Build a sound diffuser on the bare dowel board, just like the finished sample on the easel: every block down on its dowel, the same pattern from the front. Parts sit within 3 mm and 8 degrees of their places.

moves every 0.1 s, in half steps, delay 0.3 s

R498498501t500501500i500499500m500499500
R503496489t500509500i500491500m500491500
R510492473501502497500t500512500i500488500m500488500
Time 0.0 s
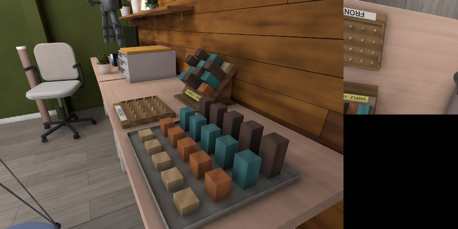C526 R437516471500600500450500586153t500408677i515590678m485590678e460404366

R522486451503504495500t500511500i500489500m500489500
R534482430504504492500t500508499i500490499m500490499e519478429
R541480413503506491500t500506500i500489500m500489500e502450409
R546478403505506490500t500506500i500489500m500489500e502452396
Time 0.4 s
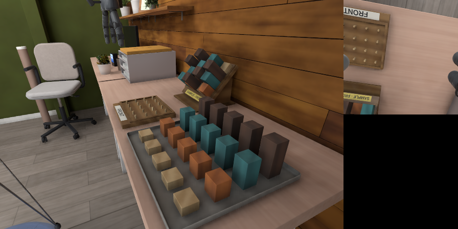C526 R440515465501600501451500587137t500420677i515578679m485578679e463403360

R549474398505506490500t500506500i500489500m500489500e514472390
R552476395503508491500t500507500i500496500m500496500e520486386
R549478400503508491500t500508500i500496500m500496500e515490392
R543480412503506491500t500508500i500497500m500497500e511494404
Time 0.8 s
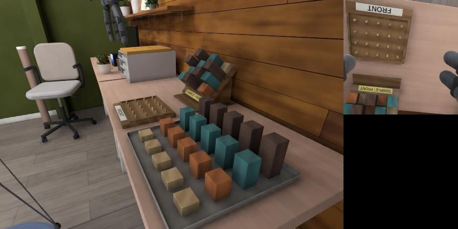C526 R449511448508600504454500589119t500427677i515567678m485567678e463395343

R533482432502504493500t500503501i500493500m500493500e505496425
R520488453501502496500t500499500i500498500m500498500
R510492473499502496500t500502500
R503494491t500511500i500493500m500493500
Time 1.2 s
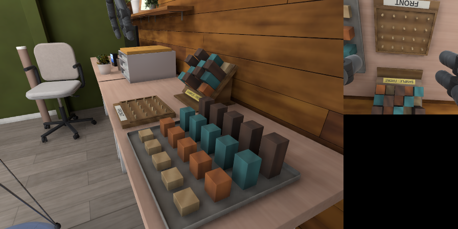C526 R460507427515599508458499591104t500436677i515562678m485562678e466392319

Rt500503499i500501500m500501500
hold
hold
hold
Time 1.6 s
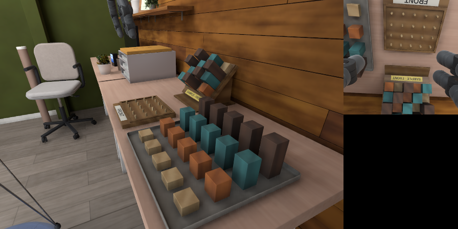C526 R462505422516598508459500591094t500441677i515557678m485557678e466392311

hold
R494496502
hold
hold
hold
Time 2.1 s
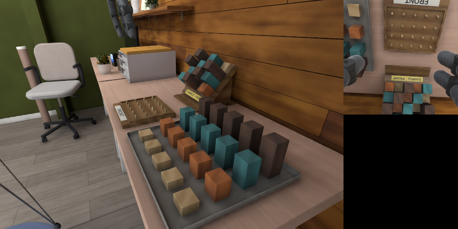C526 R462505422516598507459500591100t500438676i515560678m485560678e466392312

R501510489501500502500t500508500i500492500m500492500
R506528475499500503500t500512500i500489500m500489500
R511548463497500505500i500489500m500489500
R513566456497500505500t500507500i500488500m500488500e532540470
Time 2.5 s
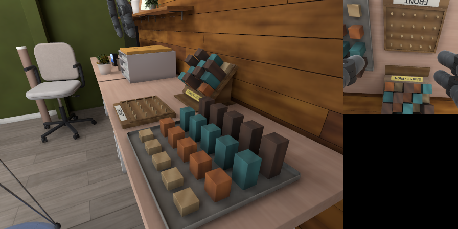C526 R462505422516598507459500591100t500438676i515560678m485560678e466391312

R517582448497500505500t500509500i500488500m500488500e537548465
R517592442498500507500t500511500i500488500m500488500e540558462
R520598439496500508500t500511500i500495500m500495500e541566459
R518598439496500508500t500505500i500494500m500494500e540568462
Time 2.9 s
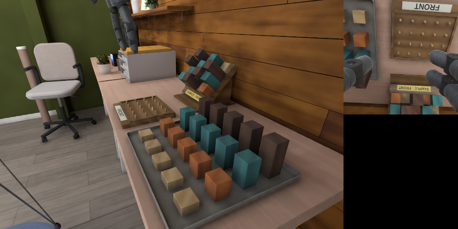C526 R465518413513599506459500591074t500450676i515546678m485546678e471398306

R517598442497500505500t500505500e538568460
R517598442497500505500i500496499m500496499e534568462
R519598441496500508500t500511498i500491498m500491498e532570462
R518596446t500503499i500497499m500497499e529570465
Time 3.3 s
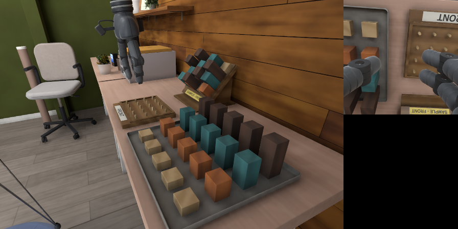C526 R470543398507600503459500591053t500461677i515536678m485536678e482414297

R515588451497500505500t500499500i500501500m500501500e525564469
R512574458497500505500t500496501
R508554472e518560473
R503536482e518562471
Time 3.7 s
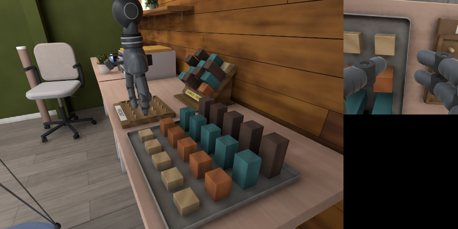C526 R474564386501600501459500591043t500467676i515532677m485532677e488428290

R499516492500500500500e511542482
hold
hold
hold
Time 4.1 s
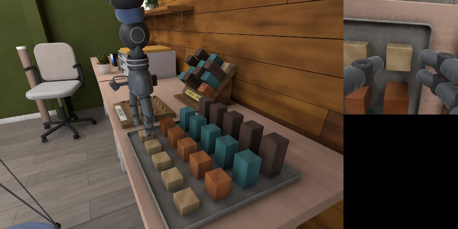C526 R475573381500600500459500591047t500465676i515534678m485534678e491437286

R497508499
R499520498
R497524499
R498520501
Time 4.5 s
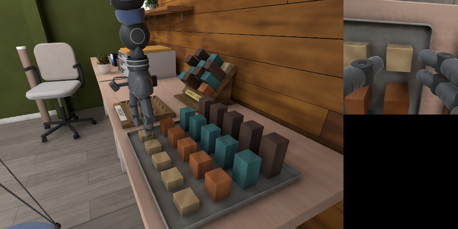C526 R475573381500600500459500591048t500465676i515534678m485534678e491439285

R498510501
hold
hold
Rt500504500i500497500m500497500
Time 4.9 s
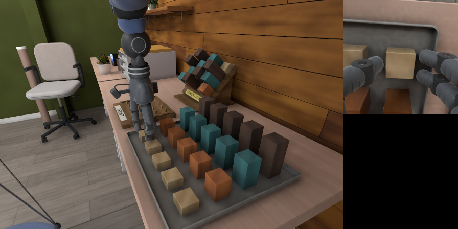C526 R476578381500600500459500591048t500465676i515534678m485534678e492442286

Ri500496500m500496500
Rt500504500
Rt500504500i500496500m500496500
Rt500504500i500496500m500496500
Rt500499500
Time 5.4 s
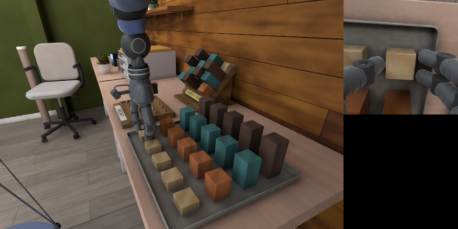C526 R475578381500600500459499591043t500467676i515532678m485532677e492443286

Rt500505499
Rt500517495i500489497m500489497
Rt500528489i500482494m500482494
Ri500481494m500481494
R496494501t500524491i500480494m500480494
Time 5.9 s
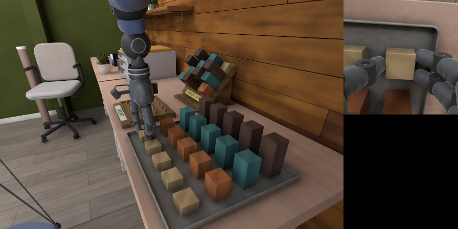C526 R475578381500600500459499591037t500469676i515529678m485529678e492443286

R496482501t500521492i500481494m500481494
R499468503t500521493i500482495m500482495
R501448510t500520493e489468499
R506434523i500483495m500483495e488460508
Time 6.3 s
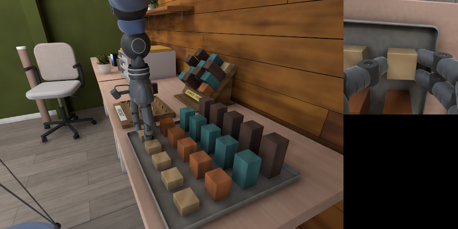C526 R475578381500600500459500591034t500473676i515529678m485529678e492442286

R514432550t500519493
R523440577498500501500i500484495m500484495
R529462596t500518494
R532484603e504494596
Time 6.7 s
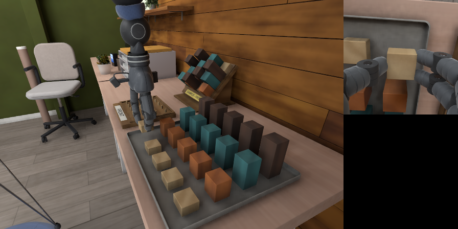C526 R476568383500600501459499591034t500472676i515529678m485529678e490436286

R533504601e504504596
R532514597i500485496m500485496e505516593
R529524587e506526582
R521530571e505528568
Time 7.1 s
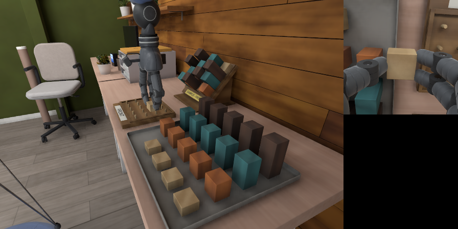C526 R484561405499600499459500591035t500472676i515529678m485529678e490431308

R513530546
R507524523
R502514508
hold
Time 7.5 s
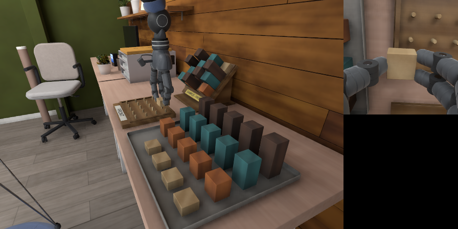C526 R489566421499600499459500591035t500472676i515529678m485529678e491435322

R496498501
hold
Rt500517495
R498502501
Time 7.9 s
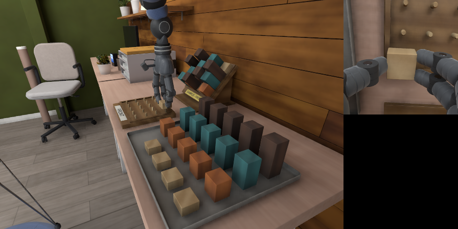C526 R491569424500600500459500591035t500472676i515529678m485529678e491438325

R498506501500502500500
R498510501i500486496m500486496
R496514501t500517494i500487496m500487496
R496516501
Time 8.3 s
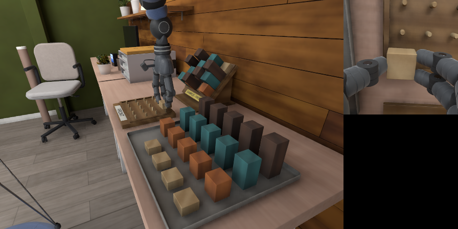C526 R490570425500600500459500591035t500472676i515528678m485528678e491438325

R498512501t500516495
R497506499
hold
hold
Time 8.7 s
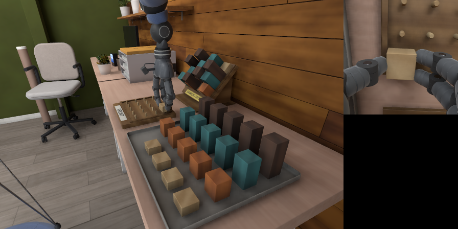C526 R490573425500600500460500592035t500471676i515528678m485528678e492440326

hold
R498498501t500508498i500494499m500494499
R498500501t500501500i500499500m500499500
Rt500499500i500502500m500501500
R498496501t500497500i500503500m500503500
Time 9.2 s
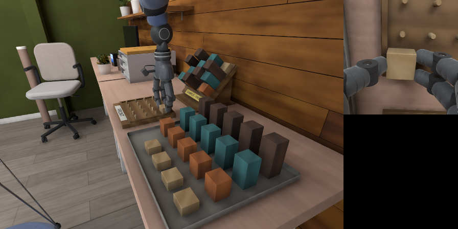C526 R490574425500600500460500592035t500471676i515528678m485528678e492441326

R498492501t500497500i500504500m500504500
R497486499t500497500
R496474495t500497500
R496464487e494478483
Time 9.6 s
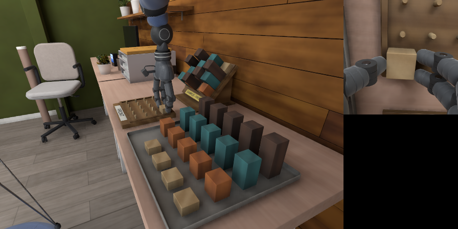C526 R490575425500600500460500592039t500469677i515531678m485530678e492441326

R491462459t500498500m500501500e496474457
R487466428e499478427
R485474402
R483482390
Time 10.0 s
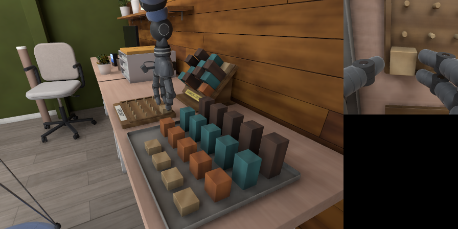C526 R490569422500600500460500592046t500465677i515533678m485533678e491436320

R484488385e496498390
R483496384e491502389
R483502384e489510388
R482510386498498501500e487518391
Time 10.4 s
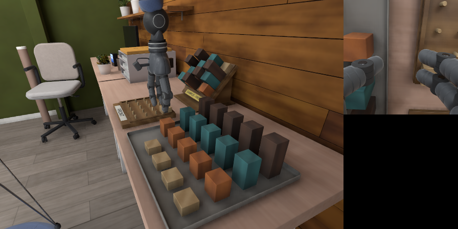C526 R488565403500600501460499592047t500465677i515533678m485534678e491434303

R484518400e488522405
R488524420e490526425
R492528450e496526455
R493528473
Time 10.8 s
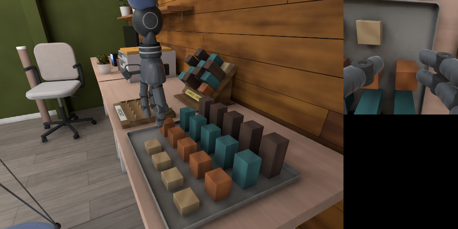C526 R484565378500600501460499591047t500465677i515533678m485534678e488435278

R495516491
R497502499
hold
hold
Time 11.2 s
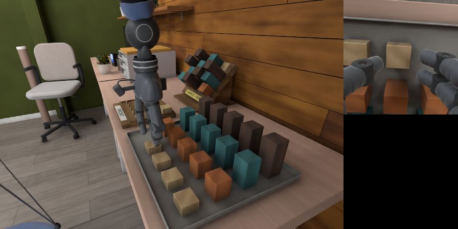C526 R483572365500600500459500591047t500464677i515533678m485534678e487440267

hold
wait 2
R501496502
hold
hold
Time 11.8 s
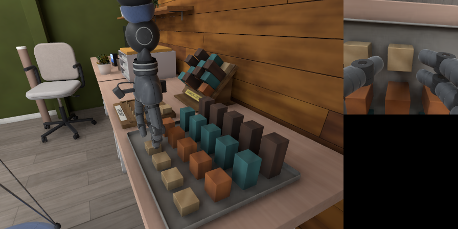C526 R483572365500600500459500591047t500464677i515533678m485534678e487440267

hold
R496512501
R496524499
R496528499
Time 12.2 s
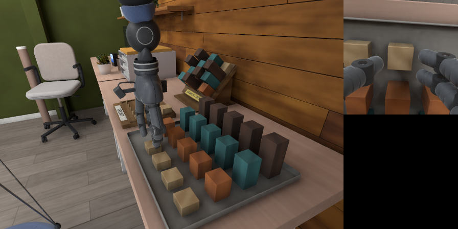C526 R483572365500600500459500591047t500464677i515533678m485534678e487440267

R496522499e508530498
R498510501e506526492
R498502501
hold
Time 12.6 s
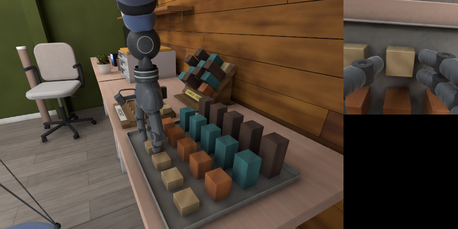C526 R483578365500600500459500591047t500464677i515533678m485534678e489445268

hold
Rt500505500i500495500m500495500
hold
Rt500506500i500495500m500495500
Rt500501500i500499500m500499500
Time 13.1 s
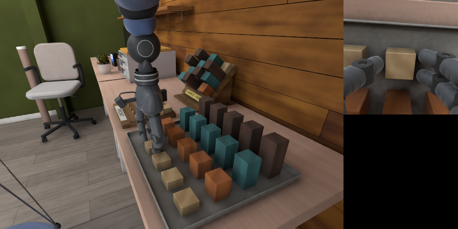C526 R483578365500600500459500591047t500464677i515533678m485534678e489446268

Rt500510497i500492498m500492498
Rt500519493i500485495m500485495
R497496503t500523491i500482494m500482494
R494488513t500521493i500484495m500484495
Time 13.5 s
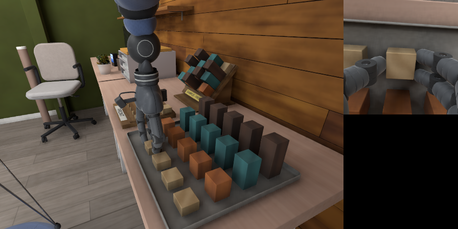C526 R483578365500600500459500591039t500469677i515529678m485530678e489446268

R487480525i500484495
R477476545t500520493
R469474565e510480568
R461472586t500519494e512476589
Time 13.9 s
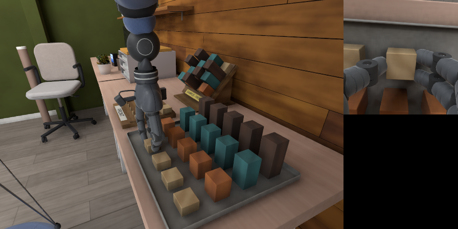C526 R482577368500600500459500591035t500471676i515528678m485528678e490445270

R455472601e512480599
R453474606e508484607
R452476604e503486606
R452478604e501490605
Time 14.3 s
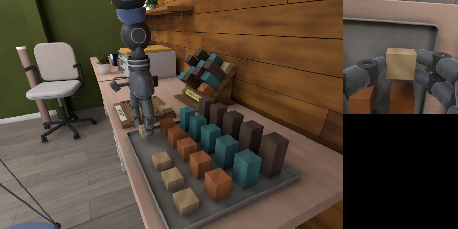C526 R474571385500600500459500591035t500471676i515528678m485528678e492439289

R452482604t500518494i500485496m500486496e498494604
R455490595e495498594
R463498580e495506580
R476506554e497512554
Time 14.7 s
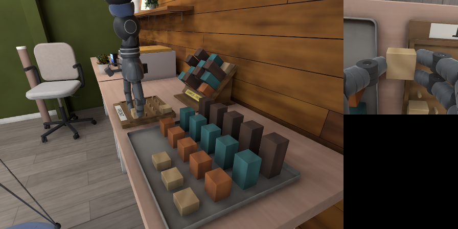C526 R464567408500600499459501591035t500471676i515528678m485528678e492436314

R483510533
R492508515
hold
hold
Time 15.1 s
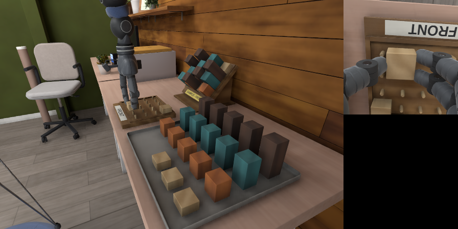C526 R459568420500600499459501591035t500471676i515528678m485528678e490436327

hold
hold
hold
R496498499
hold
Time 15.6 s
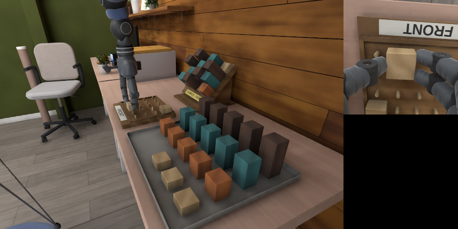C526 R458569422500600500459500591035t500471676i515528678m485528678e490437329

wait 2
R498502501
R498508501499502498500
R496514501
R496516501
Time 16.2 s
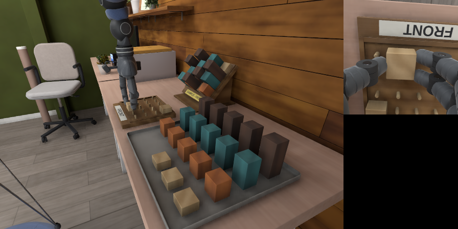C526 R458569421500600500459500591035t500471676i515528678m485528678e491437329

R498516501
R498514501
hold
hold
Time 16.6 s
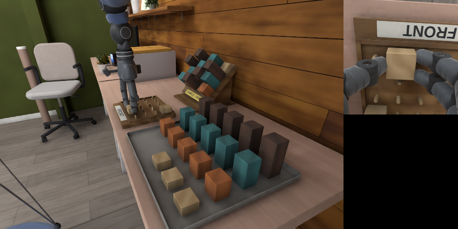C526 R458573422500600500460500592035t500471676i515528678m485528678e491439330

R497498499
hold
Rt500513496i500489497m500489497
Rt500504499i500496499m500496499
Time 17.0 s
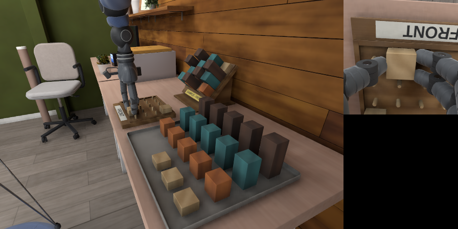C526 R458575422500600500460500592035t500471676i515528678m485528678e491441330

R498500501t500499500i500501500m500501500
Rt500498500i500502500m500502500
R498496501t500497500i500503500m500503500
R498492501t500496500i500503500m500503500
R497488499i500503500m500503500
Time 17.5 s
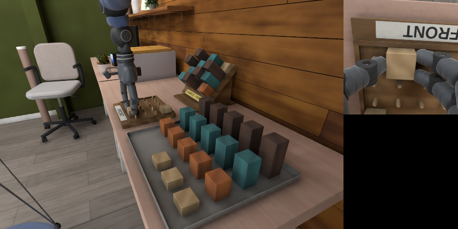C526 R458575421500600500460500592037t500470676i515529678m485529678e492441330

R499474496t500497500i500502500m500501500
R503460489e498476473
R515460461m500501500e500474448
R528468430e505480412
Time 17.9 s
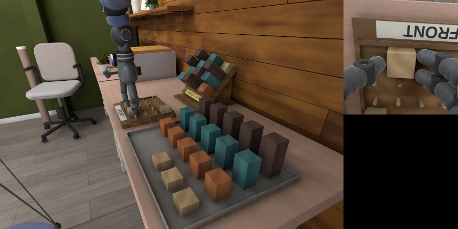C526 R458574421500600500460500592044t500467676i515532678m485532678e491441330

R540478405e507494386
R547488392i500501500e505502374
R547496388e500508372
R547500388e494512373
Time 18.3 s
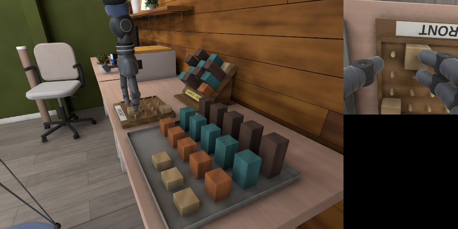C526 R462566413501600500460500592046t500465676i515533678m485533678e491435318

R547506386e490518373
R547508388e485518377
R549510387e480526376
R546512390e476530382
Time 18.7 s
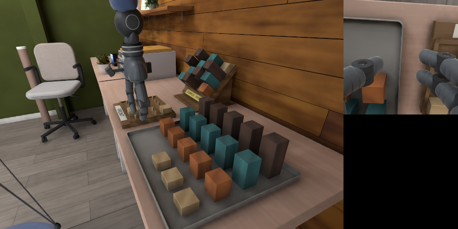C526 R474566385500600501460499592047t500465676i515534678m485534678e490437283

R541514400498498501500e474530395
R534514417e476526413
R525514441e483522440
R515514461e489516468
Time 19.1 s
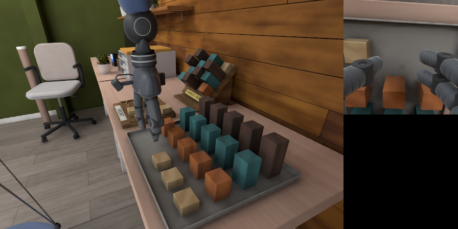C526 R483568364500600501460499592047t500465676i515534678m485534678e486441263

R507506483
hold
R496496501499500498500
hold
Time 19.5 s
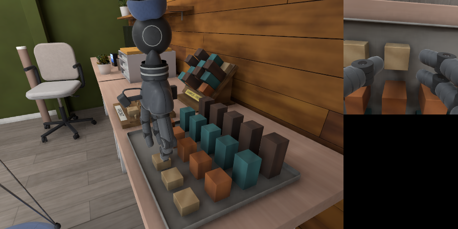C526 R490572349499600500459499591047t500465676i515534678m485534678e482446249

R498500501
R499512503
R497524503
R496526501
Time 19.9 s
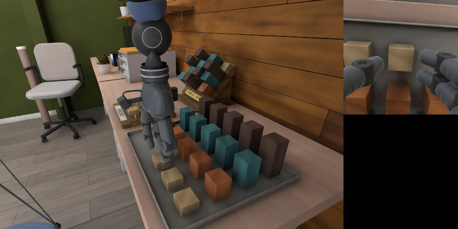C526 R490572349500600500459500591047t500465676i515534678m485534678e482446249

R497520499
R496510499
R496502501
hold
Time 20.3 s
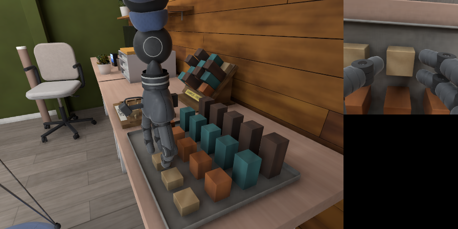C526 R490577349500600500459500591047t500465676i515534678m485534678e483449250

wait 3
Rt500504500i500495500m500496500
hold
Rt500504500i500495500m500496500
Rt500504500i500495500m500496500
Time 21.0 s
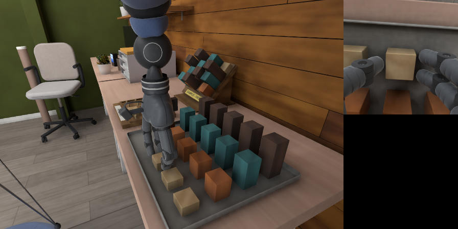C526 R490579349500600500459500591047t500465676i515534678m485534678e483449250

Rt500499500i500499500m500501500
Rt500510497i500492498m500492498
Rt500521492i500484494m500484495
Rt500528489i500479492m500479493
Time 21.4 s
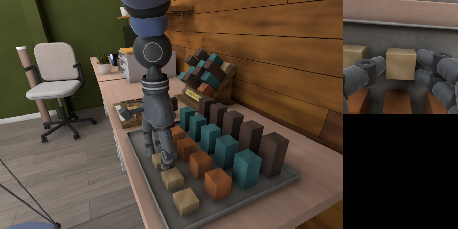C526 R489578349500600500459500591038t500469676i515529678m485530678e483449250

R499488503t500525490i500480493m500481494
R497474505t500525491i500480494m500480494
R495458518m500481494
R493446538t500524491e504468530
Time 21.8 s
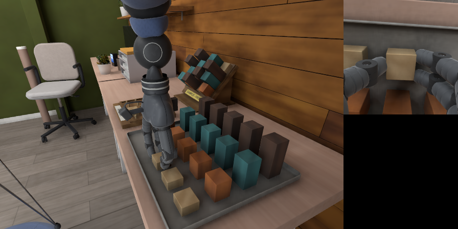C526 R490578349500600500459500591034t500471675i515528677m485528677e483449250

R492442566e512458557
R490446592t500523492i500481494e519460584
R489456609m500482495e523466602
R490466617t500522492e523474608
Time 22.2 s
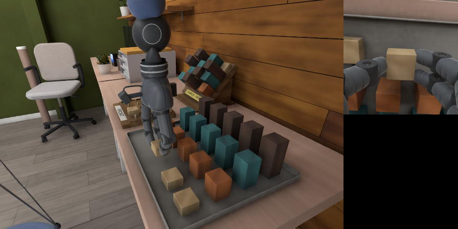C526 R489569355500600500459500591034t500472675i515528678m485528677e483445253

R488476618e520480613
R488482618e518488612
R489488619e513494611
R489494619t500521493i500482495m500483495e509498611
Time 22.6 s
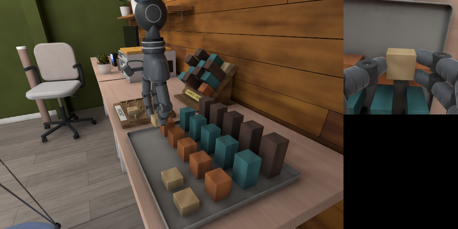C526 R487561378500600500459501591034t500472675i515528678m485528678e488436275

R487498620e506504614
R489500619e503508611
R488508618i500483495e500514609
R488514618t500520493m500484495e496520611
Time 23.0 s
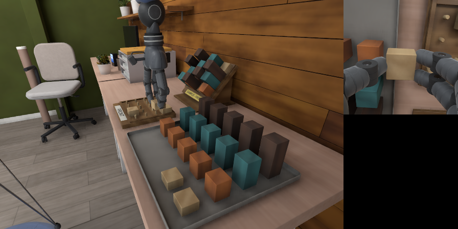C526 R485560404500600499459501591034t500471675i515528678m485528678e491433301

R489520609e494526603
R491526594e493530589
R493528568e494526565
R494528540
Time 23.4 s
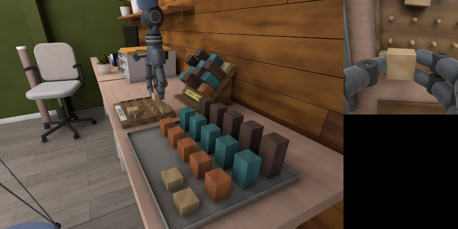C526 R483562430500600499459501591034t500471676i515528678m485528678e490435327

R497518518
R497508505
hold
hold
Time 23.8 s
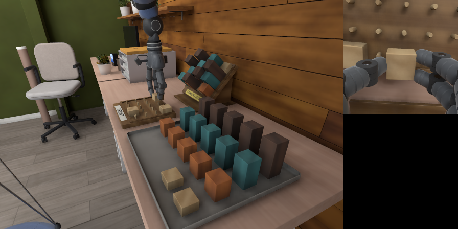C526 R482569443500600499459501591034t500471676i515528678m485528678e488440343

Rt500519494i500484495m500485495
R500498500500502500500
R500502500500504500500
R498510501
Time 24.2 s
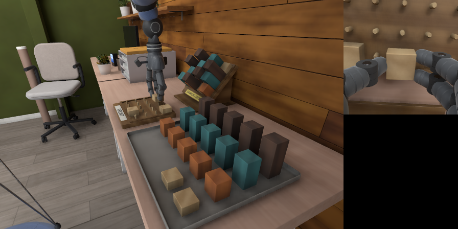C526 R482570444500600500459500591034t500471676i515528678m485528678e488440343

R498514501
R498516501
R496514501m500485496
R496510499
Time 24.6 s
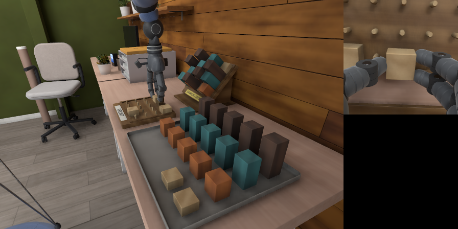C526 R482571444500600500461500592035t500471676i515528678m485528677e489442343

R497504499
hold
hold
Rt500514496i500488497m500489497
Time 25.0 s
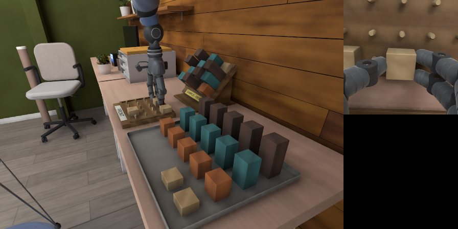C526 R482574444500600500461500592035t500471676i515528678m485528678e489444344

R498500501t500505499i500496499m500496499
R498498501t500499500i500501500m500501500
Rt500498500i500502500m500502500
R498492501t500497500i500503500m500503500
R497486499t500497500i500503500m500503500
R497474497
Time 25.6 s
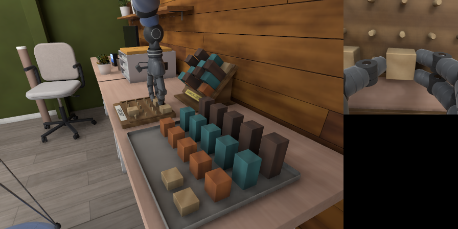C526 R482575444500600500461500592037t500470676i515529678m485529678e489444344

R498464488t500498500i500503500m500502500
R504460461e503474457
R507462430t500499500m500501500e507472430
R511470404t500499500m500501500e511480406
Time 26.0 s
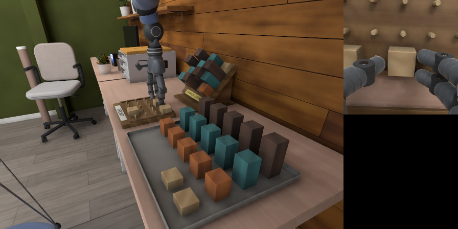C526 R482572443500600500461500592043t500467676i515532678m485532678e489443343

R513478391e512488395
R513484386e510494389
R513488384e506496389
R513492384e501500388
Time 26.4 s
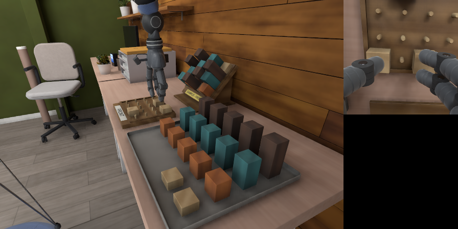C526 R484565429501600500461500592046t500465676i515534678m485533678e490437328

R513494384e497504387
R513496384e492508387
R515498384498498501500e488510386
R515500384e484514385
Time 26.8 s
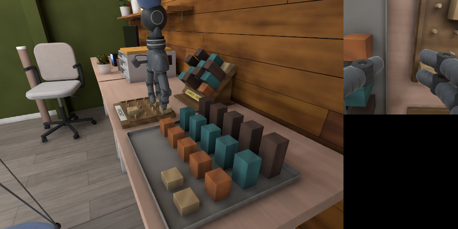C526 R487563404500600501461499592047t500465676i515534678m485534678e491435302

R513502384e479520385
R513506384e474522389
R513508384e470526390
R513512384e466532389
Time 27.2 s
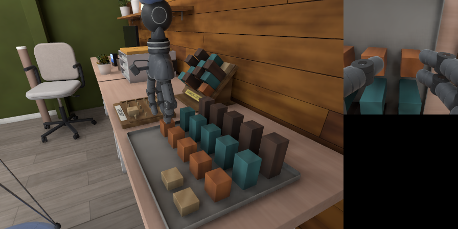C526 R491562378500600501460499592047t500465676i515534678m485534678e489437276

R512514389e463538392
R509520400e464536411
R509524417497498499500
R506524448
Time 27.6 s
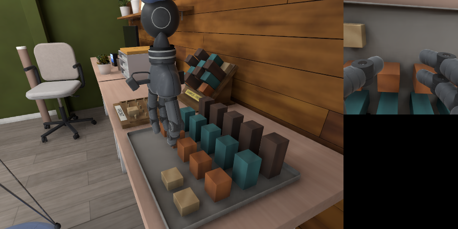C526 R495565349500600501460499592047t500465676i515534678m485534678e479444245

R503522470
R501512489
hold
R498496501
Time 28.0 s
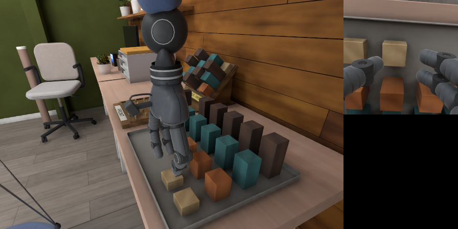C526 R496571334500600501459499591047t500465676i515534678m485534678e475450234

hold
R498500501
R496512501
R496522501
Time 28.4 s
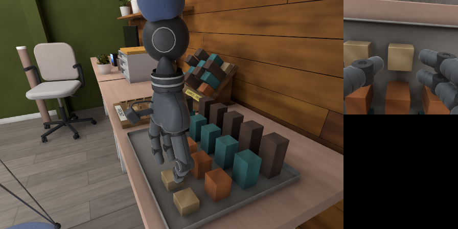C526 R497572333500600500459500591047t500465676i515534678m485534678e475450233

R499524503
R498522501
hold
hold
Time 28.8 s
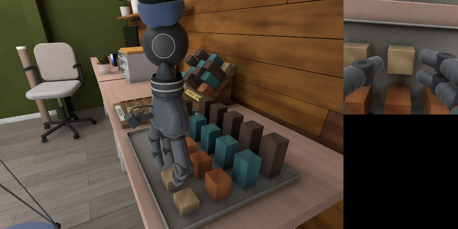C526 R497575333500600500459500591047t500465676i515534678m485534678e475452234

R496498501
hold
hold
R498496501
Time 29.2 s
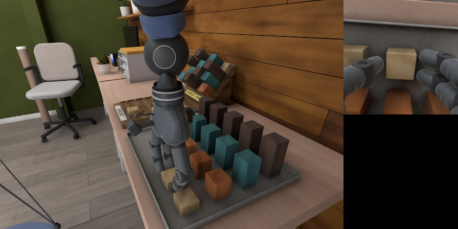C526 R497578333500600500459500591047t500465676i515534678m485534678e476453234

hold
R498494501
hold
hold
hold
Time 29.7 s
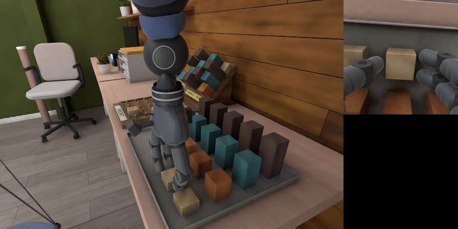C526 R497578333500600500459500591047t500465676i515534678m485534678e476453235

Rt500504500i500495500m500495500
hold
Rt500504500i500495500
Rt500504500i500495500m500495500
Rt500505499i500496499m500496499
Rt500516495i500488496m500488497
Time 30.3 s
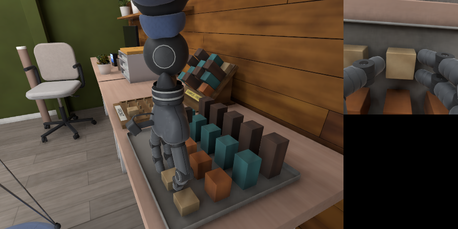C526 R497578333500600500459500591040t500468676i515530678m485530678e476453234

Rt500526490i500480493m500481493
Ri500481494m500482494
R497488503t500523491m500482494
R496474508t500522493e497488499
R493458523t500521493i500482495m500483495e502476514
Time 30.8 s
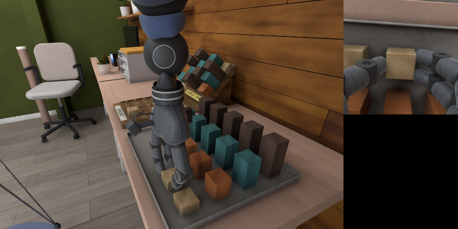C526 R497578333500600500459500591035t500471676i515528678m485528678e476453234

R486446547i500483495e511468534
R480446574m500484495e523464558
R474454601t500520493i500484495e533458588
R472464619e537456608
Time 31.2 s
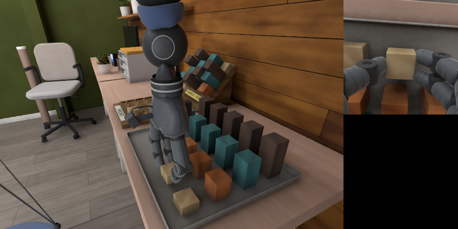C526 R496572336500600500459500591034t500471676i515528678m485528677e477448238

R468472622t500519494m500485496e536466617
R468478622e533476613
R466486623i500485496e529482615
R466490623e523488616
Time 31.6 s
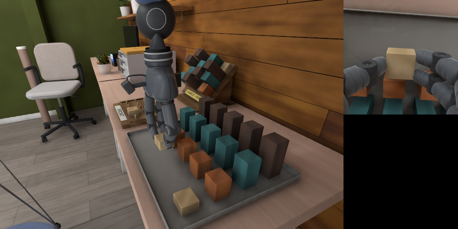C526 R491564355501600500459501591035t500471676i515528678m485528677e483440255

R467492624e519492622
R467496624e515496622
R467496624t500518494m500486496e510500619
R467500624e505506618
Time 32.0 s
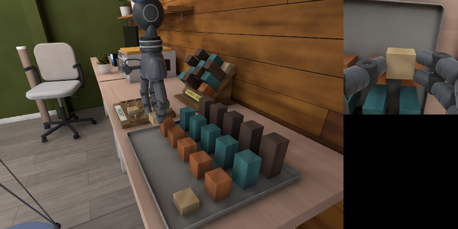C526 R485561382500600499459501591035t500471676i515528678m485528678e489434282

R469502624t500517495i500486496e499508618
R468506622e494512618
R468506622e489514615
R468508616e487518607
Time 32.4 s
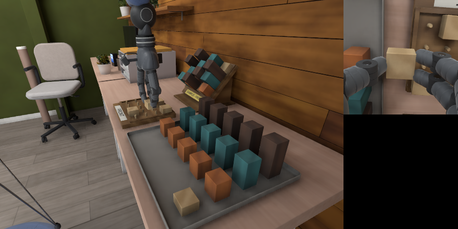C526 R477561413500600499459501591035t500471676i515528678m485528678e490433318

R472510602e485520595
R479510578e488518571
R486510553e491516549
R491506530t500516495i500487496m500487496
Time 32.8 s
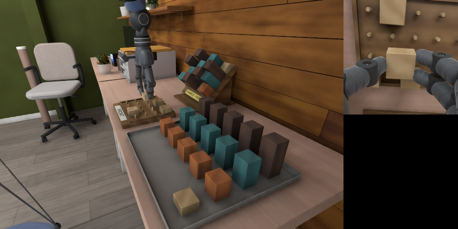C526 R472563436500600499459501591035t500471676i515528678m485528678e488435337

R496502512
hold
hold
hold
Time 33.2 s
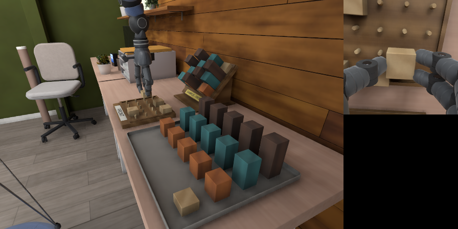C526 R469566449500600499459501591035t500471676i515528678m485528678e485437350

hold
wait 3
R498504501500502500500
R498510501
R498514501
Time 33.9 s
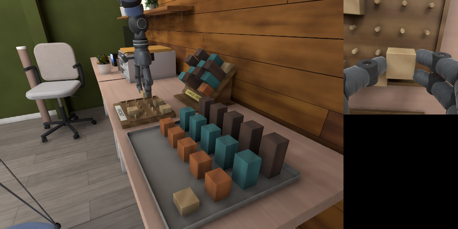C526 R468566449500600500459500591035t500471676i515528678m485528678e485437350

R496516501
R496518501
R498518501
R498518501
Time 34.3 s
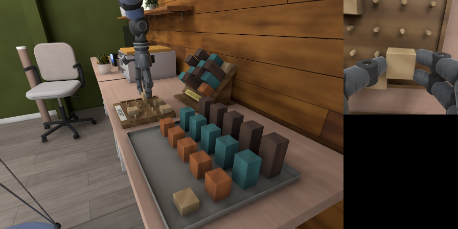C526 R469569449500600500460500592035t500471676i515528678m485528678e486439350

R498516501
R498510501
hold
hold
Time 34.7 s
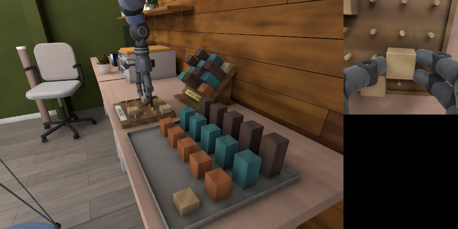C526 R468573449500600500460500592035t500471676i515528678m485528678e486442351

hold
Rt500508497i500493498m500493498
R498500501t500501500i500499500m500499500
R498498501t500499500i500502500m500502500
Rt500498500i500503500m500503500
R496492499t500497500i500504500m500504500
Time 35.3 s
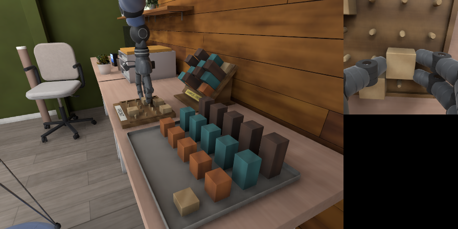C526 R469574449500600500460500592036t500470676i515528678m485528678e487443351

R497488499t500497500
R500474494i500503500e498484492
R501462485t500498500m500502500e499476479
R508460455e507476451
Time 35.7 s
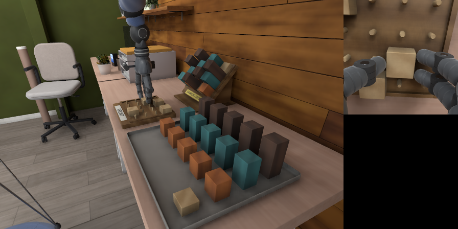C526 R468574449500600500460500592042t500467676i515532678m485531678e487443351

R519468422e516480421
R526478395e521486396
R531482383e519490384
R532488378e515496379
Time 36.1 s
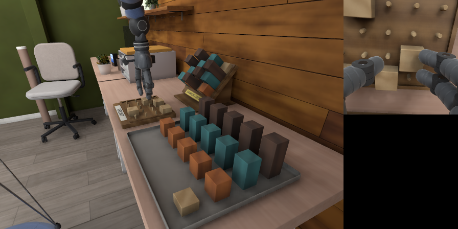C526 R470567442501600500460500592046t500465676i515534678m485534678e487438345

R530492379e511498379
R530496379e506502382
R530496379e500504378
R532498378e496508377
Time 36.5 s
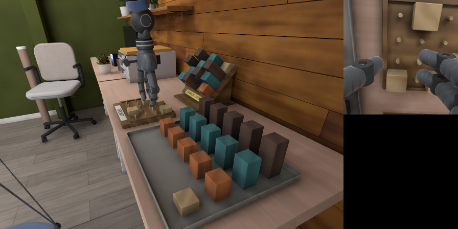C526 R477564416500600501460499592047t500465676i515534678m485534678e491435320

R532498378e490512379
R530500379e485514377
R531502376e478520377
R531504376e472522377
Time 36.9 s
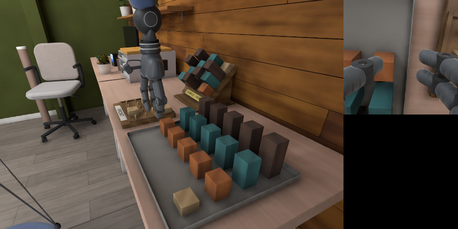C526 R484564389500600501460499592047t500465676i515534678m485534678e491435292

R530504379e467526380
R532506378e463532382
R532506378e458534385
R532510378e454536391
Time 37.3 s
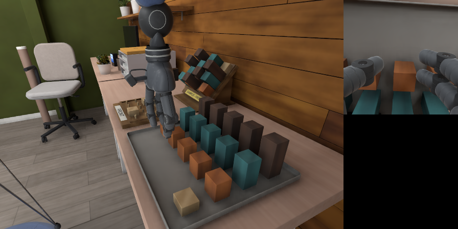C526 R492565362500600501460499592047t500465676i515534678m485534678e486439264

R528510381
R526514393
R523514410
R517516437e476528458
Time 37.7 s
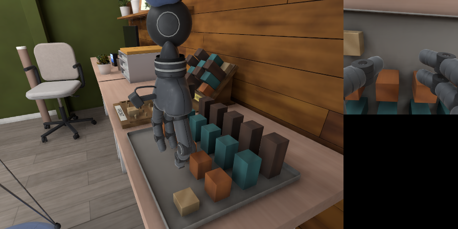C526 R499567335500600501460499592047t500465676i515534678m485534678e476446238

R510514461e486516477
R503506484e496510493
Re499506498
hold
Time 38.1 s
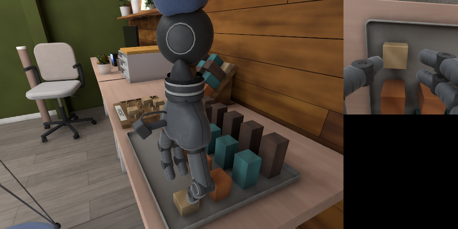C526 R503571318500600501460499592047t500465676i515534678m485534678e467455221

hold
R498512501
R498526501
R498528501
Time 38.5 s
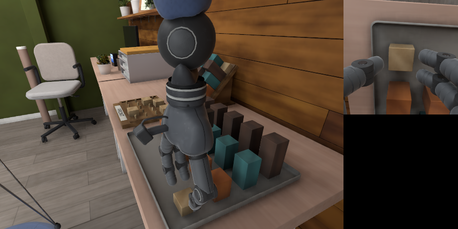C526 R504572317500600500460500592047t500465676i515534678m485534678e467455220

R498520501
R496510501
hold
hold
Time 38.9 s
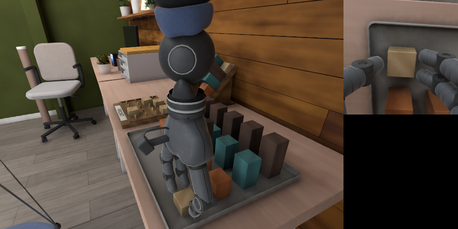C526 R504578317500600500460500592047t500465676i515534678m485534678e468457221

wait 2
Rt500504500i500496500m500496500
Rt500505500i500495500m500495500
Ri500495500m500495500
Rt500505500i500495500m500495500
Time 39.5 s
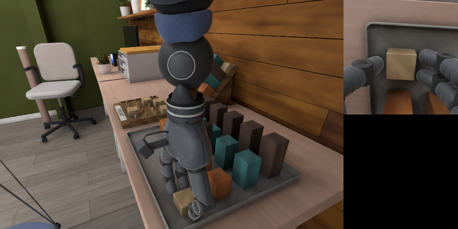C526 R504578317500600500460500592047t500465676i515534678m485534678e468458221

Rt500505499i500496499m500496499
Rt500515495i500489497m500489497
R499494503t500524491i500482494m500482494
R496482508t500522492i500484495m500484495
R492470520i500483495m500483495e503484510
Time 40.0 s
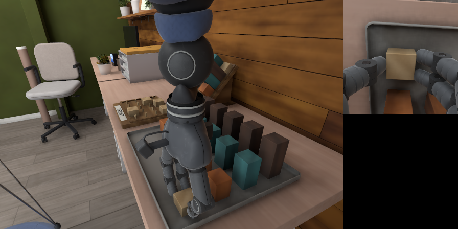C526 R504578317500600500460500592037t500470677i515529678m485529678e468458221

R482464542t500519493e513472527
R473462566t500518494i500484495m500484495e526468546
R465464592e538460570
R460468610i500485496m500485496e546460588
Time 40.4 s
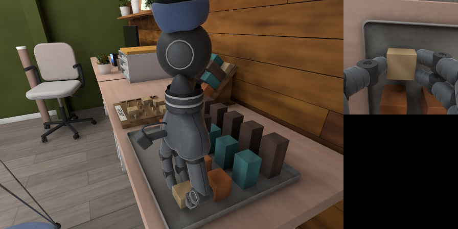C526 R503575320500600500460500592035t500472676i515528678m485528678e468456222

R458474617e547462598
R458480615t500517495e544468601
R456484616e540474603
R456484616e535476606
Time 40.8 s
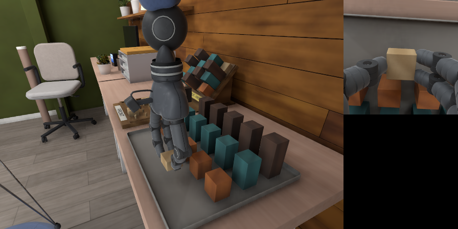C526 R496568340501600500460501592035t500472676i515528678m485528678e476446238

R454488618i500486496m500487496e532480611
R456490617t500517494i500487496e527484613
R456490617t500516495e523488615
R456492617m500488497e518492614
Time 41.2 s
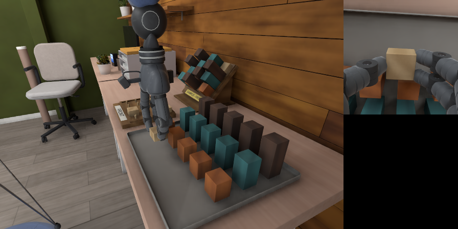C526 R485565368500600499460501592035t500471676i515528678m485528678e487437269

R455494620e513494616
R454496618e508500615
R456496616e503502613
R456496617t500515495i500488496e499502612
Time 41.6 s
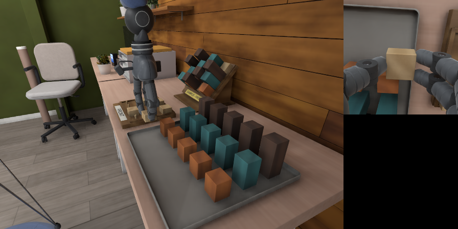C526 R476564394500600499460501592035t500471676i515528678m485528678e491434297

R456500617e494506616
R456498617e489508613
R456500616e484512611
R455502614e480516607
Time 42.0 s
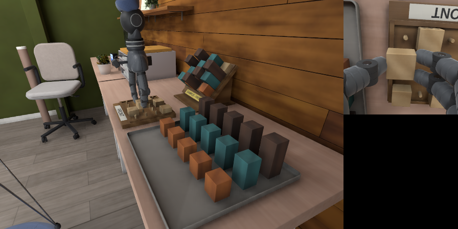C526 R467564420500600499460501592035t500471676i515528678m485528678e490433324

R460504602e479514595
R467506586e480514580
R476506562
R484506541
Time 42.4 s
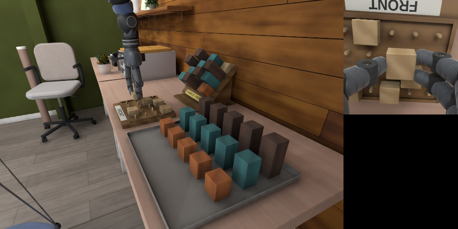C526 R459565442500600499460501592035t500471676i515528678m485528678e486435343

R490502520
hold
hold
hold
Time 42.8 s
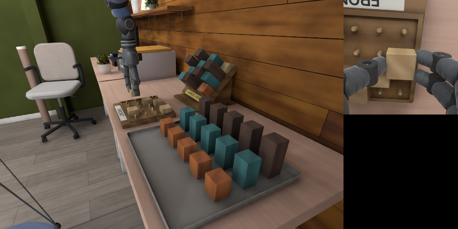C526 R455566454500600499460501592035t500471676i515528678m485528678e482437358

R498504501
R499510503
R498516501
R498518501
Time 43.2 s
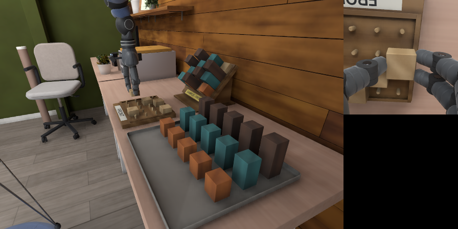C526 R455566454500600500460500592035t500471676i515528678m485528678e482437358

R498516501
R498516501
R498518501
R498518501
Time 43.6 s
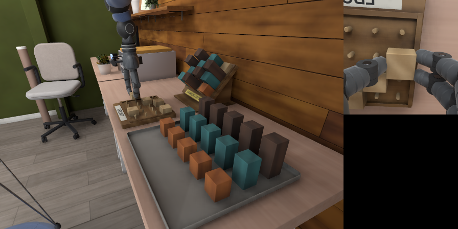C526 R455571454500600500460500592035t500471676i515528678m485528678e483440359

R497510499
hold
hold
R498498501t500512496i500490497m500490497
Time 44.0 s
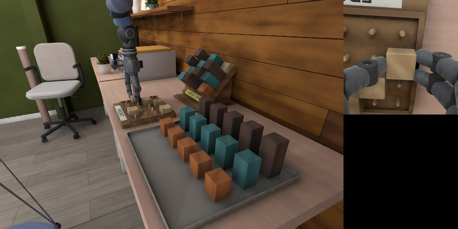C526 R455575454500600500460500592035t500471676i515528678m485528678e483443360

R498500501t500504499i500497499m500497499
Rt500499500i500501500m500501500
R498496501t500498500i500502500m500502500e498496501
R498492501t500496500i500503500m500503500
R497486499t500496500i500504500m500504500
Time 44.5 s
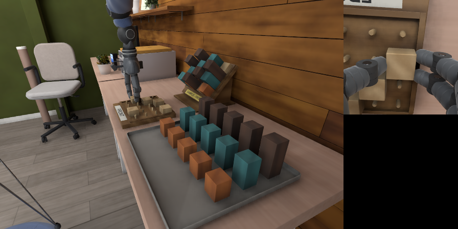C526 R455575454500600500460500592036t500471676i515528678m485528678e484443359

R499474496t500497500i500503500m500503500
R503462491t500498500
R517458467m500501500
R533460441t500499500e516474432
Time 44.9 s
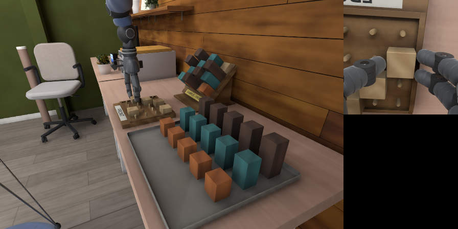C526 R455574454500600500460500592043t500467676i515532678m485532678e483442359

R547470417e523478408
R555476404e525484395
R557486397e523492391
R559492397e519494391
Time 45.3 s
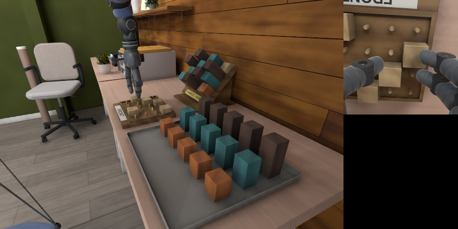C526 R460565444500600500460500592047t500465676i515534678m485534678e486435344

R557494399e516500394
R557496397e512504395
R557500397e507506394
R557504399e504510396
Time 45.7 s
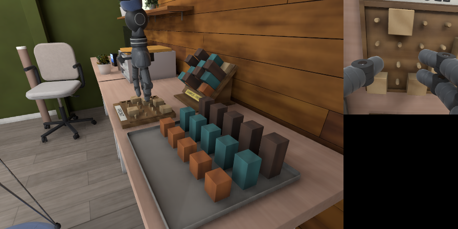C526 R472563425500600501460499592047t500465676i515534678m485534678e489433326

R550506408e500512411
R542508423e499512427
R529508448
R517508467
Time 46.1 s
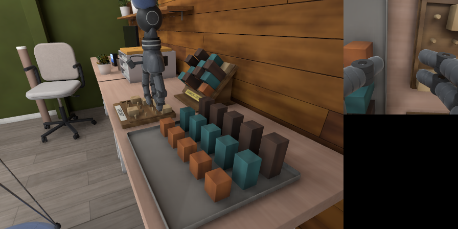C526 R486564400500600501460499592047t500465676i515534678m485534678e491434297

R508504485
hold
R498498501
hold
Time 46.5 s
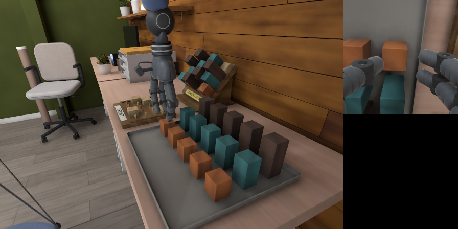C526 R492566390500600500460500592047t500465676i515534678m485534678e491436290

hold
R499504498
R499512498
R500518500
R498520501
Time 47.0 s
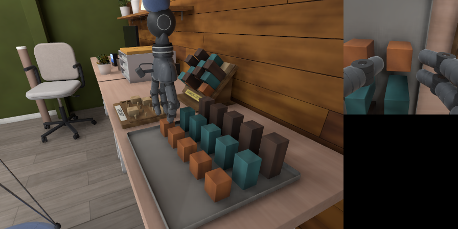C526 R493566389500600500460500592047t500465676i515534678m485534678e491437289

R498520501
R498516501
hold
R496500499
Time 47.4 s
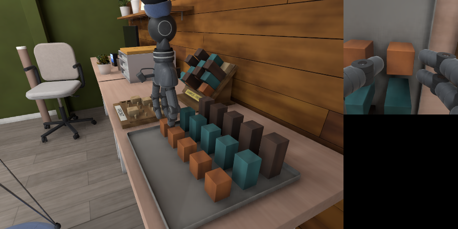C526 R493571389500600500460500592047t500465676i515534678m485534678e492440290

hold
hold
Rt500504500i500496500m500495500
Ri500495500
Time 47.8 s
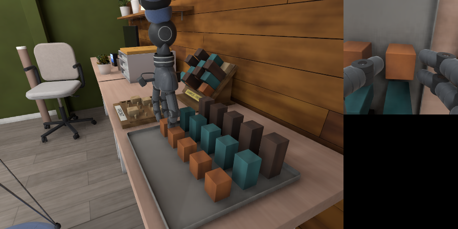C526 R493573389500600500460500592047t500465676i515534678m485534678e492441290

Rt500505500i500495500m500495500
Rt500504500i500495500m500495500
Rt500504499i500497499m500496499
Rt500515495i500489496m500488496
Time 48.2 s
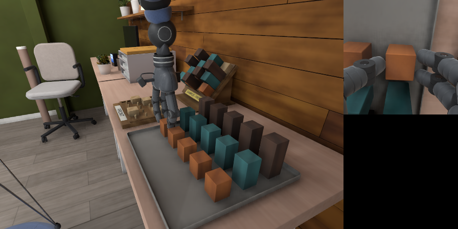C526 R493573389500600500460500592040t500468676i515530678m485530678e492441290

R498496501t500525491i500482494m500481494
R495484504t500523491m500482494e497490499
R490472508t500523492i500482495
R477460518t500522492i500483495
R461456530t500521493m500483495
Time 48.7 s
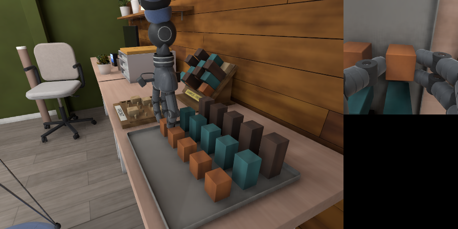C526 R493572389500600500460500592035t500471676i515528677m485528678e492441290

R441458545t500520493i500484495e496476539
R427464553e495476556
R423470559m500484495e496480564
R421480560t500519493e496488566
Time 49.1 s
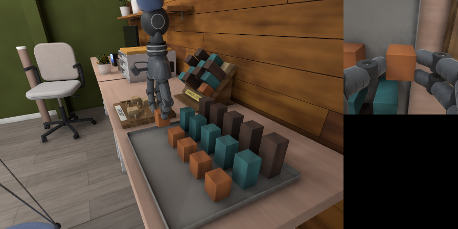C526 R487564393500600500460500592034t500471676i515528677m485528678e491436292

R428488555e498496564
R439496545i500485496e499502555
R456502531501498502500e500506540
R471508520
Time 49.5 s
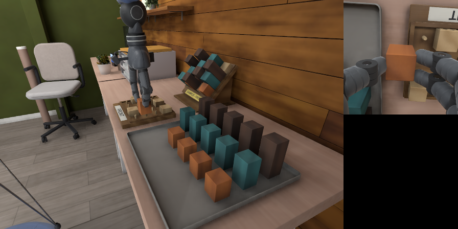C526 R471559406501600500460501592035t500471676i515528677m485528678e490430307

hold
R495500504
hold
hold
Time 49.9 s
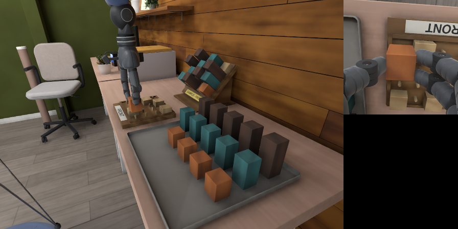C526 R462561412500600500459500591035t500471676i515528678m485528678e489430316

R496502499
R494510500502502499500
R496514499
R498516501
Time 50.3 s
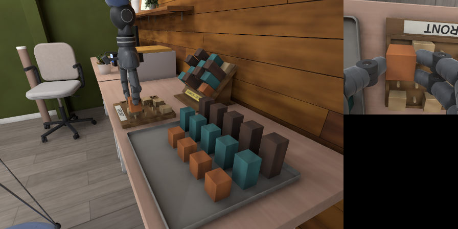C526 R462561412500600500459500591035t500471676i515528678m485528678e490431317

R498516501
R498516501
R498518501
R497518499
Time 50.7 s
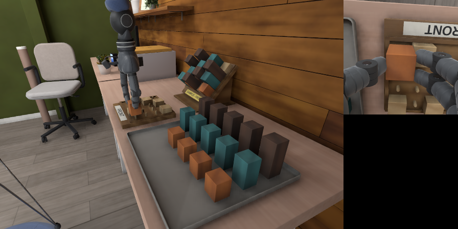C526 R462564412500600501460499592035t500471676i515528678m485528678e490433317

R497510499
hold
R496498501
hold
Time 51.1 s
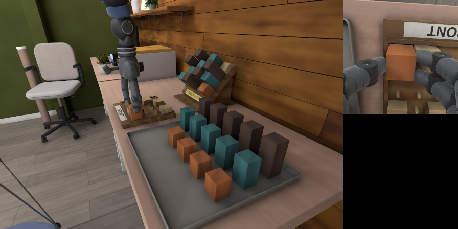C526 R462569412500600501460499592035t500471676i515528678m485528678e492436318

hold
R498496501
R498498501t500510497i500492498m500492498
R498500501t500499500i500499500m500499500
Rt500499500i500501500m500501500
Rt500498500i500503500m500503500
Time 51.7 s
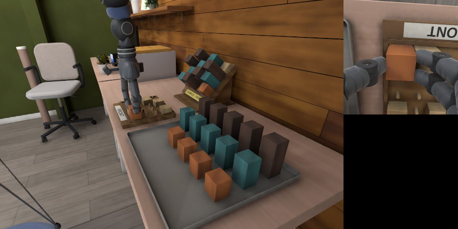C526 R462569412500600501460499592035t500471676i515528678m485528678e492437318

R498494501t500497500i500504500m500504500
R498490501
R497482499i500503500m500503500e495486497
R499470498t500499500
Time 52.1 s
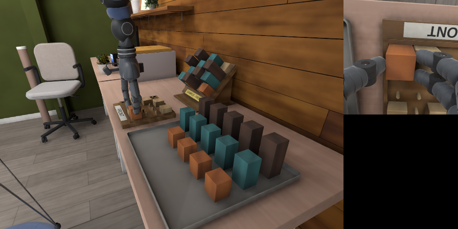C526 R462569412500600501460499592039t500469676i515530678m485530678e492437318

R511460488t500499500
R529460467i500501500
R550468446t500499500
R564482431e497498415
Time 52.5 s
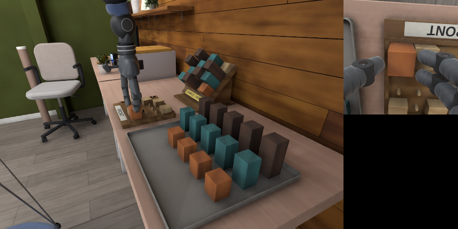C526 R462565412500600501460499592045t500466676i515533678m485533678e490432315

R570494424e497504413
R572500424e497512413
R572506426497498499500e497518421
R572510424e496520423
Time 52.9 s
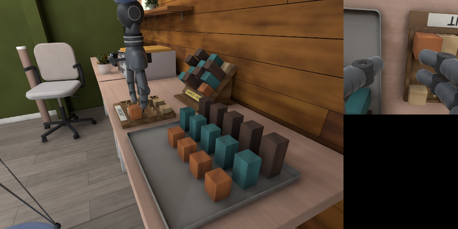C526 R472560401500600501460499592047t500465676i515534678m485534678e490431302

R567514430e495520428
R558516439e496520442
R544516454e498518461
R528516470
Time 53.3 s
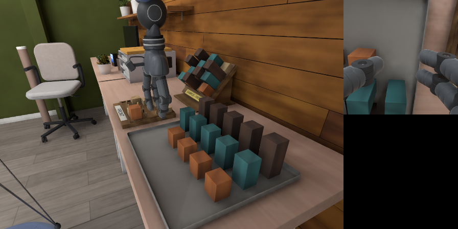C526 R489561384500600501459499591047t500465676i515534678m485534678e489434283

R514510485
R504502494
hold
hold
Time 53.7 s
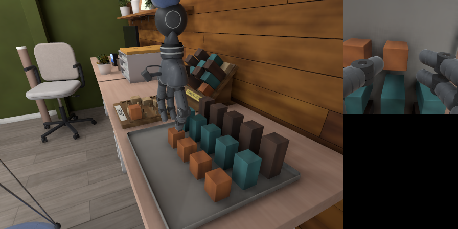C526 R499565374500600500459499591047t500465676i515534678m485534678e488437274

hold
R496512499
R496526499
R496528501
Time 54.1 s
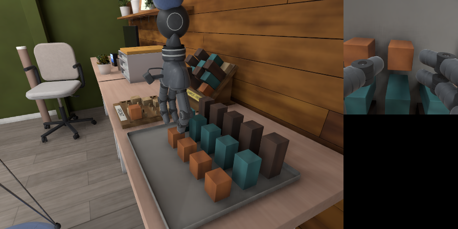C526 R500566373500600500459500591047t500465676i515534678m485534678e488438273

R498522501
R498512501
hold
hold
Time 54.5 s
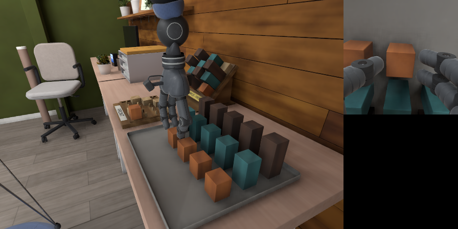C526 R500572373500600500459500591047t500465676i515534678m485534678e490441274

hold
Rt500504500i500495500m500495500
hold
Ri500495500m500495500
Rt500504500i500495500m500496500
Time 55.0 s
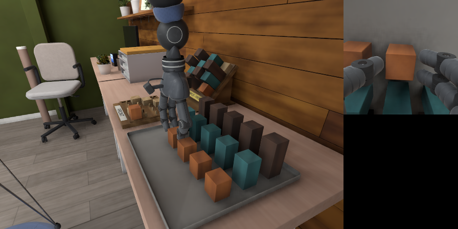C526 R500573373500600500459500591045t500466676i515533678m485533678e490442274

Rt500500501i500499500m500499500
Rt500511497i500492498m500492498
Rt500522493i500484495m500484495
Rt500526490i500481493m500480493
R496490506t500522492i500482494m500482494
R492480515
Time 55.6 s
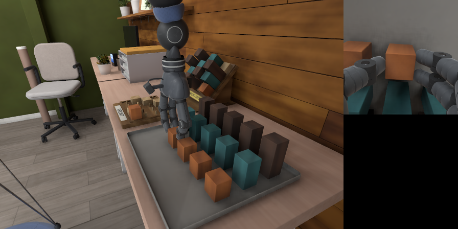C526 R500573373500600500459500591037t500469677i515528678m485528678e490442274

R483470533t500520493i500483495m500483495e500482527
R476466554t500519493i500484495e503478547
R468464576t500518494i500484496m500484496e505478568
R460464595i500485496e507480586
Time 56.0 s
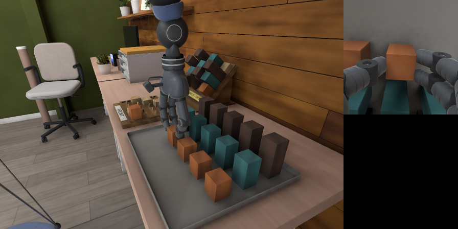C526 R499571374500600500459500591034t500471676i515528678m485528678e490441275

R456468605m500485496e506482597
R454470610t500517495e504486602
R451474609t500516495i500486496m500486496e500490603
R454480610500502500500e496494604
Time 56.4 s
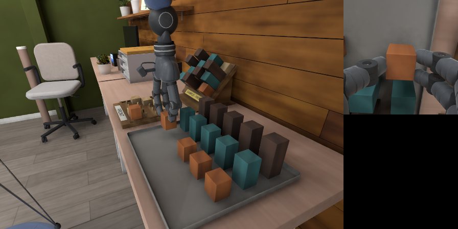C526 R492563392500600500459500591035t500471676i515528678m485528678e491434296

R456486605t500515495i500487496m500487496e494498599
R460494591e493504589
R468502569e496510566
R480510547e499514542
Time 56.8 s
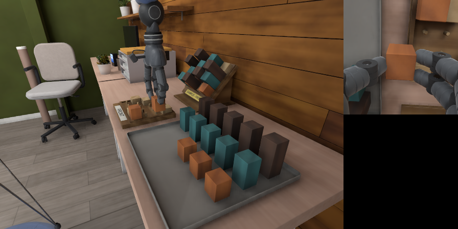C526 R484559413500600499460501591035t500471676i515528678m485528678e490431313

R489510525
hold
hold
hold
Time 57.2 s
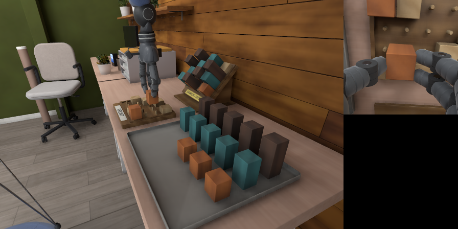C526 R477560429500600499460501592035t500471676i515528678m485528678e489432329

R498502501502498499500
R498506501504498499500
R498512501
R498514501
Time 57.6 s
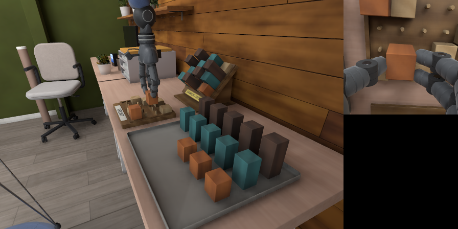C526 R477561430500600499460501592035t500471676i515528678m485528678e489433330

R498516501
R498516501
R498518501
R497518499
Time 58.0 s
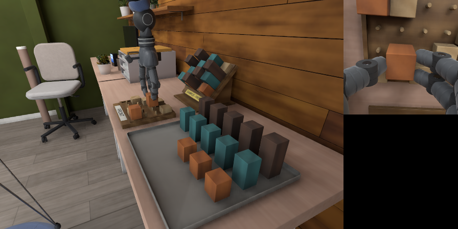C526 R477564430501600501459499591035t500471676i515528678m485528678e489435330

R496510499
hold
R498496501
hold
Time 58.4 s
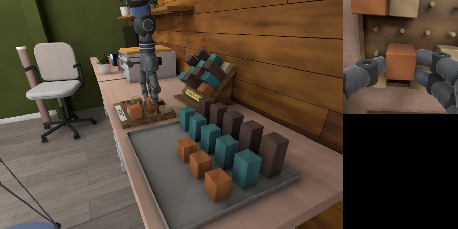C526 R477568430501600501459499591035t500471676i515528678m485528678e490438330

R498498501t500511497i500491498m500490498
R498500501t500504499i500497499m500497499
R498500501t500499500i500501500m500501500
Rt500498500i500502500m500502500
R496496501t500497500i500503500m500503500
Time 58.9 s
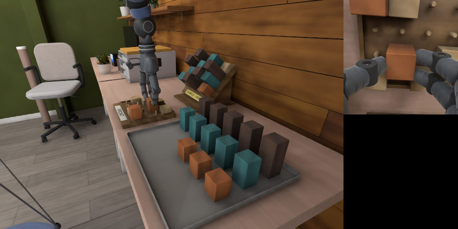C526 R477569430501600501459499591035t500471676i515528678m485528678e491438330

R496492501t500496500i500504500m500504500
R497486499
R501474496m500503500e497484490
R504462486e496476480
R514460460i500501500e499478452
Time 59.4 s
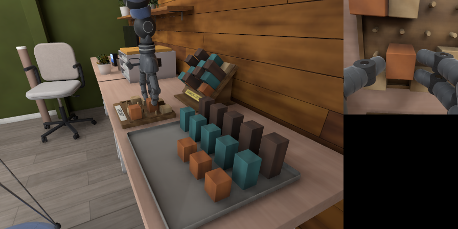C526 R477568430501600501459499591044t500466677i515532678m485532678e490438330

R526466431e504486423
R536478404e506494401
R544486391e504500389
R547496386498500501500e501506388
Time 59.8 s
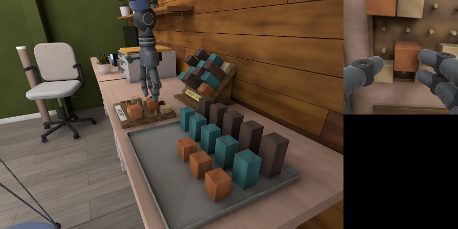C526 R479562426501600501459499591047t500465677i515534678m485534679e490433325

R544500384e498510391
R545504386e496514390
R544508384e490518394
R545510386e487520395
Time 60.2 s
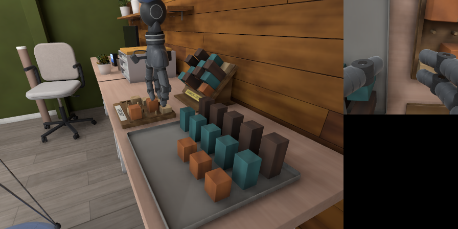C526 R489559400500600502459499591047t500465677i515534678m485534679e490432295

R544512389e482520401
R538514399
R531514416
R523512442
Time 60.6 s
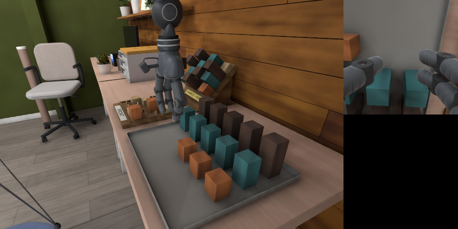C526 R498561378500600501459499591047t500465677i515534678m485534679e488435276

R515512461
R505506482
hold
R499496503498500501500
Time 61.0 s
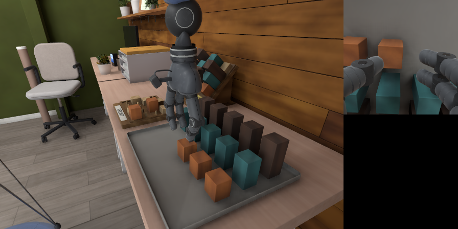C526 R506565359500600502459499591047t500465677i515534678m485534679e484440259

hold
R498498501
R497500499
R496510501
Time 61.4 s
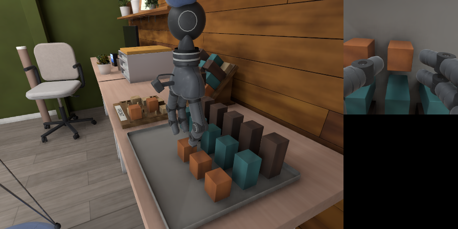C526 R507566357500600501459499591047t500465677i515534678m485534679e484441257

R496522501e506512506
R498528501e507512508
R498524501
R498512501
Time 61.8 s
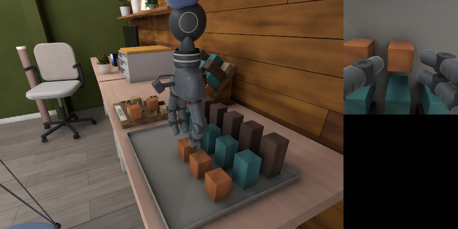C526 R507567357500600500459499591047t500465677i515534678m485534679e484442258

R497502499499502498500
hold
R496496501
Rt500504500i500495500m500495500
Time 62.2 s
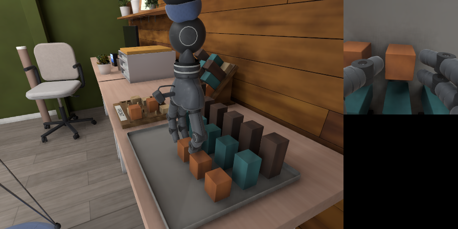C526 R507573357500600500459500591047t500465677i515534678m485534679e486443259

Rt500505500m500494500
Rt500505500i500495500
Rt500505500i500495500m500495500
Rt500507498i500494498m500494498
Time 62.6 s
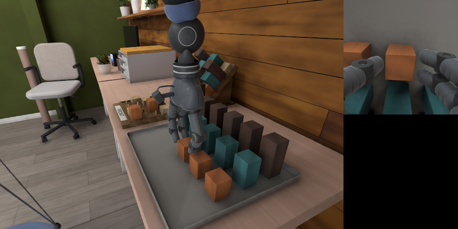C526 R507573357500600500460500592046t500465677i515533678m485533678e486443259

Rt500515495i500488496m500487496
R497496503t500521492i500484494m500483494
R492488513t500519493i500486496m500486495
R483478526i500486496m500485496
R473472547t500518494
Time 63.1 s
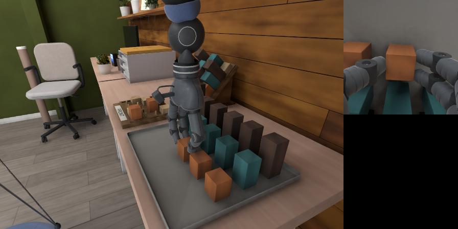C526 R507573357500600500460500592035t500470676i515528678m485528678e486443260

R462468565e511480553
R450464584e512472570
R444460598e513472584
R441462603e512474593
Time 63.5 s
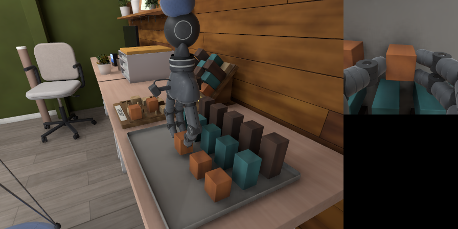C526 R504569362500600500460500592035t500471676i515528678m485528678e487441264

R439464604t500517494e509476592
R439464604m500486496e506478595
R439466604501500502500e503480598
R439470604e499484599
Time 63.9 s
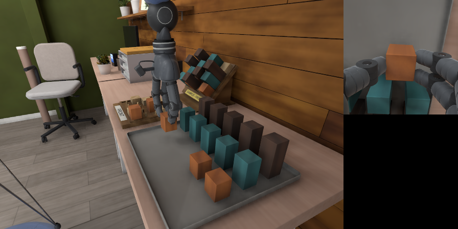C526 R493562382501600500460501592035t500471676i515528678m485528678e489434282

R440472606e495488601
R438474607e491490602
R439480604e489494602
R444490594e489500594
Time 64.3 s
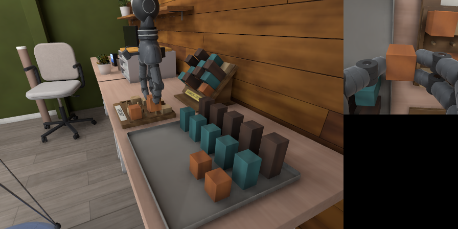C526 R480555405500600499460501592035t500471676i515528678m485528678e489428305

R454500578e490508579
R467510553
R481516532
R491510511
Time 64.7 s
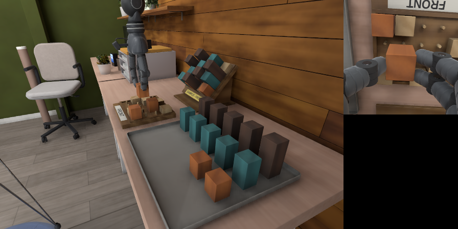C526 R466552429500600499460501592035t500471676i515528678m485528678e485426332

hold
hold
R496498501
hold
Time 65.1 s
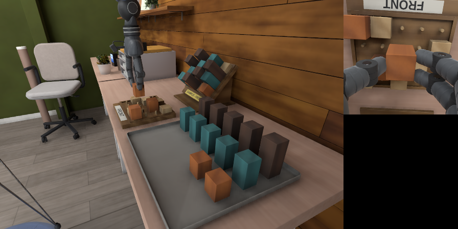C526 R463554435500600499460501592035t500471676i515528678m485528678e485428337

R498498501
R498500501
R497506499501500497500
R496512499
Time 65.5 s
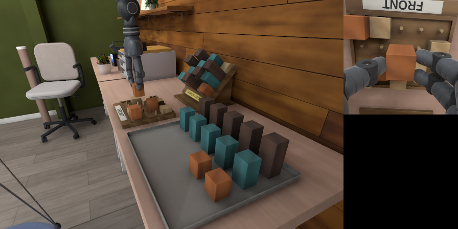C526 R463554435500600500460500592035t500471676i515528678m485528678e485428337

R496514499
R498520501502500499500
R499528503
R498534501
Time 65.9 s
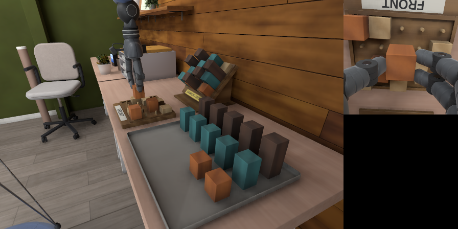C526 R463557435501600500460500592035t500471676i515528678m485528678e486430337

R496536501e506522511
R498532501
R498524501
R497516499
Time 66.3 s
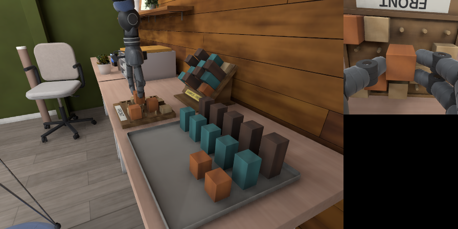C526 R463565435501600501460499592035t500471676i515528678m485528678e488434338

hold
hold
hold
hold
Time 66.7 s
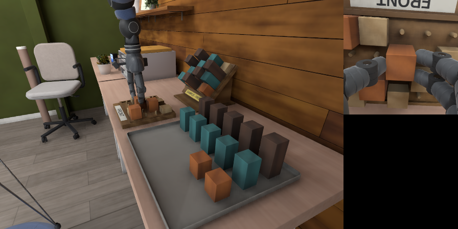C526 R463569435501600501460499592035t500471676i515528678m485528678e488437339

R497500503t500513496i500490498m500489497
Rt500504499i500497499m500496499
R498498501t500499500i500501500m500501500
Rt500498500i500502500m500502500
R498492501t500497500i500503500m500503500
R498486501t500497500i500504500m500504500
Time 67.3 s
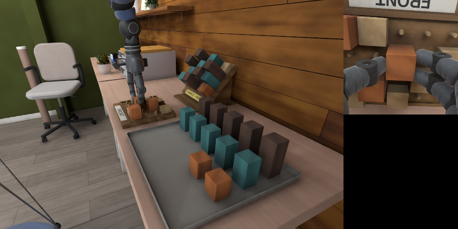C526 R463569435501600501460499592036t500470676i515528678m485528678e488437339

R497472499t500497500
R500460494m500503500
R515464463e501480460
R536478429e509484424
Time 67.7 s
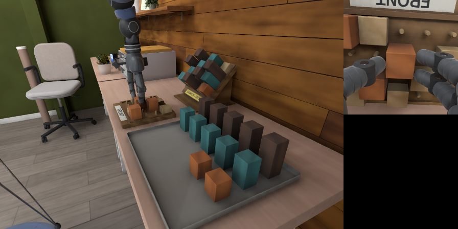C526 R463567435501600501460499592043t500467676i515532678m485532678e488436338

R551486405e513494399
R556492393498500501500e514502388
R558492388e509504386
R558494388t500499500i500501500e504506383
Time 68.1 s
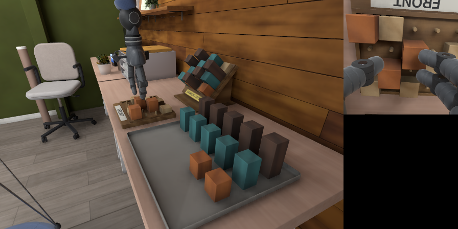C526 R467561427501600501460499592046t500465676i515533678m485534678e489432329

R557496391e498508385
R559496390e494510386
R558500388e490514387
R558500388e485516391
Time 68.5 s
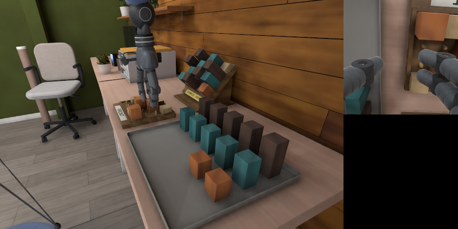C526 R480560404501600501460499591047t500465676i515534678m485534678e490432303

R558502388e482520394
R558500388498500501500e478522396
R559502390e475520405
R557508391
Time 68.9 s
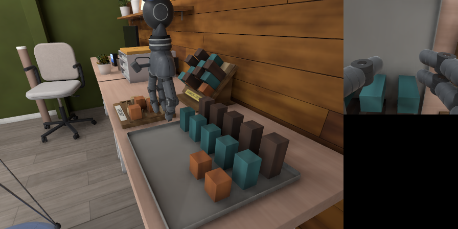C526 R493561379500600501460499592048t500464676i515534678m485534678e488434277

R550510403497500499500
R543512419
R530514444e488516464
R518514465
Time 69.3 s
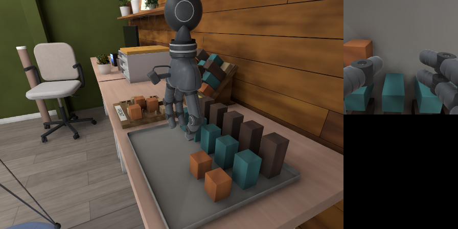C526 R508563352499600501460499591048t500464676i515534678m485534678e481441251

R506506485
hold
hold
hold
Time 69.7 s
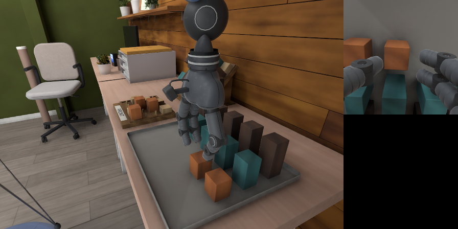C526 R514566341500600501459499591048t500464676i515534678m485534678e479443245

hold
R498512501
R496524501
R496528501
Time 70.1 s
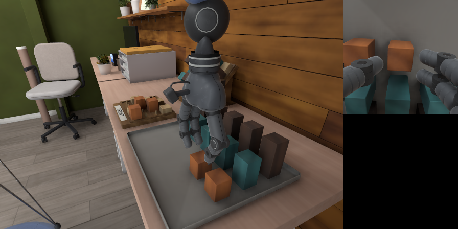C526 R514566341500600500460500591048t500464676i515534678m485534678e479443245

R498522501
R497512499
hold
hold
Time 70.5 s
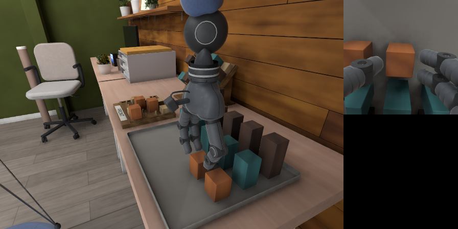C526 R514571341500600500460500591048t500464676i515534678m485534678e480445245

hold
Rt500504500i500496500m500495500
Ri500495500m500494500
Rt500504500i500495500
Rt500504500i500495500m500495500
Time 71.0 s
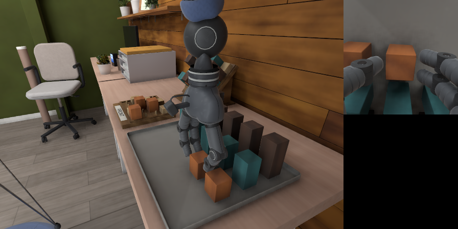C526 R514573341500600500460500591048t500464676i515534678m485534678e480446245

Rt500504500i500496500
Rt500505499i500496499m500495499
Rt500515495i500489497m500487496
Rt500525491i500482494m500480493
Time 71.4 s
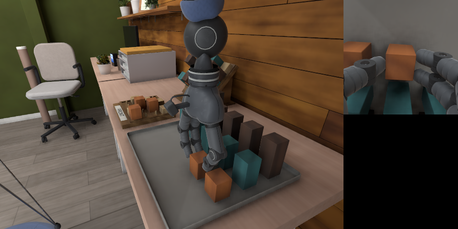C526 R514573341500600500460500591038t500469677i515529678m485528679e480446245

R497494503t500522492i500484495m500483494
R492484509i500484495m500483494
R485472520t500519494m500483495
R471464541t500518494i500485496m500484495e505474528
R459460562t500517495i500486496
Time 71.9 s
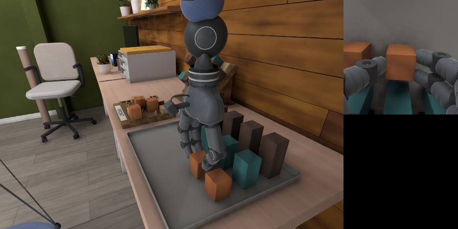C526 R514572341500600500460500591035t500471676i515528678m485527678e480446246

R447458583m500485496
R437460596t500516495i500487496m500486496e520470575
R431464603e521468590
R429466605e519472591
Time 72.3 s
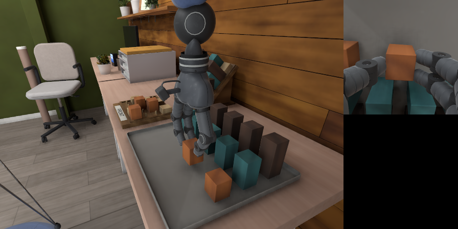C526 R507565351500600500460500591035t500470676i515527678m485527678e482440255

R431470605t500516495i500488496e517476591
R431472603e515478596
R429476605e512480601
R429478605e508484603
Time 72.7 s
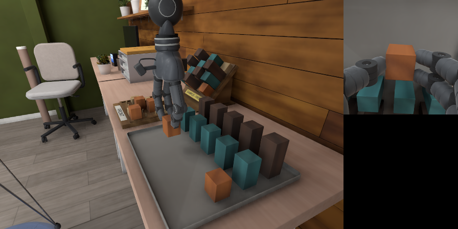C526 R493558373501600500460501592035t500470676i515527678m485527678e486432275

R429480605e505488604
R429480605501500502500e501490605
R430482607e496492611
R430486607e494494609
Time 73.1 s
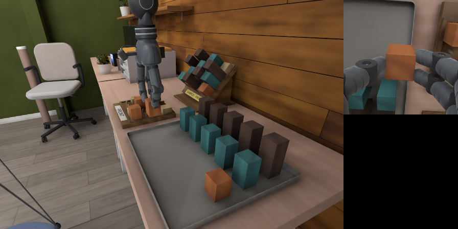C526 R478553396501600499460501592035t500470676i515527678m485527678e488426299

R429492605e489498609
R431496603e485502608
R438502592e486510597
R447508576e487514582
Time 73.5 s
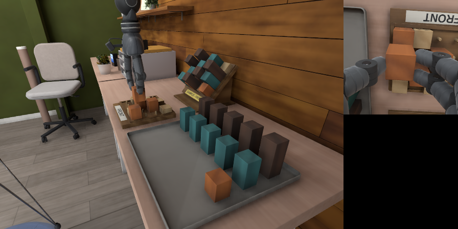C526 R463550419500600499460501592035t500470676i515527678m485527678e486424325

R462516552
R478518530
R490510514
hold
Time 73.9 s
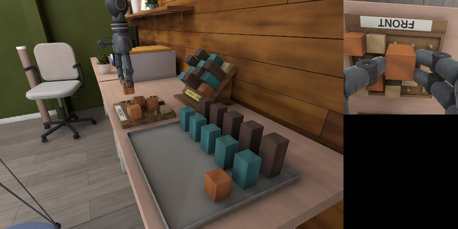C526 R452552436500600499460501592035t500470676i515527678m485527678e483424341

hold
hold
R498504501502498499500
R498510501501498497500
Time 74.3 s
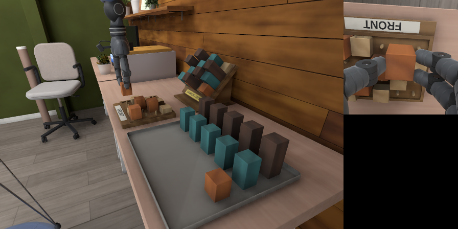C526 R449554441500600499460500591035t500470676i515527678m485527678e482427346

R498514501501498497500
R496516501
R498524501
R498532501
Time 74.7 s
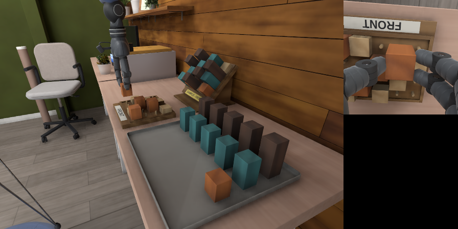C526 R449556441501600500459500591035t500470676i515527678m485527678e483428346

R498536501e506524511
R498534501
R498528501
R496520501
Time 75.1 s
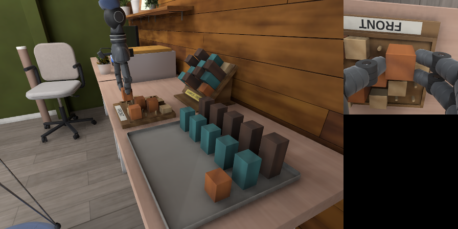C526 R449561441501600501458500591035t500470676i515527678m485527678e484431347

R496510501
R498502501
hold
hold
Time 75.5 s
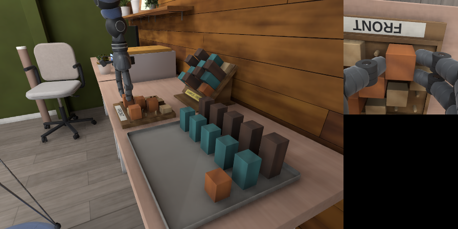C526 R449568441501600501458500591035t500470676i515527678m485527678e485435349

R496500501t500512496i500491497m500490497
Rt500504499i500497499m500496499
Rt500499500i500501500m500501500
R497496499t500498500i500502500m500502500
R497492499t500497500i500503500m500503500
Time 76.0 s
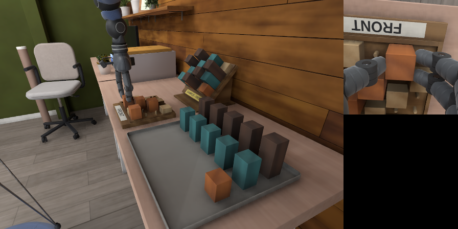C526 R449569441501600501458500591035t500470676i515528678m485527678e485436349

R498488501t500496500i500504500m500504500
R501474496
R508464485t500499500i500503500m500504500
R522464459e506476448
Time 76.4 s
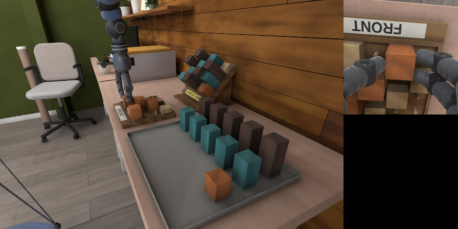C526 R449569441501600501458500591040t500467676i515530678m485529678e485436349

R541470432e512478422
R555478410e519488397
R563486397e519496384
R563492391t500499500e515502379
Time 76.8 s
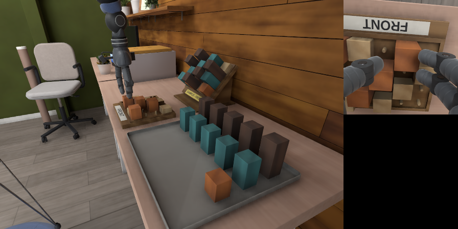C526 R452563436501600501458500591047t500465676i515533678m485534678e485431342

R562492393e511504379
R566496392e506508382
R564498393e501510382
R566500392498502501500e496514386
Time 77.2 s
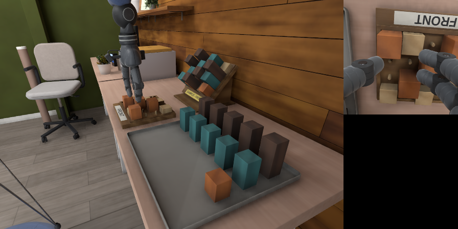C526 R465559415501600501458499591047t500465676i515534678m485534678e489429318

R564500395e491516389
R564500395e487518389
R564502393497500499500e483522392
R564502393e480522399
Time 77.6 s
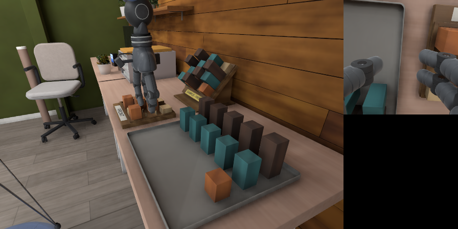C526 R480559391500600501459499591048t500464676i515534678m485534678e489431291

R564504393e476524402
R564506395e475526409
R564506395e473530412
R566508392e473534416
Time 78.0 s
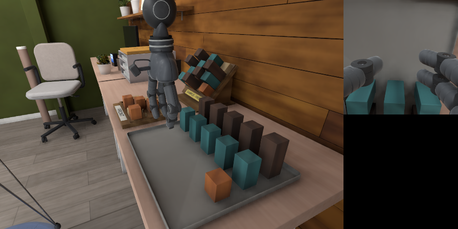C526 R494560368500600501459499591048t500464676i515534678m485534678e485435266

R563508395e471530425
R556508406e474526439
R546510422e481526454
R534508445e489520472
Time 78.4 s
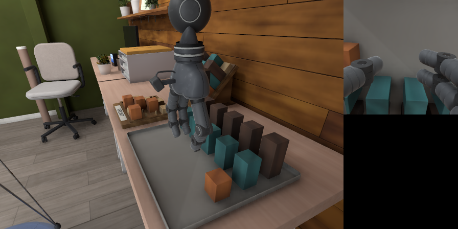C526 R509563344500600501459499591048t500464676i515534678m485534678e479441245

R522508463
R509502482
hold
hold
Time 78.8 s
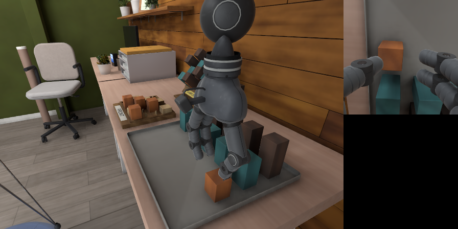C526 R520565327500600501459499591048t500464676i515534678m485534678e474446234

hold
hold
hold
R498512501
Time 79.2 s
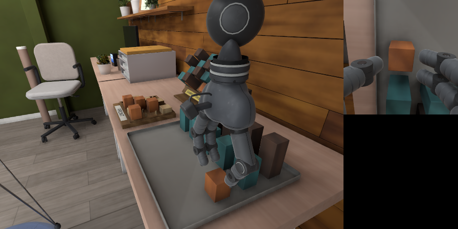C526 R521566324500600501459500591048t500464676i515534678m485534678e473447232

R496524501
R496528501
R498522501e508522504
R498512501e504518501
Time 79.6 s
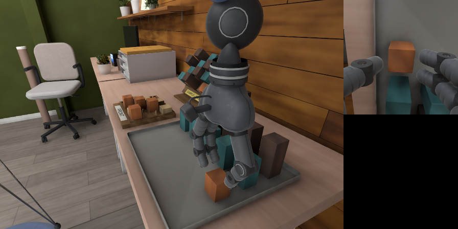C526 R521569324500600500459500591048t500464676i515534678m485534678e474448233

R496502501500500500500e502510499
R496496501
hold
hold
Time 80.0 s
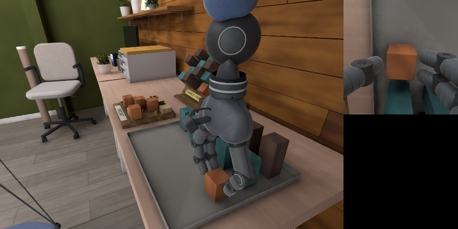C526 R521573324500600500459500591048t500464676i515534678m485534678e475450233

hold
Rt500505500i500496500m500494500
hold
Ri500496500
Rt500505500i500496500m500495500
Rt500501500i500500501m500499499
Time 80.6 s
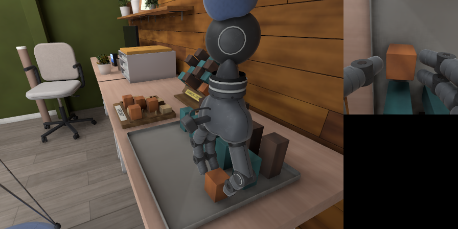C526 R521573324500600500459500591046t500465676i515533678m485534678e475450233

Rt500511497i500493498m500491497
Rt500520492i500485495m500483494
Rt500524491i500481494m500481494
R496490506t500522492i500483495
R492478515
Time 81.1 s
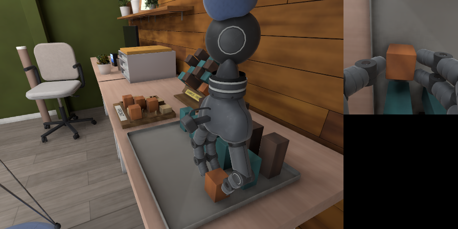C526 R521573324500600500459500591036t500470676i515529678m485528678e475450233

R488466533
R478458556t500521493
R469456580t500520493m500482495e522468556
R463456600e529462575
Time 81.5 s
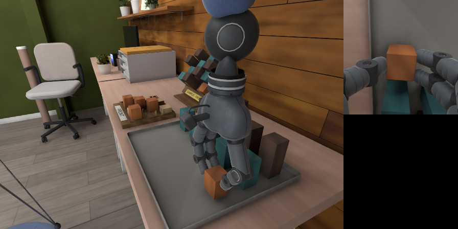C526 R521571326500600500459500591034t500472676i515528677m485528678e475449234

R461458612e532466584
R458462617e531470589
R458466617e527468596
R456470617e525472601
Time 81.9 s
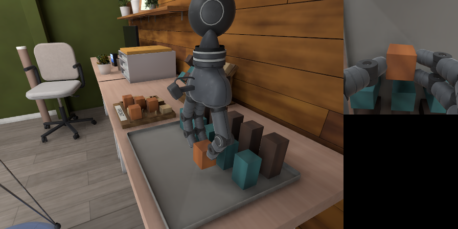C526 R515562342500600500459500591034t500471676i515528677m485528678e479442246

R457470619t500519493i500485495m500483495e522478600
R455474620e519480603
R457478619
R457480619
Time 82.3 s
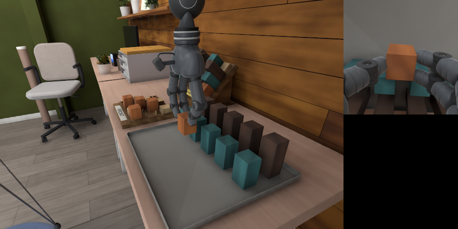C526 R507555367500600499459501591034t500471676i515528677m485528678e485434267

R457484619e509492611
R457486619e503490613
R456488622e501496611
R455492620e497502613
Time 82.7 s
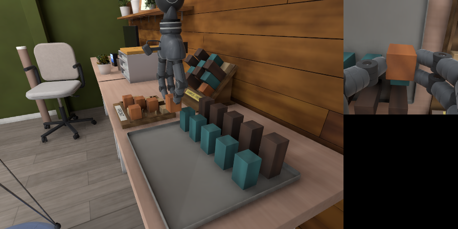C526 R496551397500600499459501591034t500471676i515528677m485528678e489429298

R457498619e493508614
R457504619e489512615
R457510619e485518616
R456516617e483524615
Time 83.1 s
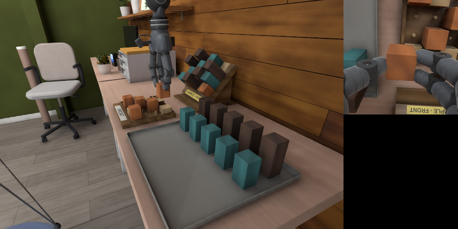C526 R487549423500600499459501591034t500471676i515528677m485528678e488428324

R460526608e480528607
R465532593502500499500
R476534567
R485530543
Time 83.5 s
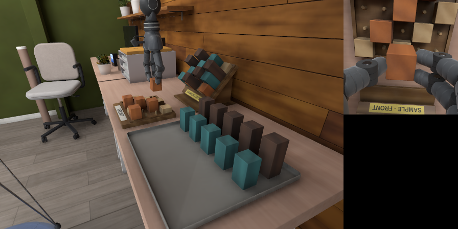C526 R480552446500600499459501591034t500471676i515528677m485528678e485430343

R490518522
R494506508
hold
R498498501
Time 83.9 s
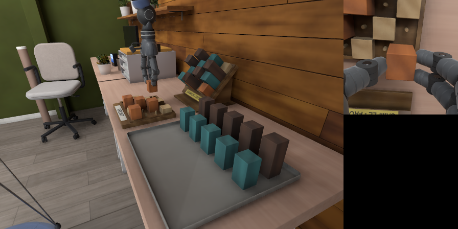C526 R474560462500600499459501591034t500471676i515528677m485528678e481437360

hold
R498500501
R497504499502498499500
R497510499504498499500
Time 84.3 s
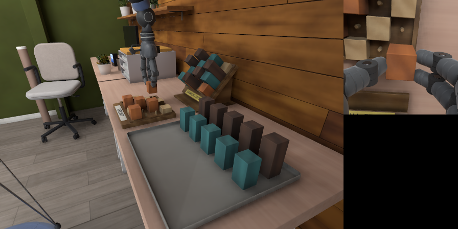C526 R474561463500600500459500591034t500471676i515528677m485528678e481437360

R498516501
R496518501
R496518501
R498516501e501510508
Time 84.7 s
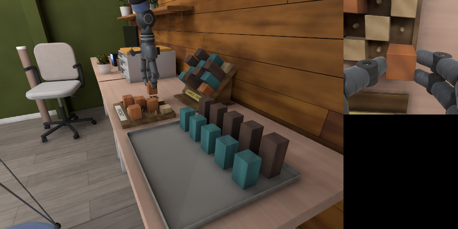C526 R474563463500600501458499591034t500471676i515528677m485528678e482438359

R498518501
R498514501
hold
hold
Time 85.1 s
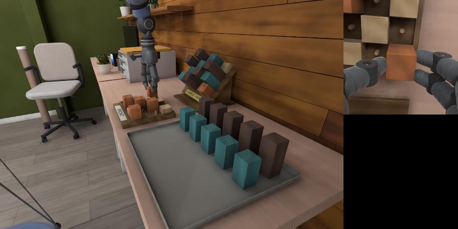C526 R474568463500600501458499591034t500471676i515528677m485528678e483441360

hold
R496500499t500515496i500488497m500487497
Rt500505499i500496499m500496499
Rt500499500i500501500m500501500
R498496501t500498500i500502500m500502500
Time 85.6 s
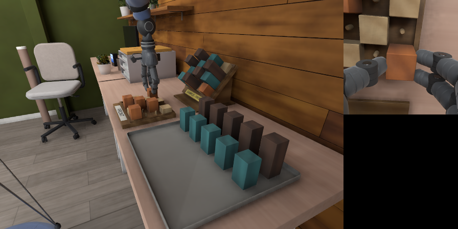C526 R474569463500600501458499591034t500471676i515528677m485528678e483442360

R498492501t500497500i500503500m500503500
R498488501i500503500m500503500
R499474498t500498500
R503462491m500503500
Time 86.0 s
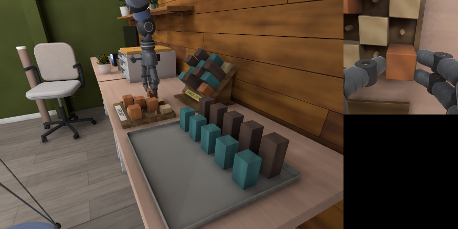C526 R474569463500600501458499591039t500469676i515530678m485529678e483442360

R516456465t500498500i500501500
R531460439i500501500e512474441
R546468415498500501500e518476420
R552476403t500499500e523486408
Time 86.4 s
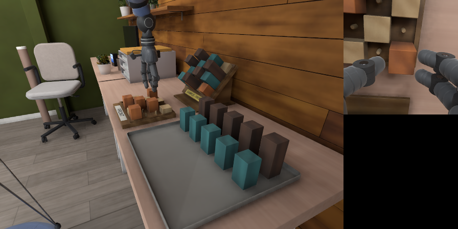C526 R474564462500600502458499591044t500467676i515533678m485532678e483439358

R554486396498502501500e523494402
R556490395e519496403
R556492395e515498405
R556496395e513502405
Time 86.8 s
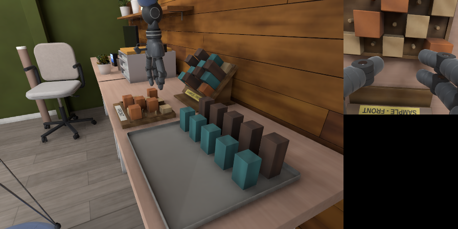C526 R484558445500600501458499591046t500465676i515533678m485534678e487434341

R554500396498502501500e510506408
R555502398e507506411
R548506409e504510423
R540508422e503512438
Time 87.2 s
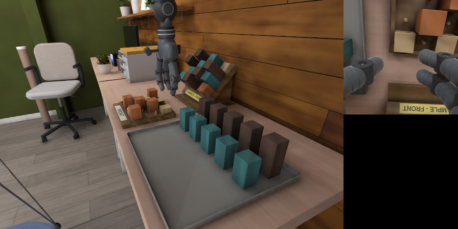C526 R496557422500600501459499591047t500465676i515533678m485534678e490432318

R528510444
R519508467497502499500
R507504483
hold
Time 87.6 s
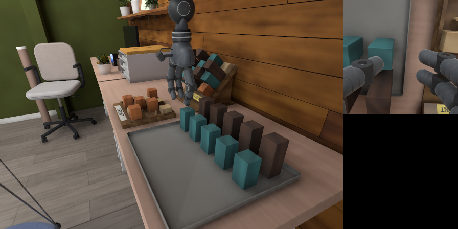C526 R508559400500600501460499591047t500465676i515533678m485534678e491434298

hold
hold
hold
R498512501500498500500
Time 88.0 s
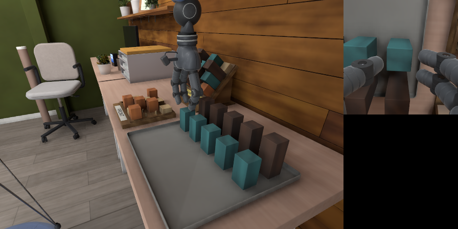C526 R510560397500600500460500592047t500465676i515533678m485534678e491435296

R500526500
R499528498
R497524499
R496512501
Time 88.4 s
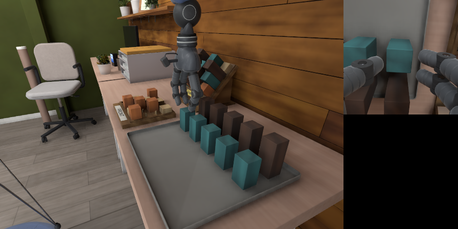C526 R510563397500600500459500591047t500465676i515533678m485534678e492436297

hold
hold
hold
Rt500504500i500496500m500495500
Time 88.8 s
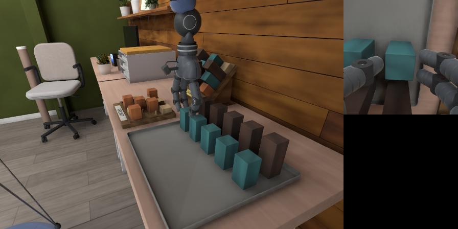C526 R510566397500600500459500591047t500465676i515533678m485534678e492439297

hold
Rt500504500i500496500m500495500
Rt500504500i500496500m500495500
Rt500501500i500500501m500499500
Rt500511497i500492498m500491497
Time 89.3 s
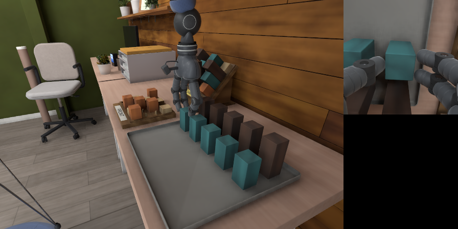C526 R510566396500600500459500591040t500468676i515530678m485530678e492439297

Rt500521492i500484495m500483494
Rt500526490i500480493m500480493
R498494501t500523491i500483494m500482494
R494482502t500522492i500482494m500481494
R489470504e494484502
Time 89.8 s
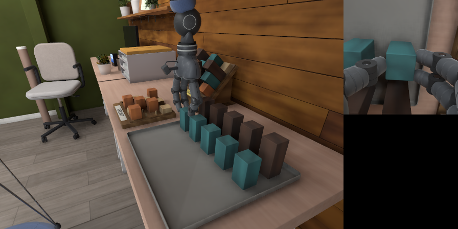C526 R510566396500600500459500591035t500471676i515528678m485528678e492439297

R469462514i500483495e492478509
R446458528t500521493m500482495e493478517
R425456539e494478527
R410454546e493476536
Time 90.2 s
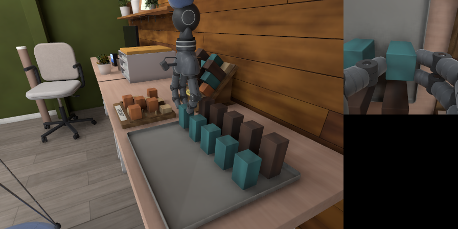C526 R507561398500600500460500591034t500471676i515528677m485527678e491435297

R403456551e491476543
R404462548t500520493i500484495m500483495e492480547
R414468545e493484544
R426476539e494488540
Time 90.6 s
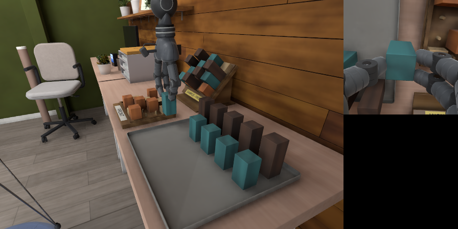C526 R492554406501600500460500591034t500471676i515528677m485527678e490430302

R446488528m500484495
R462494519
R482498508
hold
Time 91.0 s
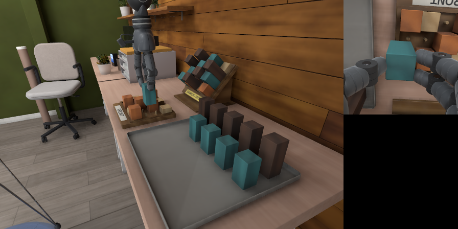C526 R474548415501600500460500591034t500471676i515528677m485527678e487425314

R498498501
hold
R496498501
R496502499502498499500
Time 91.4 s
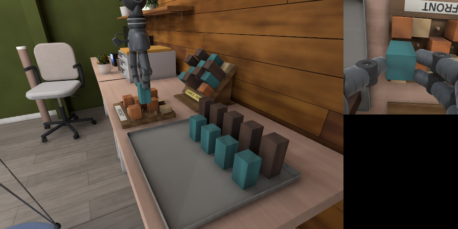C526 R472548416500600500460500591034t500471676i515528677m485527678e487425315

R494508500
R496514499502500499500
R498518501
R498526501
R496532501
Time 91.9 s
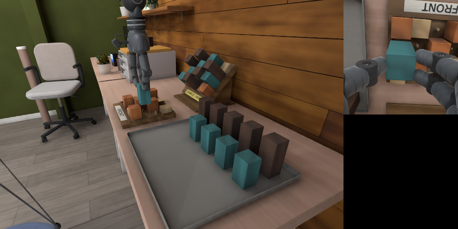C526 R471549416500600501459499591034t500471676i515528677m485527678e488426315

R496534501e508520506
R498534501
R497528499
R497522499
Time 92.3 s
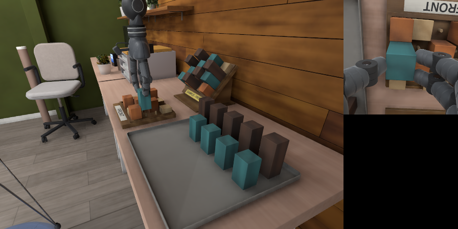C526 R471555416500600501459499591034t500471676i515528677m485527678e489430316

hold
R496500501
hold
hold
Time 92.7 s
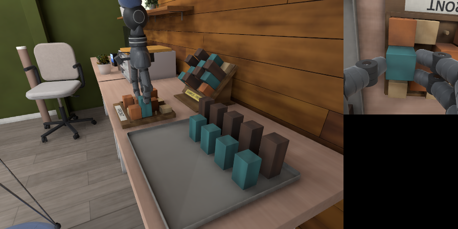C526 R471562416500600501459499591034t500471676i515528677m485527678e491434317

R498500501t500515496i500488497m500488497
R498502501t500505499i500496499m500496499
Rt500499500i500501500m500501500
R498494501t500498500i500502500m500502500
R498492501t500497500i500503500m500503500
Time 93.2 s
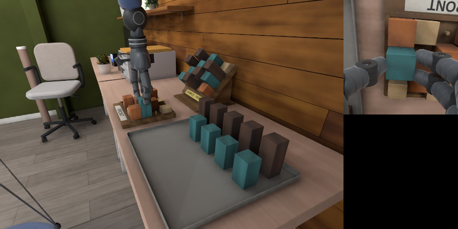C526 R471563416500600501459499591035t500471676i515528678m485527678e491434317

R498488501t500497500i500503500m500503500
R497474499
R504462494t500499500i500502500m500503500
R527458479t500499500i500502500e493478466
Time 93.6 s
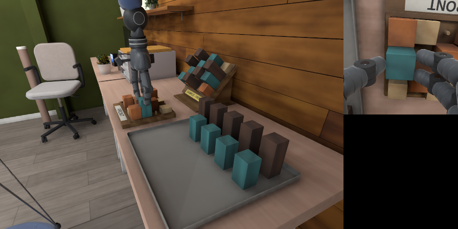C526 R471562416500600501459499591040t500468676i515530678m485530678e491434317

R550464460e495484447
R570476443t500499500e498496431
R583488433e499504427
R587498432497500499500
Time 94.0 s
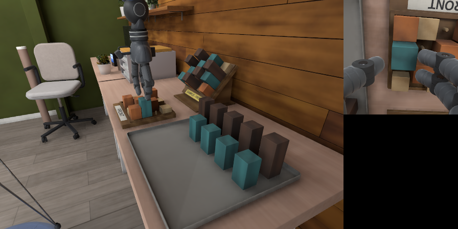C526 R474556414500600501459499591045t500466676i515533678m485533678e490430313

R587504432
R585508432e500514441
R585512432
R575514440
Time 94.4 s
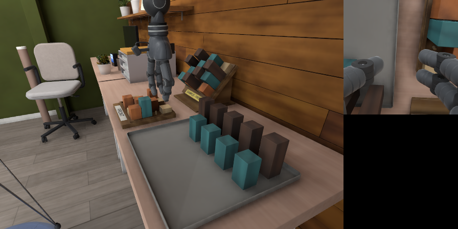C526 R492553400500600501459499591046t500465676i515534678m485534678e489430297

R563516448497500499500
R545514464
R527514479e501508491
R510508491
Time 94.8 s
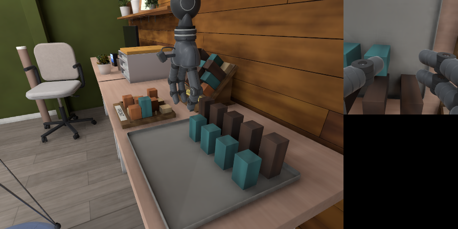C526 R510556386500600501459499591047t500465676i515534678m485534678e489434285

hold
hold
hold
R498512501
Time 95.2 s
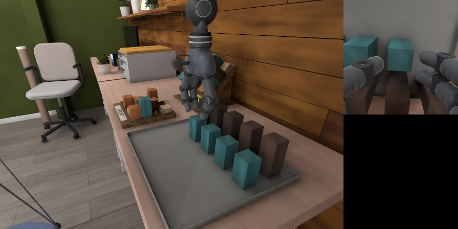C526 R517560380500600500459500591047t500465676i515534678m485534678e489435282

R496526501
R496530501
R498524501
R498510501
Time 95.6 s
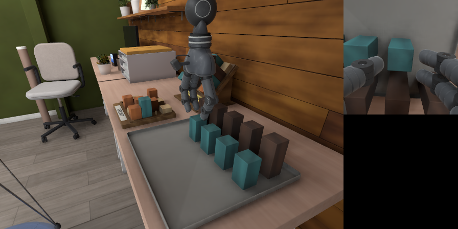C526 R517562380500600500459500591047t500465676i515534678m485534678e490437282

hold
R496496501
hold
Rt500503500i500496500m500495500
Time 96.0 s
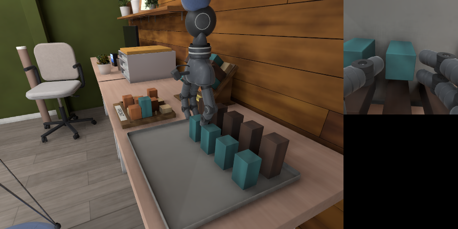C526 R517566380500600500459500591047t500465676i515534678m485534678e491439283

Rt500504500i500495500
Rm500495500
Rt500504500i500495500m500496500
Rt500501500
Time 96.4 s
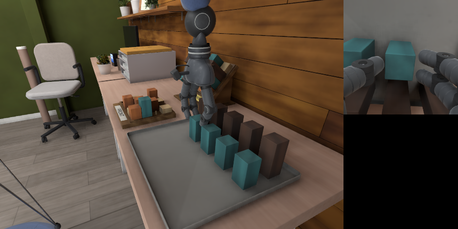C526 R517566380500600500459500591042t500467676i515531678m485530678e491439283

Rt500510497i500493498m500492497
Rt500521493i500485495m500484495
Rt500526490i500481493m500480493
R497496503t500524491i500482494m500482494
R491486511m500481494
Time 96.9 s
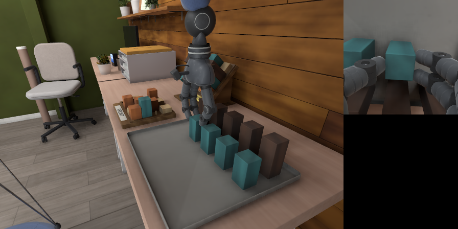C526 R517566380500600500459500591035t500470676i515528678m485527678e491439283

R485476524t500522492m500482494
R472468543500502500500i500483495e500484534
R461464561t500521493m500483495e501480548
R453458581e500480565
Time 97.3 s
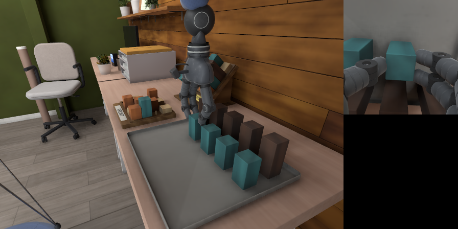C526 R516565382500600500459500591034t500471676i515527677m485527678e491439283

R444456594e500482578
R440456600i500484495e498482585
R439460598t500520493e495480586
R440464600e491482589
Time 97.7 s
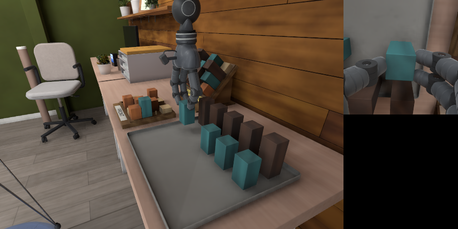C526 R508557397500600500460500591034t500471676i515527678m485527678e490434294

R439464602e490486592
R446474591e489492583
R453484576501500502500e491498570
R467496553
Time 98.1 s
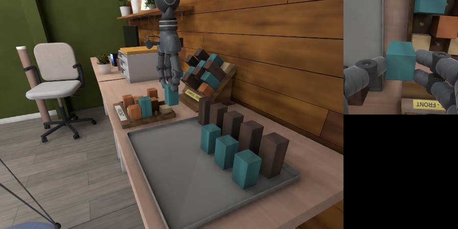C526 R495549418500600499460501591035t500471676i515527678m485527678e489428313

R480504534
R489506516
hold
hold
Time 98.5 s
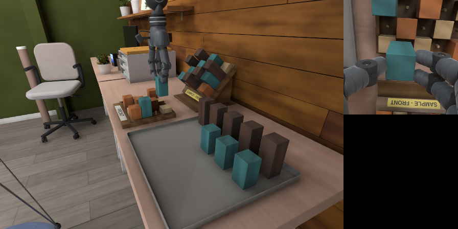C526 R487547433500600499460501592035t500471676i515527678m485527678e486427329

hold
R496502501
R498508501501498497500
R498512501
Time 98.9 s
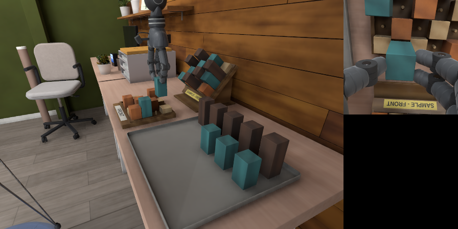C526 R486548434499600500460500591035t500471676i515527678m485527678e487428331

R497516499
R496526499
R498532501
R498534501
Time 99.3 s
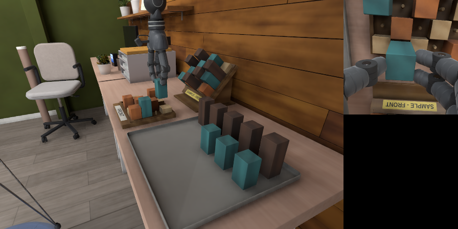C526 R486550434500600500459500591035t500471676i515527678m485527678e487429331

R496532501e506522506
R496528501e506518504
R498520501e505516503
R497510499e504512501
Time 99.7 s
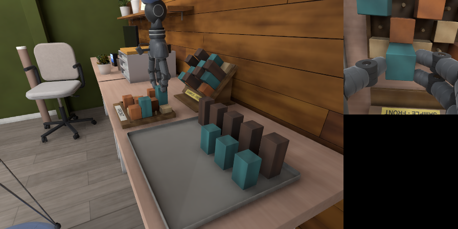C526 R486559434500600500459500591035t500471676i515527678m485527678e489434332

Re503508501
hold
hold
R498500501t500515496i500488497m500488497
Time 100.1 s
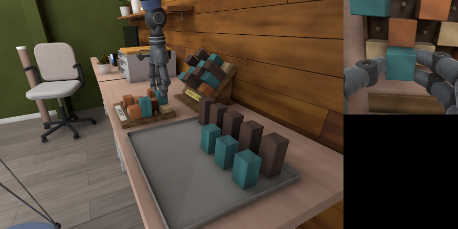C526 R486562434500600500459500591035t500471676i515527678m485527678e489436332

R498502501t500505499i500496499m500496499
Rt500499500i500501500m500501500
R498494501t500498500i500502500m500502500
R496490501t500497500i500503500m500503500
R498486501i500503500m500503500
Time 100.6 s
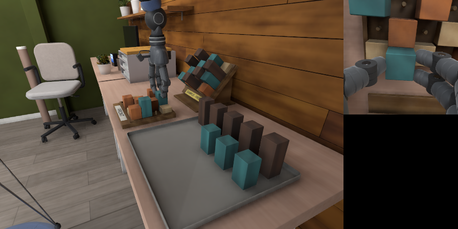C526 R486563434500600500459500591036t500470676i515528678m485528678e489436332

R499474496t500498500
R504462488i500502500m500503500
R519458462i500502500e500478454
R535466434t500499500m500502500e503482432
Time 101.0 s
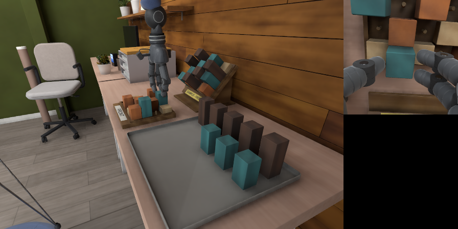C526 R486561434500600500459500591042t500467676i515531678m485531678e489435332

R548478409e507492411
R554488394i500501500e507500399
R559494390t500499500e504504398
R559500390e501508401
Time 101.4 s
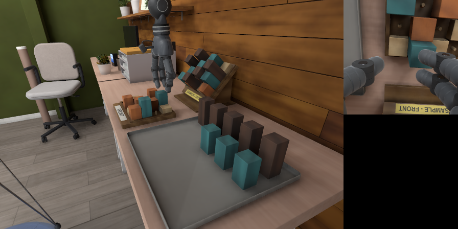C526 R492553424501600501459500591046t500466676i515533678m485533678e489431322

R557504393e499510406
R559506390e497516406
R559508390e494518410
R555512391e492520416
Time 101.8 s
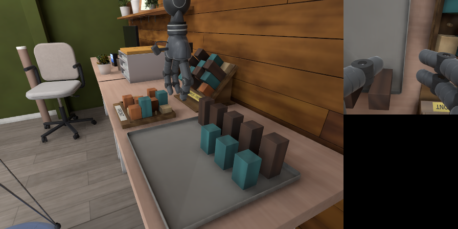C526 R507554397500600501459499591047t500465676i515534678m485534678e489431294

R549514404e492518429
R542514421
R530512444
R518510465
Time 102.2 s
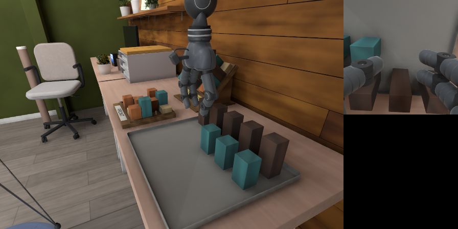C526 R518556376500600501459499591047t500465676i515534678m485534678e488434279

R507506483
hold
hold
hold
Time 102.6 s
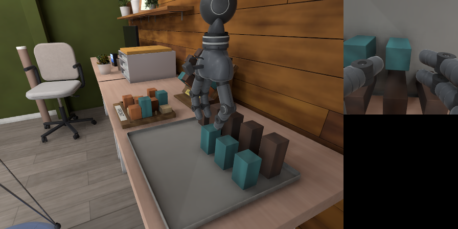C526 R524560365500600501459499591047t500464676i515534678m485534678e487437268

hold
R498512501
R498526501
R498530501
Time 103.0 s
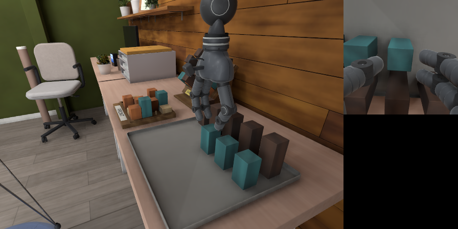C526 R524560364500600500459500591047t500465676i515534678m485534678e487437268

R496524501
R496510501
hold
hold
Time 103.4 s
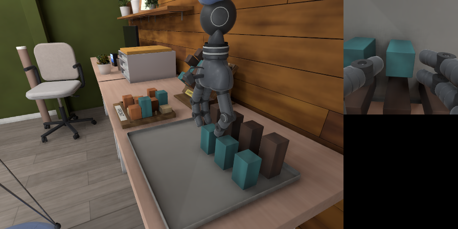C526 R524565364500600500459500591047t500465676i515534678m485534678e488440269

R498498501
Rt500504500i500496500m500496500
Ri500495500m500495500
Rt500504500m500495500
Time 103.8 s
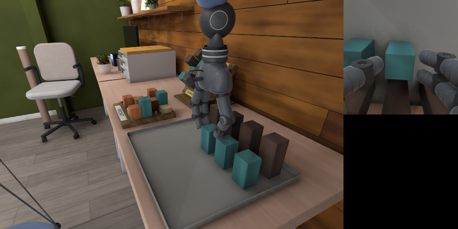C526 R524566365500600500459500591047t500465676i515534678m485534678e488441269

Rt500504500i500495500m500495500
Rt500504500
Rt500505499i500496499m500496499
Rt500516495i500488496m500488496
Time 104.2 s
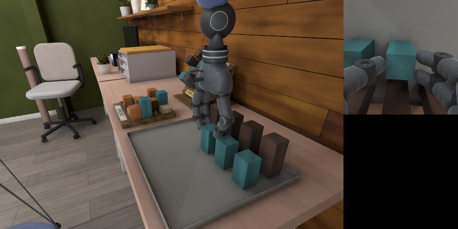C526 R524566365500600500459500591038t500469676i515529678m485529678e488441269

Rt500525490i500481493m500480493
R496494501t500523491i500483494m500482494
R489486510t500522492i500483495e500490513
R480476523t500521493e501486521
R470464543t500520493m500483495e504486530
R457458560e505484542
R443452578e504474558
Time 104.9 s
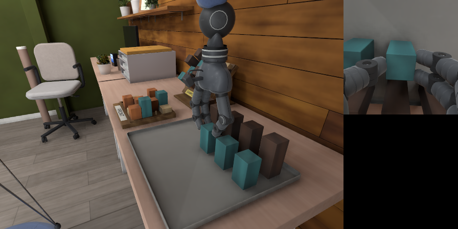C526 R523565366500600500459500591034t500471676i515528677m485527678e488438271

R435448591e504472570
R431448596499502503500e504472577
R431452598i500484495e501474582
R431454598m500484495e500476582
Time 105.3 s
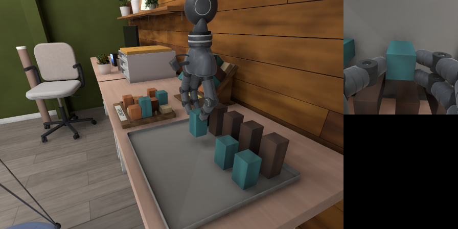C526 R513556380501600500459500591034t500471676i515528678m485527678e488432282

R431458598e498478583
R429460599e495478586
R428464601e492482591
R428470601e490488592
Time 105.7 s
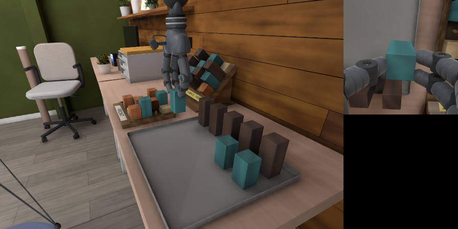C526 R501548399500600499460501592034t500471676i515528678m485527678e488427296

R429478599e489492594
R435490591e489498588
R445500577
R459508555
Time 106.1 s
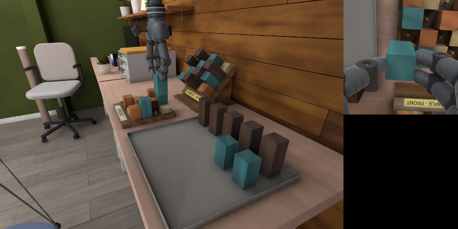C526 R486540421500600499460501592034t500471676i515528678m485527678e486422317

R473512534
R486508515
hold
hold
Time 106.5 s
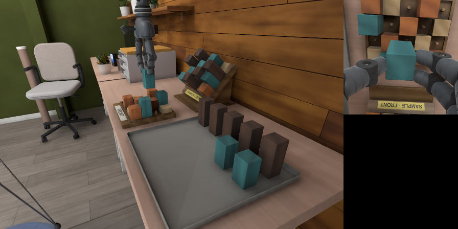C526 R474540437500600499460501592034t500471676i515528678m485527678e483422334

R498496501
hold
R496504501501498497500
R496510501503498497500
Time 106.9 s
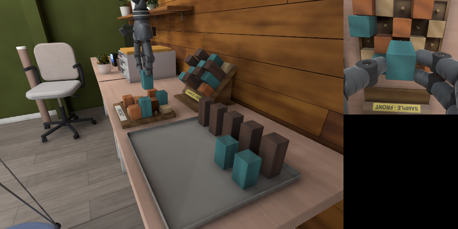C526 R472542439500600500460500592034t500471676i515528678m485527678e483423336

R498514501
R498518501
R496528501
R496536501e509522508
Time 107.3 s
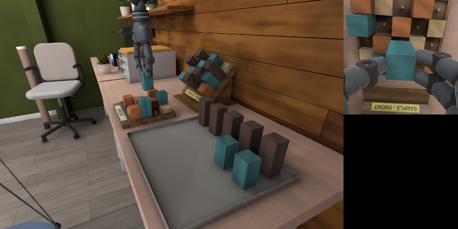C526 R473544440501600501459499591034t500471676i515528678m485527678e484424335

R497542499e509524508
R497542499e511530507
R498540501e511530507
R498538501e509528508
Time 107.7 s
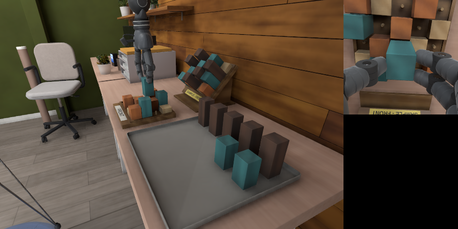C526 R472552439501600501459500591034t500471676i515528678m485527678e486428337

R498532501e508524506
R497524499
R498510501
hold
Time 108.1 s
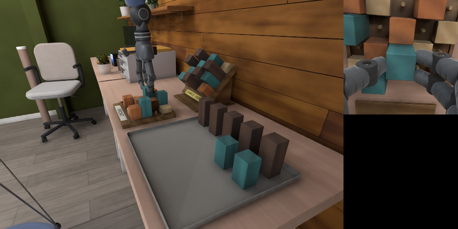C526 R472561439501600501459499591034t500471676i515528678m485527678e487434339

hold
R496498501t500515496i500488497m500487497
R498500501t500505499i500496499m500496499
Rt500499500i500501500m500501500
R497496499t500498500i500502500m500502500
R496492499t500497500i500503500m500503500
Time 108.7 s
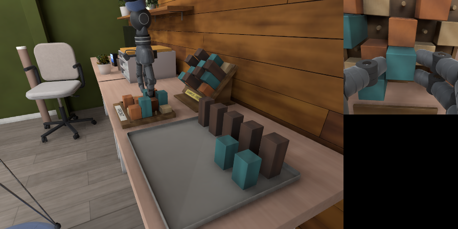C526 R472562439501600501459499591035t500471676i515528678m485527678e488435339

R498486501i500503500m500503500
R501474497
R506462487t500499500i500502500m500503500
R523462461t500498500i500502500
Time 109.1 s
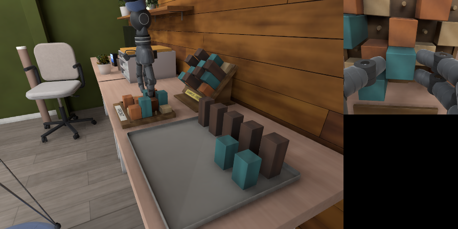C526 R472562439501600501459499591040t500468676i515530678m485530678e488435339

R540468434e506484429
R555478410e509488406
R564484399e510494396
R567492396e508502396
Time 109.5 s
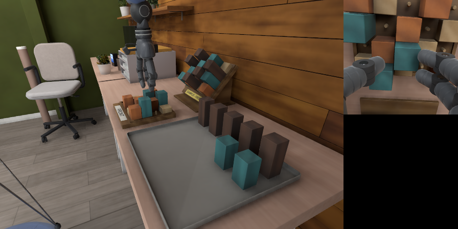C526 R475556435501600501459499591045t500466676i515533678m485533678e488431333

R566496394e504506398
R564498395e501510401
R566500394e498512404
R567502396e495514409
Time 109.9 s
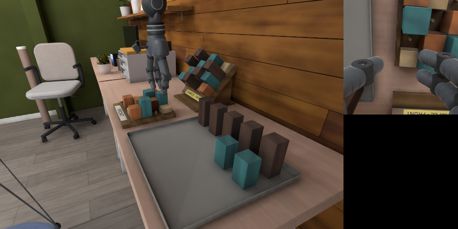C526 R491553412501600502459499591047t500465676i515534678m485534678e489429305

R566504394e492516412
R564506395497500499500e492518416
R564506395e489520422
R566508394498500501500e488520424
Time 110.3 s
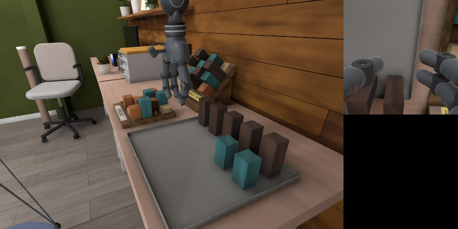C526 R504553391500600502459499591047t500465676i515534678m485534678e489431288

R565510397498500501500e488522430
R558510407e488518443
R548510421
R534508445
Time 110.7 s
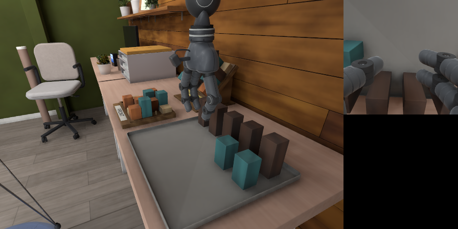C526 R519556368500600501459499591047t500465676i515534678m485534678e486434269

R522508465
R510506484
hold
hold
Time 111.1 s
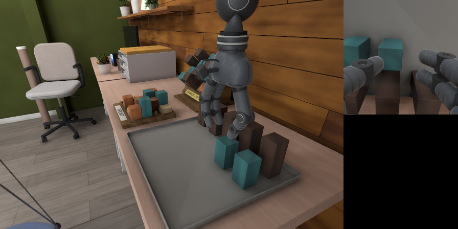C526 R530559351499600501458499591047t500465676i515534678m485534678e483438257

hold
hold
hold
R496494501
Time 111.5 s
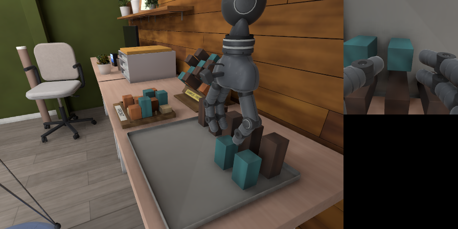C526 R531560348500600500459499591047t500465676i515534678m485534678e483439256

hold
hold
hold
R498512501
R498526501
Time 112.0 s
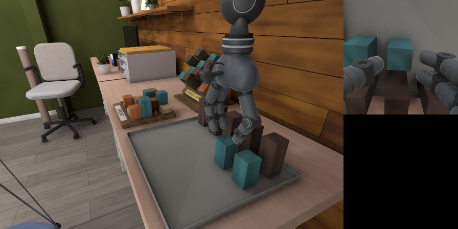C526 R531559348500600500459500591047t500465676i515534678m485534678e483439256

R498530501500502500500
R496524501
R496512501
hold
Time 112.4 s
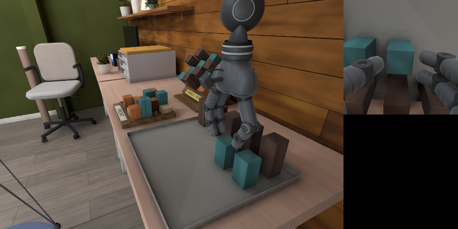C526 R531563348500600500459500591047t500465676i515534678m485534678e484440257

hold
Rt500504500i500496500m500496500
Ri500495500m500495500
Rt500504500m500495500
Rt500504500i500495500m500495500
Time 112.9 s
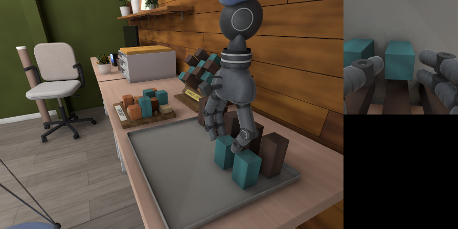C526 R531566349500600500459500591047t500465676i515534678m485534678e484442257

Rt500505499i500497499m500496499
Rt500516495i500488497m500488497
R496496501t500526490i500481493m500480493
R490486509
R482474523t500523492i500481494e501484516
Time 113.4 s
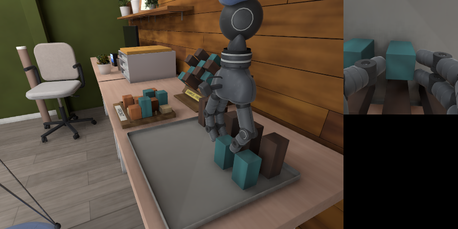C526 R531566349500600500459500591038t500469677i515529678m485529678e484442257

R466464543t500522492i500482495m500482494
R451458562t500521493i500483495m500483495
R440456579t500520493e509476552
R429454593i500484495e510472564
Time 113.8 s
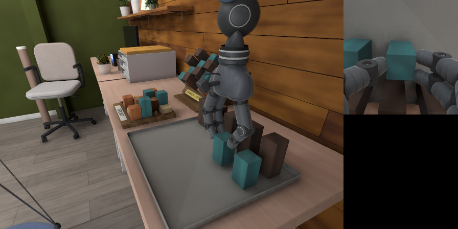C526 R529563352500600500459500591034t500471676i515528677m485528678e484439260

R425454598m500484495e510472570
R425456598e509474573
R422460597t500519494e507474578
R423460599i500485496e505474585
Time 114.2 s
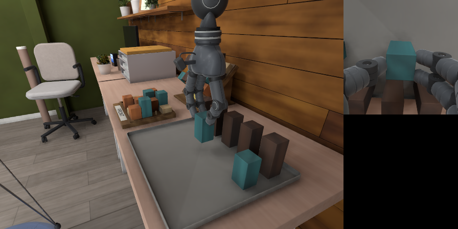C526 R517555367500600500459500591034t500471676i515528678m485528678e486434269

R422462601e503476587
R422464601e502480590
R422466601e499482593
R422470601e495484594
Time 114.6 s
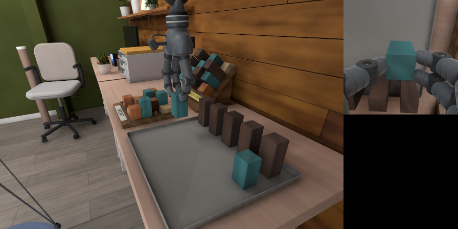C526 R499546391501600500459500591035t500471676i515528678m485528678e487425291

R422474601e492486597
R420476602e489488601
R420480602t500518494m500485496e487494601
R421488600e485500602
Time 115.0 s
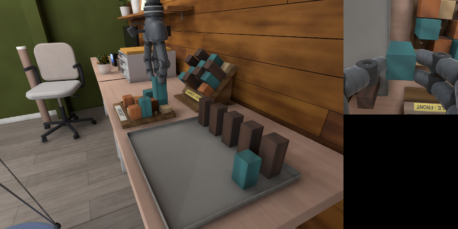C526 R482539413500600500460500591035t500471676i515528678m485528678e485420312

R429500591500498500500e485506595
R441510576e489514582
R461520549e496518552
R479524526e502520527
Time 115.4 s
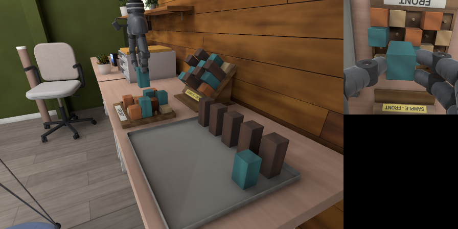C526 R468536433500600499460501591035t500471676i515528678m485528678e482418330

R490516509
hold
Rt500517495i500486496m500486496
hold
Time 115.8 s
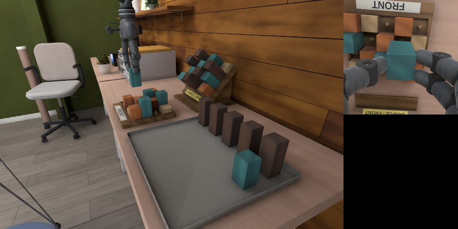C526 R459541444500600499459501591035t500471676i515528678m485528678e480420343

hold
R498502501503500501500
R497508499504500501500
R497514499
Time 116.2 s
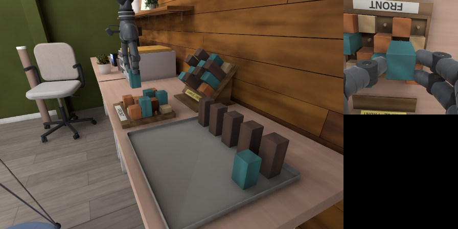C526 R459541445500600500459500591035t500471676i515528678m485528678e480421344

R498518501
R497528503
R496538501
R498542501e509524510
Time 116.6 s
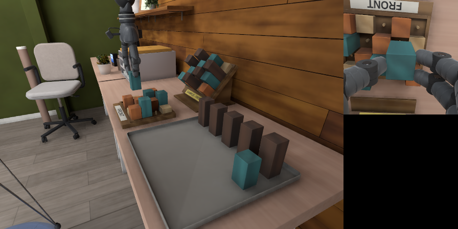C526 R459544445500600502459498591035t500471676i515528678m485528678e481423342

R498542501
R497540499
R498540501
R498532501
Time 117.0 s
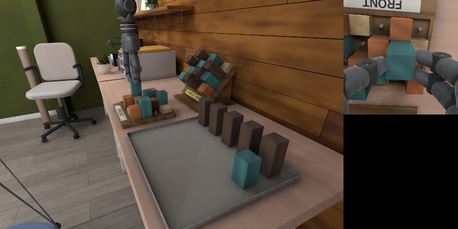C526 R459553445500600501459499591035t500471676i515528678m485528678e483427344

R498522501
R498510501
hold
hold
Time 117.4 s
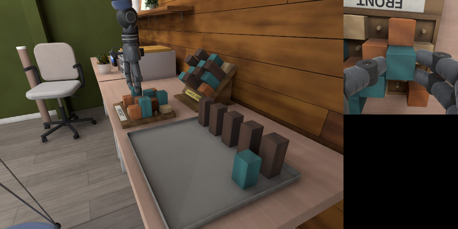C526 R459561445500600501459499591035t500471676i515528678m485528678e485433346

hold
R496498501t500508497i500493498m500493498
R496500501t500499500i500499500m500499500
Rt500499500i500502500m500502500
R498496501t500498500i500503500m500503500
R497492499t500497500i500504500m500504500
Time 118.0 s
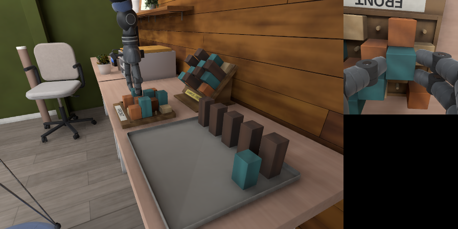C526 R459562445500600502459499591035t500471676i515528678m485528678e485434346

R497486499i500503500m500504500
R499472498i500503500
R505460490t500499500e494474483
R522456465t500499500
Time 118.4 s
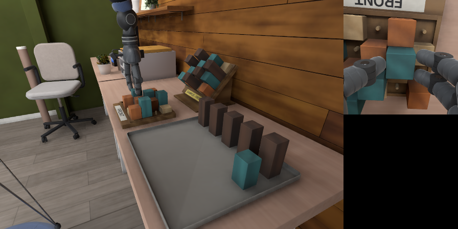C526 R459562445500600502459498591041t500467676i515531678m485531678e485434346

R541458438i500501500
R560468413e514486403
R571478401e514490394
R571486397e513498391
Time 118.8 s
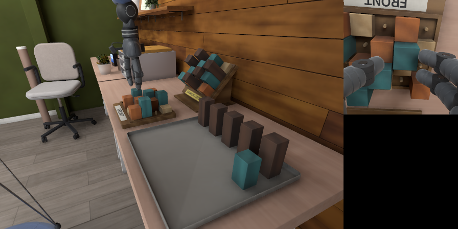C526 R461555441500600502459499591046t500465676i515533678m485534678e485429341

R571492397497500499500e509504394
R571498395e506508395
R573498396e502510396
R573498396e499512399
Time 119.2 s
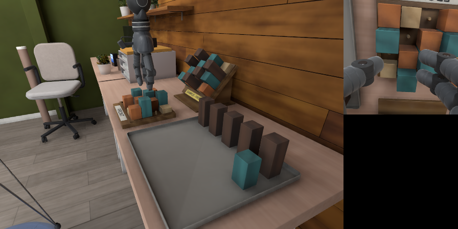C526 R476550421500600502459498591047t500465676i515534678m485534678e488426317

R571502395e495516403
R571504397e492518406
R573506396e490518411
R571506397497500499500e490520417
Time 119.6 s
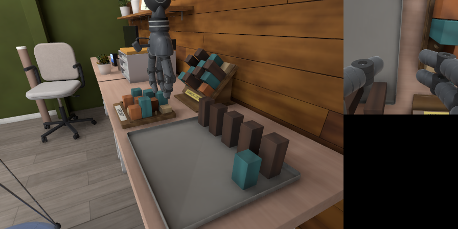C526 R492550398500600502459498591047t500465676i515534678m485534678e488428293

R571508395e486520420
R571510397
R571510397497500499500
R573512396e486526437
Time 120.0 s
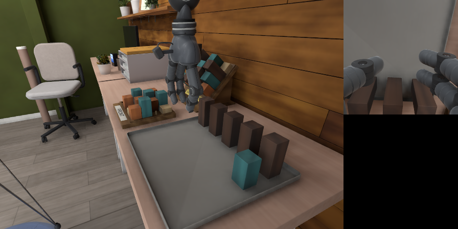C526 R509552374500600501458499591047t500465676i515534678m485534678e486432272

R569514397e484520444
R561512411e488520456
R551512424e491520467
R539512445
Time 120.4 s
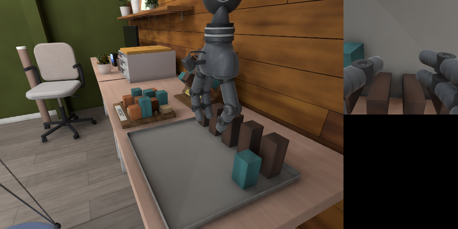C526 R525555351499600501458499591047t500465676i515534678m485534678e482437256

R525508467
R510504484
hold
hold
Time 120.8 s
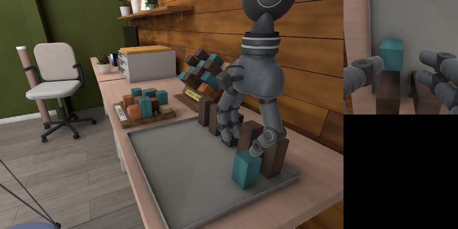C526 R538559334499600501458499591047t500465676i515534678m485534678e479441246

hold
R498512501
R496526501498502501500
R496530501
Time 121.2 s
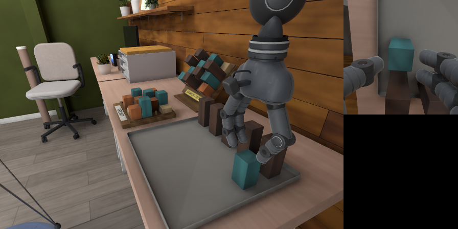C526 R539560332500600500458500591047t500465676i515534678m485534678e479441246

R499522503
R496510501
hold
hold
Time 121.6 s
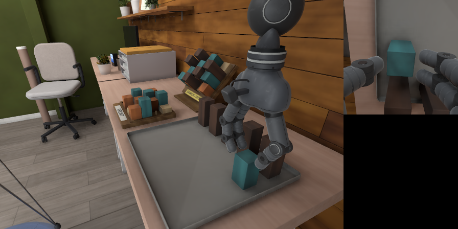C526 R539565332499600500459500591047t500465676i515534678m485534678e480443247

R498496501
Rt500504500i500496500m500496500
Rt500505500i500495500m500495500
Rm500495500
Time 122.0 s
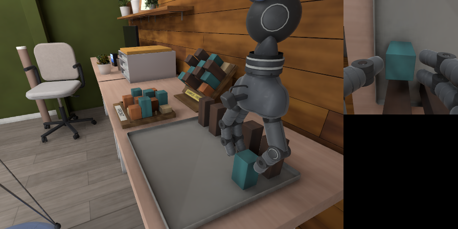C526 R538566332500600500459500591047t500465676i515534678m485534678e481444247

Rt500505500i500495500m500495500
Rt500505499i500497499m500496499
Rt500515495i500489497m500488496
R496496501t500524491i500482494m500481494
R489486510t500522492i500483495m500483495
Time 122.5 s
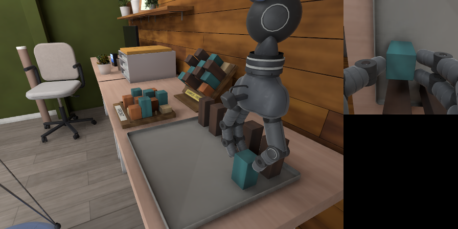C526 R538566332500600500459500591038t500469677i515529678m485529678e481444247

R480476523i500483495m500482495e501488508
R466468543i500484495m500483495e504482518
R451464562t500520493m500484495e507480527
R436462580500500500500t500519494i500485496e511480539
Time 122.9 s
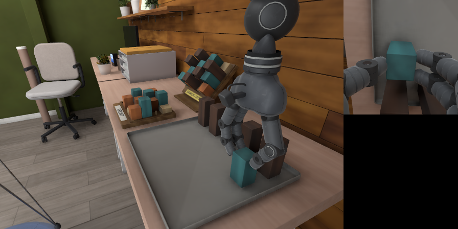C526 R537564335500600500459500591035t500471676i515528678m485528678e481443248

R425460592m500485496e512476549
R419460600t500518494i500486496e512472557
R419462600e514474563
R419464600e514474567
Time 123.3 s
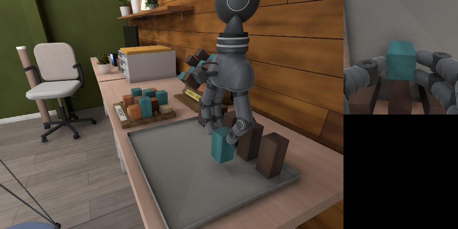C526 R524557351500600500459501591035t500471676i515528678m485528678e482437256

R419464600t500517494e513474572
R421466600m500486496e512478576
R419468600e509478579
R419472600t500517495i500487497e507478584
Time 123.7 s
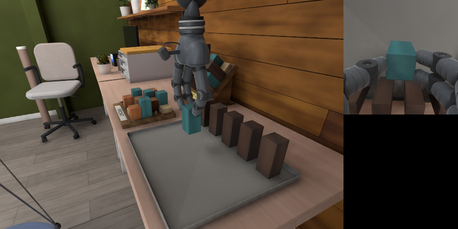C526 R509550370501600499459501591035t500471676i515528678m485528678e484431267

R417472601e506480589
R417472601e503482592
R417474601e500484595
R419476600e496486596
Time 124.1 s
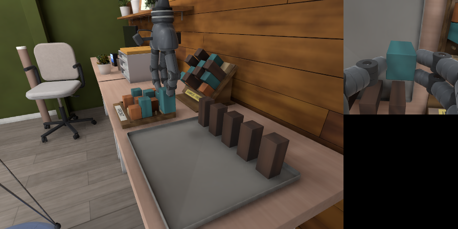C526 R492544391500600499459501591035t500471676i515528678m485528678e486425286

R417476601t500515495i500488496m500487496e493486599
R419480600m500488496e489490601
R417482601e485492602
R417488601e482498605
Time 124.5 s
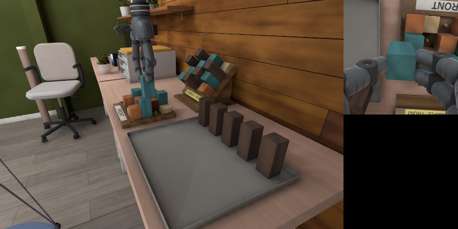C526 R472539416500600499459501591035t500471676i515528678m485528678e484418314

R417492601e480502606
R427504591e479508597
R440512574t500516494i500487496m500487496e484514579
R459520547e492520553
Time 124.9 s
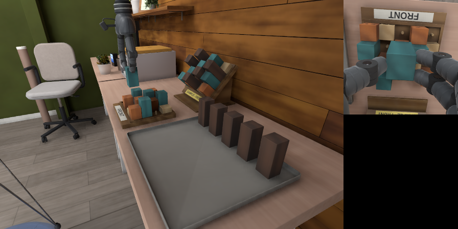C526 R457536435500600499459501591035t500471676i515528678m485528678e481416332

R477524526e500522532
R490516509
Rt500518494i500486496m500485496
hold
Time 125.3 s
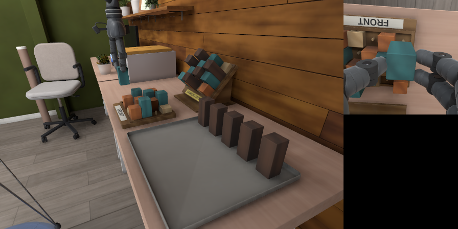C526 R445540449500600499459501591035t500471676i515528678m485528678e476418350

hold
R498504501
R499510503503498501500
R499514503
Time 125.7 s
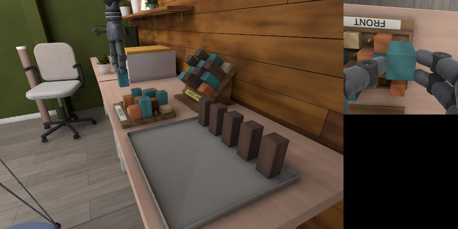C526 R445541450500600500459500591035t500471676i515528678m485528678e477420352

R498518501
R498528501
R498538501
R498542501
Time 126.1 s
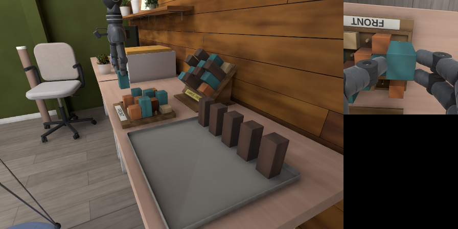C526 R445544450499600501458499591035t500471676i515528678m485528678e478421351

R497542499e508526512
R497542499e506524513
R496538501
R498532501
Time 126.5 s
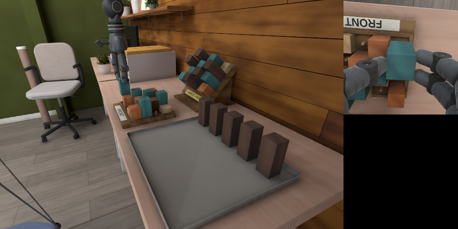C526 R445553450499600501458499591035t500471676i515528678m485528678e480427353

R498522501t500517495m500486496
R498512501
hold
hold
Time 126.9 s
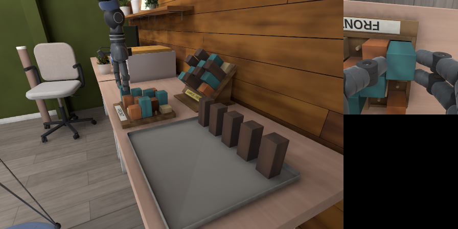C526 R445561450499600501459499591035t500471676i515528678m485528678e481432356

hold
R498498501t500508497i500493498m500493498
R498500501t500500499i500499500m500499500
Rt500499500i500502500m500502500
R496496501t500498500i500503500m500503500
R496492501t500497500i500504500m500504500
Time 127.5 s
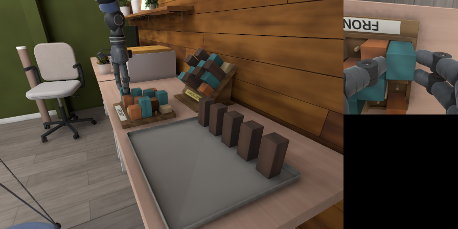C526 R445562450499600501458499591035t500471676i515528678m485528678e481433356

R497486499t500497500i500503500m500503500
R503474497
R510462492i500502500m500502500
R537458479t500499500e503476463
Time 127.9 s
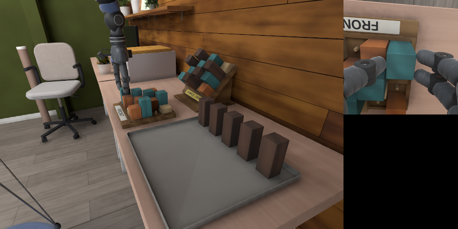C526 R445562450499600501458499591041t500468676i515531678m485531678e481433356

R564464464e509478444
R589472450e516486427
R603478443e519494422
R607484440497502499500e517498425
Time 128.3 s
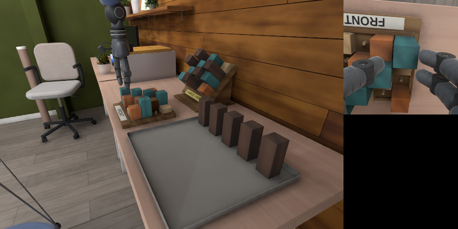C526 R449555448499600501459499591046t500466676i515534678m485533678e481429351

R607488440t500499500e515502430
R608492439e514502432
R607494440e511504437
R607496440e511508444
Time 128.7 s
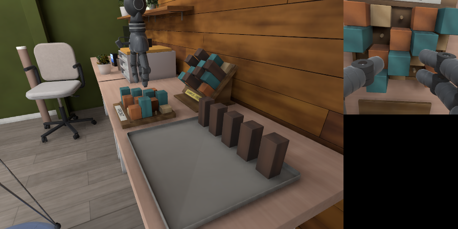C526 R471551436499600501459499591047t500465676i515534678m485534678e485426334

R607500440e508510449
R608502439e508510455
R605504440e507512464
R594504446
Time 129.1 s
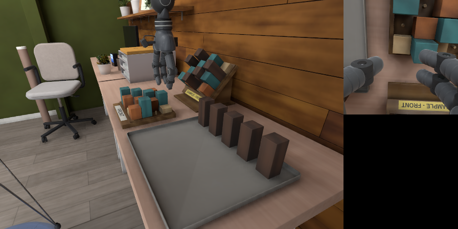C526 R495550423499600500459499591047t500464676i515534678m485534678e488427319

R580506455
R558506466
R536508480
R515504493
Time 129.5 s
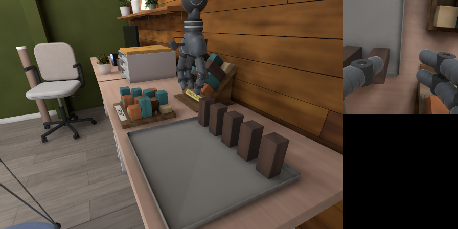C526 R518552410499600500459499591047t500464676i515534678m485534678e489428310

hold
hold
hold
R497512499
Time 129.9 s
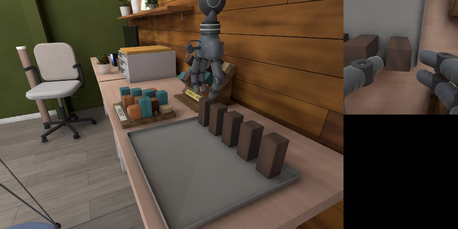C526 R528554404499600500459499591047t500464676i515534678m485534678e490431307

R497526499e506516506
R497528499
R496520501
R496510501
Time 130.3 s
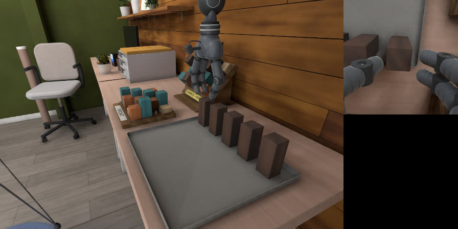C526 R528555404500600500459500591047t500464676i515534678m485534678e490431307

hold
hold
Rt500503500i500496500m500495500
R498498501t500504500i500495500
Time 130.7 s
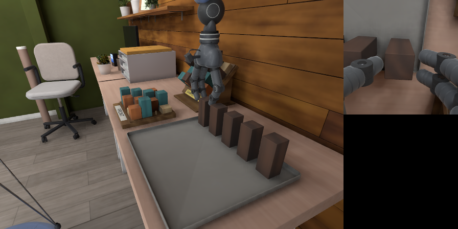C526 R528560404500600500459500591047t500464676i515534678m485534678e491434308

Rt500504500i500495500m500495500
Rt500504500i500495500m500495500
Rt500504500
Rt500505499i500496499m500496499
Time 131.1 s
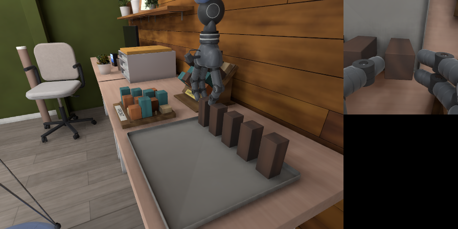C526 R528560404500600500459500591040t500468676i515530678m485529678e491434308

Rt500516495i500488496m500488496
Rt500525490i500481493m500480493
R496494501t500523492i500483495m500482494
R492480501i500483495
R485466505t500521493
R460456513t500520493
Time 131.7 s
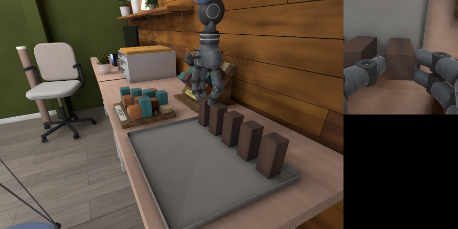C526 R528560404500600500459500591034t500470676i515527677m485527678e491434308

R434450524i500484495m500483495e489472504
R409444532e485466513
R395442539e485466518
R387442541t500519494m500484495e486468521
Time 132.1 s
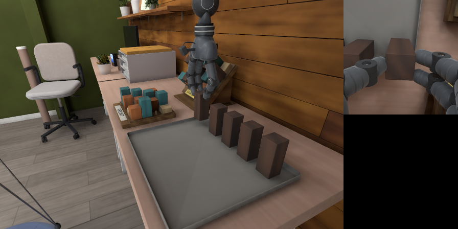C526 R522553406500600500459500591034t500471676i515527678m485527678e490431307

R387446539e485470526
R396454536
R411464531
R434478524
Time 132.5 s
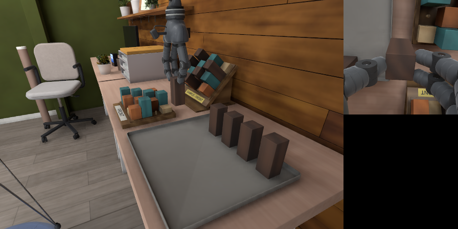C526 R500541414501600500459500591035t500470676i515527678m485527678e486422310

R453490517
R476498510
hold
R498496501
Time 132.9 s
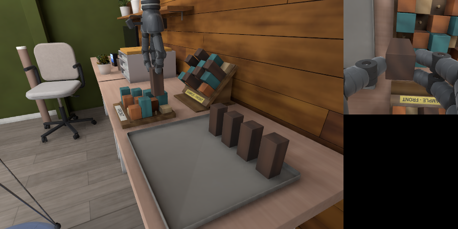C526 R483535420501600500459500591035t500470676i515527678m485527678e484417315

hold
hold
R496502501
R494508500502500499500
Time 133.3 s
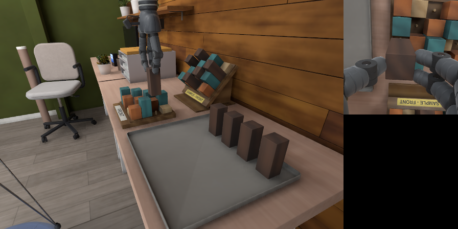C526 R481535421500600500459500591035t500470676i515527678m485527678e484417316

R496514499
R498518501i500485496e506510498
R498528501
R496536501
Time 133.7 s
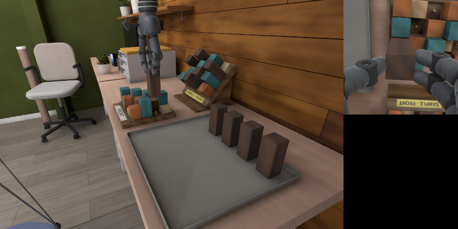C526 R481537421500600501459499591035t500470676i515527678m485527678e484418315

R496542501
R498542501501500497500
R498540501
R498540501e511524507
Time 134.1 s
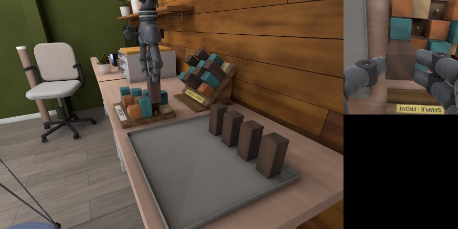C526 R481544421500600501459499591035t500470676i515527678m485527678e485421317

R498532501
R496522501
R496510499
Rt500518495i500486496m500485496
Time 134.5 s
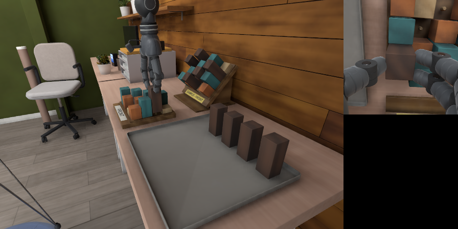C526 R481554421501600501459499591035t500470676i515527678m485527678e488427318

hold
hold
R498500501t500513496i500489497m500489497
Rt500505499i500496499m500496499
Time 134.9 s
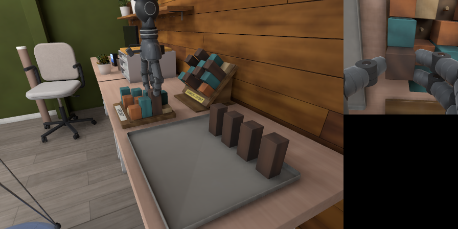C526 R481556421501600501459499591035t500470676i515527678m485527678e489428319

Rt500499500i500501500m500501500
R498494501t500498500i500502500m500502500
R496492501t500497500i500503500m500503500
R498488501t500497500i500504500m500504500
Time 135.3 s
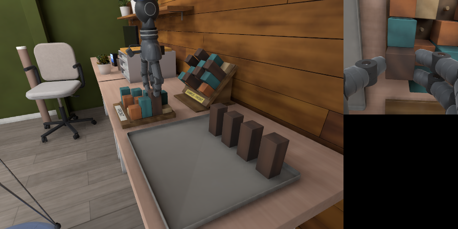C526 R481556421501600501459499591036t500469677i515528678m485527678e489429319

R501476497
R510466492i500503500m500504500
R535466478e496488470
R563476460e498492456
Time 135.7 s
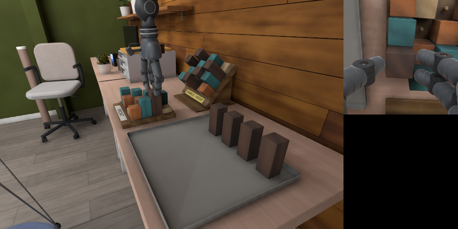C526 R481555420501600501459499591043t500466677i515531678m485531678e488428319

R586484447498500501500t500499500i500501500e502500449
R595492442e505508450
R600498440e503510453
R598502440e503512459
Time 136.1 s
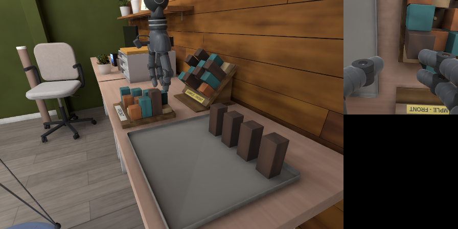C526 R491549414501600501459499591047t500465677i515533678m485534678e487425312

R598502440499498498500e503512465
R596504441
R588508446
R572510455497500499500
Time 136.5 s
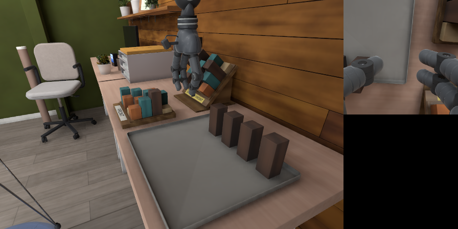C526 R513549401499600501459499591048t500464677i515534678m485534678e488426301

R551510469
R530510482
R512506492
R501500497
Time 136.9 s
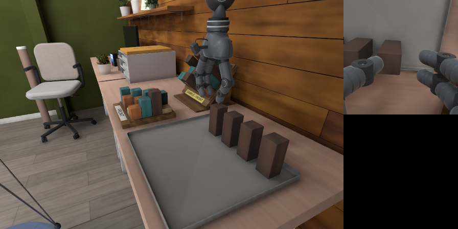C526 R532552390499600500458499591048t500464677i515534678m485534678e489430295

hold
hold
R496512501e502506508
R499526503500502500500
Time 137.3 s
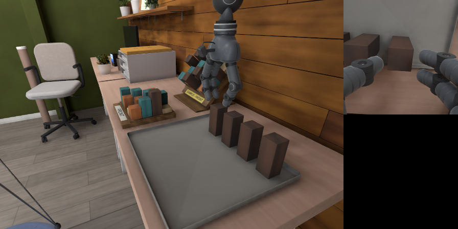C526 R535553388500600500458500591048t500464677i515534678m485534678e489431294

R499530503
R498522501
R496512499
hold
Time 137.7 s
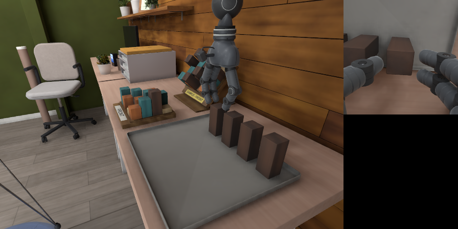C526 R535557388500600500459500591048t500464677i515534678m485534678e490432295

hold
hold
Rt500505500i500495500m500494500
hold
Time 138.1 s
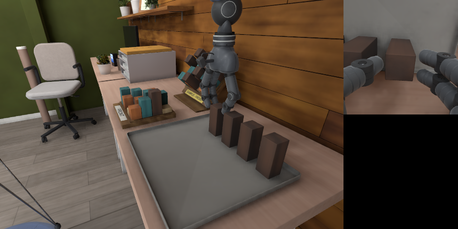C526 R535560388500600500459500591048t500464677i515534678m485534678e491434295

Rt500505500i500495500m500494500
Rt500502500i500499500m500499500
Rt500507498i500495499m500494498
Rt500516495i500488497m500487496
Rt500523491i500482494m500482494
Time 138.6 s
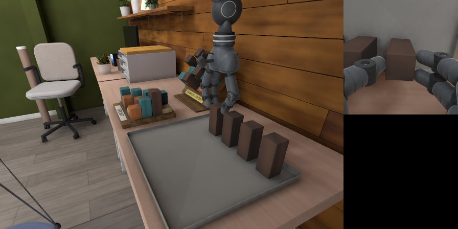C526 R535560388500600500459500591039t500469677i515530678m485529679e491434295

Ri500484495
R495488504t500521493i500484495
R487476506t500519493m500483495
R473462513t500519494
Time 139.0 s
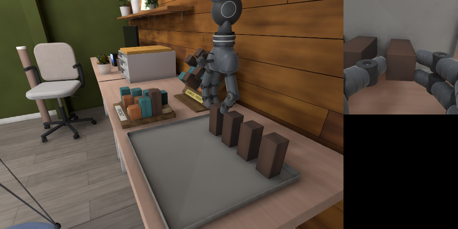C526 R535560388500600500459500591035t500471676i515528678m485528678e491434295

R457450523m500484495
R441440532e489468512
R425434541e485460520
R414432547
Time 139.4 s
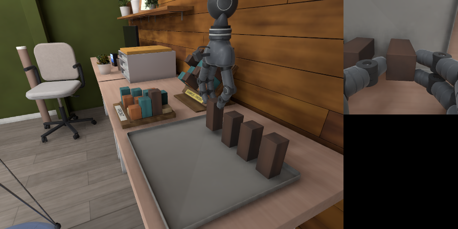C526 R530554391500600500459500591035t500471676i515528678m485528678e489431295

R411436548
R411440550t500518494i500485496m500485496
R407442551e486468534
R405448552i500486496e485468539
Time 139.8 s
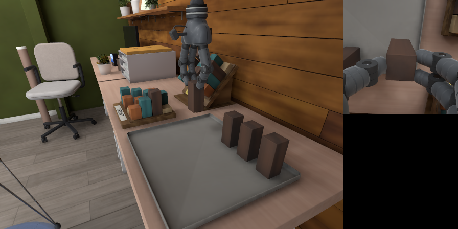C526 R515541399501600500459500591035t500471676i515528678m485528678e487423297

R404452553e486472540
R400460554501502502500e487478544
R399468556t500517495e489482550
R404482555e492490553
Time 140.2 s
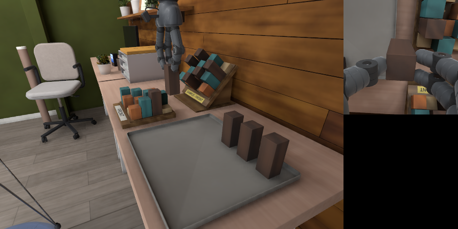C526 R493529412501600500459500591035t500471676i515528678m485528678e482414306

R418500546e497502549
R436516536e501510542
R459520522t500517495i500487496m500487496e506514530
R477516512
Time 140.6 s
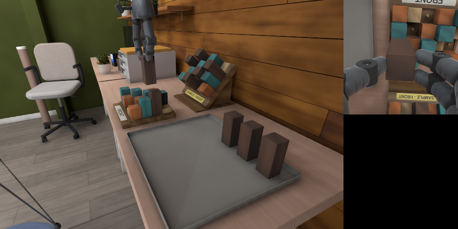C526 R475525422501600500460500592035t500471676i515528678m485528678e480410314

R489508504t500516495
hold
hold
Ri500488496
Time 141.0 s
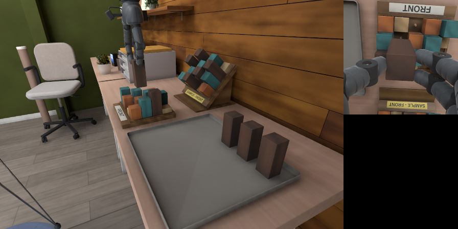C526 R467529426500600500460500592035t500471676i515528678m485528678e480412321

R499500503
R498504501502498499500
R498510501
R498514501
R498524501
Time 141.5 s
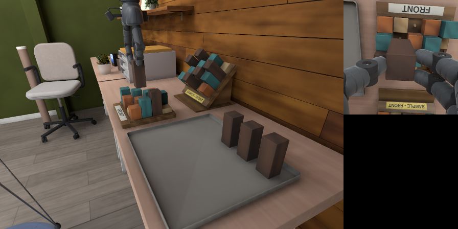C526 R467529426500600500460500592035t500471676i515528678m485528678e480412321

R498536501
R498544501
R498544501
R497544499e513528506
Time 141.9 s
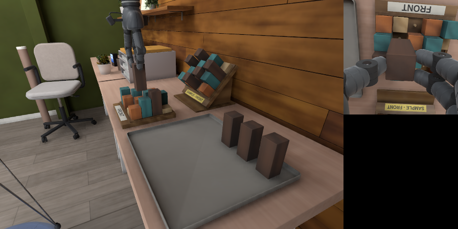C526 R467535426500600501459499591035t500471676i515528678m485528678e483416322

R498544501e511526507
R496544501e511528509
R496544501e513532508
R498538501e513528506
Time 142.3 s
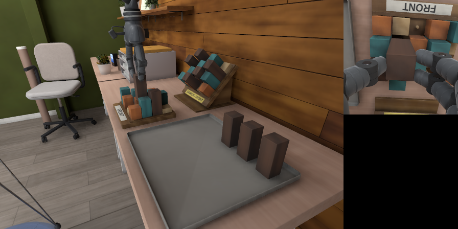C526 R467545426500600501459499591035t500471676i515528678m485528678e485422324

R498528501e510522505
R496516501e507516502
Re504510499
hold
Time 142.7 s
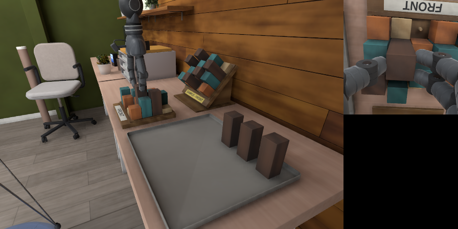C526 R467554426500600501459499591035t500471676i515528678m485528678e487427326

R498496501
hold
hold
R498500501t500512496i500490497m500490497
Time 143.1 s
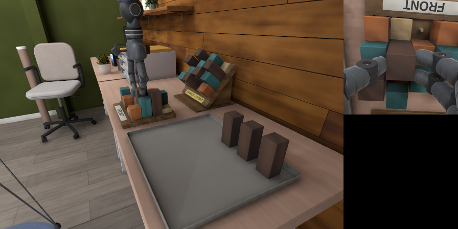C526 R467556426500600501459499591035t500471676i515528678m485528678e487428326

Rt500504499i500497499m500497499
Rt500499500i500501500m500501500
Rt500498500i500502500m500502500
R496492501t500497500i500503500m500503500
R497486499t500496500i500504500m500504500
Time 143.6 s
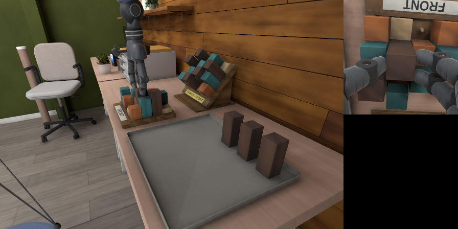C526 R467556426500600501459499591037t500470676i515529678m485529678e487428326

R501474497i500503500
R508462493m500503500
R532460475i500501500e496482463
R559468455e500486441
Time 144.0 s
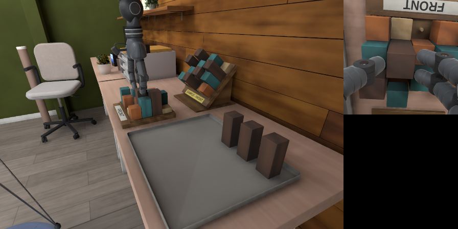C526 R467554425500600501459499591045t500466677i515533678m485532678e487427325

R581478440e504496427
R593486432e505504425
R598494428498500501500e505508427
R598496428e504510434
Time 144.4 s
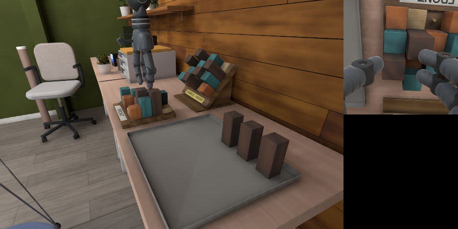C526 R477547419500600501459499591047t500465677i515533678m485534678e486423318

R597500428e503514440
R597502428e502514447
R597504430e502514453
R599506430499500496500e503516457
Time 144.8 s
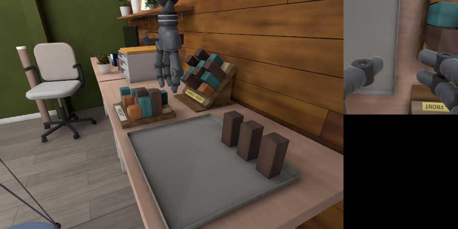C526 R502547401499600501459499591047t500465677i515533678m485534678e487425298

R597508428e503518463
R595510429e503520470
R585512438e504520480
R571512447e506518485
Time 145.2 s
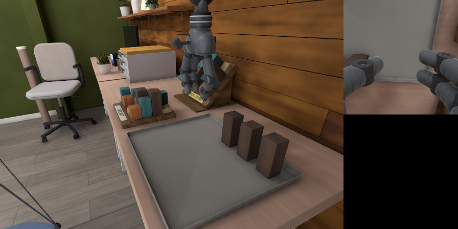C526 R521549387499600501459499591047t500465677i515533678m485534678e487427289

R549512463
R530510477
R514504491
R502498499
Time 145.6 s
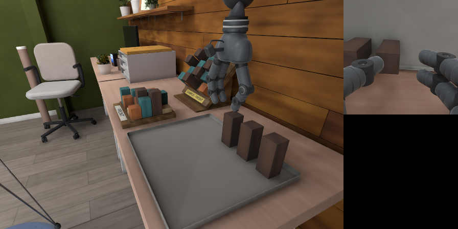C526 R540552373499600501459499591047t500465677i515533678m485534678e488431282

R496496501497498499500
hold
hold
R498512501500502500500
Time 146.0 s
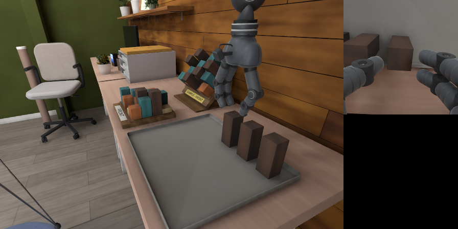C526 R542553372500600500459500591047t500465677i515533678m485534678e488432282

R496528501
R496530501
R498522501e510530497
R498512501
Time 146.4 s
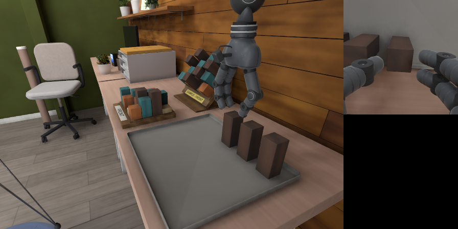C526 R542556372500600500459500591047t500465677i515533678m485534678e488432283

hold
hold
hold
Rt500504500i500496500m500496500
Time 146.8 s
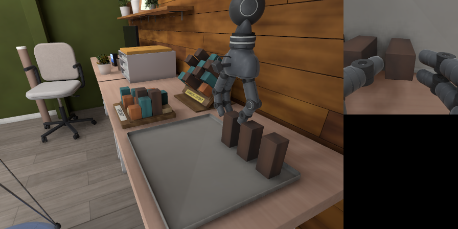C526 R542560372500600500459500591047t500465677i515533678m485534678e490437283

Rt500505500i500495500m500495500
Rt500505500m500495500
Rt500505500i500495500m500495500
Rt500505499i500497499m500496499
Rt500515495i500489497m500489497
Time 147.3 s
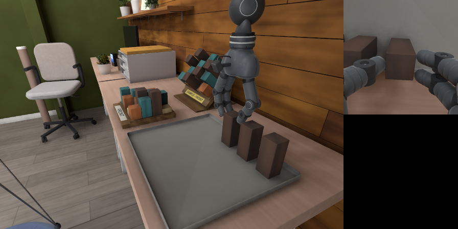C526 R542560372500600500459500591040t500468677i515530678m485531678e490437283

R494494502t500524490i500482494m500482494
R487482506t500522492i500484495m500484495
R477470514i500483495m500483495
R458456526t500520493
R441448538t500519494
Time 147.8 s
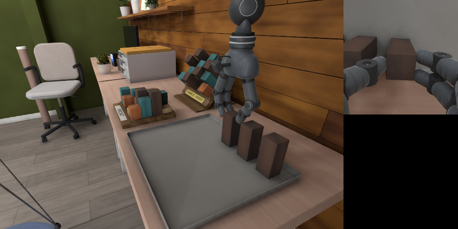C526 R541560372500600500459500591035t500472676i515528678m485528678e490436283

R421442553m500484495e491468518
R407438562500502500500e491466524
R398438567t500519494i500485496e492466532
R398444567t500518494m500485496e492470539
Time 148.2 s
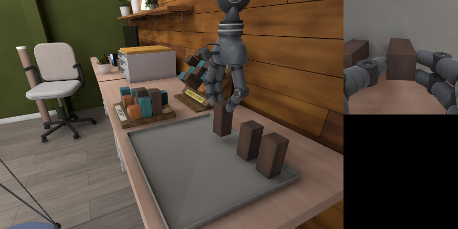C526 R534552378500600500459500591035t500472676i515528678m485528678e488432283

R398446569e491470543
R397450570m500486496e493472549
R395452570e490470554
R391456572t500517495i500486496e476446562
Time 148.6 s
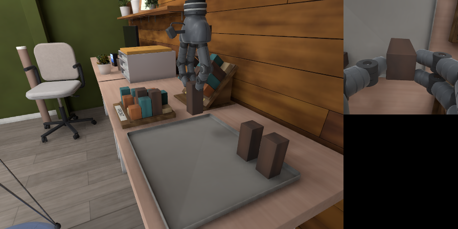C526 R513540391501600500459501591035t500471676i515528678m485528678e486424289

R391462572e472444568
R390464574e478460568
R390476574m500487496e486480572
R391484573e490490573
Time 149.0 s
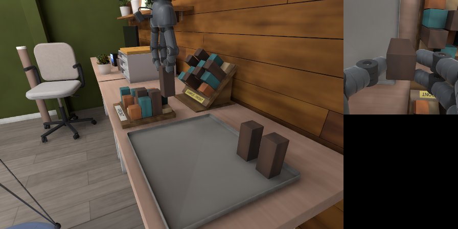C526 R491530406501600500459501591035t500471676i515528678m485528678e482414301

R404498565t500516495i500487496e494500571
R417512555e496506564
R441520538e501514548
R462520525e506516530
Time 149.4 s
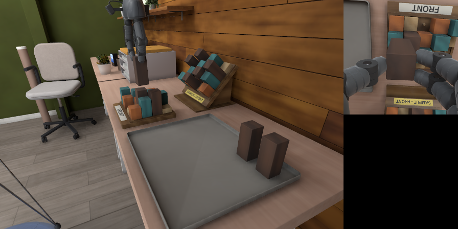C526 R467525422501600499460501591035t500471676i515528678m485528678e477407318

R483510512
R493502504501500502500
hold
hold
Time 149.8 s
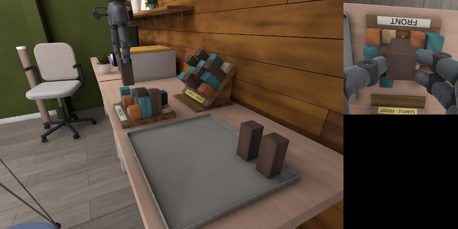C526 R454529431501600499460501591035t500471676i515528678m485528678e476408329

R497502499503500501500
R497508499504500501500
R497514499
R498518501t500515495m500488496
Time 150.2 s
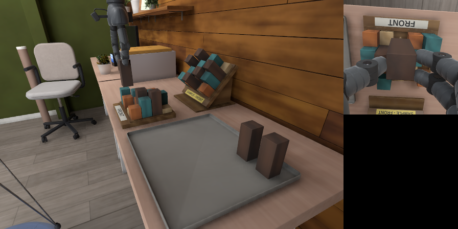C526 R454529431500600500460500591035t500471676i515528678m485528678e477408330

R498528501
R496540501
R496546501t500516495e514528510
R498546501e512526511
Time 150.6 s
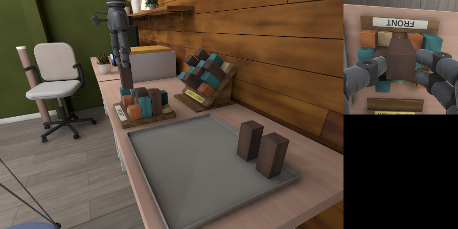C526 R454533431499600502460498591035t500471676i515528678m485528678e478411329

R498542501
R497544499
R496546499
R496542501
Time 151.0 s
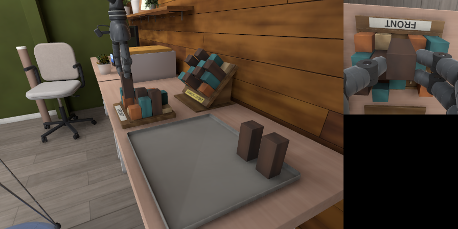C526 R454543431499600501460498591035t500471676i515528678m485528678e481416332

R496532501
R498522501e506514504
R498510501
hold
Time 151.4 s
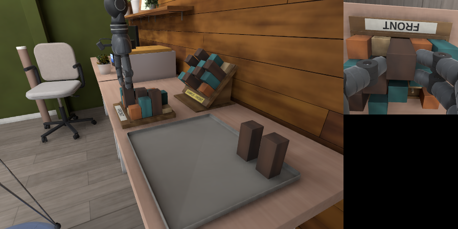C526 R453554431499600501460498591035t500471676i515528678m485528678e484424335

hold
hold
R498500501t500508497i500493498m500493498
R498502501t500500499i500499500m500499500
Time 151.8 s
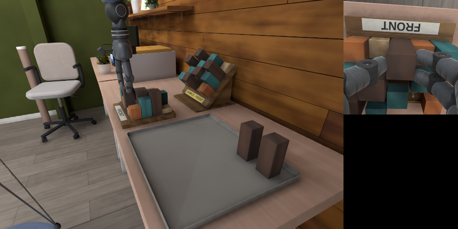C526 R454556431499600502460498591035t500471676i515528678m485528678e484424335

Rt500499500i500501500m500501500
R496496501t500498500i500503500m500503500
R496492501t500497500i500504500m500504500
R498486501t500497500i500504500m500504500
R497472499
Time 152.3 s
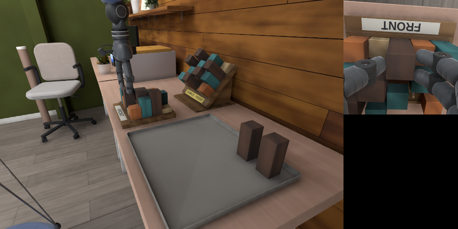C526 R454557431499600502460498591038t500469676i515529678m485529678e484425335

R503460495t500498500
R530464475
R560476453e507490432
R581488433e510496415
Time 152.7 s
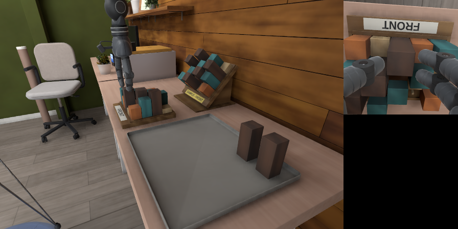C526 R454553431500600502460498591045t500466676i515533678m485533678e484423334

R593492425e510504408
R598492421e509508406
R595492423e506508416
R595494423497500499500e504510423
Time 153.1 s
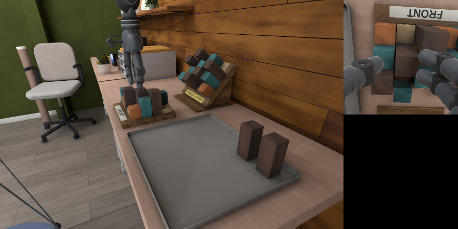C526 R468548419499600502459498591047t500465676i515534678m485534678e485420321

R598496421e502512428
R597496424e499512433
R597498422e498512437
R597500422499498496500e498514444
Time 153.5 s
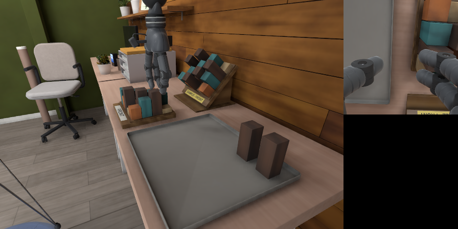C526 R490548402499600502459498591047t500465676i515534678m485534678e486422301

R597498424e498514450
R597500422e498514456
R597500422497500499500e498514463
R597504422e501518470
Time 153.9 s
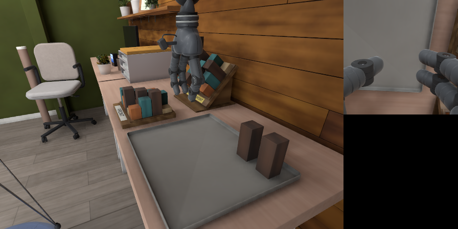C526 R512548385499600501458498591047t500465676i515534678m485534678e485424286

R596506426e507534470
R585508432e512546471
R572510443
R548514461499500496500
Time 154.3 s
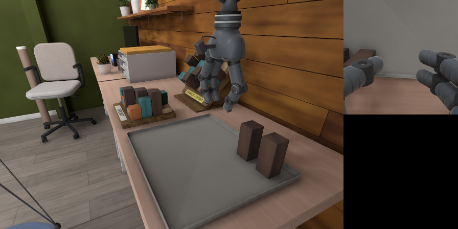C526 R533549368499600501458499591047t500465676i515534678m485534678e485427276

R529512478
R511506490
hold
hold
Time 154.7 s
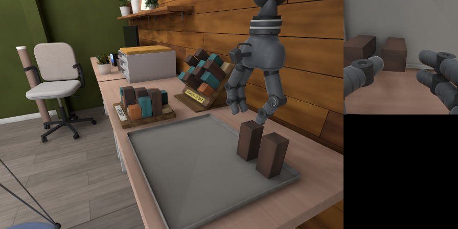C526 R548553357499600501458499591047t500465676i515534678m485534678e486434271

hold
R498512501
R498528501497502499500
R498532501
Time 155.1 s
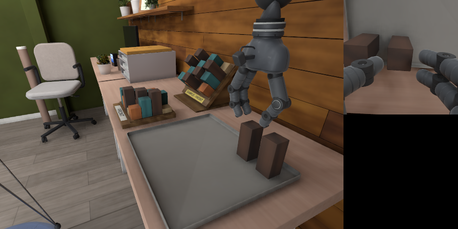C526 R549553356500600501458499591047t500465676i515534678m485534678e486434271

R497524503500502500500
R496510501
hold
hold
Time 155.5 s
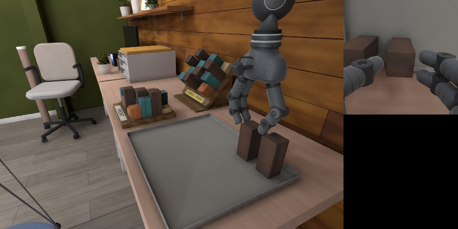C526 R549560356500600500459500591047t500465676i515534678m485534678e488438272

hold
R498498501t500504500i500496500m500496500
Ri500495500m500495500
Rt500504500i500495500
Rt500504500i500495500m500495500
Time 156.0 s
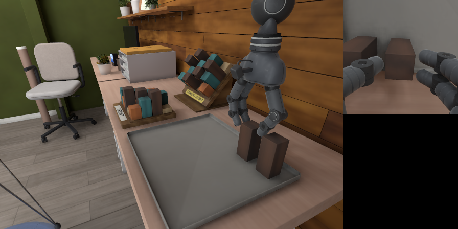C526 R549560356500600500460500591047t500465676i515534678m485534678e488438272

Rt500500501i500499500m500499500
Rt500511497i500492498m500492498
Rt500522492i500484495m500485495
Rt500526490i500481494m500481494
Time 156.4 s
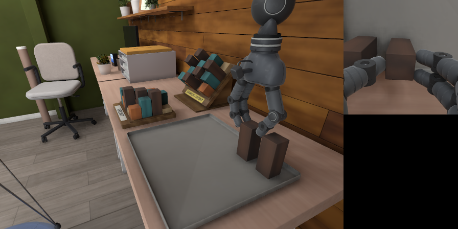C526 R549560356500600500460500591039t500468676i515529678m485529678e488438272

R497494503t500522492i500483494m500483494
R490482509i500482495m500482495
R483470518t500520493i500483495m500483495
R470460537e498480520
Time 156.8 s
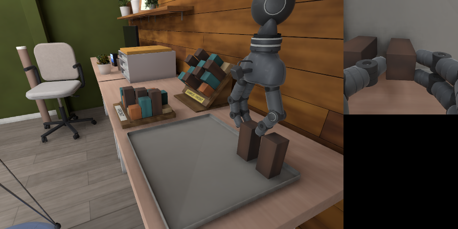C526 R549560356500600500460500591034t500471676i515528678m485528678e488438272

R456454559t500519494i500484495m500484495e500476532
R440452581e502476544
R431456592t500518494e503478554
R427458600e503478562
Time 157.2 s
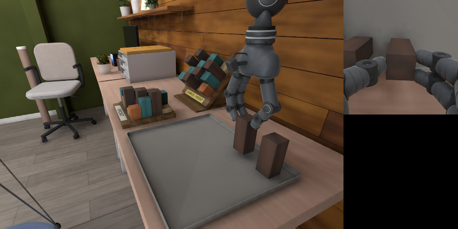C526 R546556360500600500460500591034t500471676i515528678m485528678e487435273

R425460600i500485496m500485496e502478565
R424462601t500518494e502482569
R424466601e500484571
R424468603e500484576
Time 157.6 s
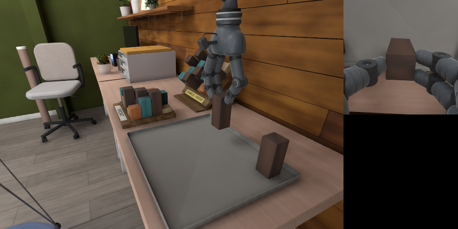C526 R532546379501600500460501591035t500471676i515528678m485528678e487429284

R422470603e499486580
R424472601t500517495i500486496m500486496e497490581
R422474603e494492584
R422476601e491492587
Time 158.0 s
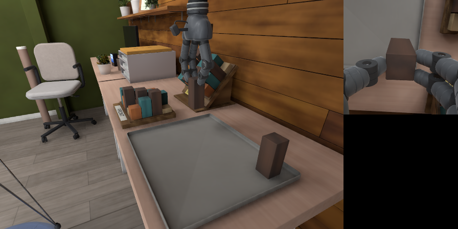C526 R514539404501600499460501592035t500471676i515528678m485528678e486422305

R422480603e484486592
R422482603t500516495m500487496e469468599
R424488601i500487496e467472597
R431494590e476494586
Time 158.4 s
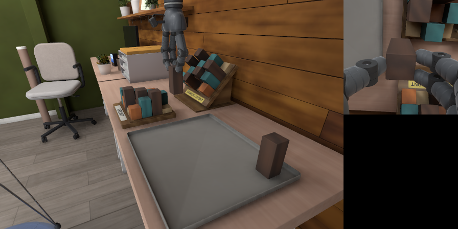C526 R497534427500600499460501591035t500471676i515528678m485528678e483419325

R443502576e485510570
R462512550e495516548
R476516531e500518532
R488510514
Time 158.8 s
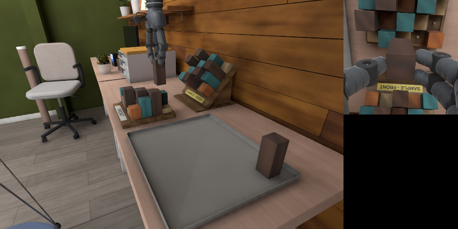C526 R482533447500600499460501591035t500471676i515528678m485528678e477415344

hold
hold
hold
R496504501503500501500
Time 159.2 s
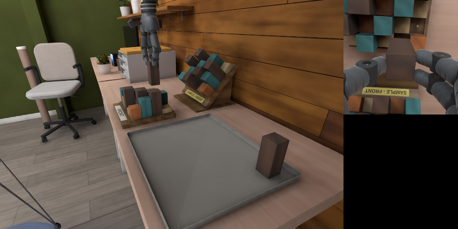C526 R478536453500600499460501592035t500471676i515528678m485528678e476417348

R498510501504500501500
R499514498
R497518499
R496528501
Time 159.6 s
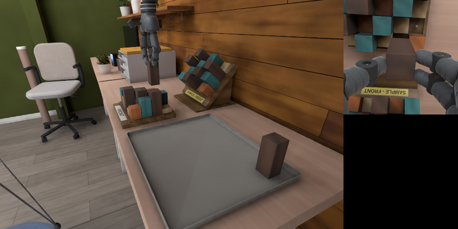C526 R478536453500600500460500591035t500471676i515528678m485528678e477417348

R496536501
R498540501
R498542501e508526512
R496542501
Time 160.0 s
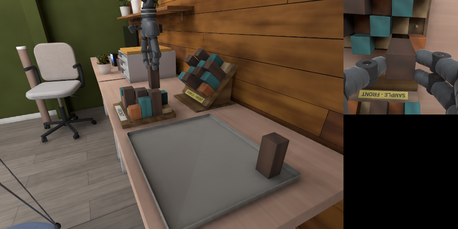C526 R478541453500600502460498591035t500471676i515528678m485528678e479420347

R496538501
R499532498
R499522498
R498510501
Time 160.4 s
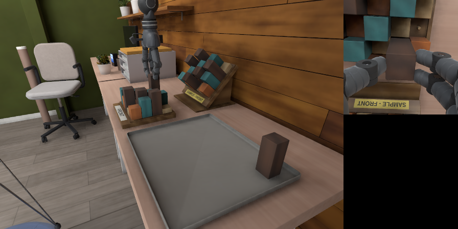C526 R478551453500600501460499591035t500471676i515528678m485528678e481426349

hold
hold
hold
R498500501t500508498i500493498m500494498
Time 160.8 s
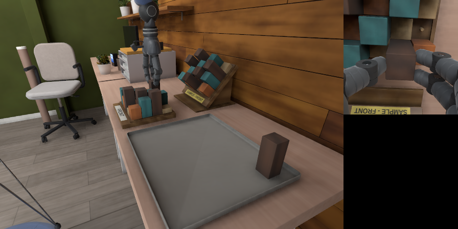C526 R478556453500600501460498591035t500471676i515528678m485528678e482429350

Rt500500501i500499500m500499500
Rt500499500i500502500m500501500
R496494501t500498500i500503500m500503500
R496492501t500497499i500504500m500504500
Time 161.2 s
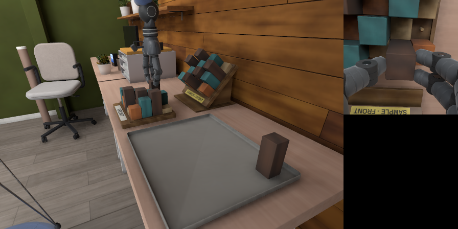C526 R478557453500600502460498591036t500470676i515528678m485528678e482430350

R498488501t500497500m500504500
R497472499t500497500
R502460493i500502500m500502500e493476492
R520466466
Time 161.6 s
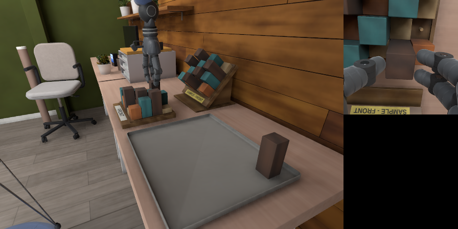C526 R478555453500600502460498591043t500466676i515532678m485532678e482429349

R541480434
R561490409e521498415
R569492397e518496408
R571494395e516500408
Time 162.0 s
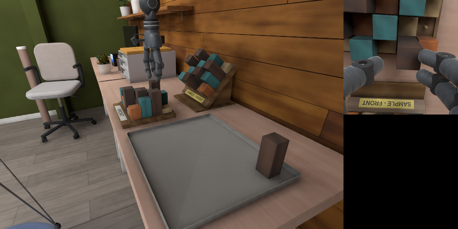C526 R483549446500600502460498592047t500465677i515534678m485534678e483425341

R569496395497500499500e512500410
R569498395e511506412
R569498395e507506413
R571500395e504506417
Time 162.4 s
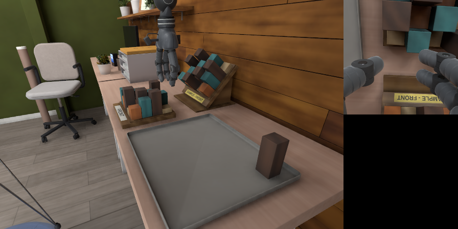C526 R499549423500600502460498591047t500465677i515534678m485534678e486423319

R571498395e502508417
R569498395e500510422
R570500393497498499500e497512425
R569500397e501526426
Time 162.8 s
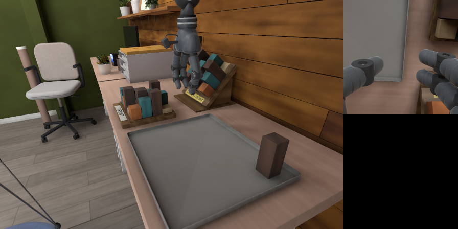C526 R513549403500600502460498591047t500465677i515534678m485534678e487424304

R569500397e506544422
R569502395e502538430
R571502395e495522441
R571502395e493518447
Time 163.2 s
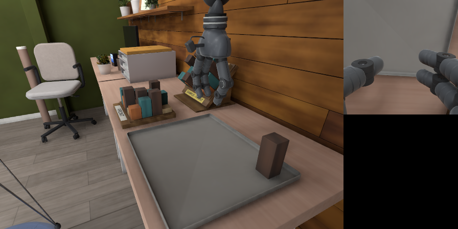C526 R528549380500600501459499591047t500465677i515534678m485534678e486427286

R568502398497500499500e494516456
R561504409e495514466
R552506422e496514474
R536506444
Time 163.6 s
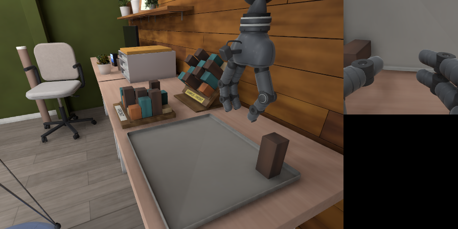C526 R544551357499600501459499591047t500465677i515534678m485534678e485432270

R522504463
R510500484
R501500496
R498498501
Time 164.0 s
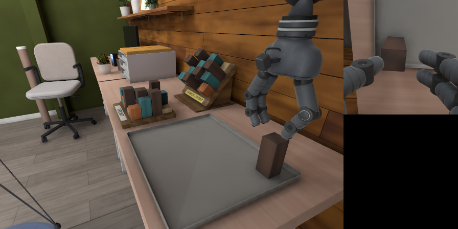C526 R555553341499600501458499591047t500465677i515534678m485534678e484435263

hold
R496498501
R496512501
R498528501500502500500
R498532501
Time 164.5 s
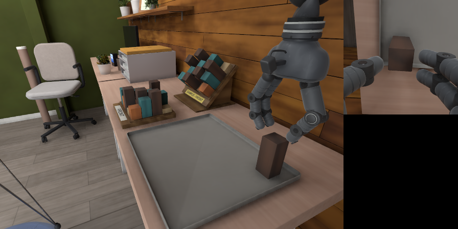C526 R556553340500600500459500591047t500465677i515534678m485534678e484435262

R499524503
R499510503e509522501
hold
hold
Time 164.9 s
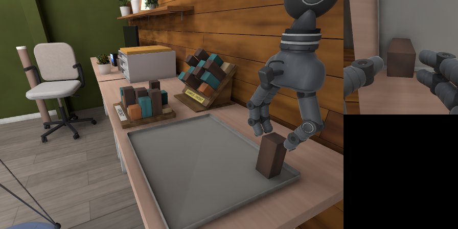C526 R556559340499600500459500591047t500465677i515534678m485534678e485438263

hold
Rt500504500i500495500m500496500
Rt500505500m500495500
Rt500505500i500494500m500495500
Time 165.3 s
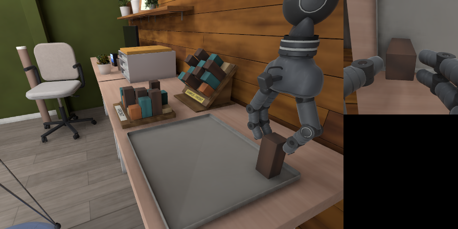C526 R556560340500600500459500591047t500465677i515534678m485534678e486440262

Rt500505500i500496500m500495500
Rt500510497i500492498m500492498
Rt500520493i500484495m500485495
R494494502t500523491i500482494m500483494
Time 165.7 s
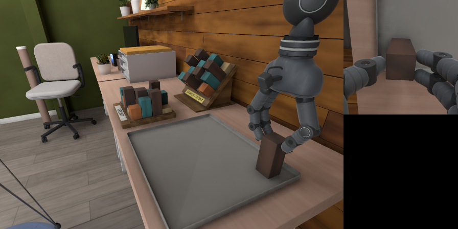C526 R556560340500600500459500591038t500469677i515529679m485529678e486440262

R487486511t500519493i500484495m500485495
R478478524t500519493i500484495
R466468545t500518494m500485496
R451462562m500486496
R438456579t500517494i500485495e504476537
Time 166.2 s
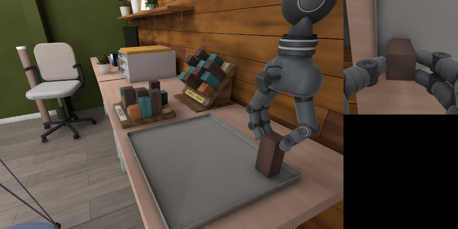C526 R555560341500600500459500591035t500471676i515528678m485528678e486440262

R427454593i500485496e503470547
R422452597t500517495e504472551
R422454597e505476553
R422456597e507478559
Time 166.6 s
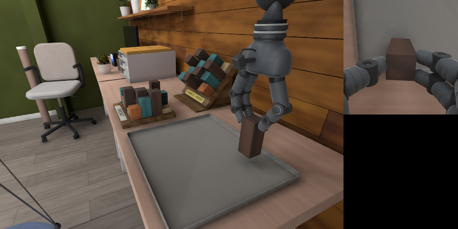C526 R546553353500600500459500591035t500471676i515528678m485528678e486436267

R421458600e506480563
R421460600t500516495i500486496m500487497e503478568
R421462600i500487496m500488497e502478571
R421462600e502480575
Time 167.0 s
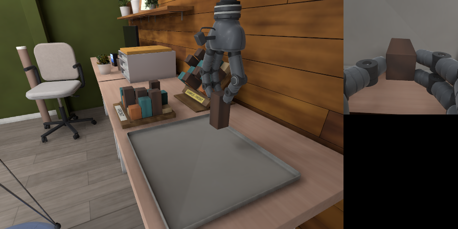C526 R529543374500600500459500591035t500471676i515528678m485528678e486429278

R421464600t500515495e495474580
R420466602e481452588
R419466600e479456589
R419466600e484474587
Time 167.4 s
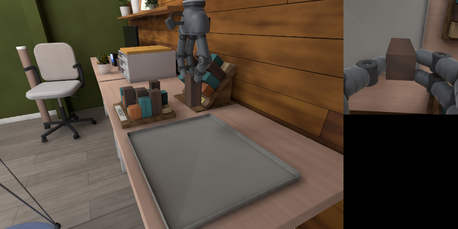C526 R510535399500600500459501591035t500471676i515528678m485528678e485420298

R421474600e489488588
R422478601e488492590
R420482602e484496594
R418486603e481500597
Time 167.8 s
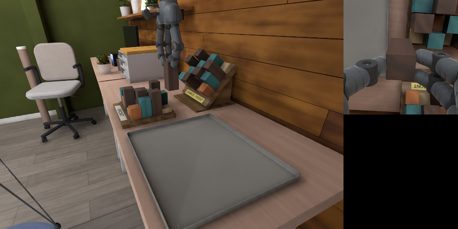C526 R493528421500600499459501591035t500471676i515528678m485528678e480412318

R419492600e481504595
R428504589e482510588
R440514574e485516576
R458518552
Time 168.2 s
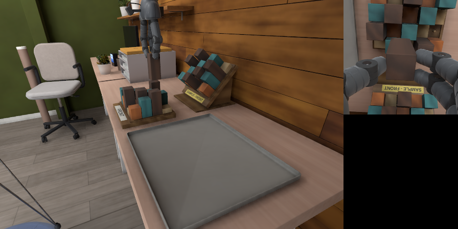C526 R476525443500600499459501591035t500471676i515528678m485528678e476411340

R471516533
R484506516
hold
hold
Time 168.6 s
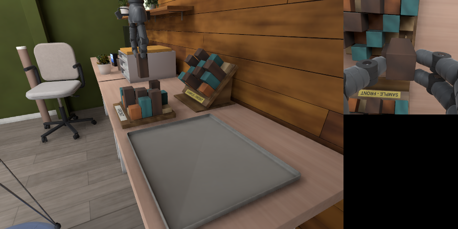C526 R466528457500600499460501591035t500471676i515528678m485528678e473413351

hold
hold
hold
R498500501
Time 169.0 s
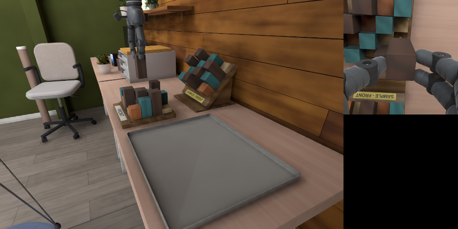C526 R464529459500600500459500591035t500471676i515528678m485528678e473414353

hold
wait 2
R497502499
R497508499502500499500
R497514499
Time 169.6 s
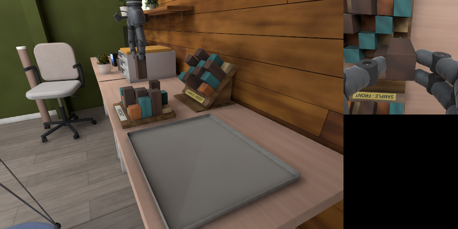C526 R464530459500600500459500591035t500471676i515528678m485528678e473414353

R496518501502500499500
R496528501
R498538501e509524510
R498544501e510526511
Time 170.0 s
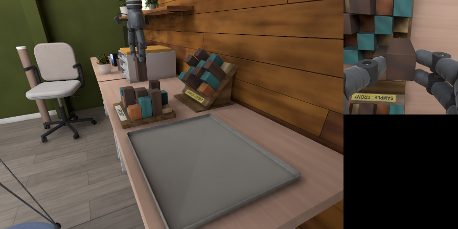C526 R464533458500600501459499591035t500471676i515528678m485528678e475416352

R498546501e512530511
R498546501
R497544499
R498544501
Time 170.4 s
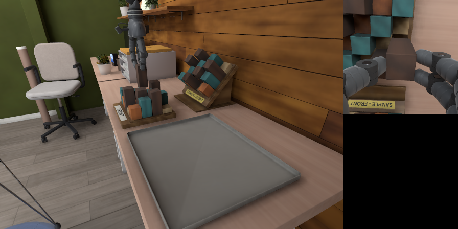C526 R464543459500600501459499591035t500471676i515528678m485528678e477421354

R496542501
R496534501
R498522501
R497510499
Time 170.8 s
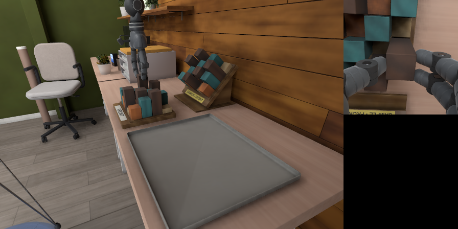C526 R464552458500600501459499591035t500471676i515528678m485528678e479426355

R496502499
hold
hold
R498500501t500511497i500491498m500491498
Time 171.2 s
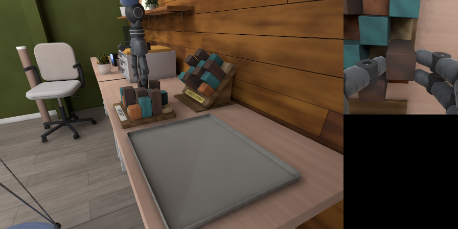C526 R464557458500600501459499591035t500471676i515528678m485528678e480430356

Rt500504499i500497499m500497499
Rt500499500i500501500m500501500
R498496501t500498500i500502500m500502500e496496506
R498492501t500497500i500503500m500503500e495494504
R496488501t500496500i500504500m500504500
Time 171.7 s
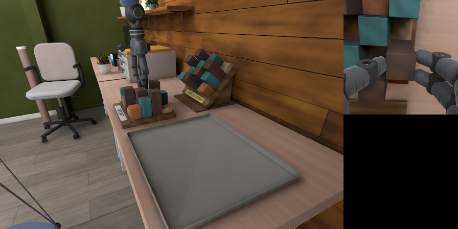C526 R464557458500600502459499591036t500470676i515528678m485528678e480430356

R495476497t500488500i500512500m500511500
R494462494t500486500i500514500m500514500
R486446482
R475434468
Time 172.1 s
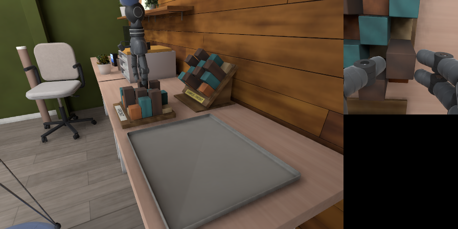C526 R464556458500600502459499591042t500467677i515531678m485531678e479429356

R469420457498500501500e491450459
R465414450e487444454
R462412447
R461416445
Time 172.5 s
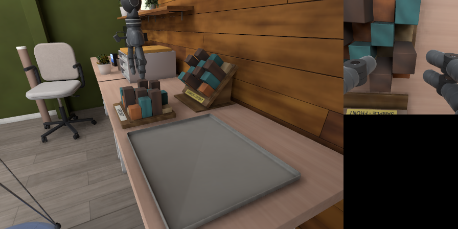C526 R462545454500600502459498591069t500454677i515544678m485544678e479423351

R465426450496500501500
R467438456e473446463
R475458468e466440473
R480474477e477460482
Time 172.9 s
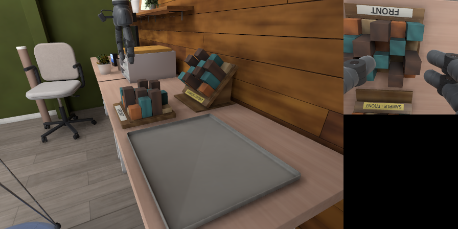C526 R454527443501600502459499591070t500453676i515545678m485545678e476411338

R488488489
hold
hold
hold
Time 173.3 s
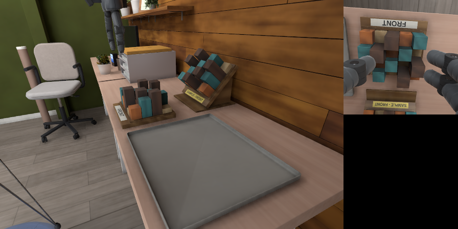C526 R449517435500600500459500591070t500453676i515545678m485545678e470400331

hold
hold
hold
R496498501
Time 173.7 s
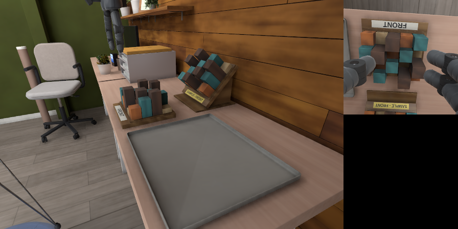C526 R449517435500600500459500591070t500453676i515545678m485545678e470399331

hold
hold
hold
hold
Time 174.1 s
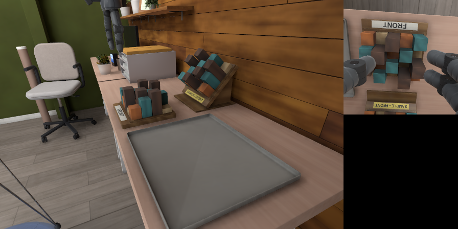C526 R449517435500600500459500591070t500453676i515545678m485545678e470399331

hold
hold
hold
hold
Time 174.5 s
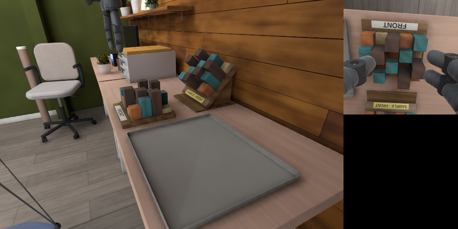C526 R449517435500600500459500591070t500453676i515545678m485545678e470399331

done
